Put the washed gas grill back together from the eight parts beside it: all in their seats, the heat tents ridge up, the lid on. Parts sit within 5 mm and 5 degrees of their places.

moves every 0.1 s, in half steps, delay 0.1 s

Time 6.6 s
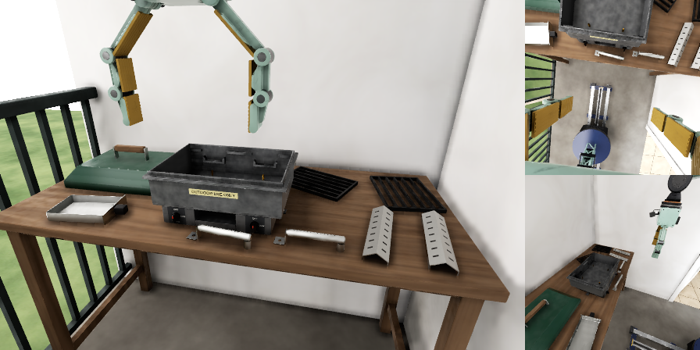C524 R475529358500600500598500479176e438376269

hold
B503500500
B511500500
B522500500
B533500500
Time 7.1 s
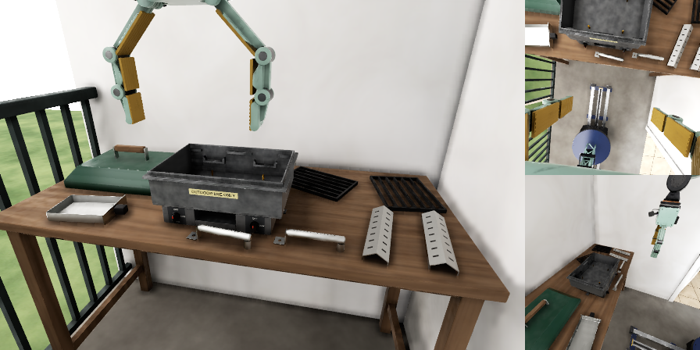C524 R475529359500600500598500479176e438376271

B542500500
B549500501
B555500501
B559500500
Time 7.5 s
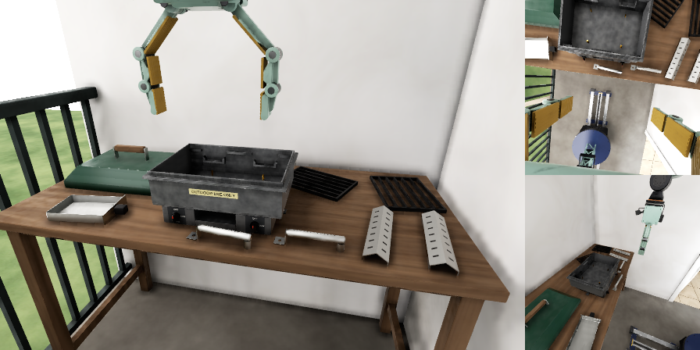C524 R479529379500600500598500479176e442375288

B562500500
B561500501
B559500501
B555500500
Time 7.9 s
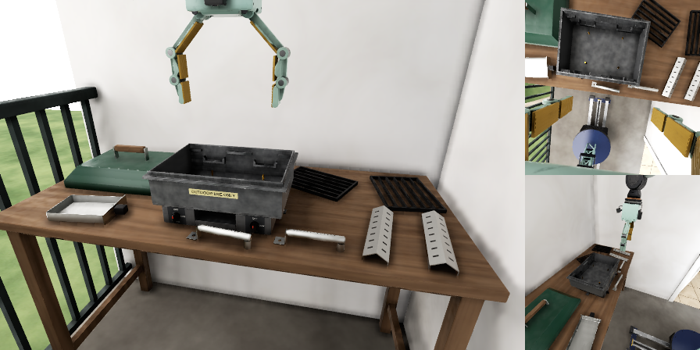C524 R485529406500600500598500479176e447376314

B549500500
B541500500
B532499500
B523499500
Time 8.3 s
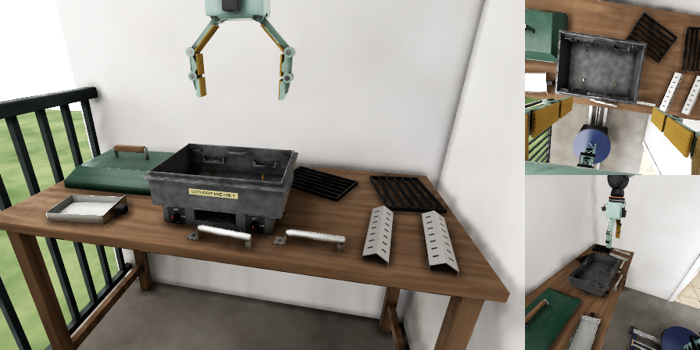C524 R488529424500600500598500479176e452376336

B512501500
hold
hold
hold
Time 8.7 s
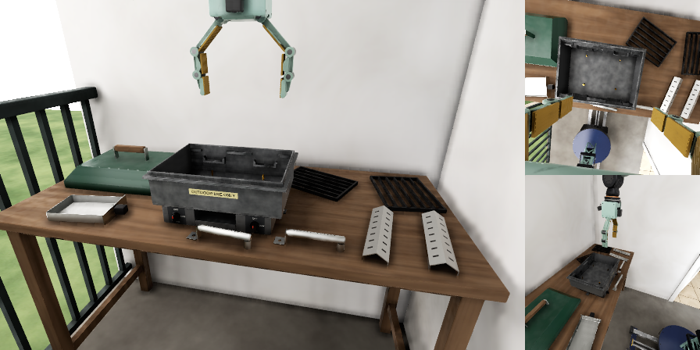C524 R490529430500600499598500480176e453376343

hold
hold
hold
R496510493500488500500
R496520483500476500500
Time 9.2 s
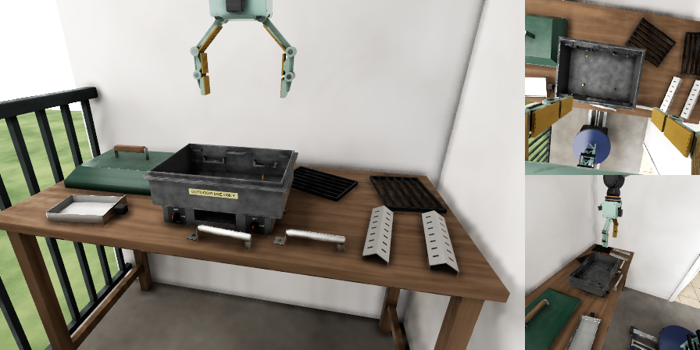C524 R490529430500600500598500479176e453376342

R494524477500470500500
R494526477502466499485
R492528475502464499500
R492528475504466499464
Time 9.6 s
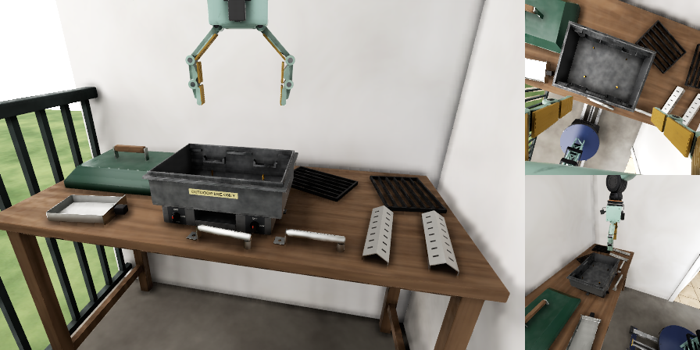C524 R489534426500600500600500502175e453375341

R494528477506466498500
R494526477506466498467
R494526477506466498500
R492526475507466499464
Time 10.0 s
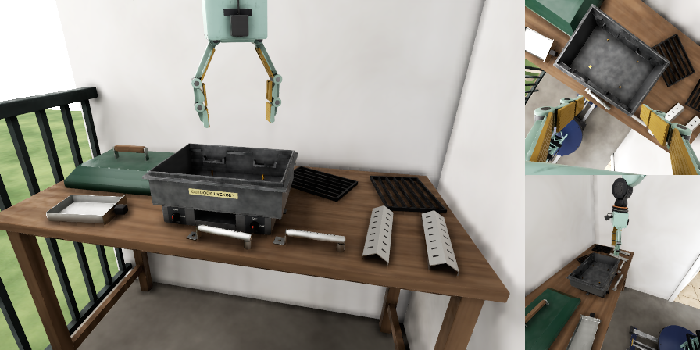C524 R487541421501600505596498528130e453374339

R492526475508466501500
R495528475508468501467
R495528475508468501500
R494528477508466501464
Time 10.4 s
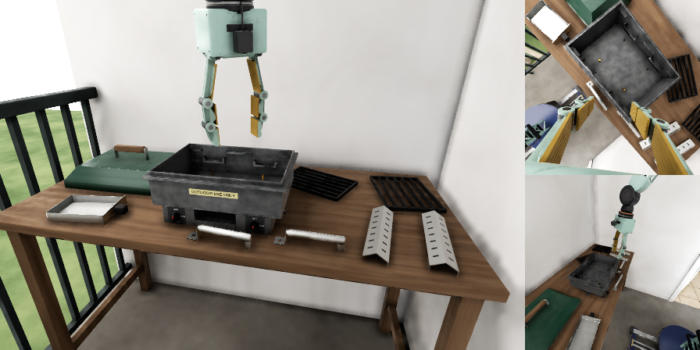C524 R485547415500599511585494552085e454372337

R492526478507466502500
R492526475507466502468
R492528475507466502500
R492528475505466503500
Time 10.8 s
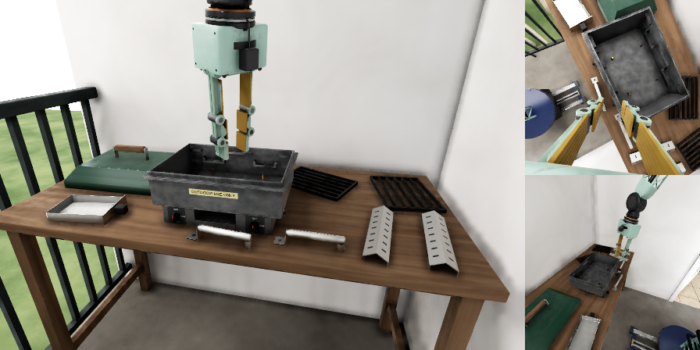C524 R484552411496599516571491570046e458373336

R492528475503464503500
R492530475501464502500
R492542475501466502500
R493558480498468501500
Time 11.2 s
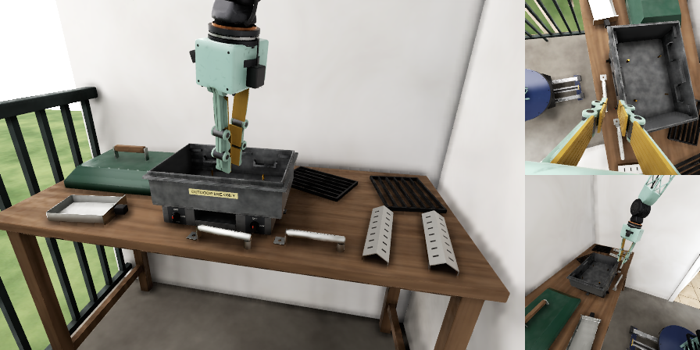C524 R482559405490598518547489587028e462375337

R497578487498478501500
R498594494500490500500
R499600498
R498590501
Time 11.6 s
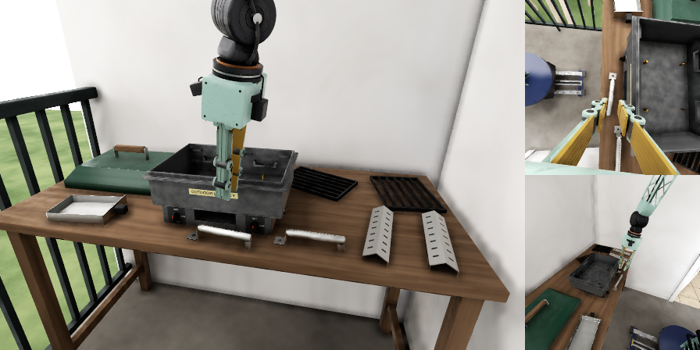C524 R481573402487598515532490594028e469386345

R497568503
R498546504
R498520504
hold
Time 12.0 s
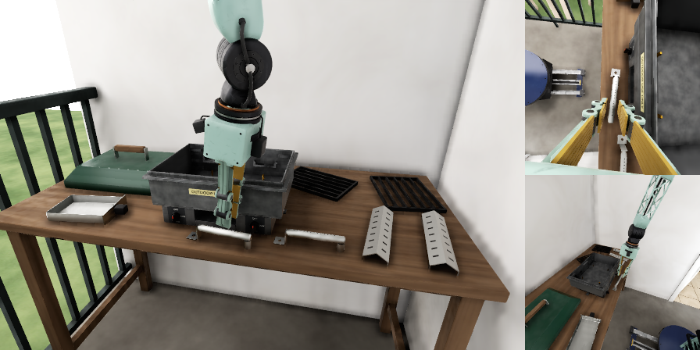C524 R481592402486598515532490594028e473398354

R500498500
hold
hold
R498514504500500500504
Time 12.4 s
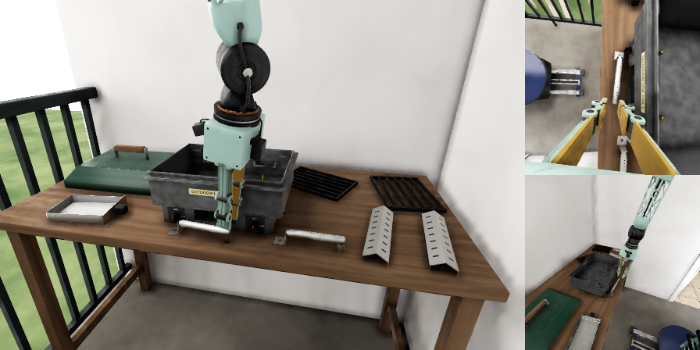C524 R481592402487598516532489594028e473398355

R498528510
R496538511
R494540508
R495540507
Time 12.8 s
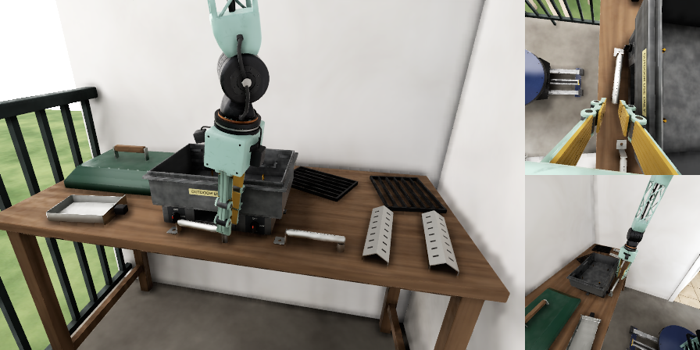C524 R480597404487598515532490594032e474403358

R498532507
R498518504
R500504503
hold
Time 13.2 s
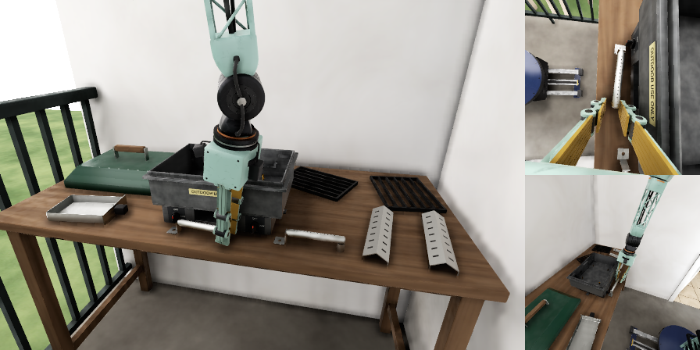C524 R479605405487598515532490594032e474409362

hold
R505472496
R508446491
R508438488
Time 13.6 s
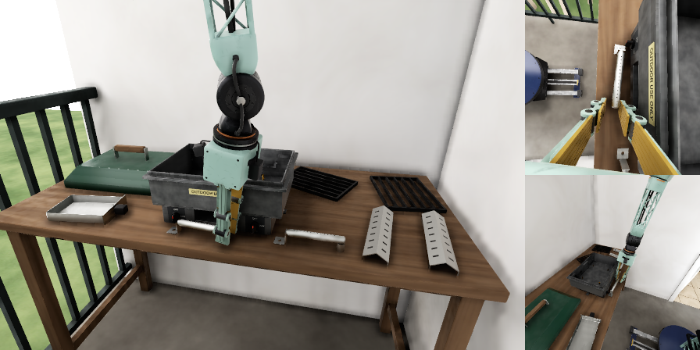C524 R480603405487598515532489594032e474407361

R505452491
R501474494
hold
R500502500
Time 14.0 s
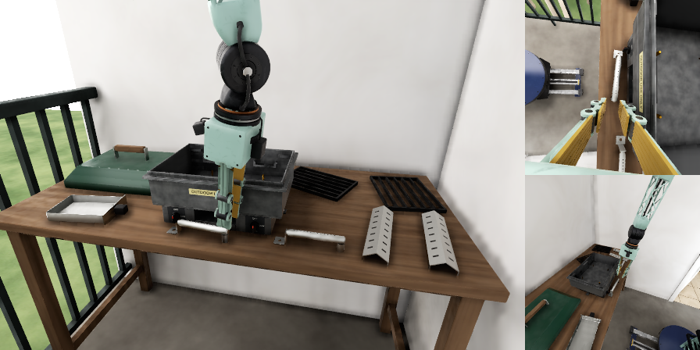C524 R481591403487598516532489594032e473398354

hold
R499500498499500498500
R492500499495500494500
R482498497491500489500
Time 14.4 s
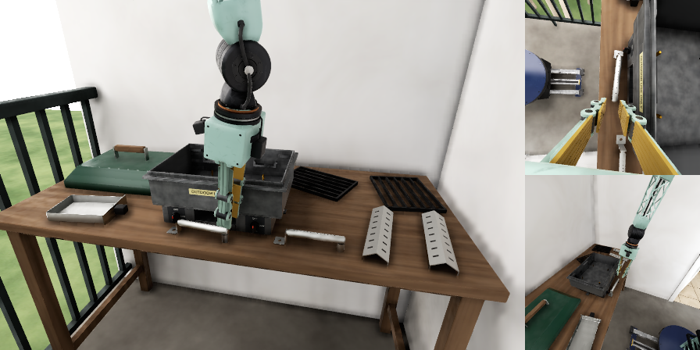C524 R481592403487598516532489594032e472398354

R477498498491500486500
R480500498491500486500
R483498498491500486503
R484498500493500488503
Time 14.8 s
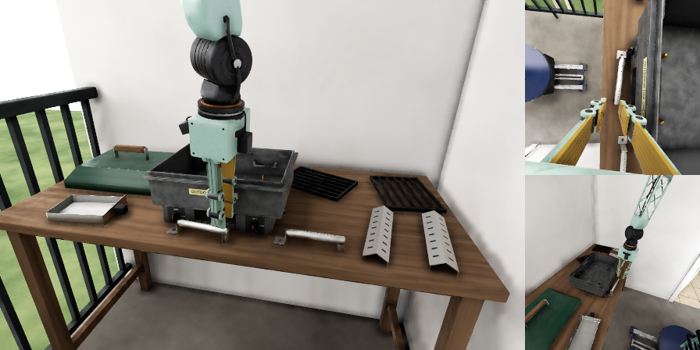C524 R477591402495599510531492595032e464396357

R484500500495500488503
R484500500495500488500
R483498501497500487500
R484500503497500487500
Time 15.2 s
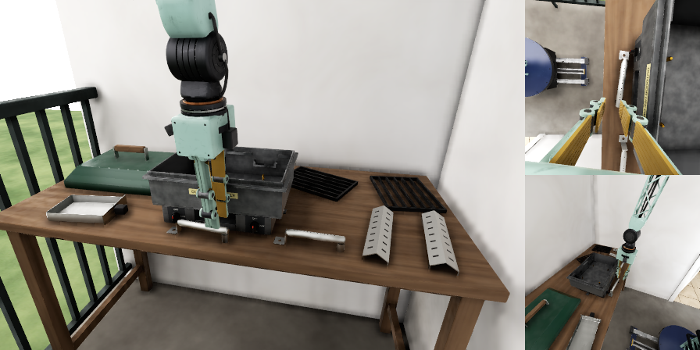C524 R473591402504600506530493595035e456396360

R485502504498500488500
R485500504500500487500
R485500504500500487500
R484500506501500486500
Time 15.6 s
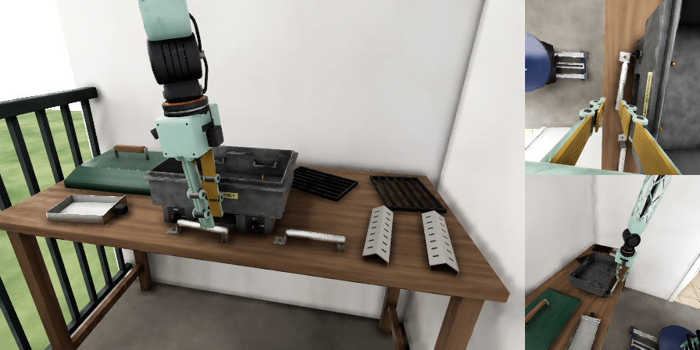C524 R470591403513599505530491595035e448396363

R485502507501500486500
R482502507503500487500
R481502508505500488500
R484502508505500488503
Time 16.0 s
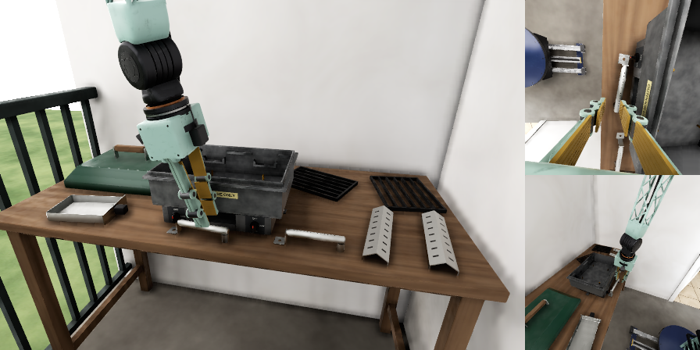C524 R467592404521598506529488595035e440396366

R485504510507500489500
R485506510511500491500
R485506510512500493500
R486504512512498493500
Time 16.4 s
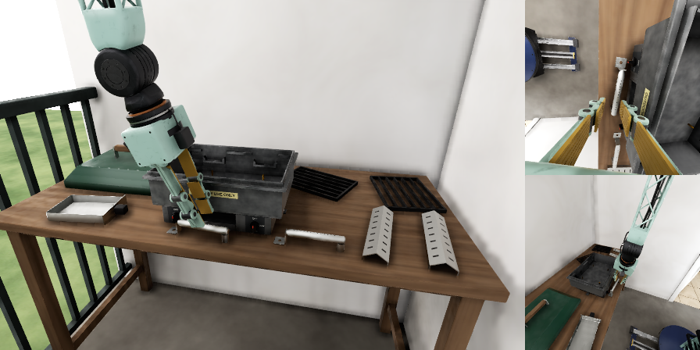C524 R463593406530595512527480594038e433398368

R486506512513498494500
R488504510512498495500
hold
R498500501503500500500
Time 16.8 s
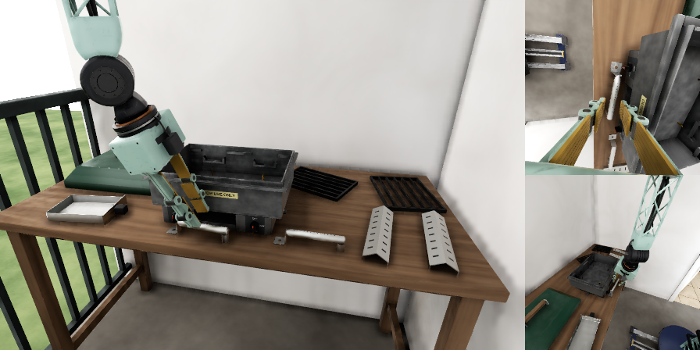C524 R460594408533592520525471592038e428400370

hold
hold
R500502500500500500494
R504508502
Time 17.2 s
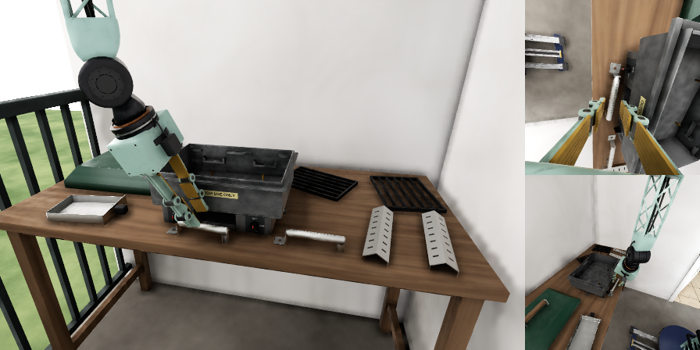C524 R460594409534592522525469592038e428400370

R509518505
R515530508
R515538508
R512538508
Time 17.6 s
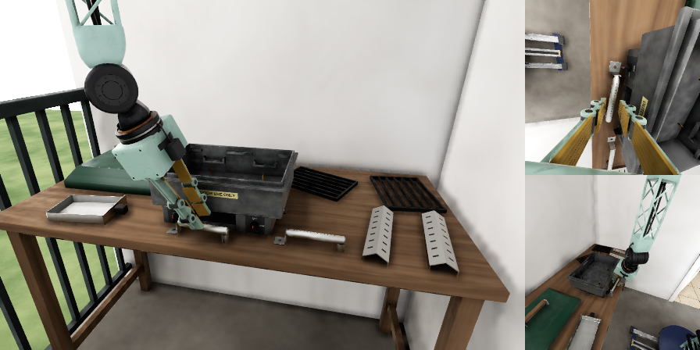C524 R461598410534592521525469592032e430403373

R512532508
R507518505500500500500
hold
hold
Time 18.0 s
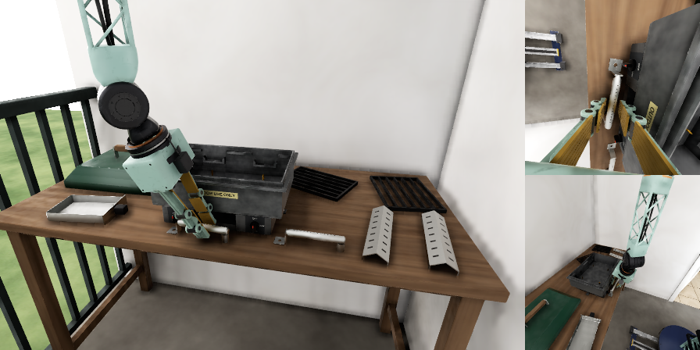C524 R464604411534592521525470592032e433410377

hold
R500502500500500500468
hold
hold
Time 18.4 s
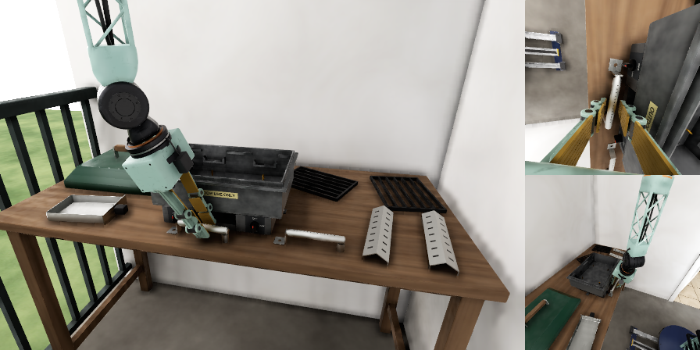C524 R464604411534592521525470592032e433410377

hold
hold
hold
hold
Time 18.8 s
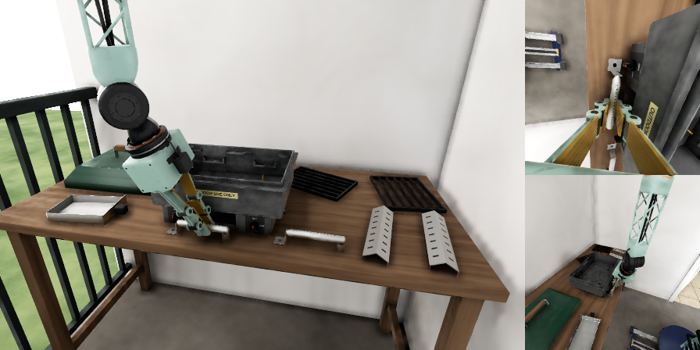C524 R464604411534592521525470592016e433410377

hold
R497492487
R494484474
R491466468
R487450469
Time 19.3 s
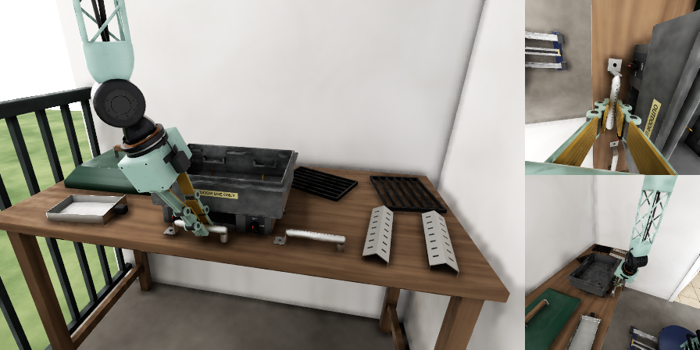C524 R463602407534592522525469592016e432408376

R465438477
R444438489497504500500
R432444500497510500500
R433448507497516500500
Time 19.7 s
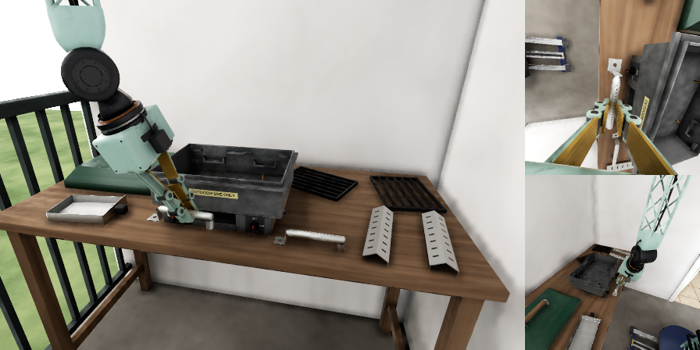C524 R454589404534592521527469591016e426396368

R438450510499520498500
R445456512500520500500
R452458511498520501500
R455458512498522501500
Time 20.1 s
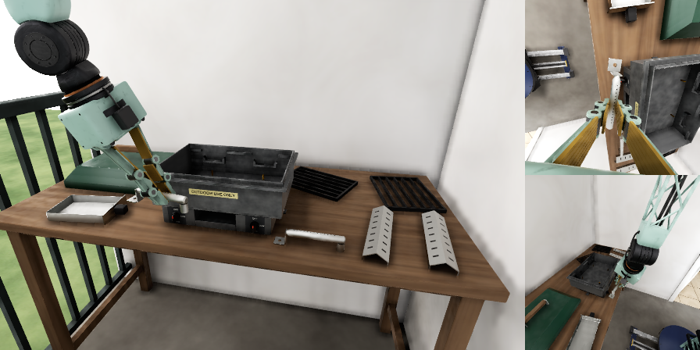C524 R441578405537591516539469587016e411388362

R453456516500524500500
R453454519500524500500
R451452523500526500500
R452452533501532502500
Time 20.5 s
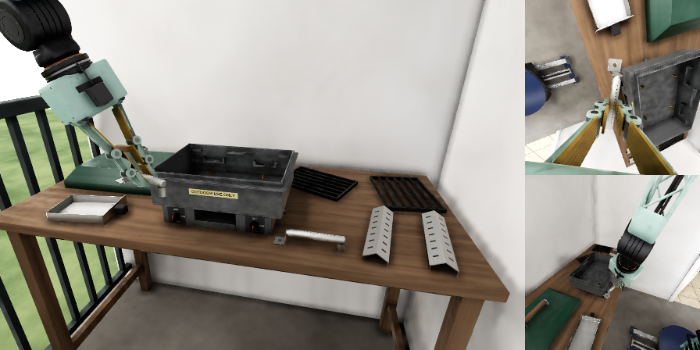C524 R431568409539591509554469578016e402382357

R455456546500536503500
R469470557498536501500
R487488563500536500500
R510500565502536499500
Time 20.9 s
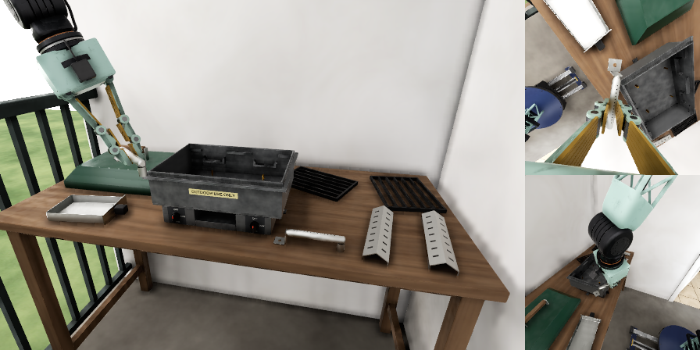C524 R423560419540592497573470561016e397382356

R527500563503536500500
R539500559503536500500
R547500557504536499500
R552502553503536497500
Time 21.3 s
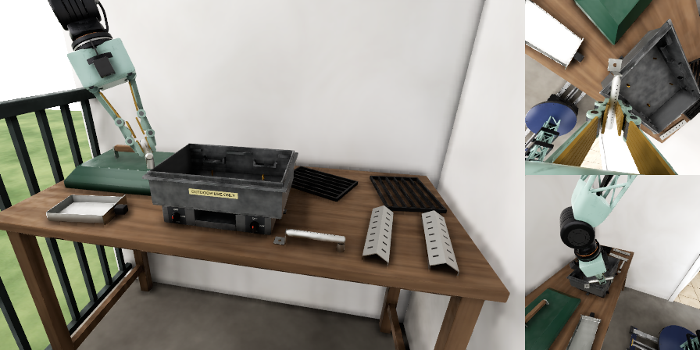C524 R428560432537592485588471538016e401392366

R554502549502534499500
R557502549503534497500
R558500545503536497500
R560502544503536497500
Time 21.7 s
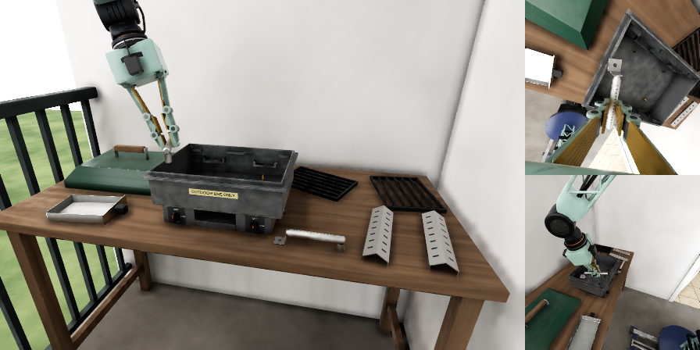C524 R440560443532592476595470512016e411403374

R559508542502534499500
R555530540502530499500
R545554538502524499500
R526578528503512497500
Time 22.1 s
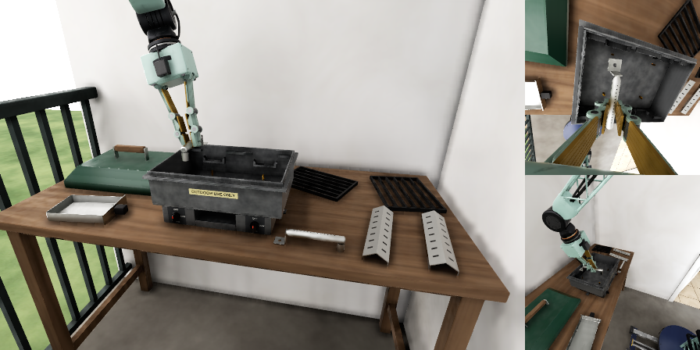C524 R452564453524592468595470487016e422416382

R510584515
R502570509
R499546506
R500520503503500500500
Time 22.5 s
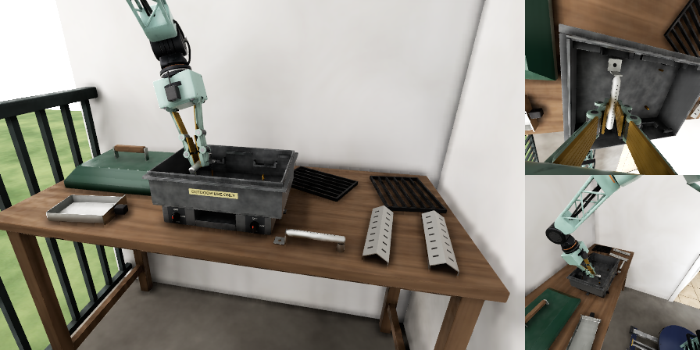C524 R455580456524591468594469484016e425431389

R500504500
hold
hold
R499510498
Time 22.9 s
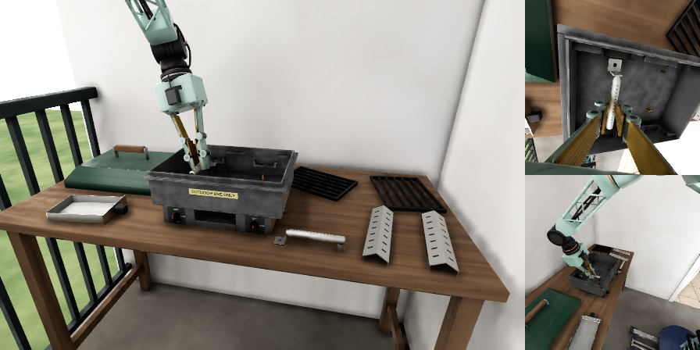C524 R455581456524592469594470483016e425432389

R499522496
R500528497
R500528500
R498528501
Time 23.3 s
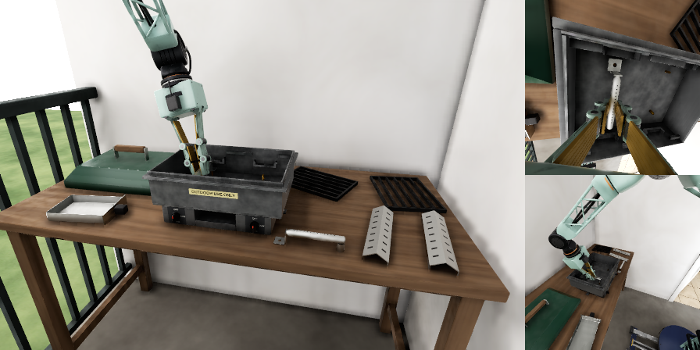C524 R455586456524592468594470483016e425435390

R500530500
R502520499
hold
R501502502500496500500
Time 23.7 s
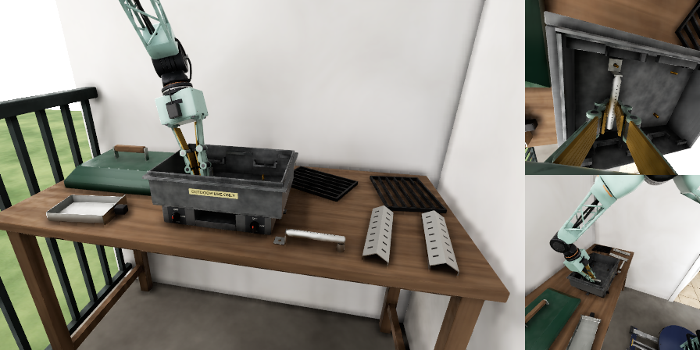C524 R454590456524592468594469482016e425438391

hold
R500502500500496500520
hold
hold
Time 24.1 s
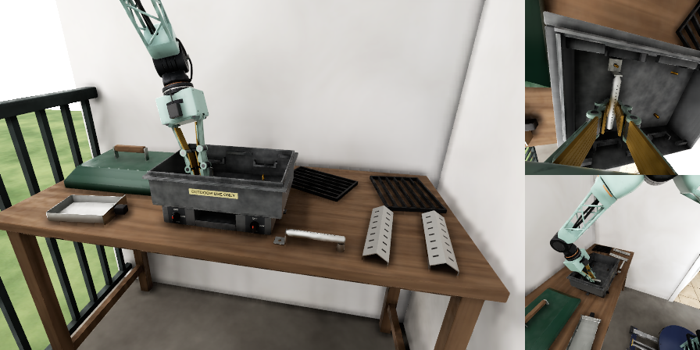C524 R454590456523592468594470482016e425438391

R500500500
hold
hold
hold
hold
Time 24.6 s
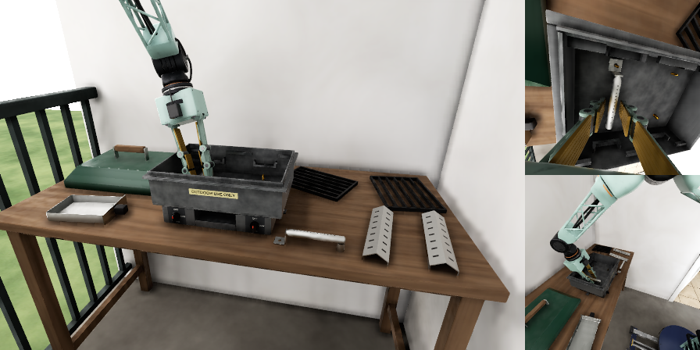C524 R455590456524592469594470484036e425438391

R494476508
R487448516
R489416515
R496402508
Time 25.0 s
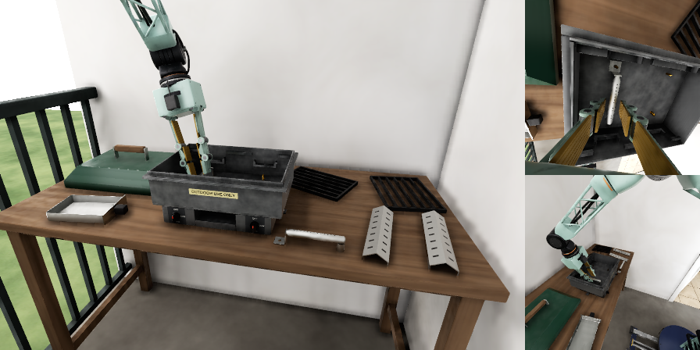C524 R453583458524592469594470484036e424435390

R507398496499494498500
R521410485499488498500
R541442468497478500500
R559474458498468501500
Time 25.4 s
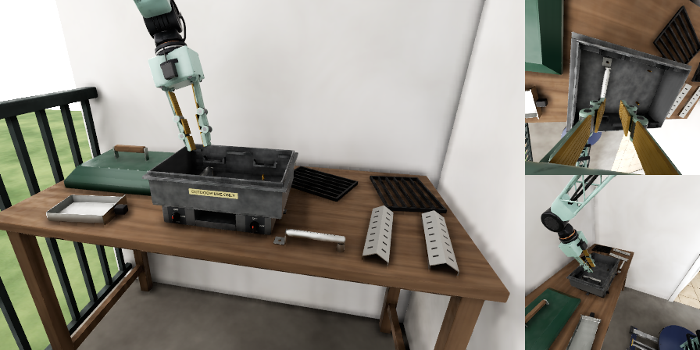C524 R455564457526592471594469488036e423421384

R565494453500464503500
R565498450503464503505
R564500455505464506500
R562500456505464509509
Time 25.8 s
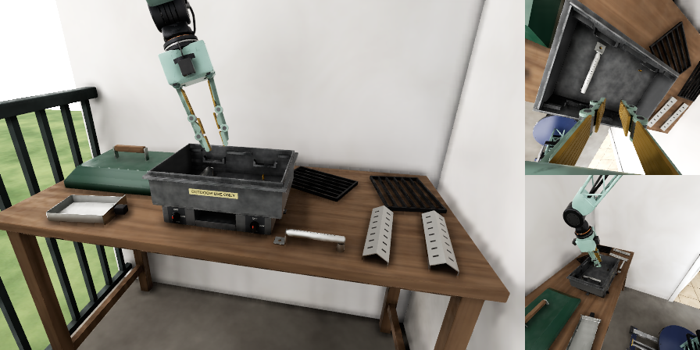C524 R470561446531593481595472516036e429407375

R562500456505466512500
R559502456504468515505
R561502454504466515500
R559502456504466515504
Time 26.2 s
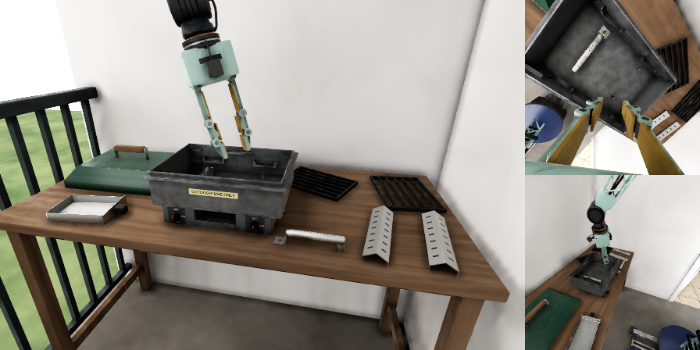C524 R482561437527596491590478537050e440396365

R559502456503468516500
R562504456500468516504
R562504456500466516500
R559502456500466516505
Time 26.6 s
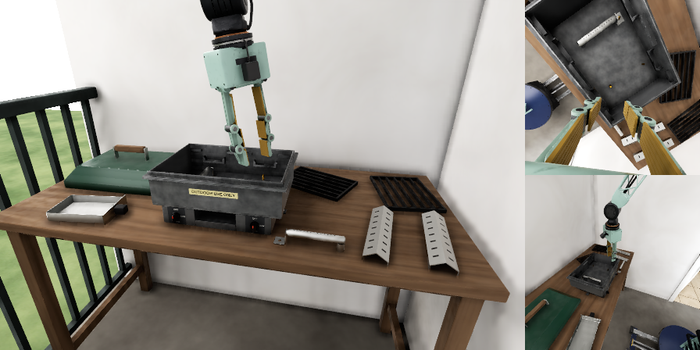C524 R495562428517598499579487559058e454390356

R559502456498466517500
R561504454497466515500
R562504453497464513500
R562506453496464508500
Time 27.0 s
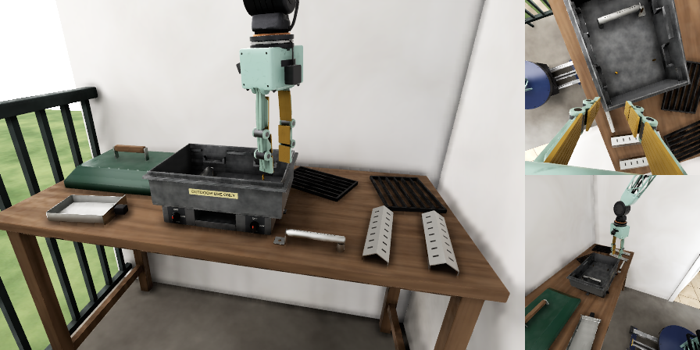C524 R510563417504600501560496580063e468389349

R564516452497464505500
R564534455497464503503
R550562463498472501500
R535588476499480498500
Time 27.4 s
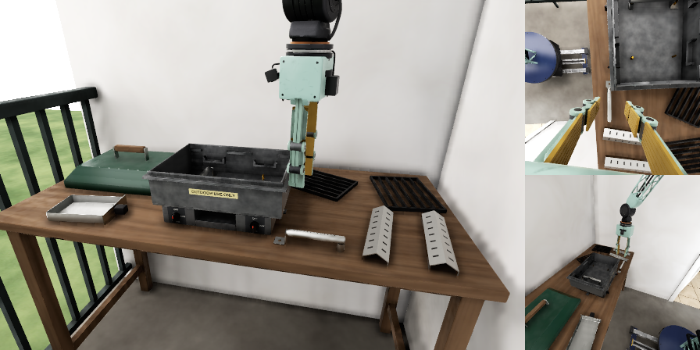C524 R523567407499600500538500592063e481392344

R526600481500484497500
R521596485500488497500
R512572490500494497500
R506550498
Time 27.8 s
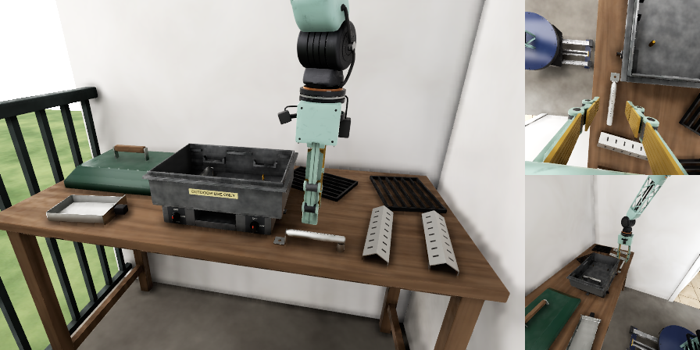C524 R529589402498600499525501597066e491405349

R502522499502498496500
R502506499
hold
R500500500
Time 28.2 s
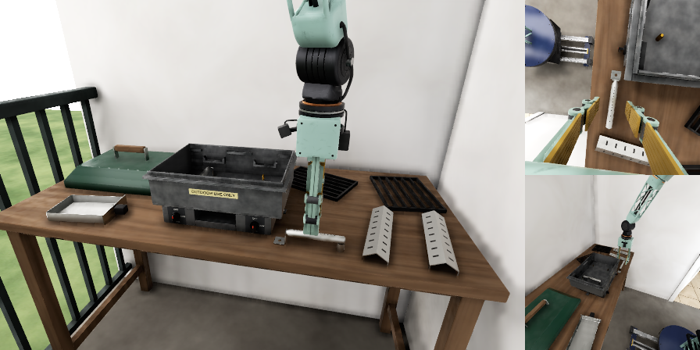C524 R530593402500600500524500597066e492409351

R498502501500500500475
R498506501
R500516500
R500528500
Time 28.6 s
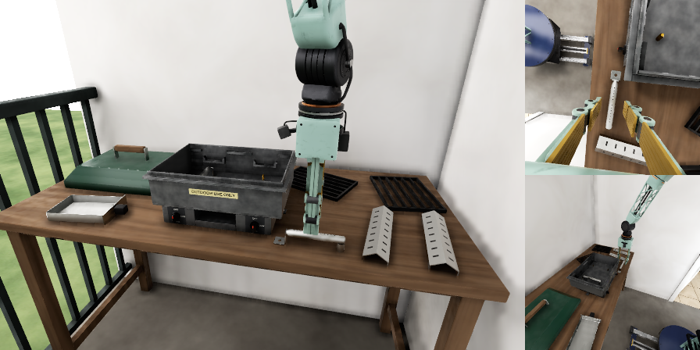C524 R530594402500600500524500597048e492410351

R500538500
R500540500
R500534500500500500500
R500520500
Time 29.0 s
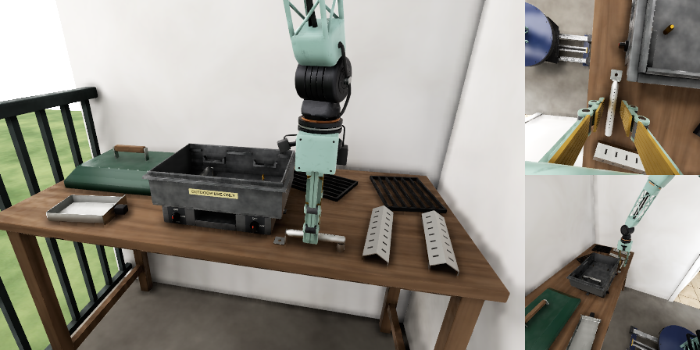C524 R530602402500600500524500597041e494415354

R500508500
hold
hold
R500500500500500500460
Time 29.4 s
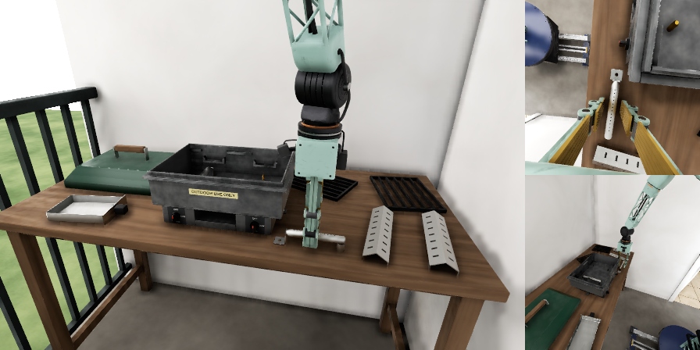C524 R530604402500600500524500597041e495417355

hold
hold
hold
hold
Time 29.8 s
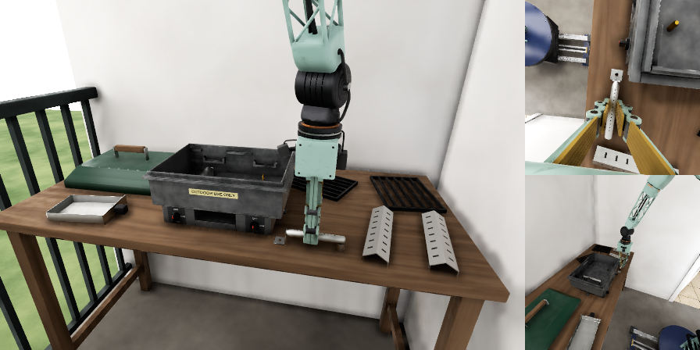C524 R530604402500600500524500597017e495417355

hold
hold
hold
R497482487
R494464474
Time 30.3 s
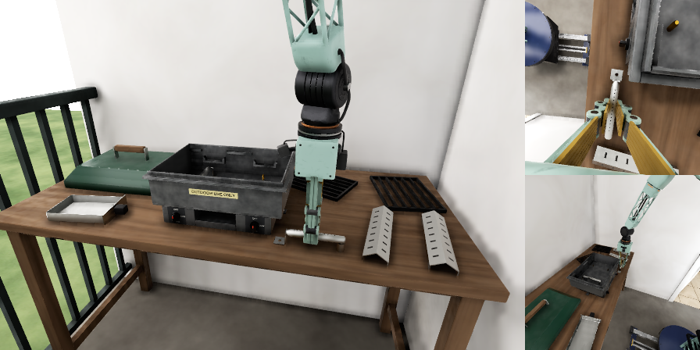C524 R530604402500600500524500597016e495417355

R489448465500502500500
R482442463498506501500
R475424474498510501500
R468406487498512501500
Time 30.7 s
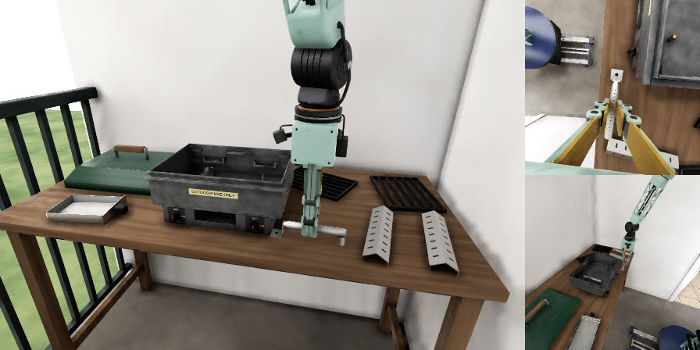C524 R527592395501600501527498596016e492406349

R457404492496516501500
R446412488494522502500
R432430487497530503500
R420446489498534504500
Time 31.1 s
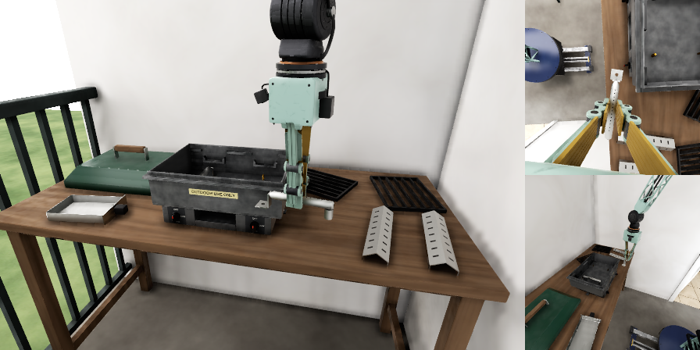C524 R517572392501600501541499591016e482389341

R414456494498536504500
R412458498497536503500
R414466507497536503500
R419474518498536504500
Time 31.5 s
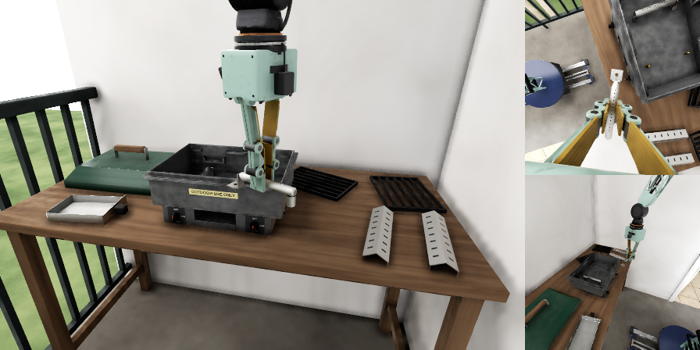C524 R498562390502600501565498576016e468378337

R429484536498536504500
R439492551500536503500
R459500566500536503500
R475502573500538503500
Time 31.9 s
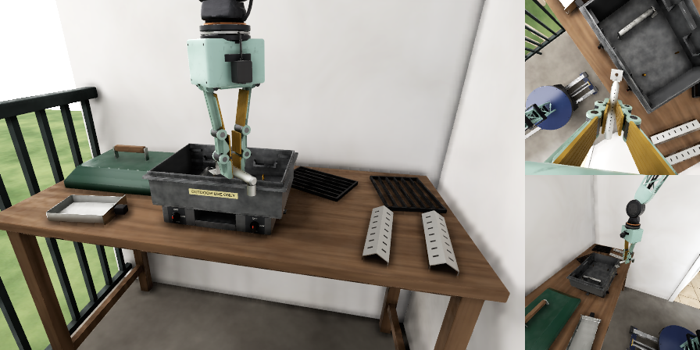C524 R484560399501600499583499556016e457375340

R493500579503538503500
R506500581504536502500
R518500581504534499500
R525502580504536499500
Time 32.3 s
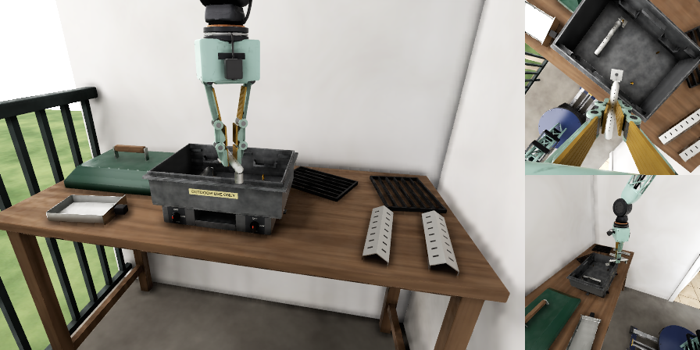C524 R483559416500600498595501530016e455382348

R530500579504536499500
R533500577504536499500
R537500576504536499500
R540506573503536497500
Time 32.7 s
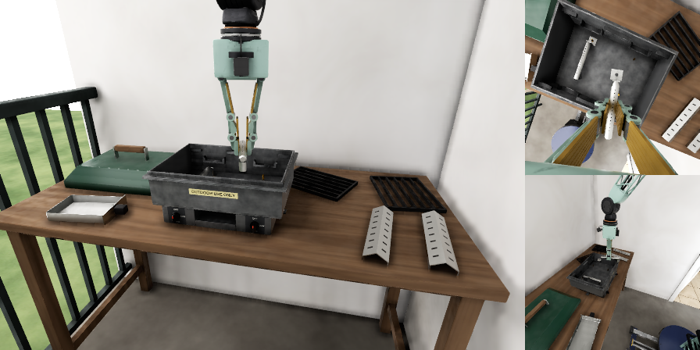C524 R489560433499600498600501502016e458391356

R536524569503532497500
R531550562503526497500
R520574543506514498500
R509584524506504498500
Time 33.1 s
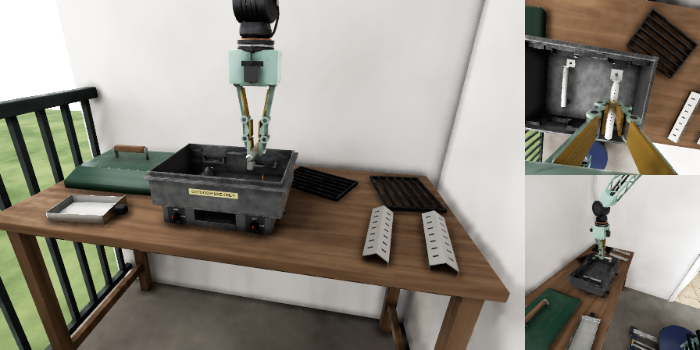C524 R496565446499600498598500481016e462405365

R503572510
R501550504
R500522500
R500506500
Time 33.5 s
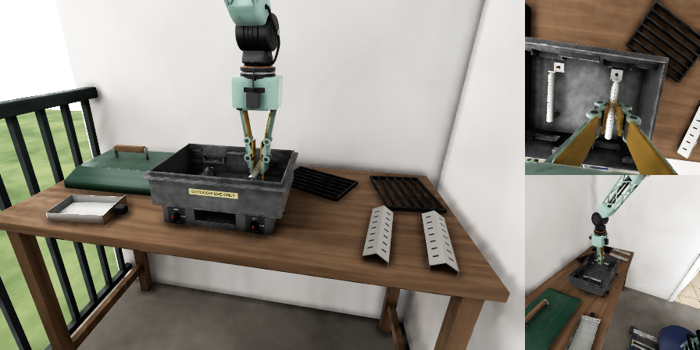C524 R497580450500600500598500479016e464415370

R500500500500500500500
hold
R499502498
R499510498
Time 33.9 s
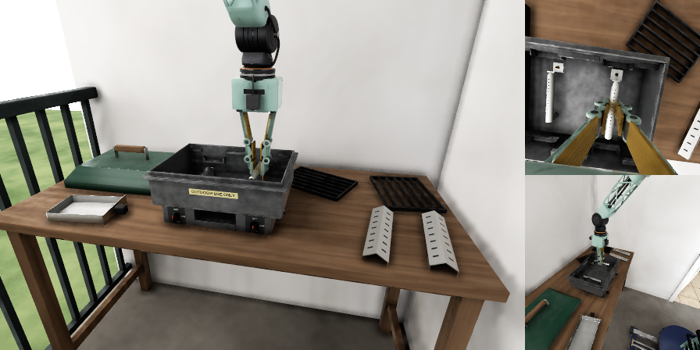C524 R498581450500600500598500479016e465415371

R499520498
R500526500
R500526500
R500528500
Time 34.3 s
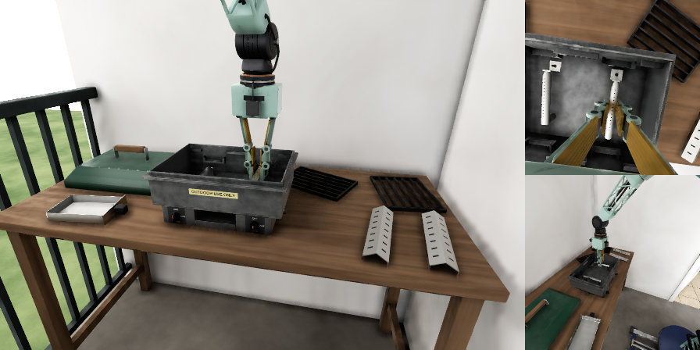C524 R497585450500600500598500479016e465418372

R500528500
R500518500
hold
hold
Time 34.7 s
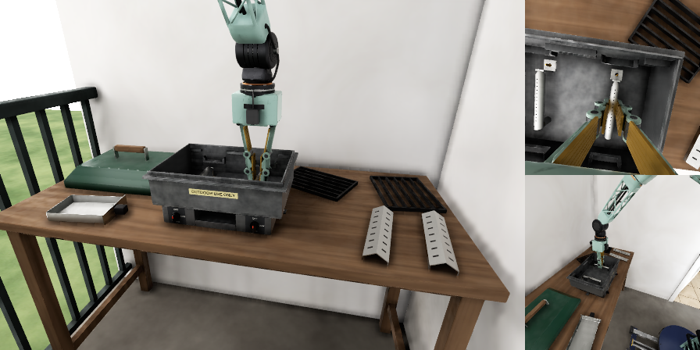C524 R497590450500600500598500479016e466421374

hold
R500502500500500500520
hold
hold
hold
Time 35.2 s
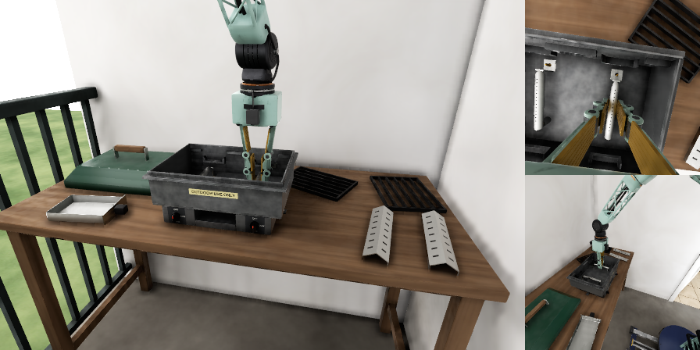C524 R497590450500600500598500479029e466421374

hold
hold
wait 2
R500472500
R500440500
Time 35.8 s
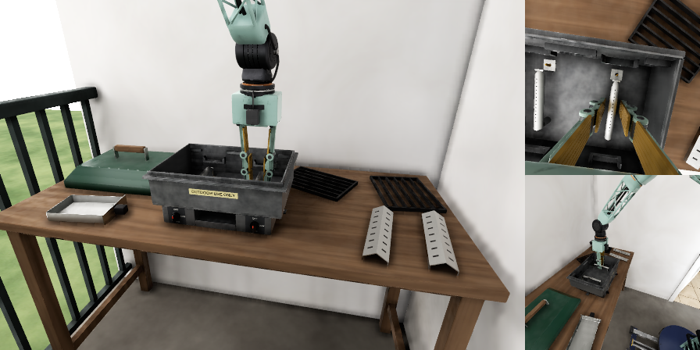C524 R497590450500600500598500479036e466421374

R502410499
R506404498
R528412487
R555430475498500501503
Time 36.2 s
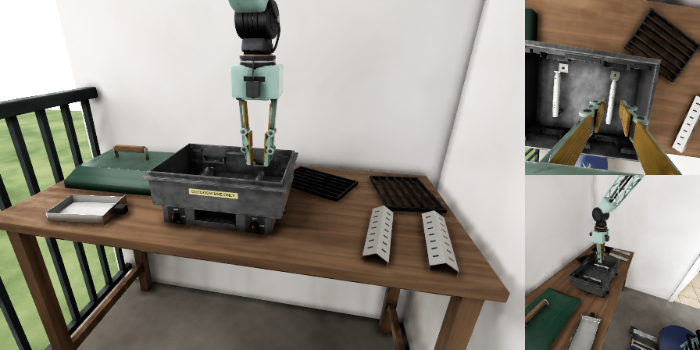C524 R498573450500600500598500479036e464410368

R581464463
R595492455498500501519
R602504454
R602504454500502500521
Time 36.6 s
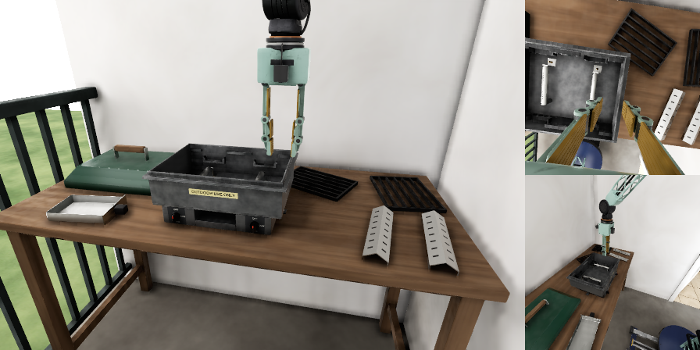C524 R516564441499600500598501480055e472405360

R601506452499506498500
R601516452499508498520
R596532456499510498500
R592548457500512497516
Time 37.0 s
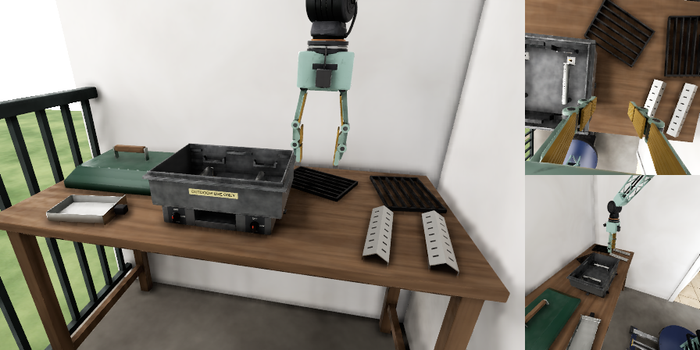C524 R539566431499600500597501475084e486408354

R586560459499512496500
R582564460499510496508
R580566462500510497500
R583564462500510497500
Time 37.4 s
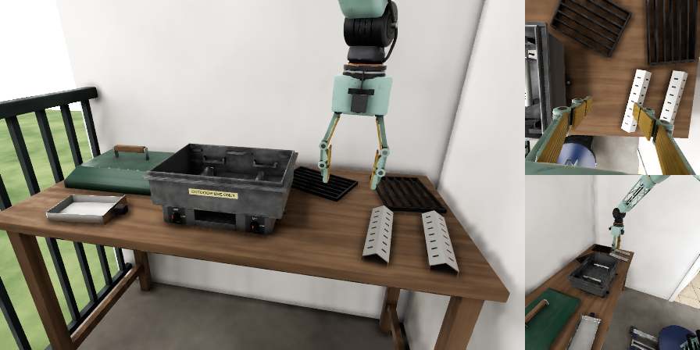C524 R557579422499600499595501467101e499418352

R580562465500510497500
R572560468502508496500
R549550477502506496500
R522538489
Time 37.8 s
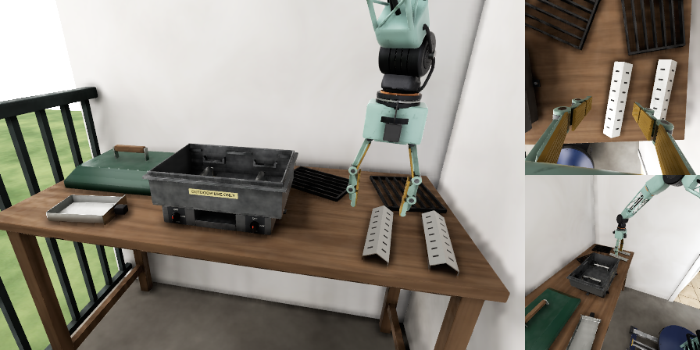C524 R574592414498600500592502461101e512431349

R506520498
R502508499
hold
hold
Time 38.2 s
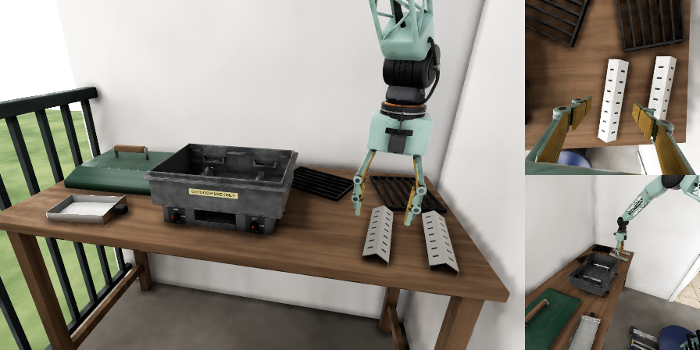C524 R576596414499600500592501460101e515435349

R500508500499502498475
R499520498
R499534498
R500540500
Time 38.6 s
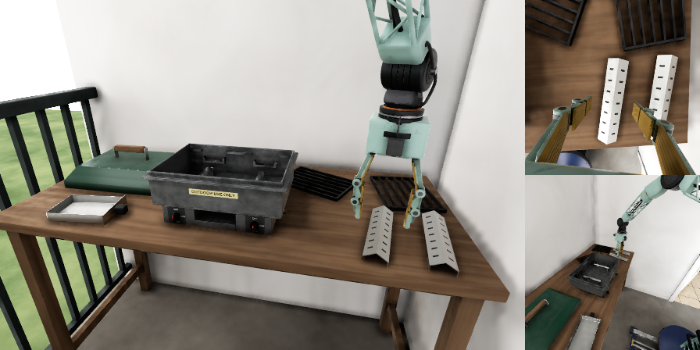C524 R576598414500600500591500460101e514436350

R500542500
R500538500
R500522500
hold
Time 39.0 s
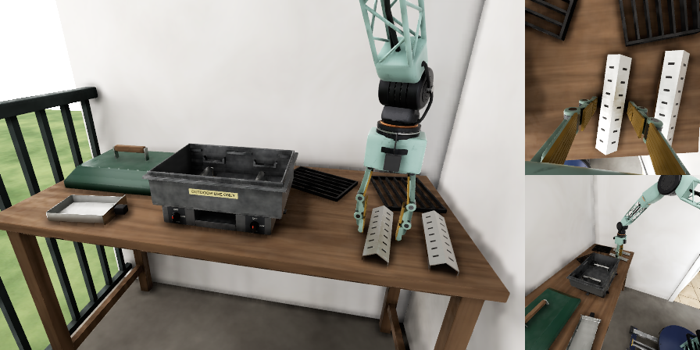C524 R576607413500600499591500460076e516442351

R500500500
hold
R500500500500500500460
R500500500500500500460
R500500500500500500460
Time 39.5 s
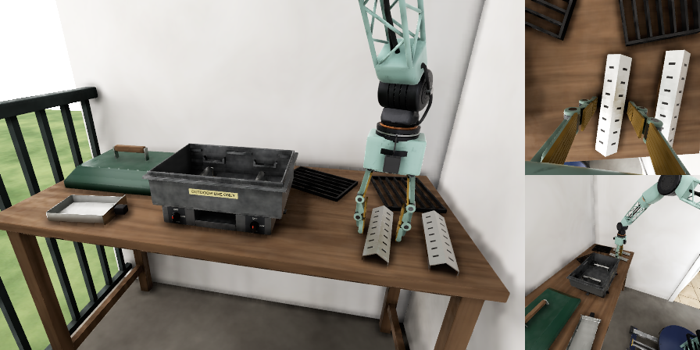C524 R576608413500600500591500460076e516442351

R500500500500500500460
R500500500500500500460
R500500500500500500490
R500500500500500500490
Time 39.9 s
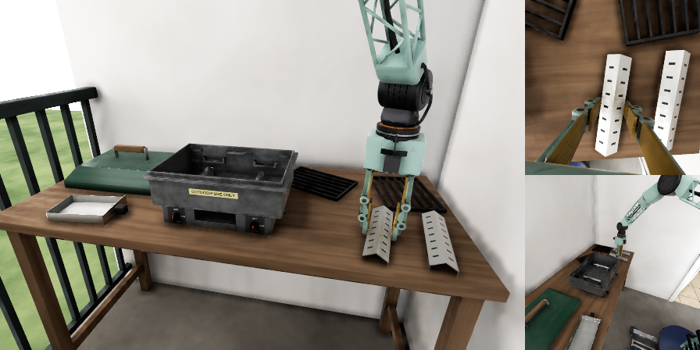C524 R576608414500600500591500460055e516442351

R500500500500500500490
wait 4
R496476501
R488450505
R466428513500498500500
R444426521
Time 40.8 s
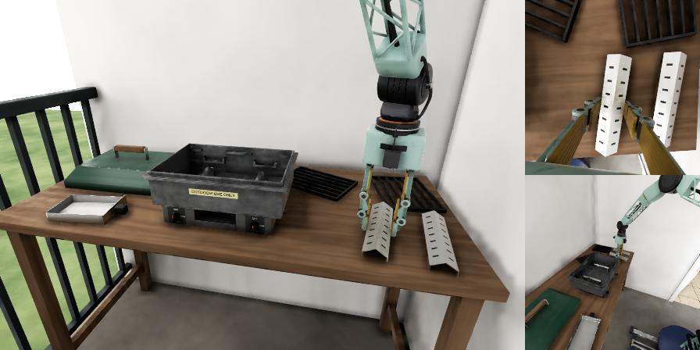C524 R574603414501600500591500460055e515438351

R430424525498496501500
R425424526
R424428527498496504500
R425428529498496504500
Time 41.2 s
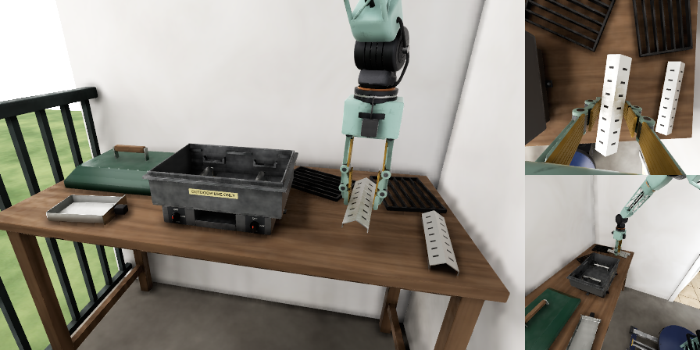C524 R560586419502600501592499462055e503422351

R427426528497496503500
R425426529498496501500
R418436530500496503500
R413450531498496504500
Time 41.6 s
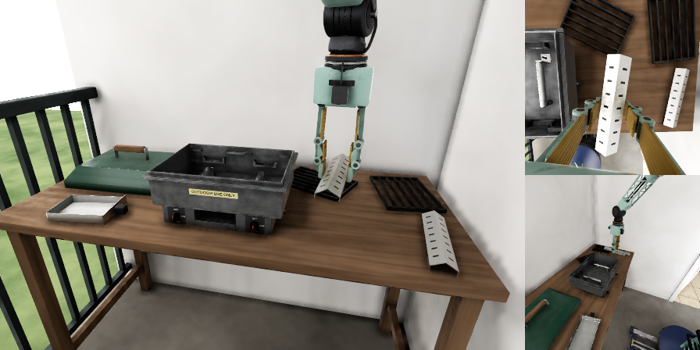C524 R544571425502600501593499464055e491409352

R406470534498496504500
R400486537500494503500
R399496538498494501500
R397500536498496501500
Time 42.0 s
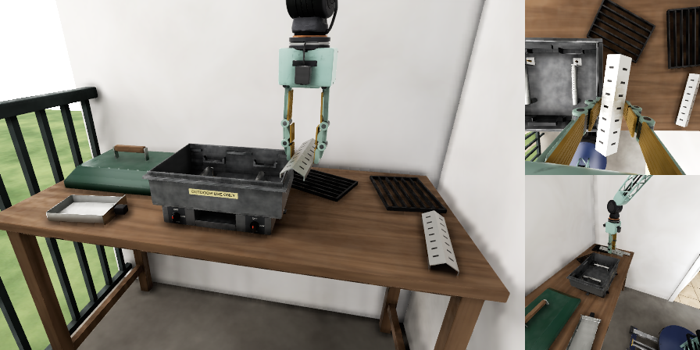C524 R524563432501600500595499468055e478401354

R400500537500496503500
R399498535500494503500
R399498535500494503500
R397500536501494502500
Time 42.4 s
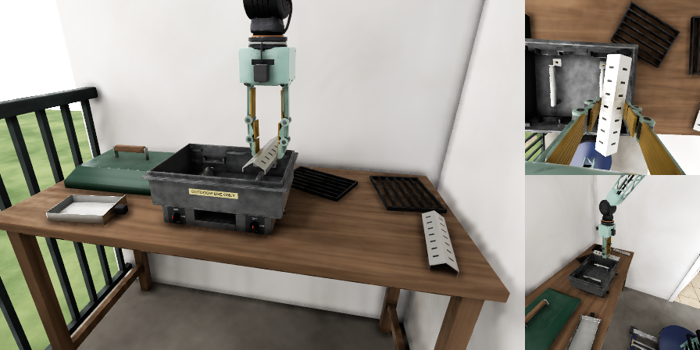C524 R502563440501600499596499471055e464400360

R400498537
R400498537503496503500
R400498537500494503500
R400498537500494503500
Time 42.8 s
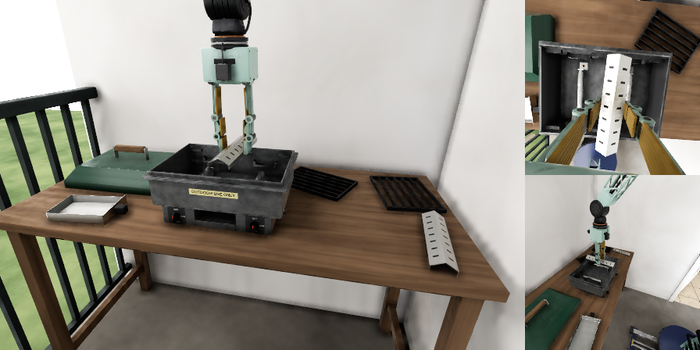C524 R482563447501600500597499474055e451399365

R405500535500494503500
R416504531
R446514519503498503500
R476522509
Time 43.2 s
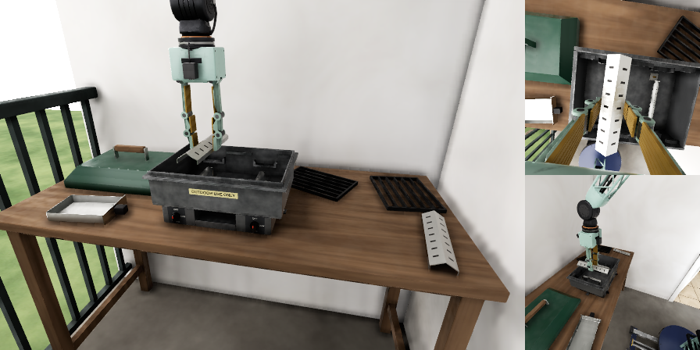C524 R458563455501600499598499478055e439401369

R494516502
hold
hold
hold
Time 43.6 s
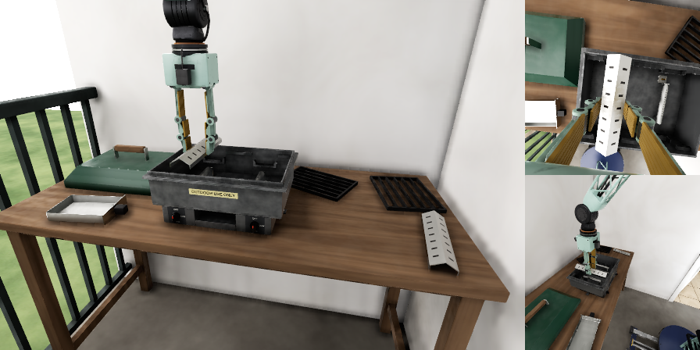C524 R455567456500600500598500479055e437402371

hold
R500508500
R500516500
R500522500
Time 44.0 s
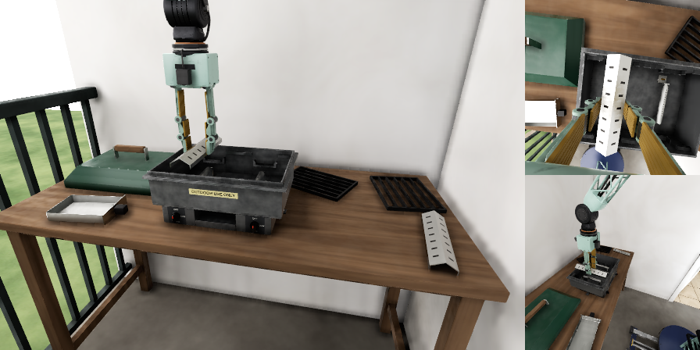C524 R455567456500600500598500479055e438403371

R500522500
R500526500
R500532500
R500536500
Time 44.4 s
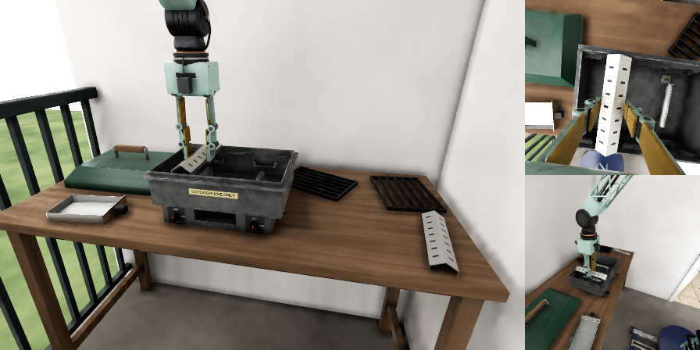C524 R455572456500600500598500479055e438406373

R500536500
R500532500
R502528499
R500518500
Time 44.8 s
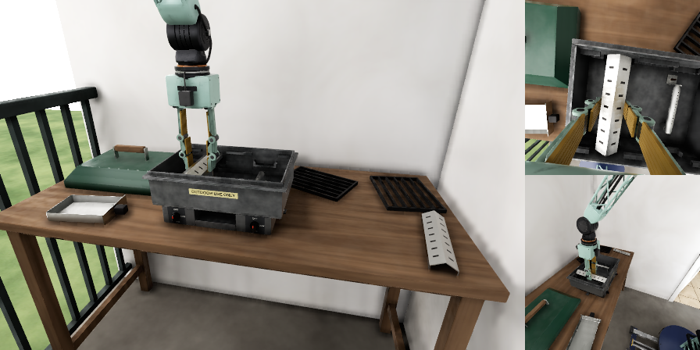C524 R455581456500600500598500479055e439411376

hold
hold
hold
R500502500500500500517
hold
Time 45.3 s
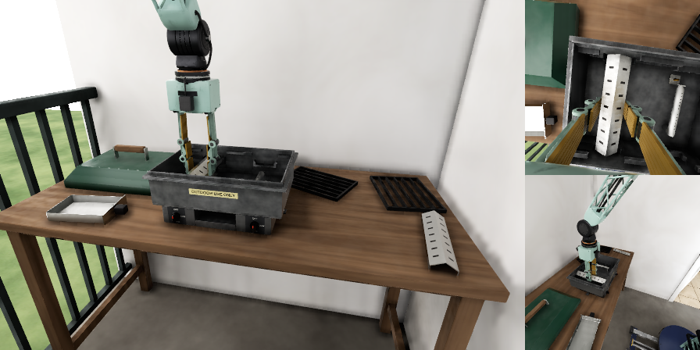C524 R455583456500600500598500479055e439412377

hold
hold
hold
hold
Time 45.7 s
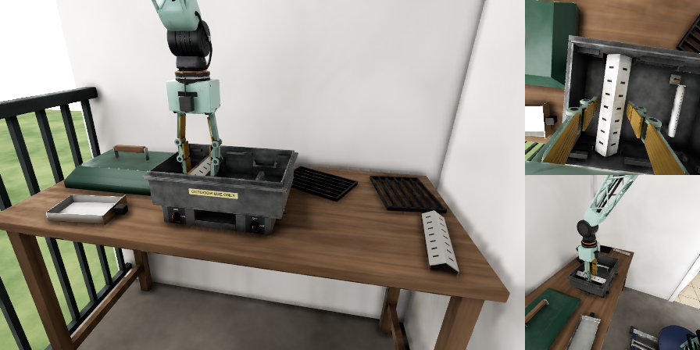C524 R455583456500600500598500479072e439413377

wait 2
R500474500
R502444499
R509420495
R522418492
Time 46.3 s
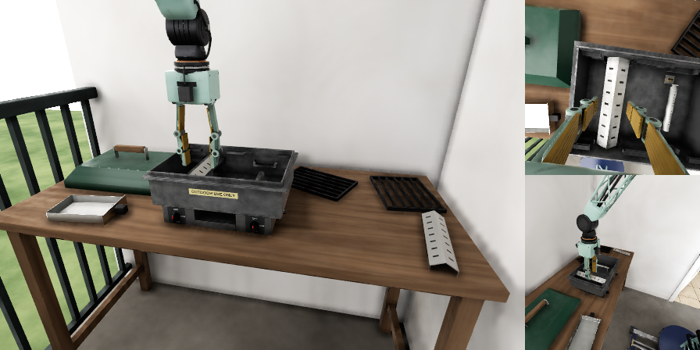C524 R455575456500600500598500479072e438409375

R553440482
R582468473497502500500
R601494468498504501500
R602500467500504500500
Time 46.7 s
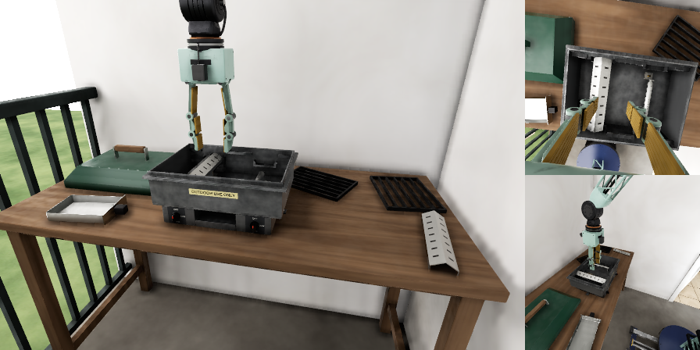C524 R469564452500600500598500478072e444400368

R602500467499504498500
R602500467499504498505
R602500467
R603500464499504498508
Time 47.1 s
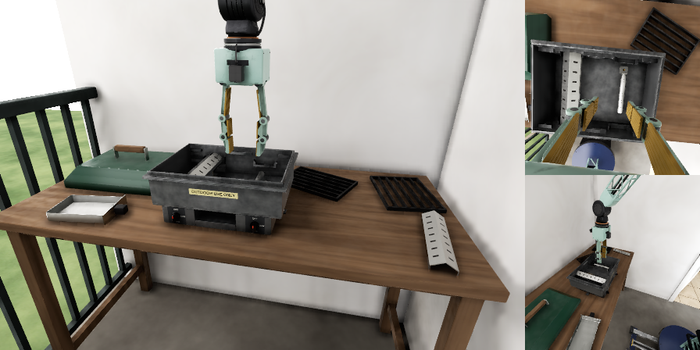C524 R491564444499600500597501475072e458400363

R601502465
R602502467500504497504
R602502467
R601502468500502497503
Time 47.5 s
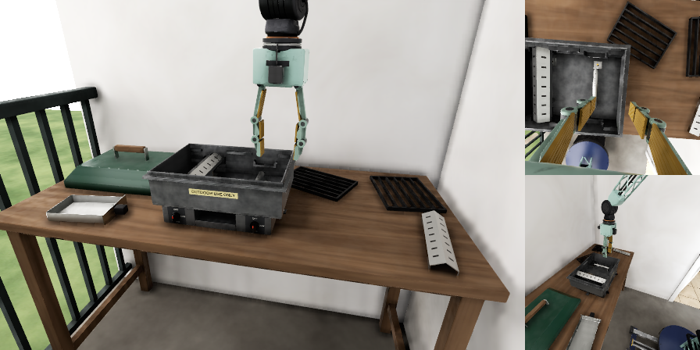C524 R514564437499600500596501473084e471402358

R601502468499504498500
R602502467499504498504
R601508465500504497500
R600514466499504496503
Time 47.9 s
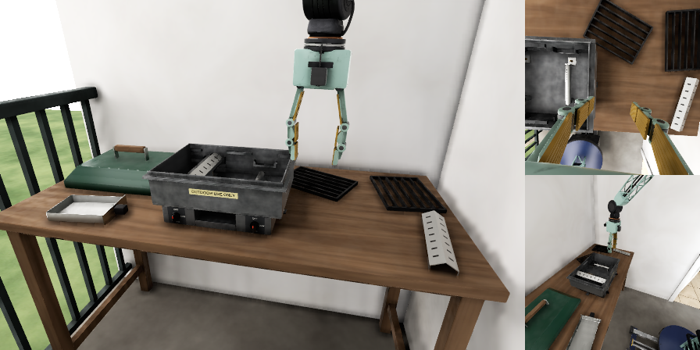C524 R536564430498600500596502470091e485406354

R598526468
R595536470500502497504
R594542469500504497500
R594540469500504497503
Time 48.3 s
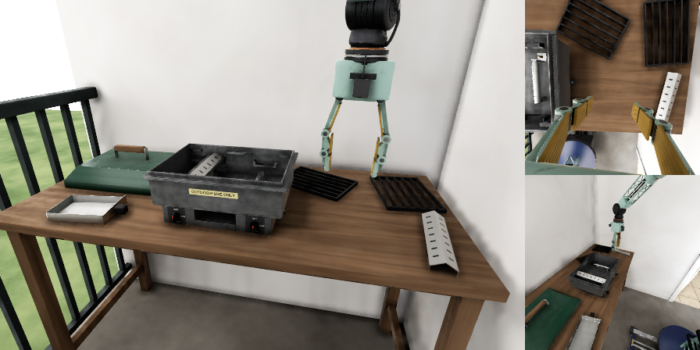C524 R558570423499600500595501468098e498414350

R592542470502504496500
R595544470
R594542469500502497500
R592542470500504497500
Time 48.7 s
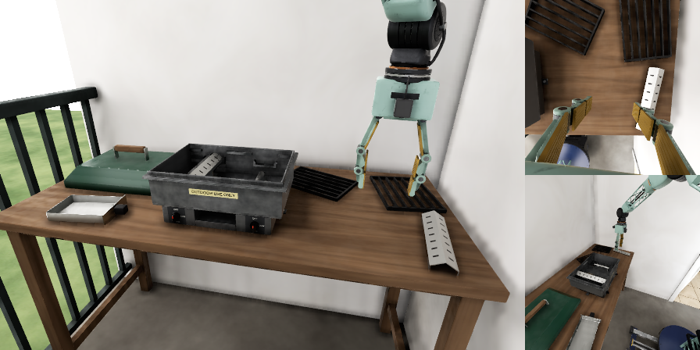C524 R578579416499600500594501466101e511426347

R592542470
R592542470502502496500
R591542471502504496500
R580540475
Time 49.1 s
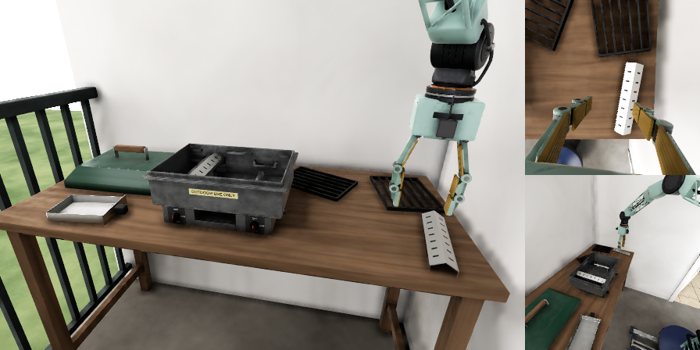C524 R599588409498600499593501464101e524441343

R552536485
R525532492
R507518499
R501506502
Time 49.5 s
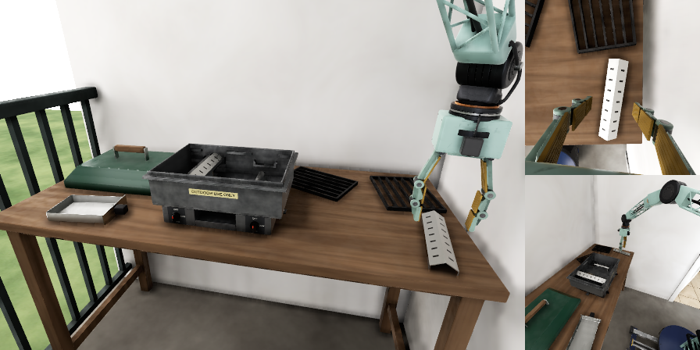C524 R609596406499600500593501463101e531453340

hold
hold
hold
hold
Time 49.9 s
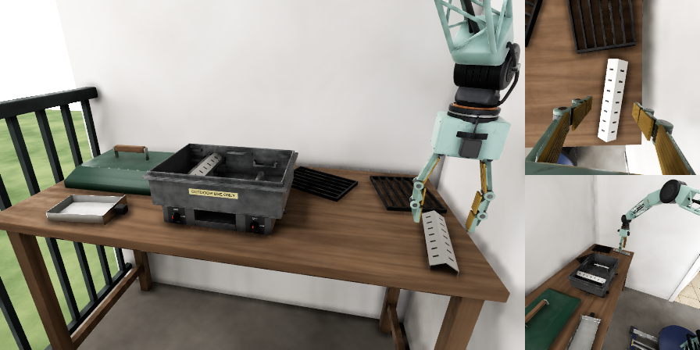C524 R609596406500600500593500463101e531452340

R500510500500502500476
R500520500
R498534501500500500500
R498540501
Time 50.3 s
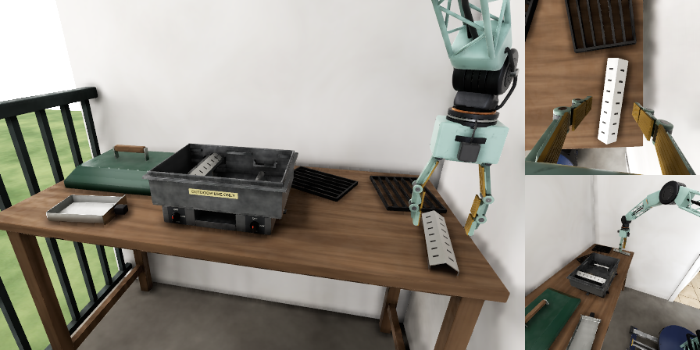C524 R609599406500600500593500462101e531454341

R500542500
R500538500
R500522500
R501506502
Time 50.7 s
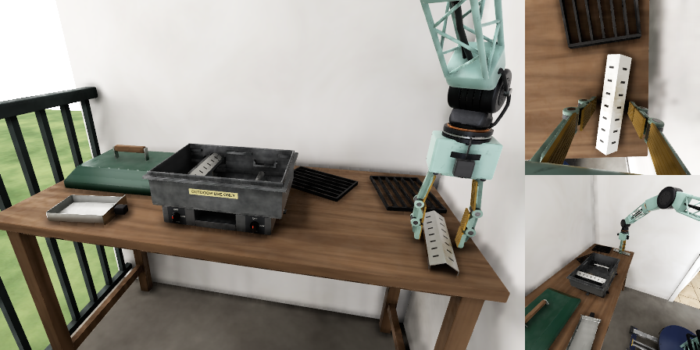C524 R609607406500600500593500462080e532461342

R500498500
hold
hold
hold
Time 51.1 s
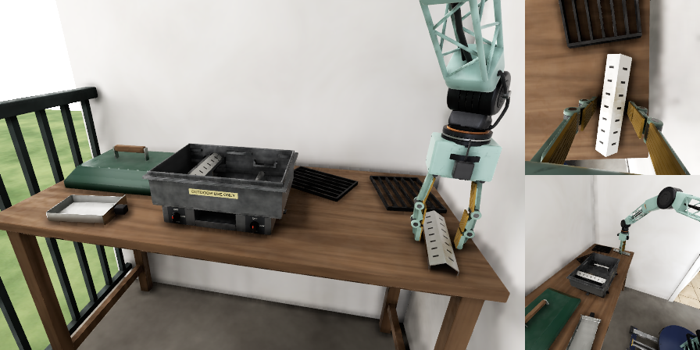C524 R609608406500600500593500462077e532461342

R500500500500500500460
R500500500500500500460
R500500500500500500460
R500500500500500500460
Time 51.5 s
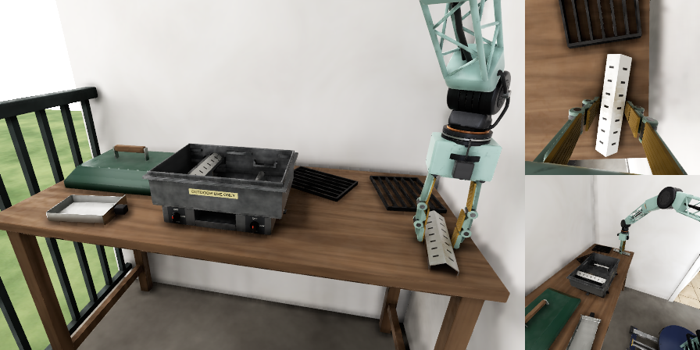C524 R609608406500600500593500462057e532461342

R500500500500500500490
R500500500500500500490
R501500502500500500490
hold
R500500500
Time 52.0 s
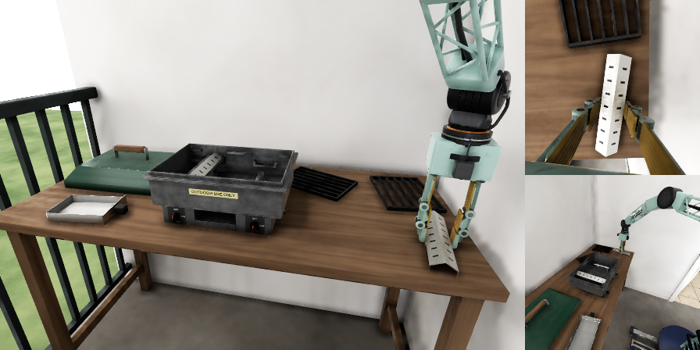C524 R609608406500600500593500463055e532461342

hold
hold
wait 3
R494478502
R485456504
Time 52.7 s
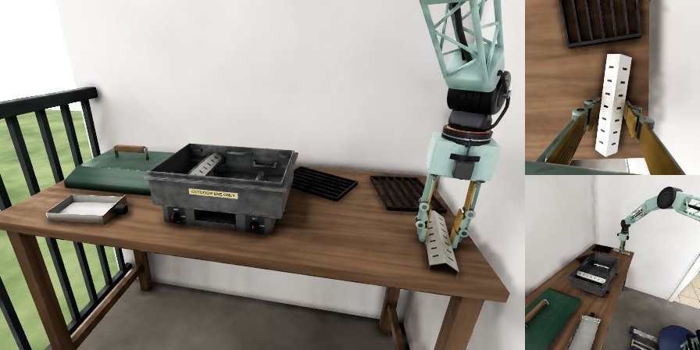C524 R609608406500600500593500463055e532461342

R460440515500496500500
R434444524498494501500
R418446530497494500500
R412448532497492503500
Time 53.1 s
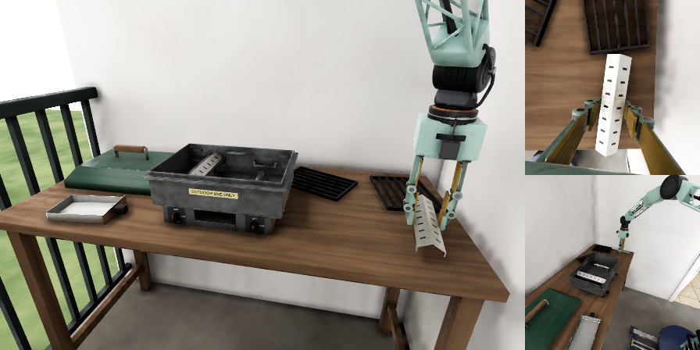C524 R598596410501600501594499465055e526447343

R412450535497492503500
R412452535498492504500
R410450533498494504500
R412452532498494504500
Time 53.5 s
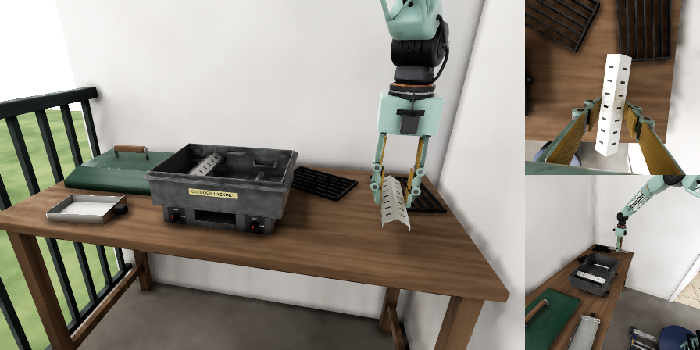C524 R579585417502600501596499471055e514431348

R412450532498492504500
R412450532500492503500
R410452533500494503500
R412452535498494504500
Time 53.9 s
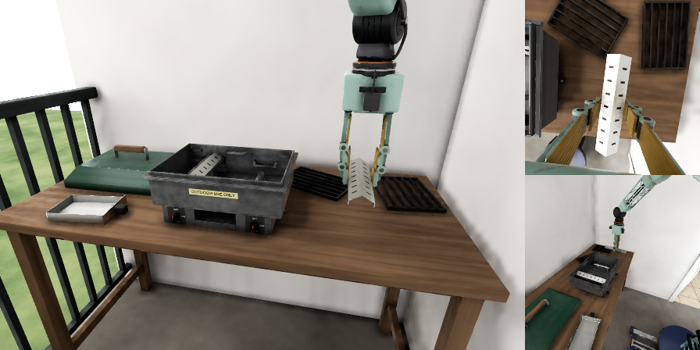C524 R559574424502600501597499476055e501419351

R412454535497494503500
R409458534
R406468534500498503500
R405480535
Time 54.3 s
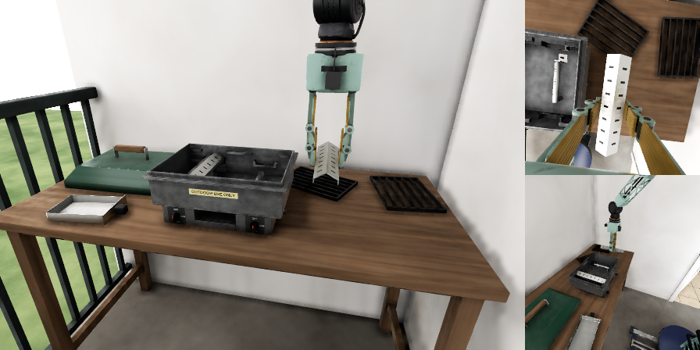C524 R539565432502600500598498479055e488409354

R403492537
R400496539
R401500538
R403498537
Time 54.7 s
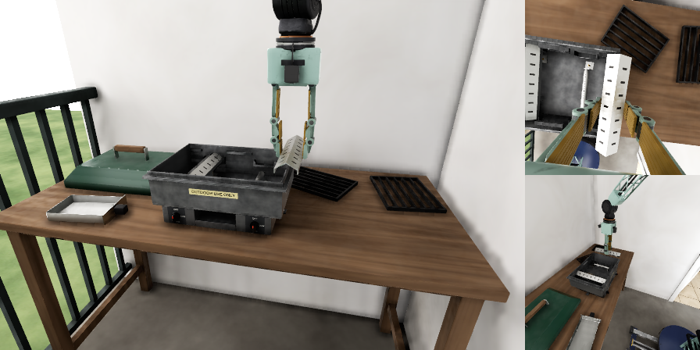C524 R517563440501600500598499479055e475404358

R408500533
R418504530
R446514519
R476520509
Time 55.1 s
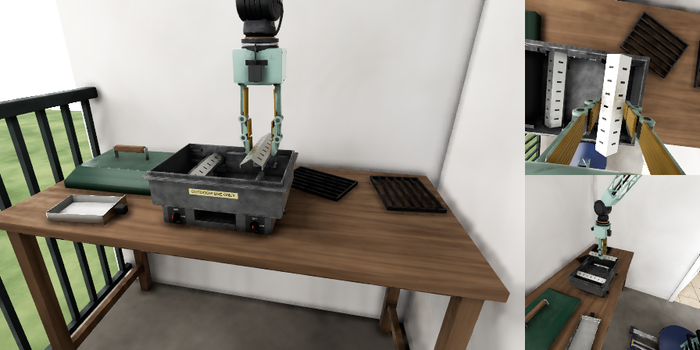C524 R498564447501600500598499479055e463403363

R494514502
R500504500
hold
hold
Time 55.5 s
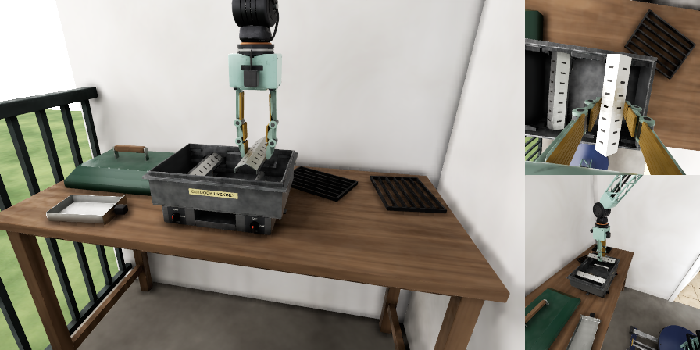C524 R497567447500600500598500479055e462405365

R501506502
R501514502
R500522500
R499524498
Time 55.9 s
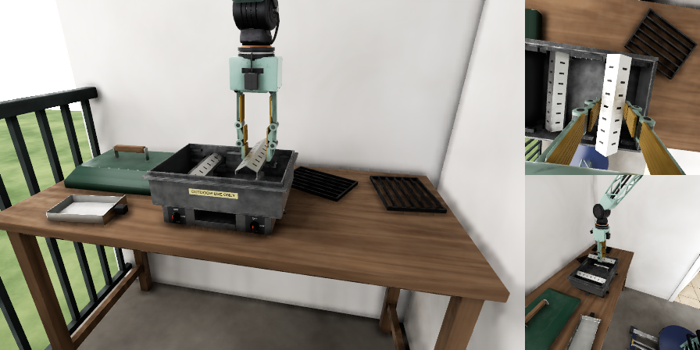C524 R497569447500600500598500479055e463406365

R500528500
R500532500
R500534500
R500536500
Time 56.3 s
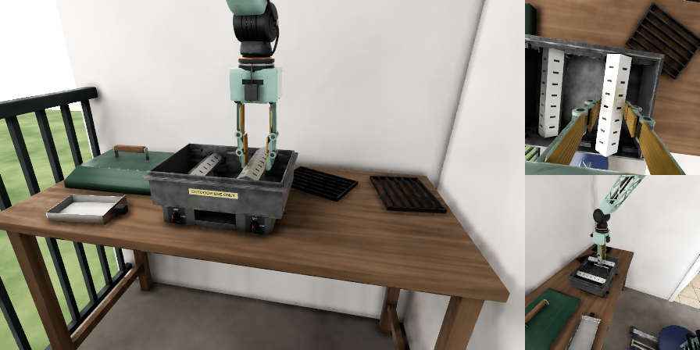C524 R497576447500600500598500479055e464410368

R500534500
R500530500
R500516500
hold
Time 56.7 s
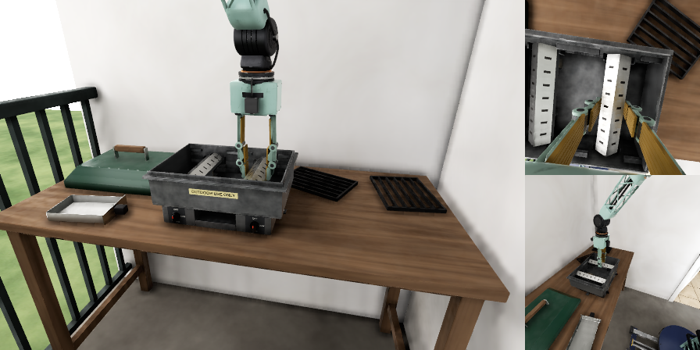C524 R497582447500600500598500479055e465415370

hold
R500502500500500500517
hold
hold
hold
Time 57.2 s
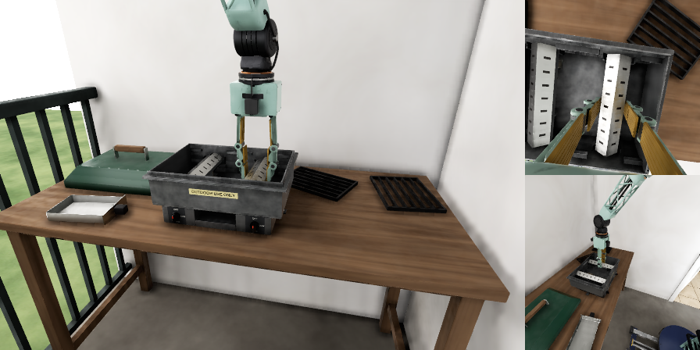C524 R497583447500600500598500479059e465415370

hold
hold
R500474500
R497446500
R492420499500496500500
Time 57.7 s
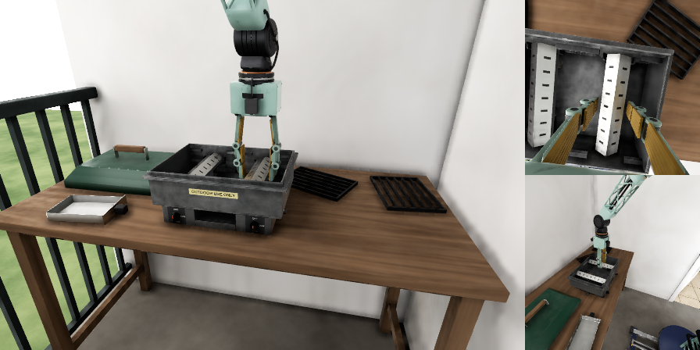C524 R497582447500600500598500479072e464414370

R484416500500490500500
R463438497498480501500
R442468496497472500500
R432492497497466500500
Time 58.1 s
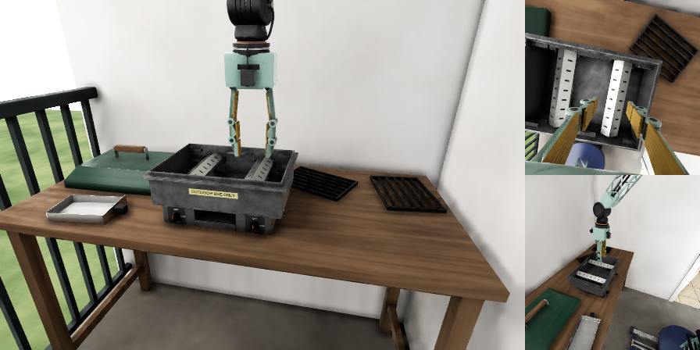C524 R493565447500600501599500487072e460402364

R428498495498464501500
R431498495498464501500
R431500495498464501500
R431502495498464501500
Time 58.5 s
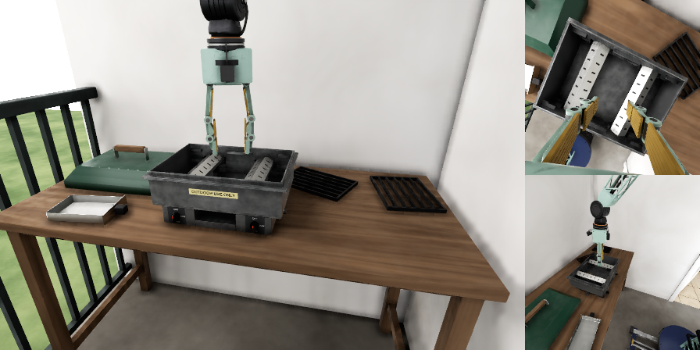C524 R477564446501600500599499514072e450398364

R431500495498464501500
R431500495498464501500
R431500495500464503500
R431500495500464503500
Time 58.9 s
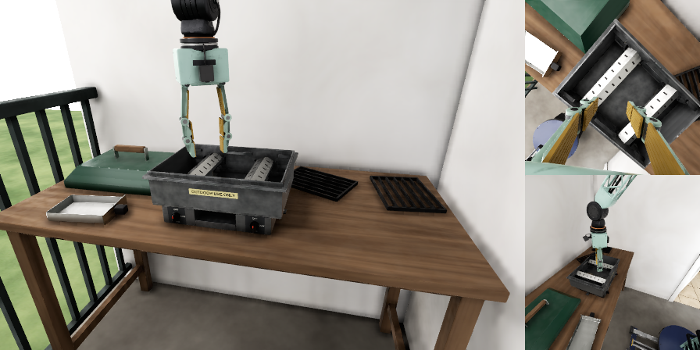C524 R462564445501600500591499541072e441395364

R431498495498466501500
R430500494498466501500
R431500495500464503500
R431500495500464503500
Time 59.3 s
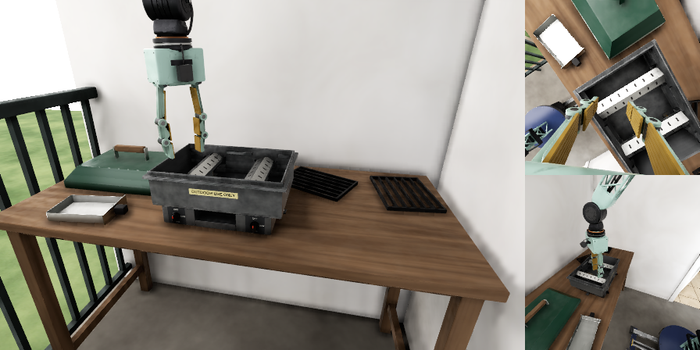C524 R449564444501600500579499561072e432393364

R431500495498464501500
R431500495498464501500
R431500495500464503500
R431502495501466502500
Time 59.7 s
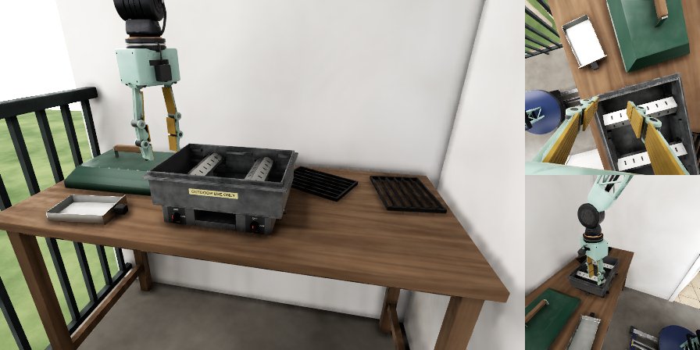C524 R431564442501600500556500583072e423391364

R431508495501466502500
R434528496498466501500
R436552496498466501500
R445578497500472503500
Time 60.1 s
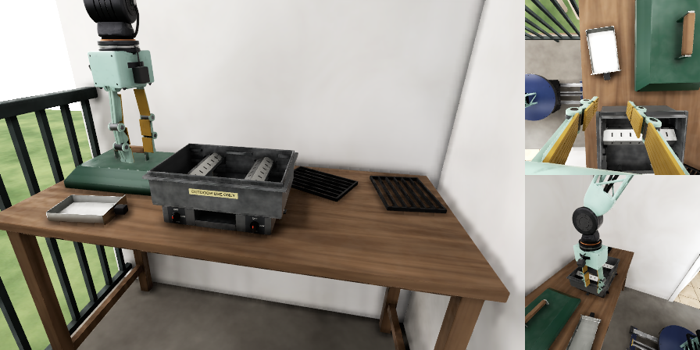C524 R418565441501600501535499594072e413391365

R455590496500478503500
R465594498501480502500
R467588499501484502500
R479566497501490502500
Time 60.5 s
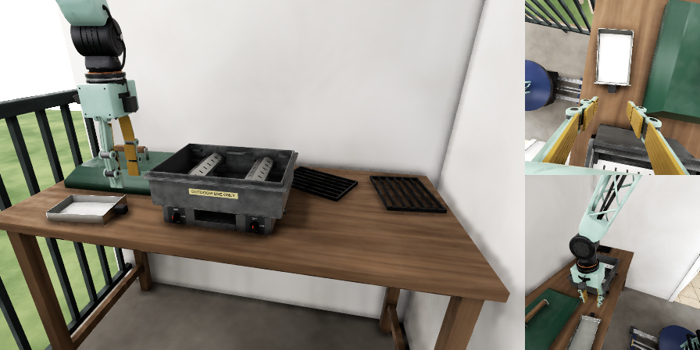C524 R407583441501600499515501599072e407403374

R490544498
R496520501503498503500
hold
hold
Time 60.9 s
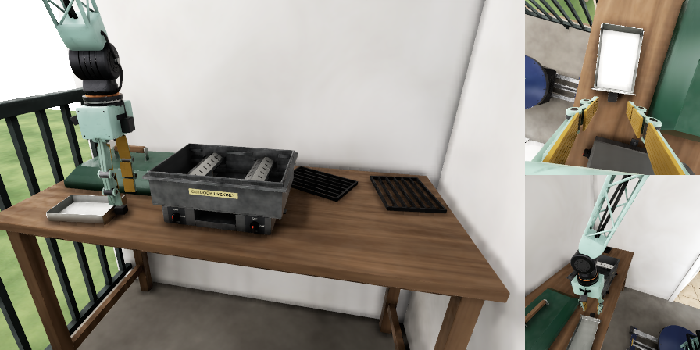C524 R403596440500600500507500600072e405411379

hold
hold
R499506496500502500474
R498514494500504500500
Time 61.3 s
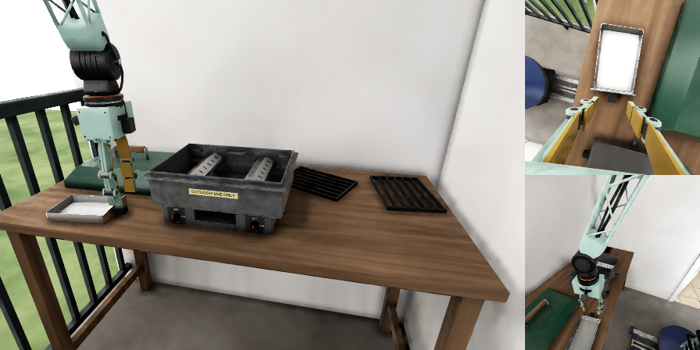C524 R403596440500600500508500600072e405411379

R497530497
R499542498
R500546500
R500540500502500499500
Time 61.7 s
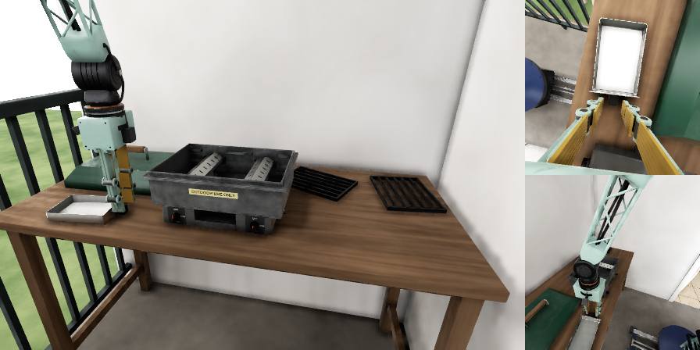C524 R402603440500600500509500600046e405415381

R500524500
hold
hold
hold
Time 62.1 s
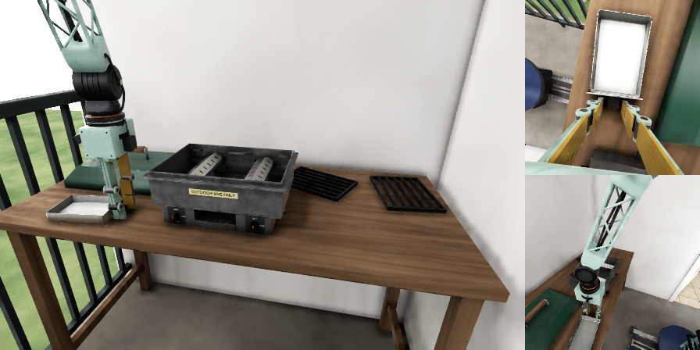C524 R402607440500600500509500600046e404419383

R500500500500500500460
R500500500500500500460
R500500500500500500460
R500500500500500500464
hold
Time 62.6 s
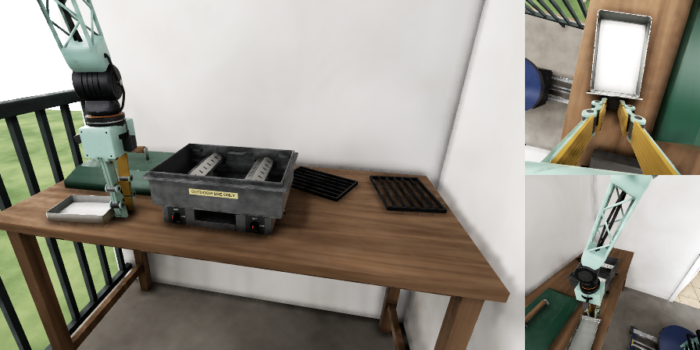C524 R402607440500600500509500600025e404419383

hold
hold
hold
R501480494500502500500
R502462483500508500500
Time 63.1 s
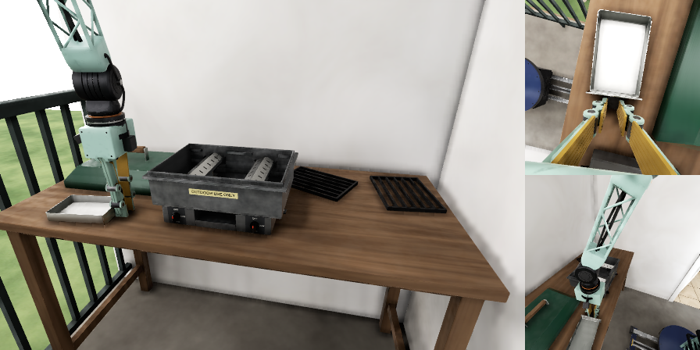C524 R402607440500600500509500600025e404419383

R504464458500518500500
R509480435498528501500
R510492421498534501500
R512496417496536501500
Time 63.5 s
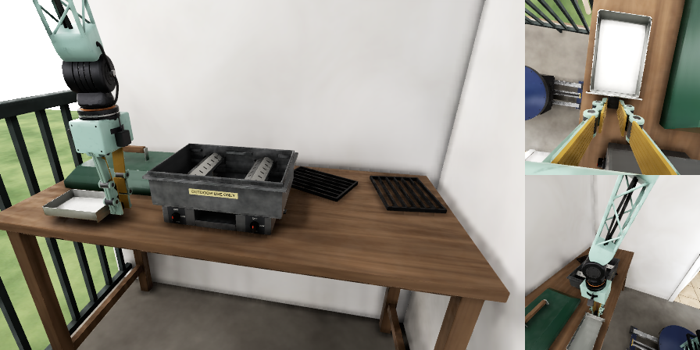C524 R403601431501600502522498597025e405410378

R512500417496536501500
R514500418496534501500
R516500416496534501500
R519500419496536501500
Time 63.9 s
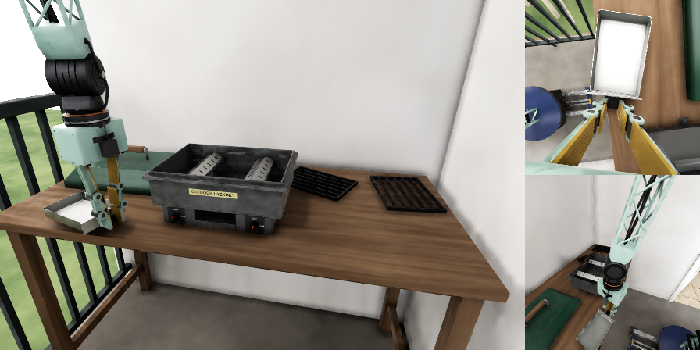C524 R406601413501600502548498588025e406404375

R520500418496536501500
R523500418496536501500
R524500420497536500500
R528500422497536500500
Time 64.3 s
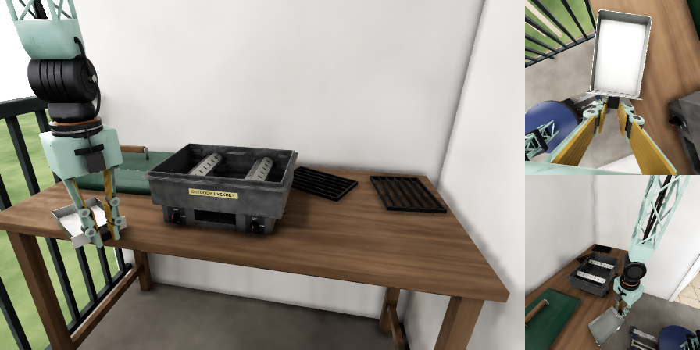C524 R410601395500600501571499571025e410400372

R532500423497534500500
R536500425497534500500
R542500428497536500500
R549500433497536500500
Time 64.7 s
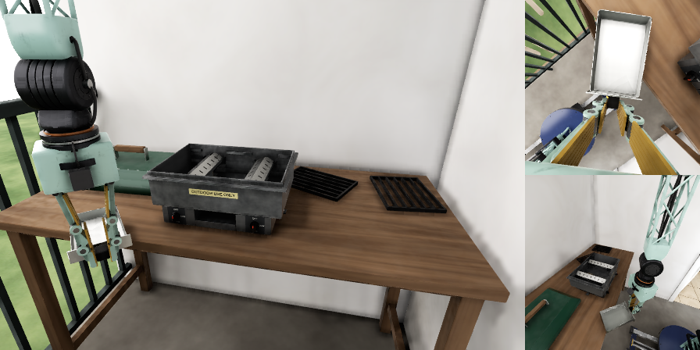C524 R417601378500600501587499549025e417399371

R558500441497536500500
R564500449497534500500
R572500461497534500500
R575502474499536498500
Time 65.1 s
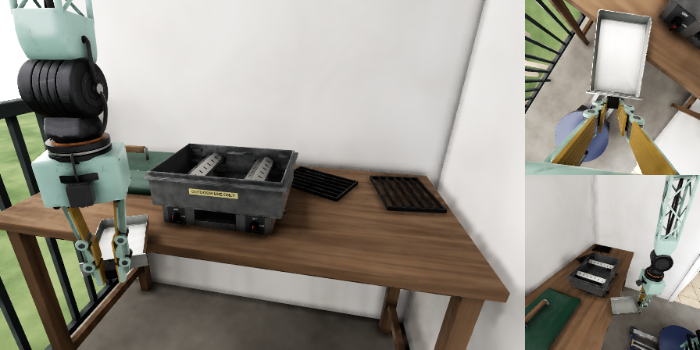C524 R428601366500600501597500526025e431399369

R579500489499536498500
R581500503500536497500
R579500517500534497500
R568500529500530497500
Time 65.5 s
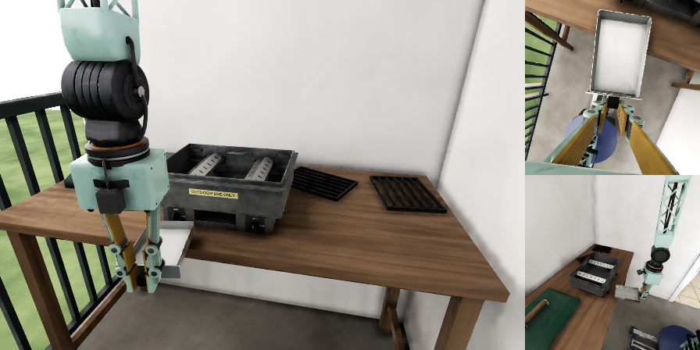C524 R447601361499600500600501495025e449399365

R548500538500518497500
R527502542503508497500
R511502535
R505500527
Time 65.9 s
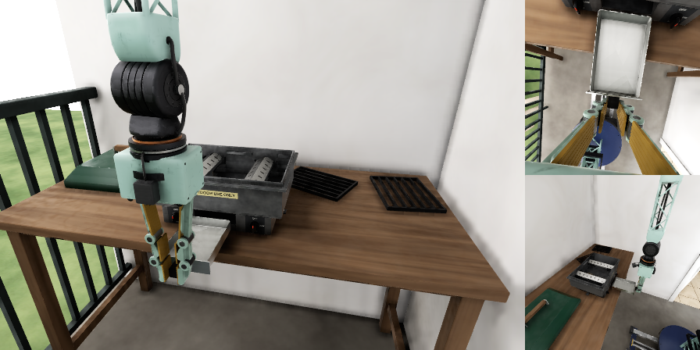C524 R458602368499600498598500479025e456399363

R504498520
R505498519
R503498513
hold
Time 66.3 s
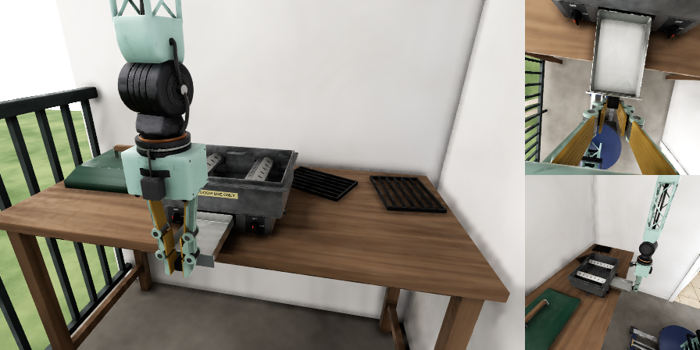C524 R459602373500600500598500479025e456400364

hold
hold
R504498517
R508498535
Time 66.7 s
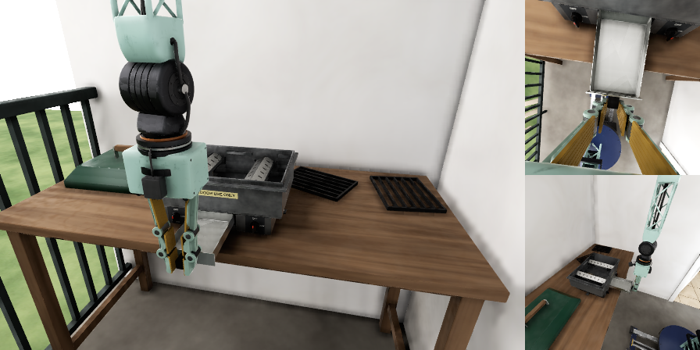C524 R459602373500600500598500479025e455400364

R511500554500500500500
R514500567
R516500572
R516500575
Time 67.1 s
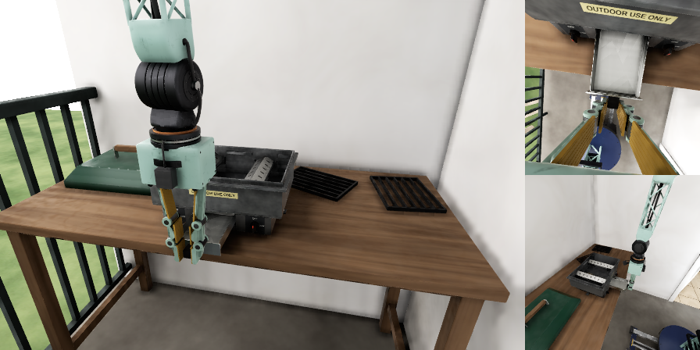C524 R462602384500600499598500479025e455401365

R516500578
R516500578
R515500571
R513500559
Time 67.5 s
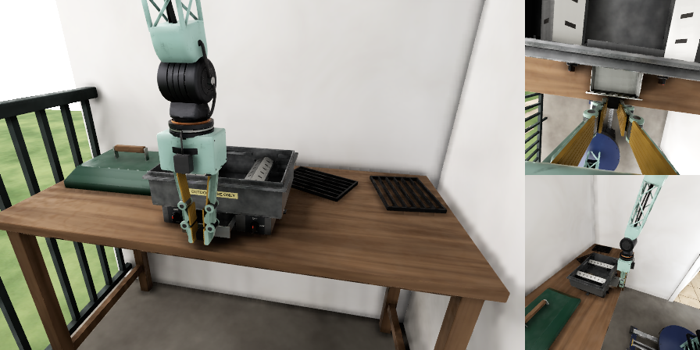C524 R465602401500600498598500479025e454405368

R510500544
R507500530
R506500523
R504500520
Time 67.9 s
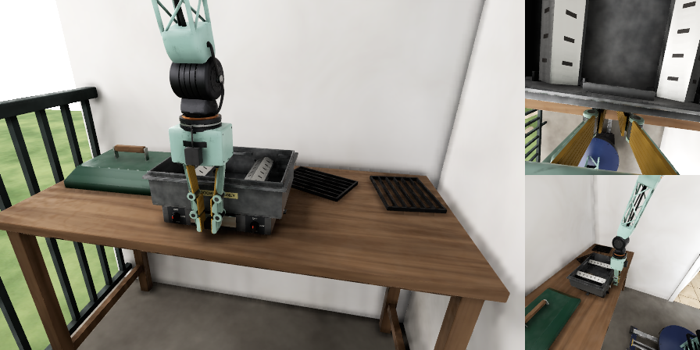C524 R467602411500600499598500479025e454408370

R503500513
R502500506504500499500
hold
hold
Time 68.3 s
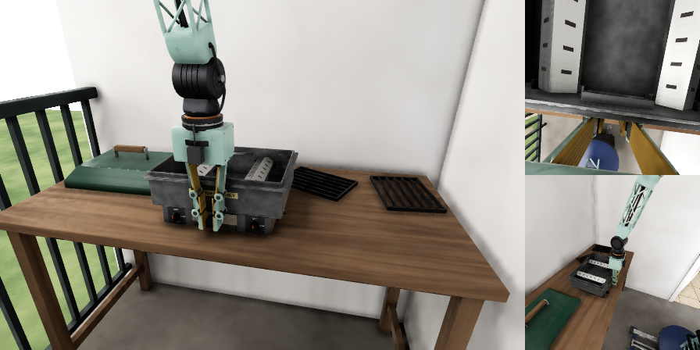C524 R468602413500600500598500479025e454409371

R501500504499500498521
R501500504
R501500504
R500500500503500500500
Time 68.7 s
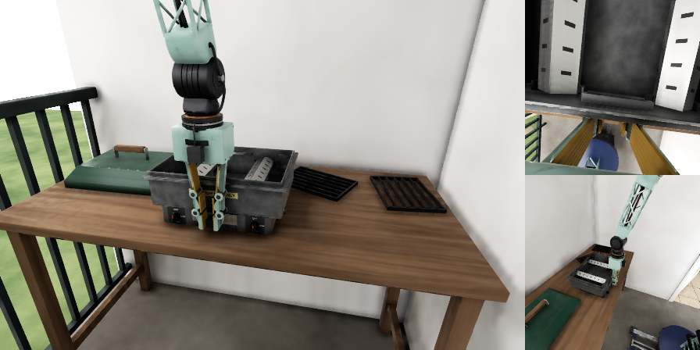C524 R468602414500600499598500479030e453409371

hold
hold
R500500500
hold
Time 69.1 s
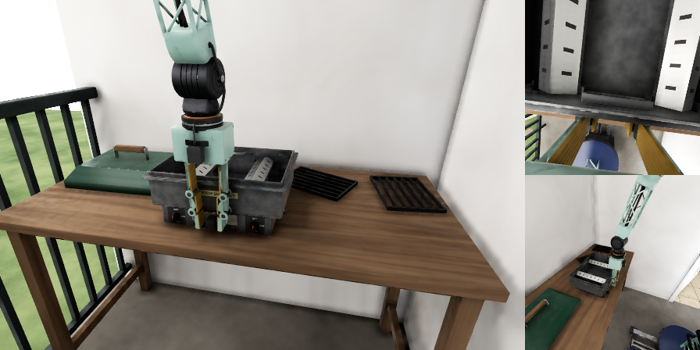C524 R468602414500600500598500479046e453409371

hold
R497484481
R493466464
R492442465
R494428474
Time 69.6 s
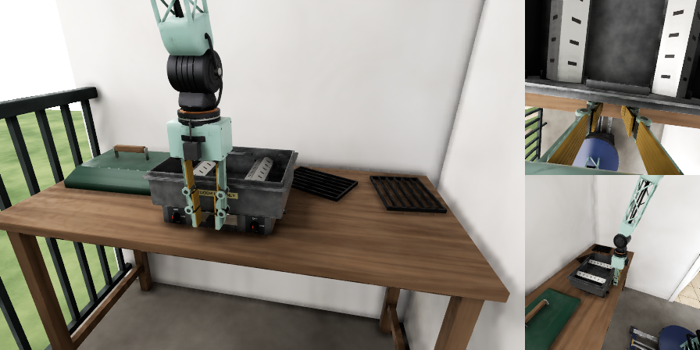C524 R467597409500600501598500479046e453405368

R496410485
R499396496
R500396500
R501402502
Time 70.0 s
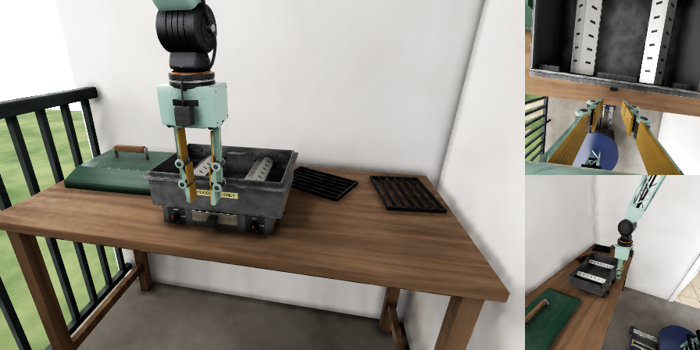C524 R466577407501600501598500479046e449389357

R501424502
R500450500
R500478500
R500494503
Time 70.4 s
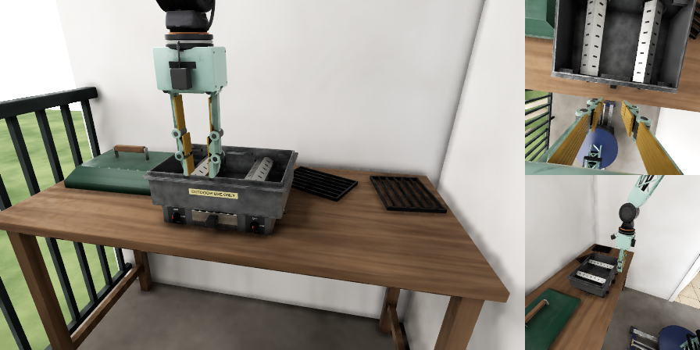C524 R466563406500600501598500479046e446378347

R500500503
R500500500
hold
hold
B502500500
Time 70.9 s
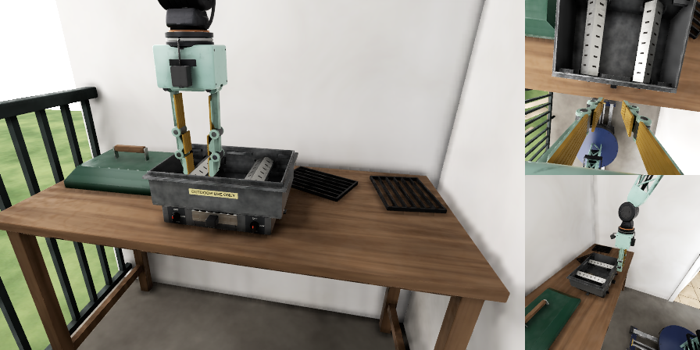C524 R466562407500600500598500479046e446378347

B510500500
B523499500
B535499500
B545500499
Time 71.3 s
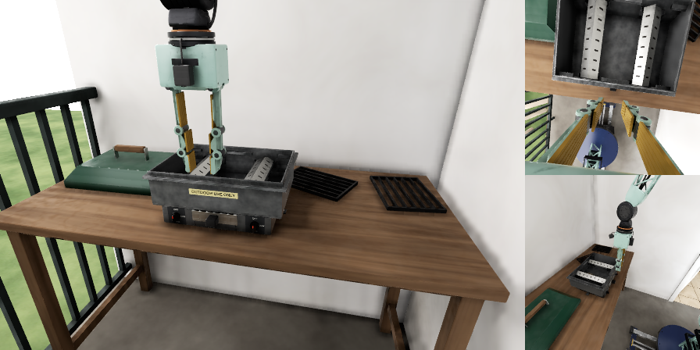C524 R467562409500600500598500479046e447377351

B552500499
B557500500
B560500500
B559500499
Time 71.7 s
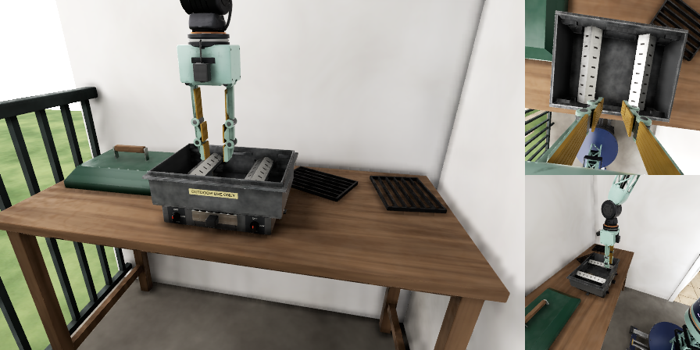C524 R472562432500600500598500479046e452378372

B556500499
B551500500
B543500500
B533500499
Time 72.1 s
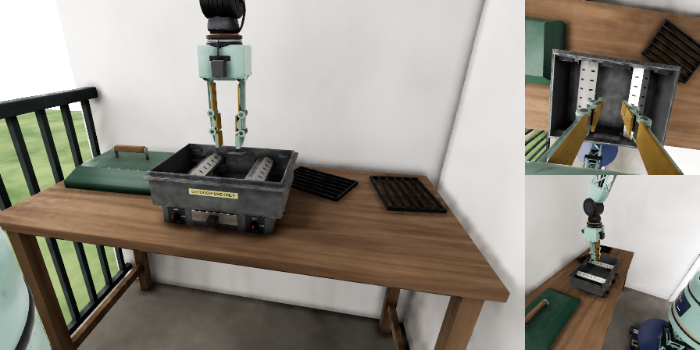C524 R478562457500600500598500479046e457378397

B523500499
B511500500
hold
hold
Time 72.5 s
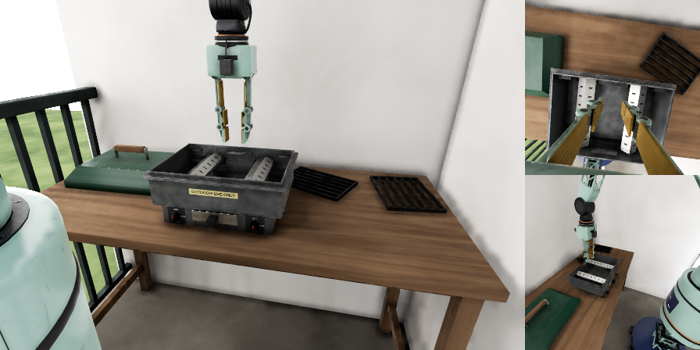C524 R480562468500600499598500479046e460378408

hold
hold
hold
R504480505500498500500
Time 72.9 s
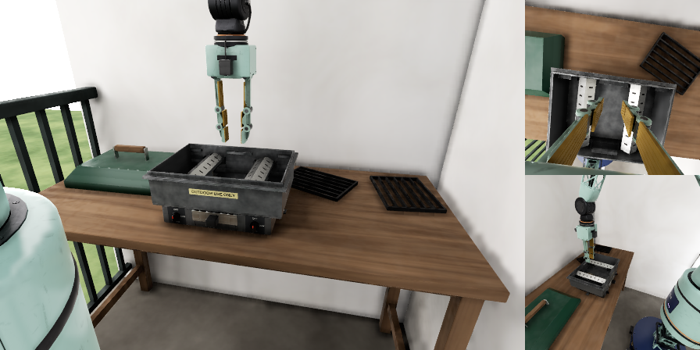C524 R480562467500600500598500479046e460378407

R510464512500494500500
R530470532500482500500
R548494554500472500500
R561514566498466501500
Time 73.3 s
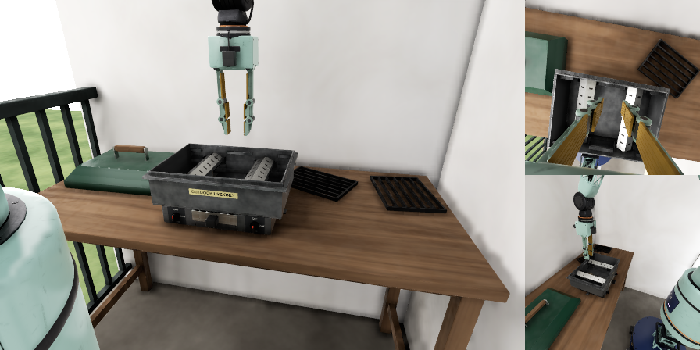C524 R483556470500600500599500485046e460376405

R566520567500462500504
R574522566502462499500
R575524562503462497509
R579528557503462497500
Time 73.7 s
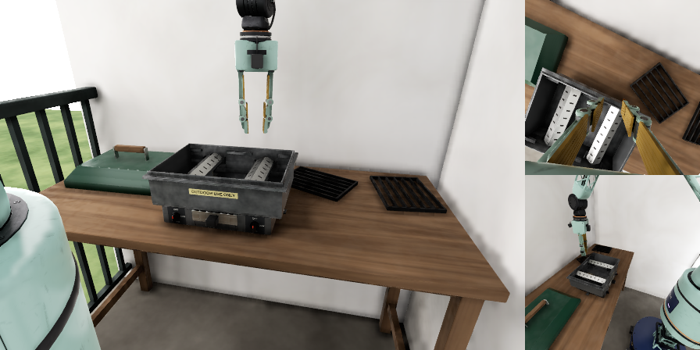C524 R497560485499600498599501513049e469387413

R582538551504462499505
R584552542504464499500
R585564530505466496504
R586570522505466496500
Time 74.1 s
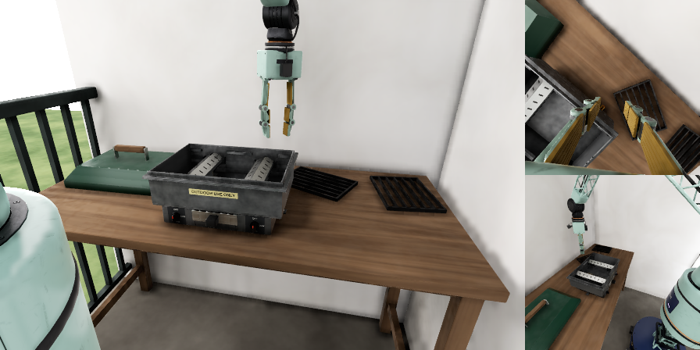C524 R512566495498600498593502537060e480401420

R586572512505466496504
R585572499506466498500
R585572486503466497500
R580570475503468497500
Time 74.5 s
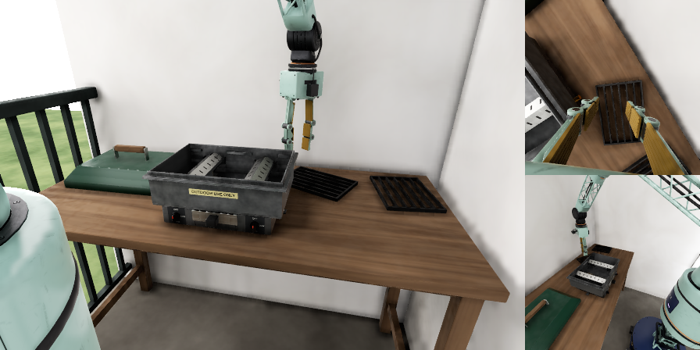C524 R533583499498600499578502563068e493417425

R568566472505472496500
R546554477505480496500
R524542488502490496500
R509524495
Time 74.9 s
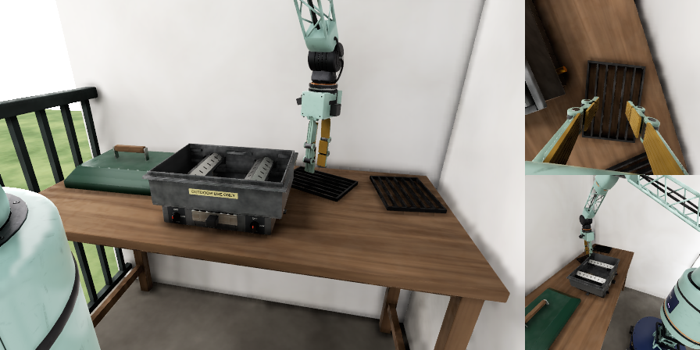C524 R548596494498600500563501577068e504428424

hold
hold
hold
hold
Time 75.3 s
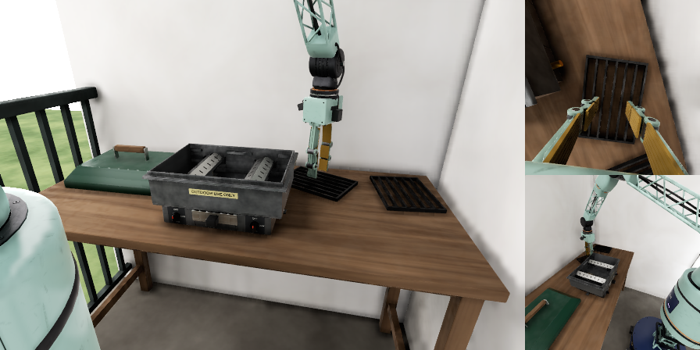C524 R549599493500600500562500578068e504429425

hold
R499512498
R497524497
R497532497
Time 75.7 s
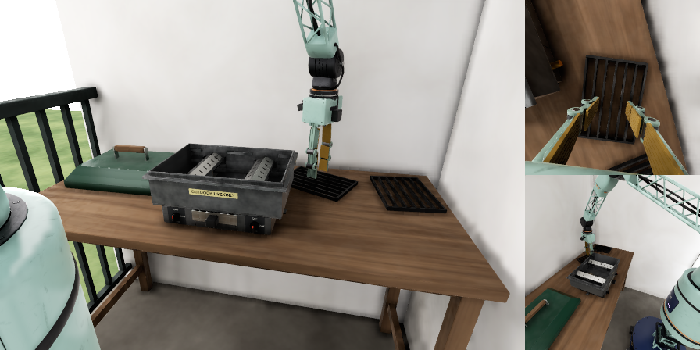C524 R549600493500600500562500578068e504430425

R499528498
R500524500
R500520500
R500512500
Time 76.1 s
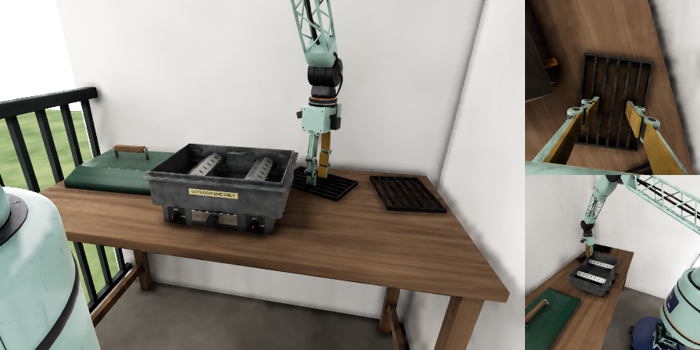C524 R548606493500600500562500578068e505434427

hold
hold
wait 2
R500500500500500500460
R500500500500500500460
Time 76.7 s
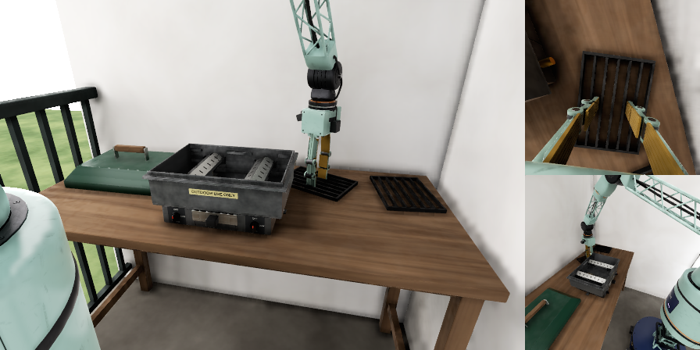C524 R548608493500600500562500578068e506435427

R500500500500500500460
R500500500500500500460
R500500500500500500490
R500500500500500500490
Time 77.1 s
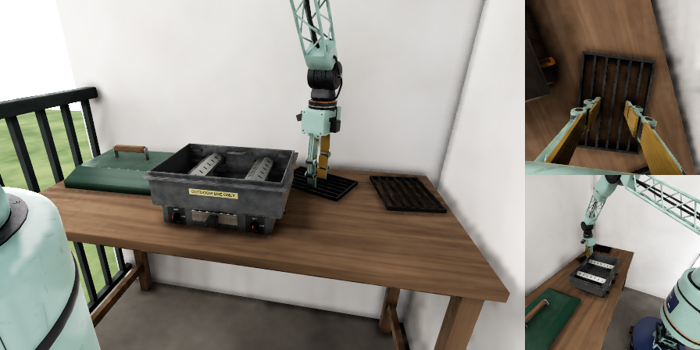C524 R548608493500600500562500578059e506435427

R500500500500500500490
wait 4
R500472500
R500442500
R501404502
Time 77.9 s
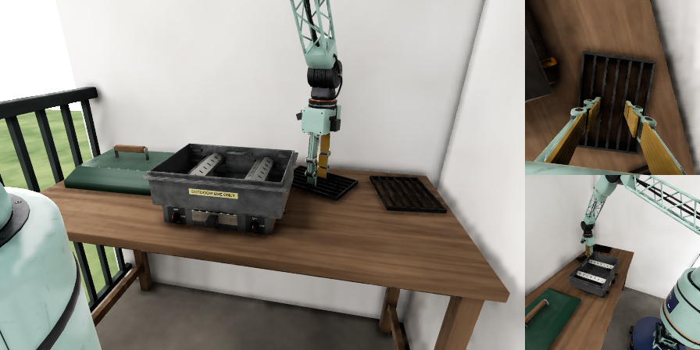C524 R548607493500600500562500578059e505434427

R501384502
R500376500
R498378501
R492388499500502500500
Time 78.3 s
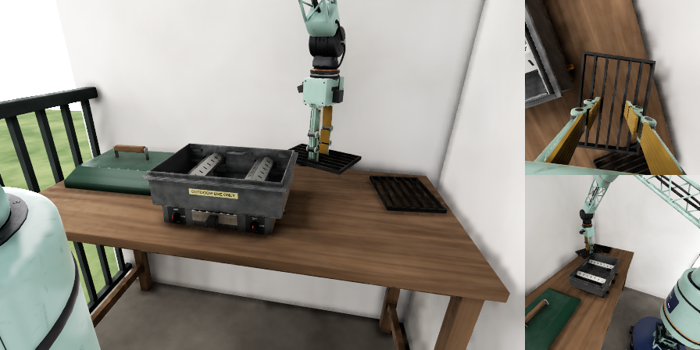C524 R548585493500600500562500578059e501419421

R478396492500508500500
R448426478500518500500
R419460469498526501500
R400484464498532501500
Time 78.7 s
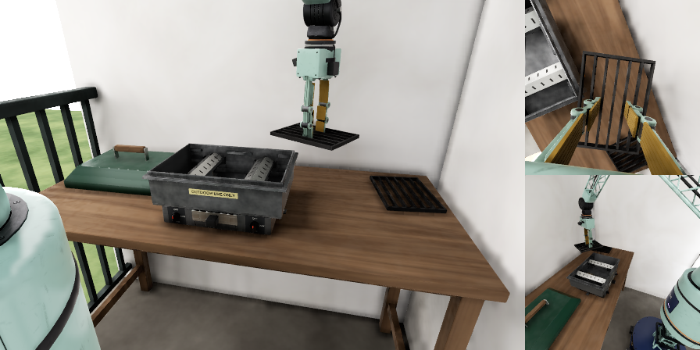C524 R540564489501600501570499571059e495403414

R394490461497534503500
R394492458495532504500
R397494458495532504500
R397494461497532505500
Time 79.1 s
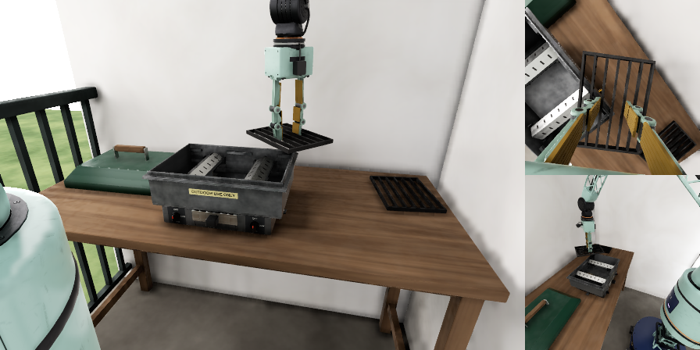C524 R517563481502600501587498550059e482391411

R396494459497532505500
R399494460497534503500
R397494461497534503500
R396494459497532505500
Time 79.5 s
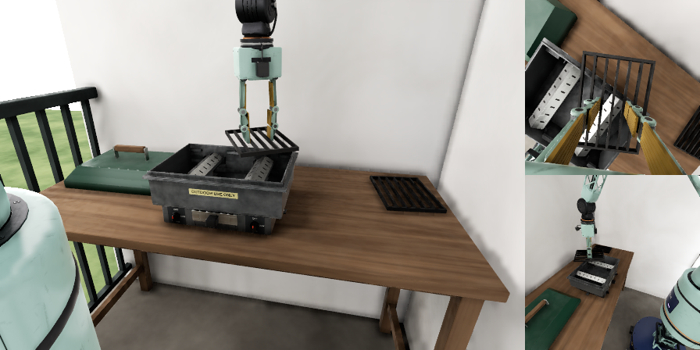C524 R495563472502600502597498524059e469382408

R397494458497532505500
R399494460497532503500
R396494459497532503500
R401494463497532503500
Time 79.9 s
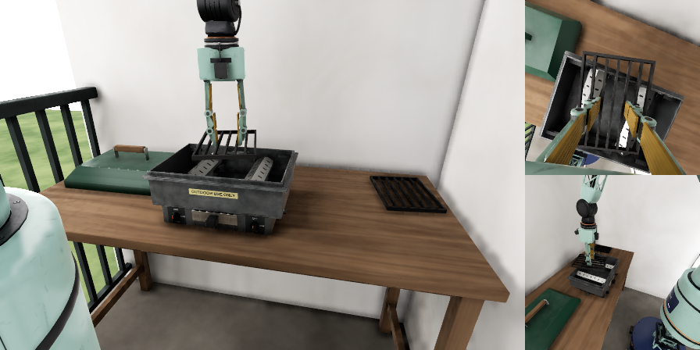C524 R472563463502600502600498498059e456376406

R411496465497528505500
R440506478497518505500
R471514488498508504500
R492512496
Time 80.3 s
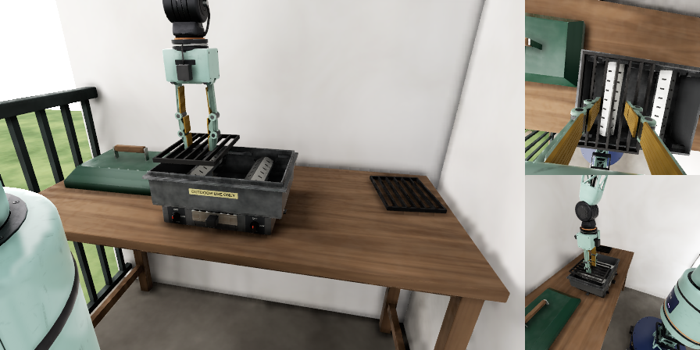C524 R456565456501600501598499479059e445373406

hold
hold
hold
R500504500
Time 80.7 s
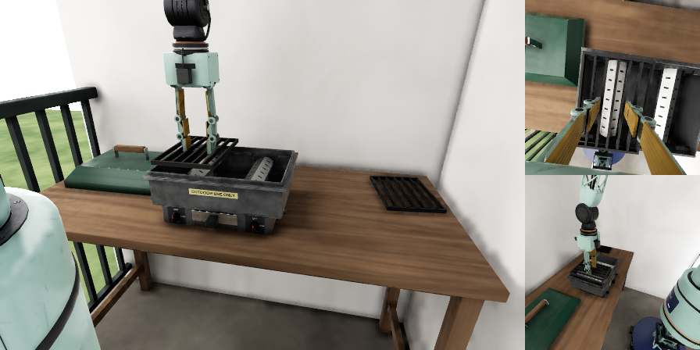C524 R455566456500600500598500479059e445374407

R501514502499498498500
R501518502
R500518500
R500516500
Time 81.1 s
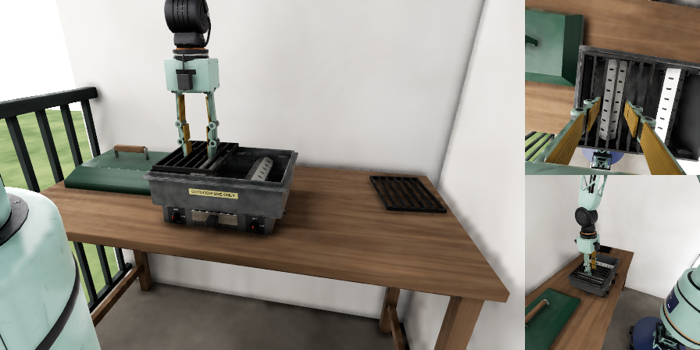C524 R455570456500600499598500480059e446377410

R500516500501500502500
R500508500
hold
hold
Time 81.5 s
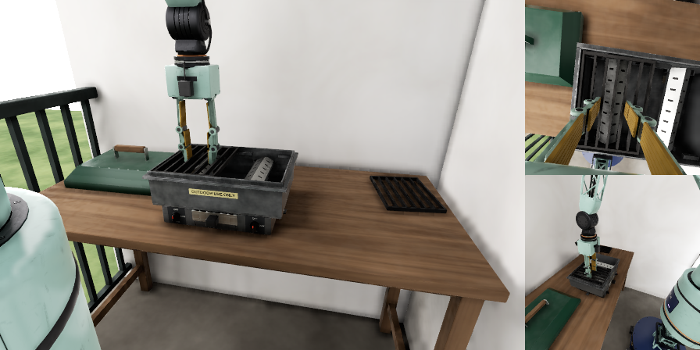C524 R455574456500600500598500480059e447380413

R500502500500500500510
R500502500500500500508
hold
hold
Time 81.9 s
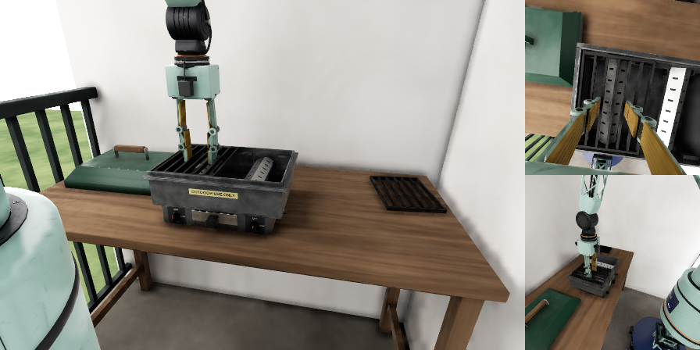C524 R455574456500600500598500480063e447380413

hold
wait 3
R503476500
R513452503
R539448504
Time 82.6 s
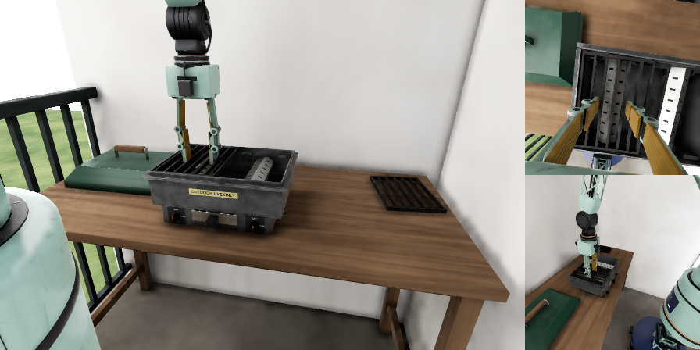C524 R456572456500600500598500480067e446379412

R567464509500498500500
R591482510
R604494509500498500500
R611502511
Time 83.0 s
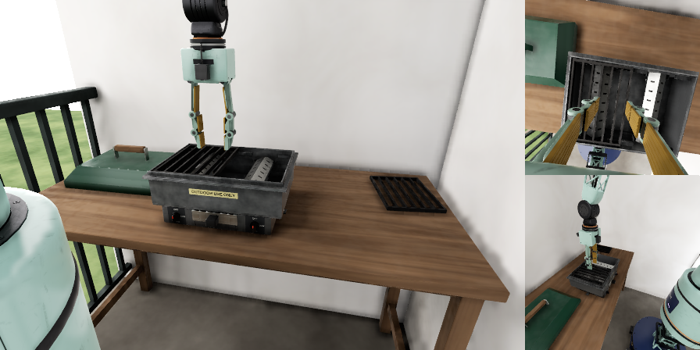C524 R469564458500600500598501481067e454374405

R611502511500498497500
R611500511
R611500511500498497500
R611502511
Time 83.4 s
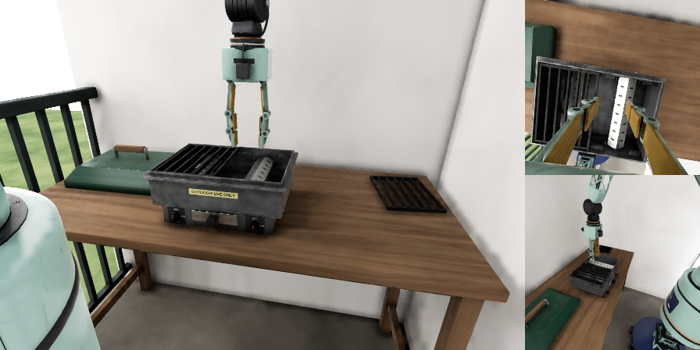C524 R493564460499600500598501482067e469378404

R611502511
R611500511501498494500
R611500511
R610502513502498496500
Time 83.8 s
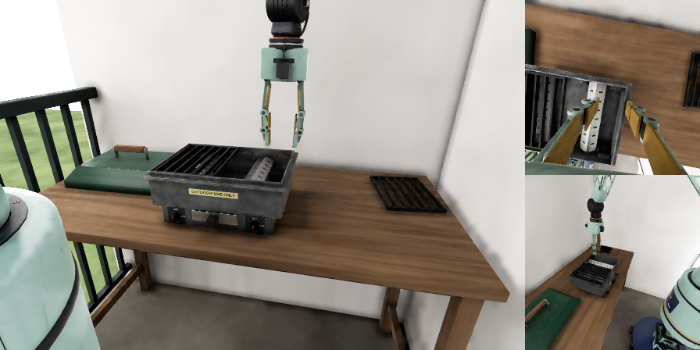C524 R518564463498600500599502484067e484384403

R611502511
R611506511
R608514511501498494500
R606528511
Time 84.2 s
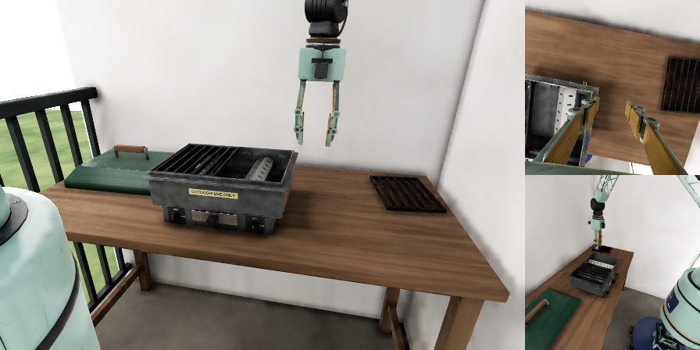C524 R542564466498600500599502485067e497392402

R604540512502498496500
R601546512
R601548512502498496500
R598550512
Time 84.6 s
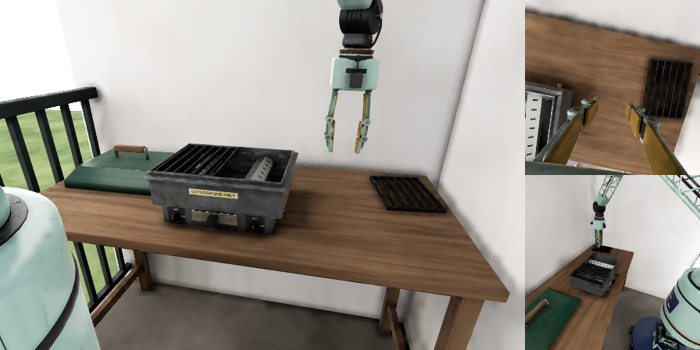C524 R565571468498600499599502486067e511405404

R598550512
R601550512503498495500
R601550512
R600552510502498496500
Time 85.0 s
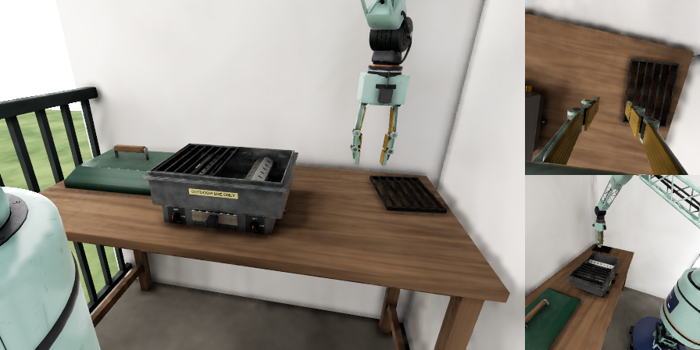C524 R584580470498600499599502487067e525423405

R600550513
R597548513
R587546511503498495500
R559544508
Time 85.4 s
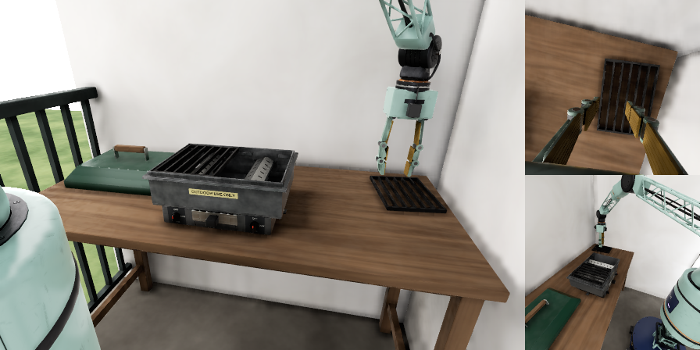C524 R608592473497600499599503489067e537445406

R529538504
R508522504
hold
hold
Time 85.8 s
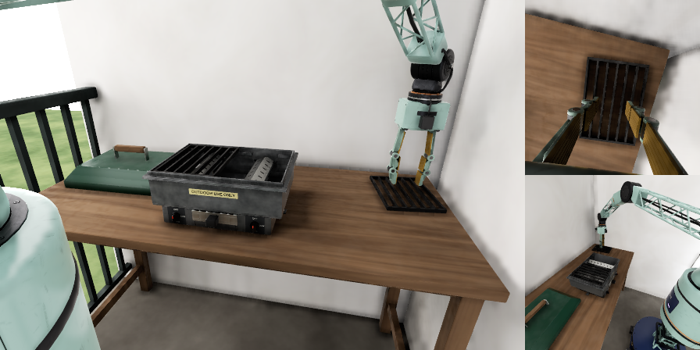C524 R617599473498600499599502490067e541457405

R498500501500500497500
hold
hold
R499510496
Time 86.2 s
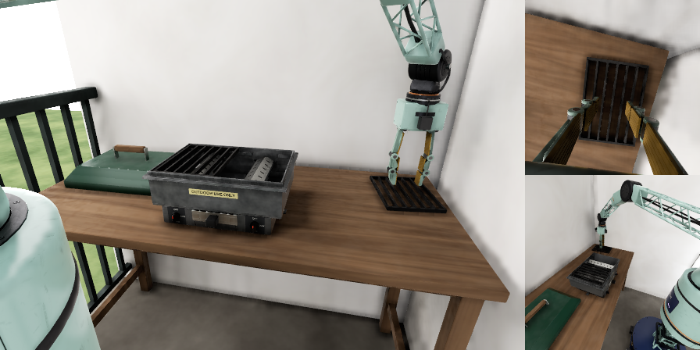C524 R617599474500600500599500490067e541456406

R498522491
R499530493
R499530496
R499526498
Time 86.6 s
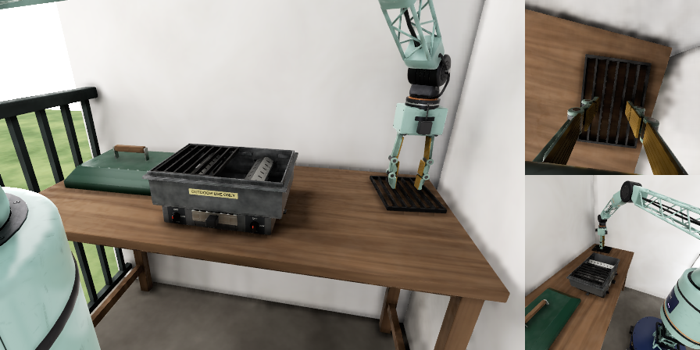C524 R617603473500600500599500490067e541457405

R500522500
hold
hold
R500498500
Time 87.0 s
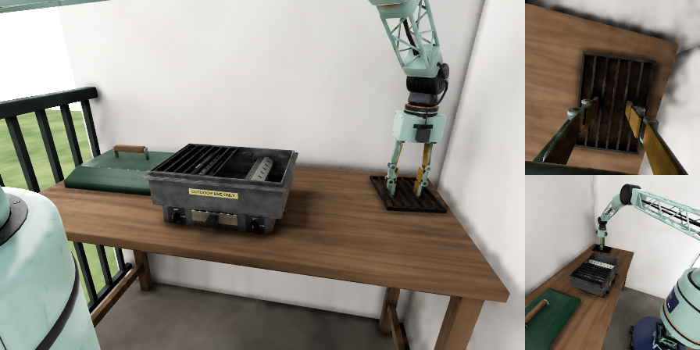C524 R616608472500600500599500490067e542460406

hold
hold
hold
R500500500500500500460
R500500500500500500460
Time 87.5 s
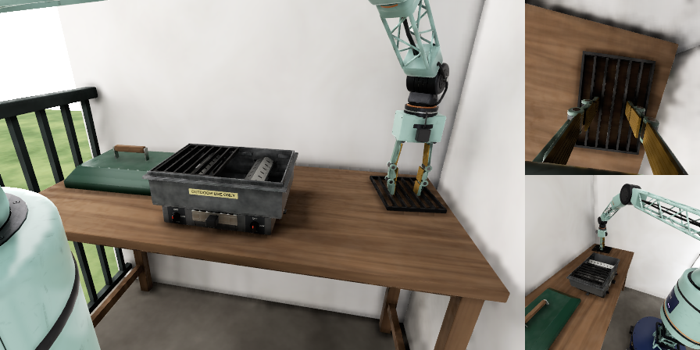C524 R616608472500600500599500490067e542460406

R500500500500500500460
R500500500500500500460
R500500500500500500490
R500500500500500500490
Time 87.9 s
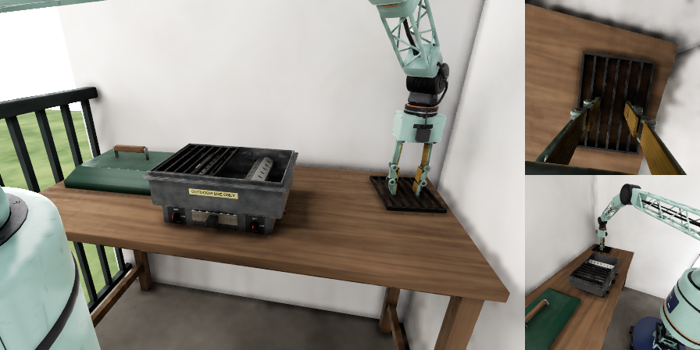C524 R616608472500600500599500490059e542460406

R500500500500500500490
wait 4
R494476499
R483452498
R458430493
R432424487500502500500
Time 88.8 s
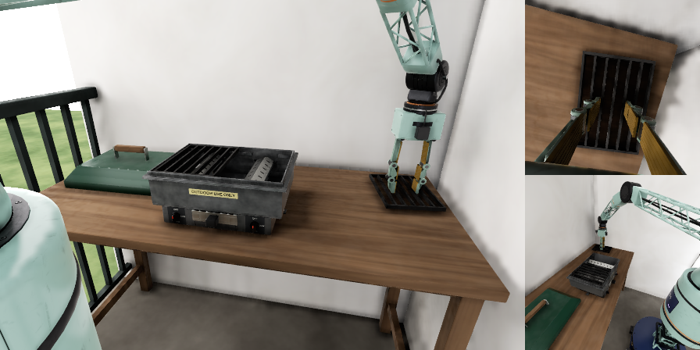C524 R615604472500600500599500490059e541455405

R414428481
R410430479495502504500
R409438482
R409438482495502507500
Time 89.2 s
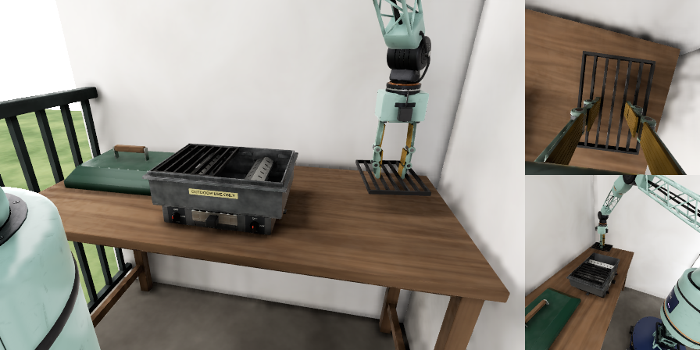C524 R598590468503600502599498488059e530430404

R409438482
R409438482498502504500
R409438482
R408438480495502504500
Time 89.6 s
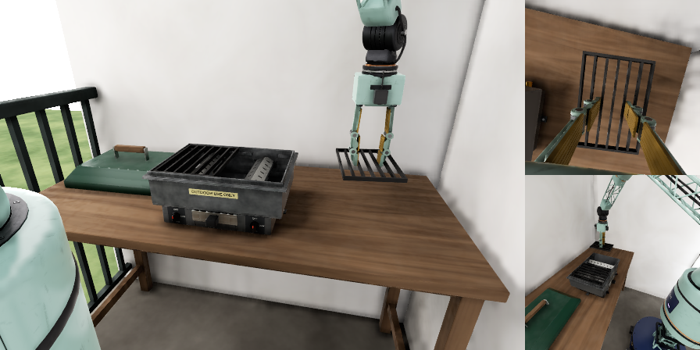C524 R578578464502600502599498486059e518410402

R407440482
R408444483497502505500
R404456481
R400472480498502504500
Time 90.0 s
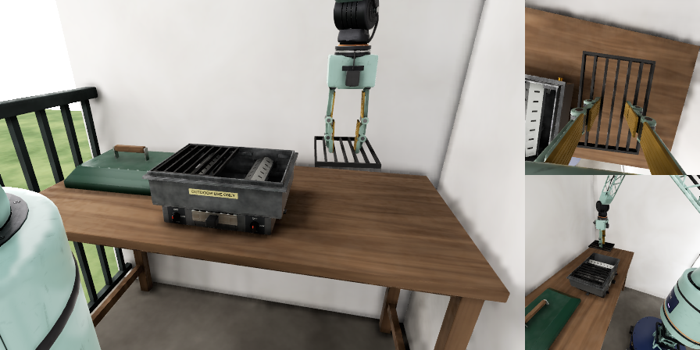C524 R560568461502600501599498485059e505394398

R394486479497502503500
R393492478495502504500
R394494479495502504500
R395494481498502504500
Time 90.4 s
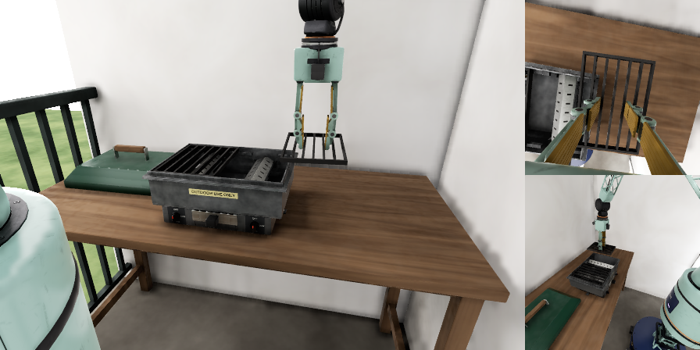C524 R534563455502600501598498483059e492384397

R394494479498502504500
R395494478
R400494480497502505500
R408498483
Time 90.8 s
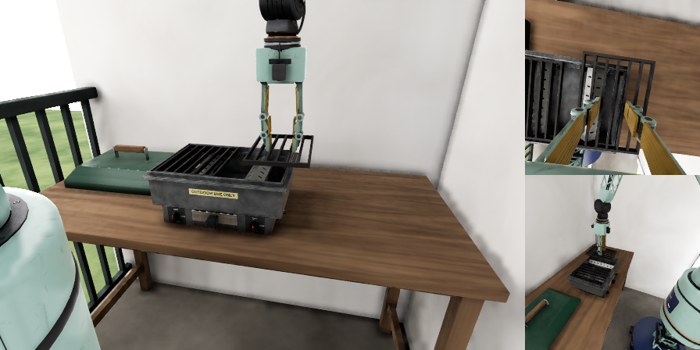C524 R514563451502600502598498481059e479377397

R439506489
R472516495
R493512498
hold
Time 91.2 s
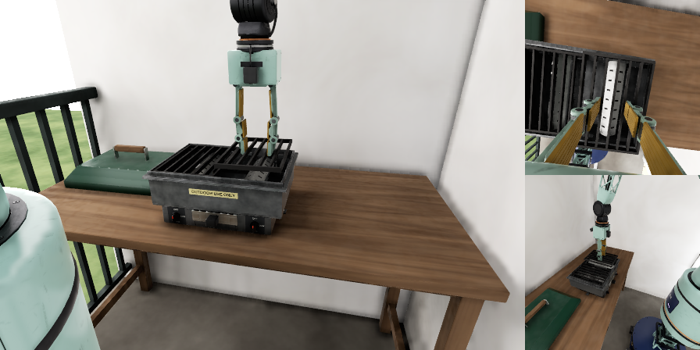C524 R497565447501600500598499480059e472375399

R501492502500502500500
hold
hold
hold
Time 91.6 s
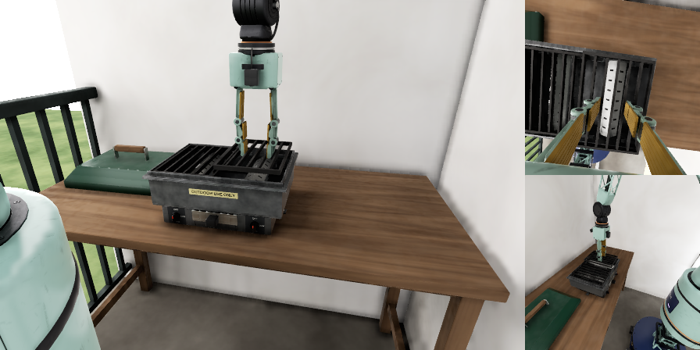C524 R497566447500600500598500479059e473376400

hold
R500504500
R500514500
R500520500
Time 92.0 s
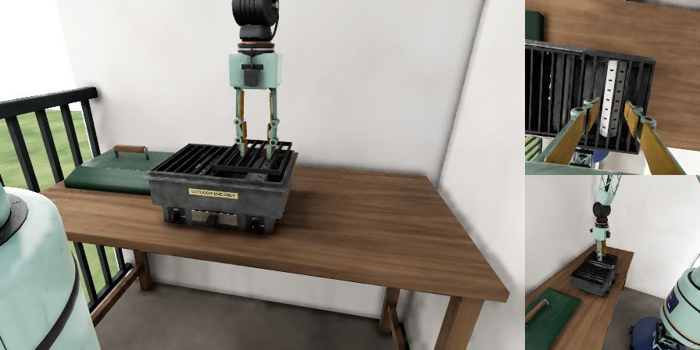C524 R497567447500600500598500479059e473377400

R500518500
R500518500
R500516500
R500506500
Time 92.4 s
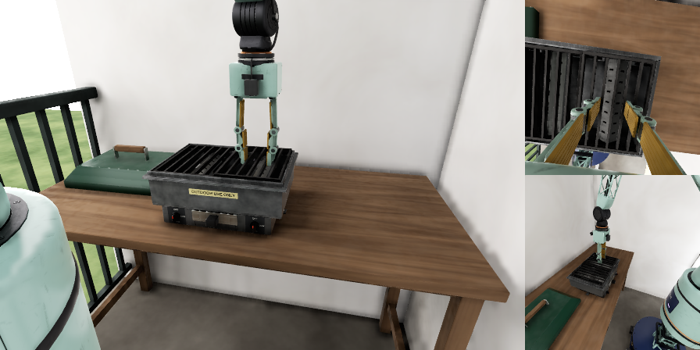C524 R497572447500600500598500479059e475380404

hold
hold
hold
hold
R500498500
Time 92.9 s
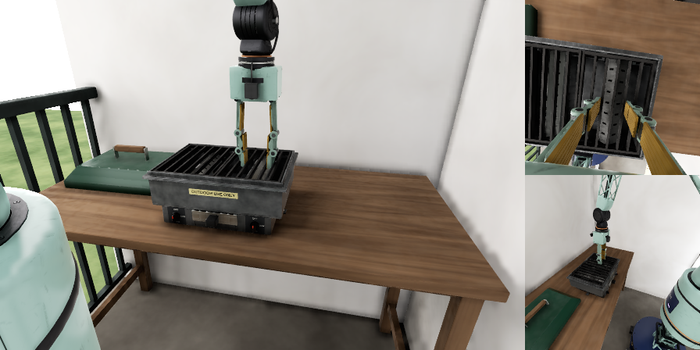C524 R497574447500600500598500479059e475381405

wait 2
R500504500500500500510
R500504500500500500508
hold
R499500498
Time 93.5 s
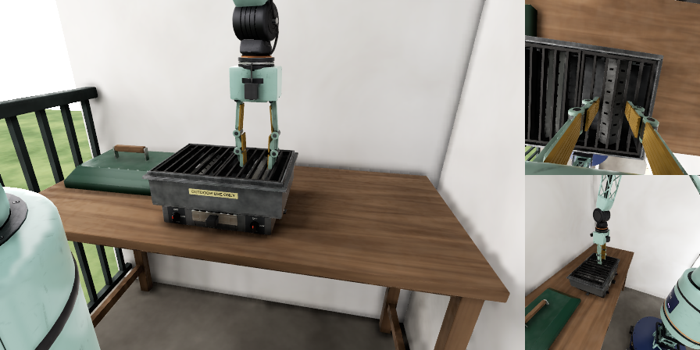C524 R497574447500600500598500479065e475382405

hold
hold
hold
hold
R498476501
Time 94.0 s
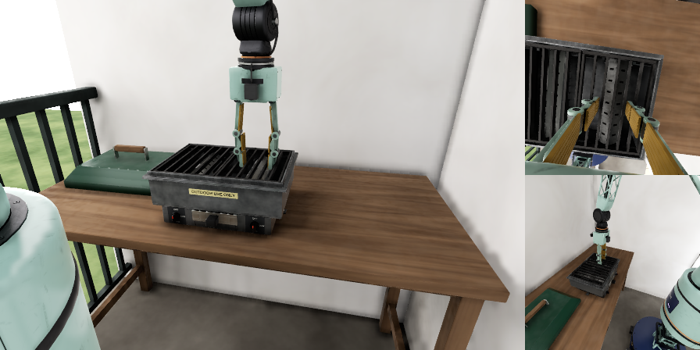C524 R497574447500600500598500479067e475382405

R491454505500504500500
R466448515500512500500
R440462532500522500500
R421480543500530500500
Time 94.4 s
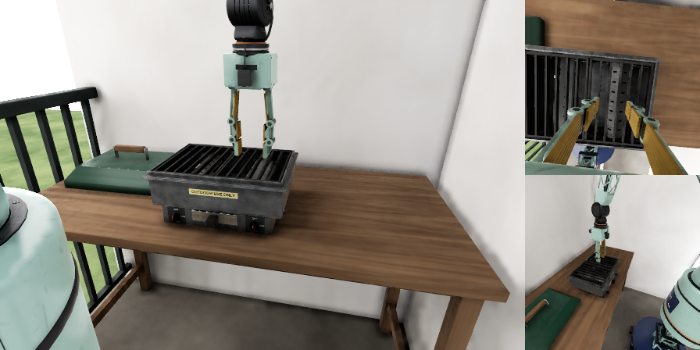C524 R492566450500600500596500473067e471376401

R409494547498536501500
R405502551498538501500
R406502553501536502500
R405500551501536502500
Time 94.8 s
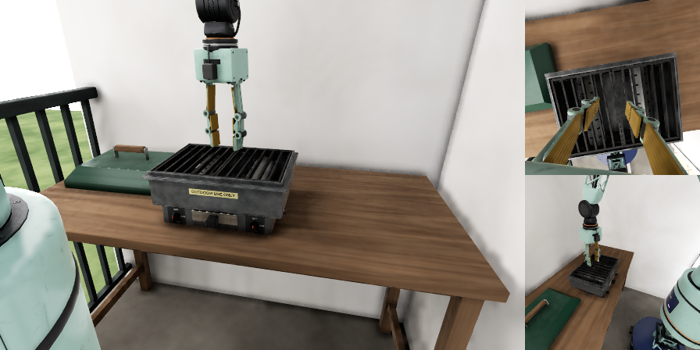C524 R475564459501600499587499451067e457376406

R405500551503536503500
R405500551503536503500
R406498550503538503500
R405500551501538504500
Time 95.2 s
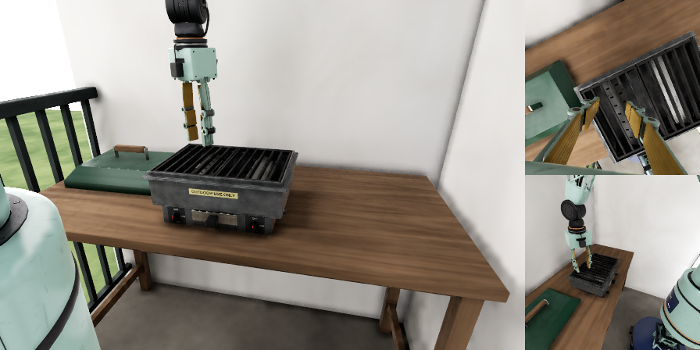C524 R454564470502600499570498429067e442378411

R405502551501536504503
R405502551503536503500
R405502551503538503500
R406504550503538503500
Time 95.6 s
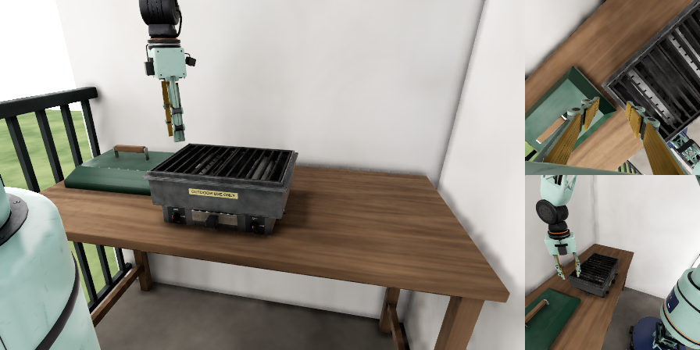C524 R433564481502600499547498412068e428381417

R406508553503536503500
R405512551503536503500
R405516551503536503500
R405518551503536503500
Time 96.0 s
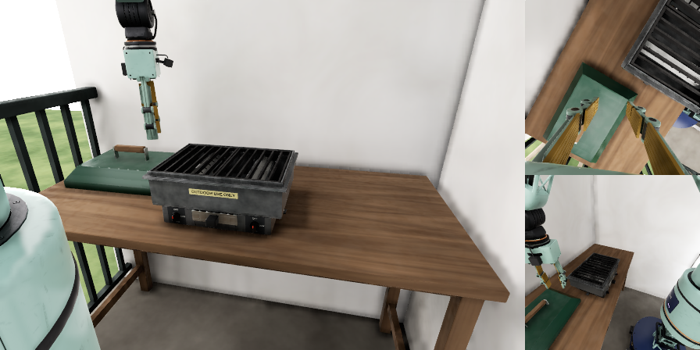C524 R409566493502600499516498401070e415387422

R407518551503536503500
R410518549504536502500
R418518545504532502500
R445522531504520505500
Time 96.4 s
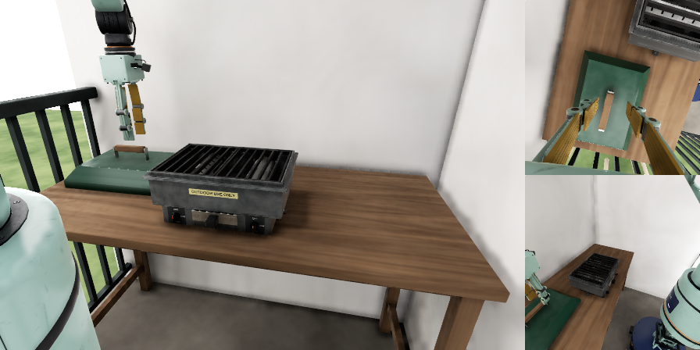C524 R389570504502600498488499401070e402396428

R476526515503510503500
R494516505
R498504501
hold
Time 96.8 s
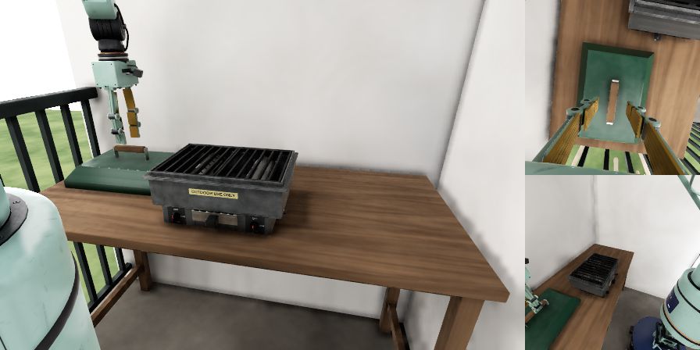C524 R383574507501600499481499402070e397401431

hold
R497508500501500502476
R496516501
R496530501
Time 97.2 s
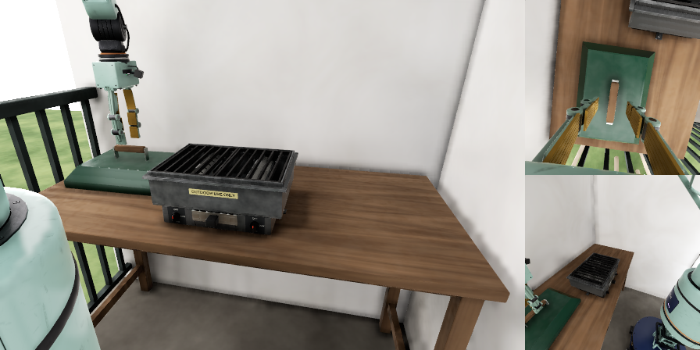C524 R383574507500600500481500402070e398401431

R499540498
R500544500
R500540500
R500524500
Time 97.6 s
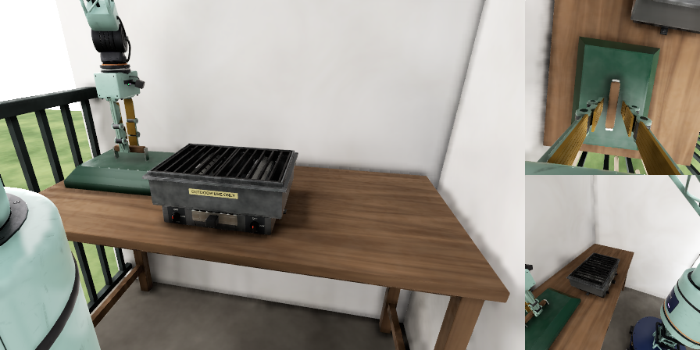C524 R383583507500600500481500402046e397406434

hold
hold
hold
R500502500500500500460
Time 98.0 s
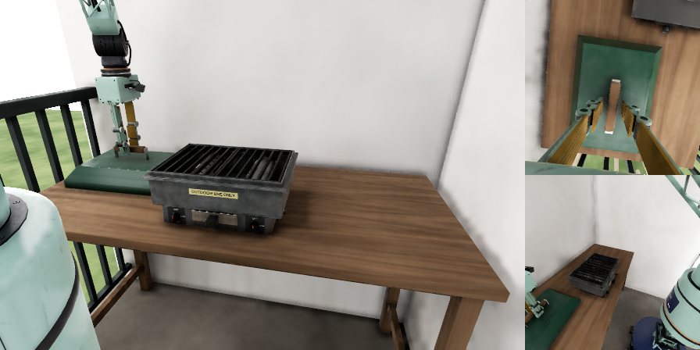C524 R383585507500600500481500402046e397408435

R500500500500500500460
R500500500500500500460
R500500500500500500464
R500500500
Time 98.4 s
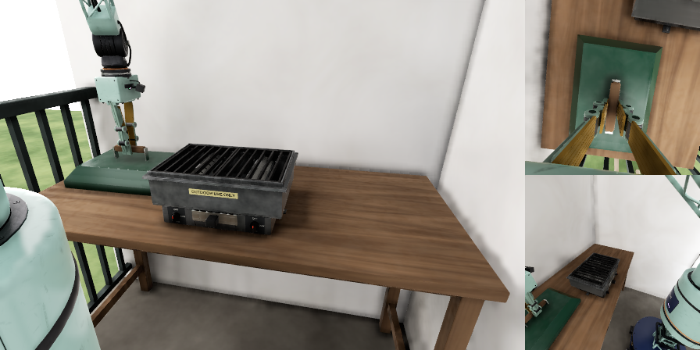C524 R383585507500600500481500402021e397408435

hold
hold
hold
R500472500
R500442500
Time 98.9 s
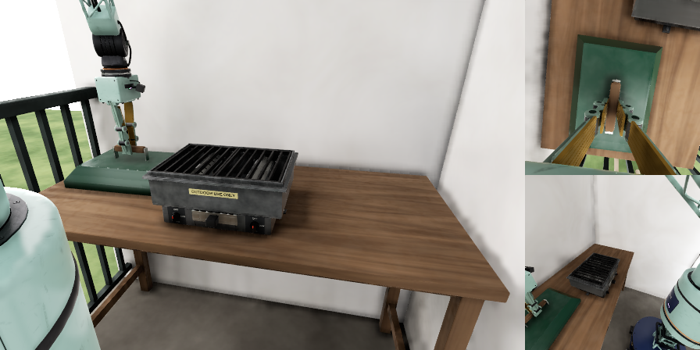C524 R383585507500600500481500402021e397408435

R503408497
R506390498
R506380498
R506380498
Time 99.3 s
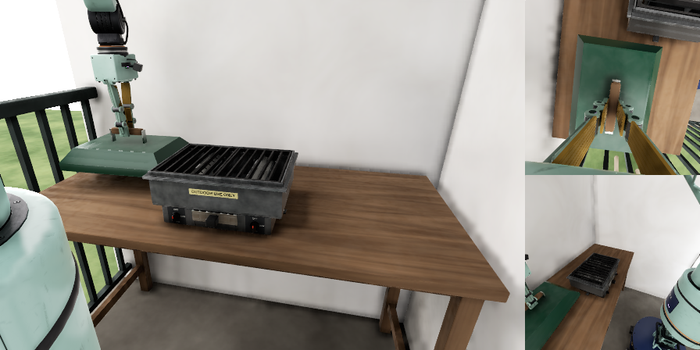C524 R383565507500600500481500402021e398397428

R509388495
R518394490
R540416477
R569446461
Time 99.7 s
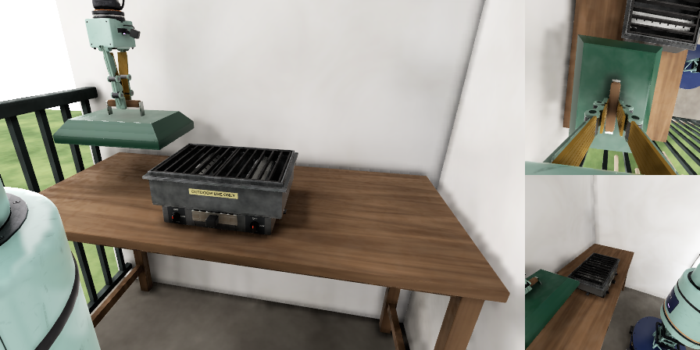C524 R386542505500600500481500402021e402384417

R587474448
R593488443
R594496445496502498500
R594496445
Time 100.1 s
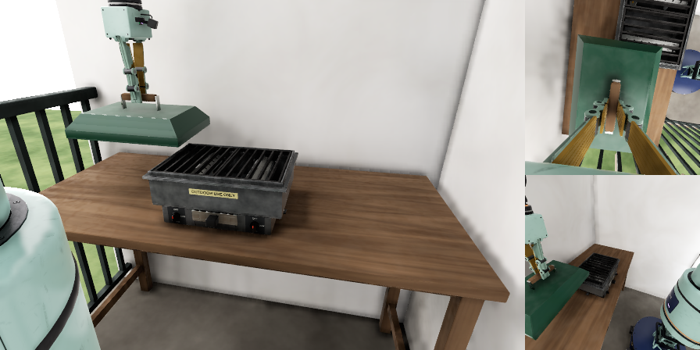C524 R405538494499600502481501402021e412373408

R593494443
R595494442
R594494445497502497500
R594496445
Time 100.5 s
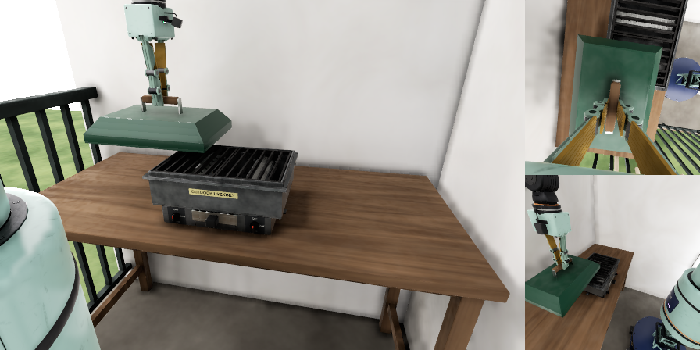C524 R426538481499600501481501402021e424367401

R593494443
R593496443
R593496443
R594494445
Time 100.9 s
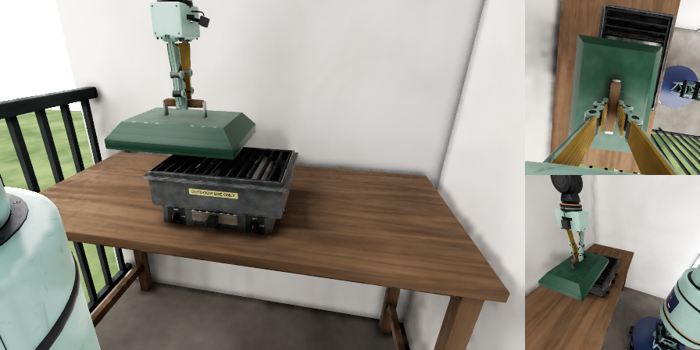C524 R447538469499600501480501402021e435363395

R594494445
R592496444
R585500449497502497500
R575506456
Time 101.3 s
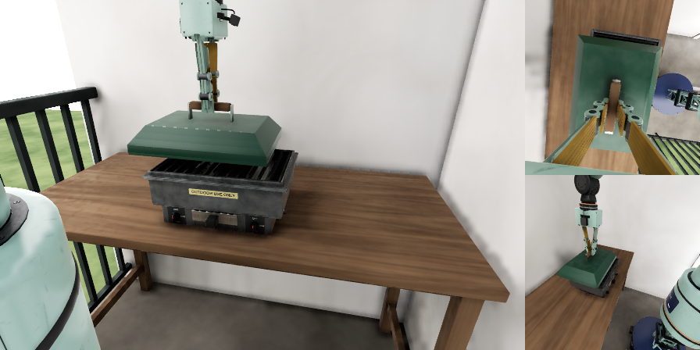C524 R467538457499600501480501402021e447360388

R548516473
R519524489
R503516500
hold
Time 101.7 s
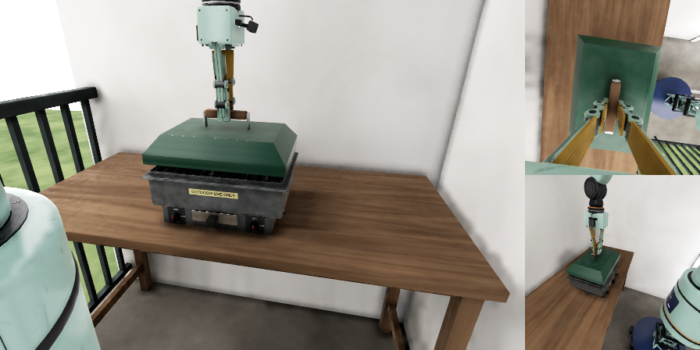C524 R476543451500600500479500402021e454361387

R498494501
hold
R502498499
R500506500
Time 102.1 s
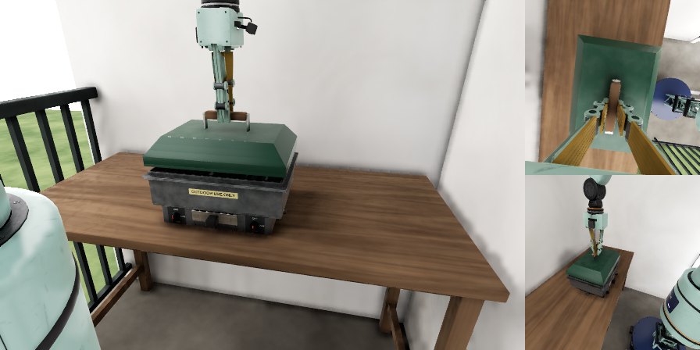C524 R476543452500600500480500402021e454361388

R498516501
R497520500
R499516498
R500512500
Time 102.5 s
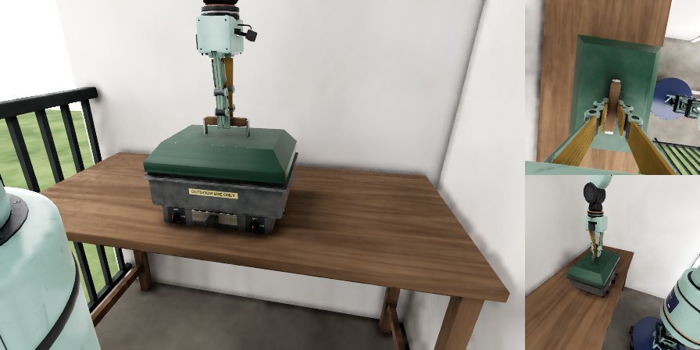C524 R476548452500600500480500402021e455363391

R500510500
R500506500
hold
hold
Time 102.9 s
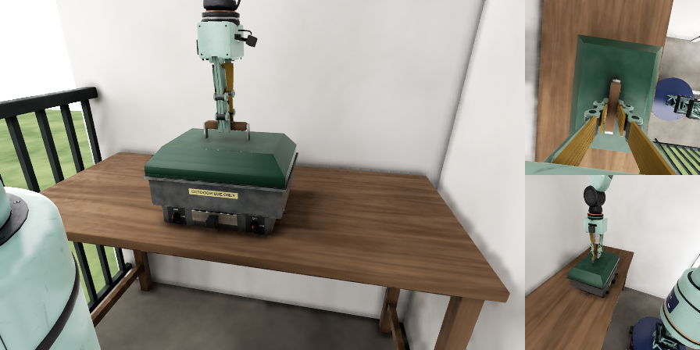C524 R476550452500600500480500402021e455365393

R499502498500502500524
hold
R500502500
hold
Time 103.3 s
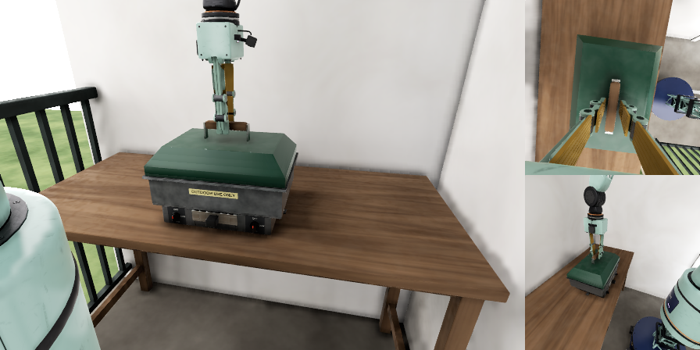C524 R476550452500600500479500402035e455365393

hold
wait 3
R500478500500500500505
R499454498500500500514
R498430494
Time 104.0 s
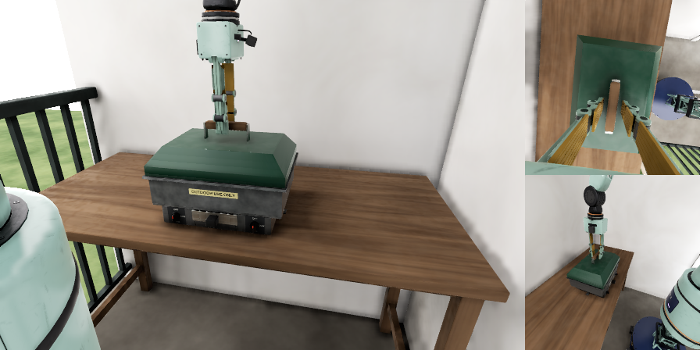C524 R476549452500600500479500402047e455364392

R497420487500500500514
R492428460
R485446432498500501517
R482464416
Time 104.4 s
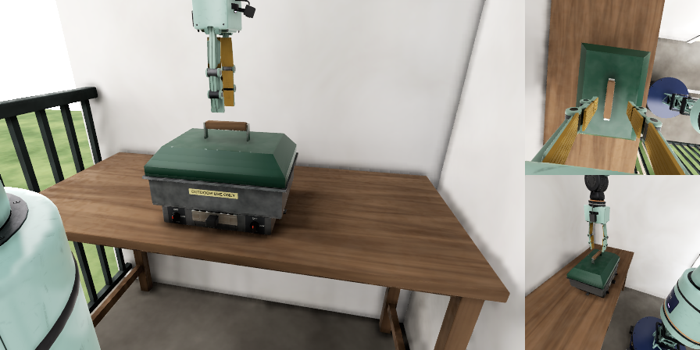C524 R475535449500600501479501402073e451355379

R481470412498500501513
R482474416
R483476423496500501506
R488484442
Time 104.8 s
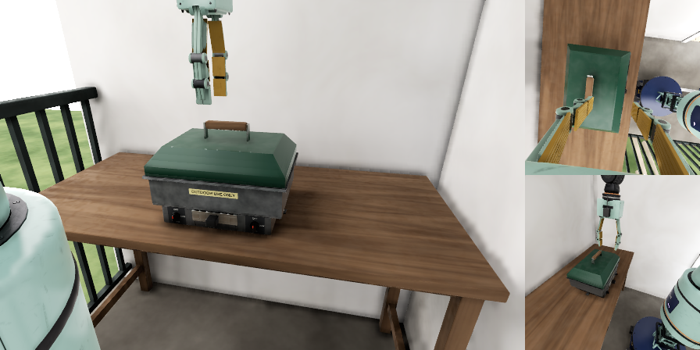C524 R471526429500600502479502402095e446346362

R492490460
R497496481
hold
hold
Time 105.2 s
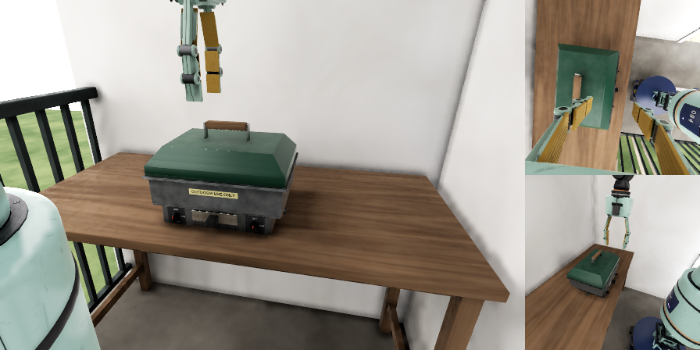C524 R469523420500600501479501402100e444343354

hold
R499500498
hold
hold
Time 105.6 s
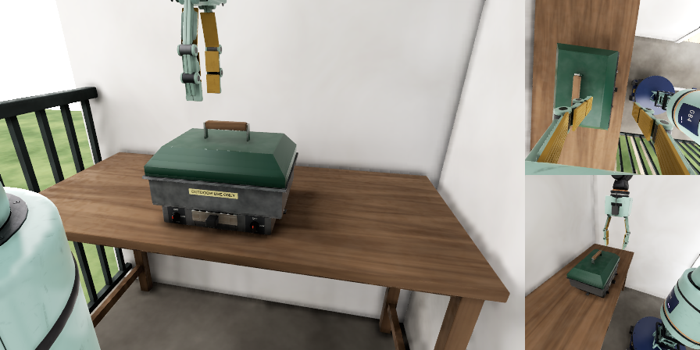C524 R469523420500600500479500402100e444343355

hold
hold
hold
hold
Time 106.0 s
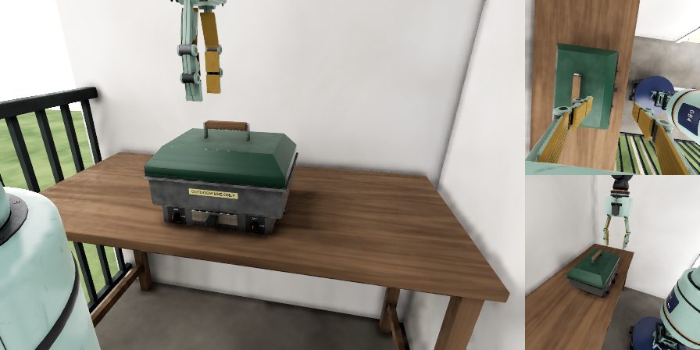C524 R469523420500600500479500402100e444343355

hold
hold
hold
hold
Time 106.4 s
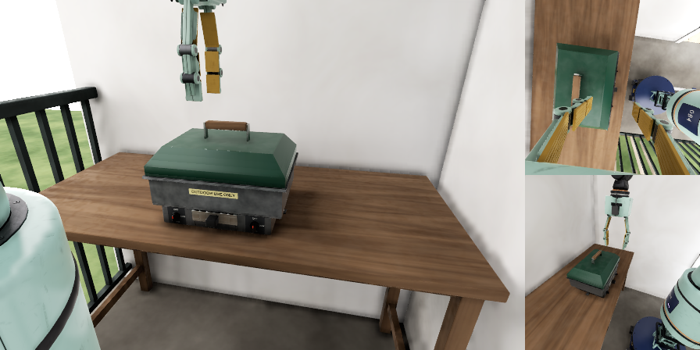C524 R469523420500600500479500402100e444343355

done
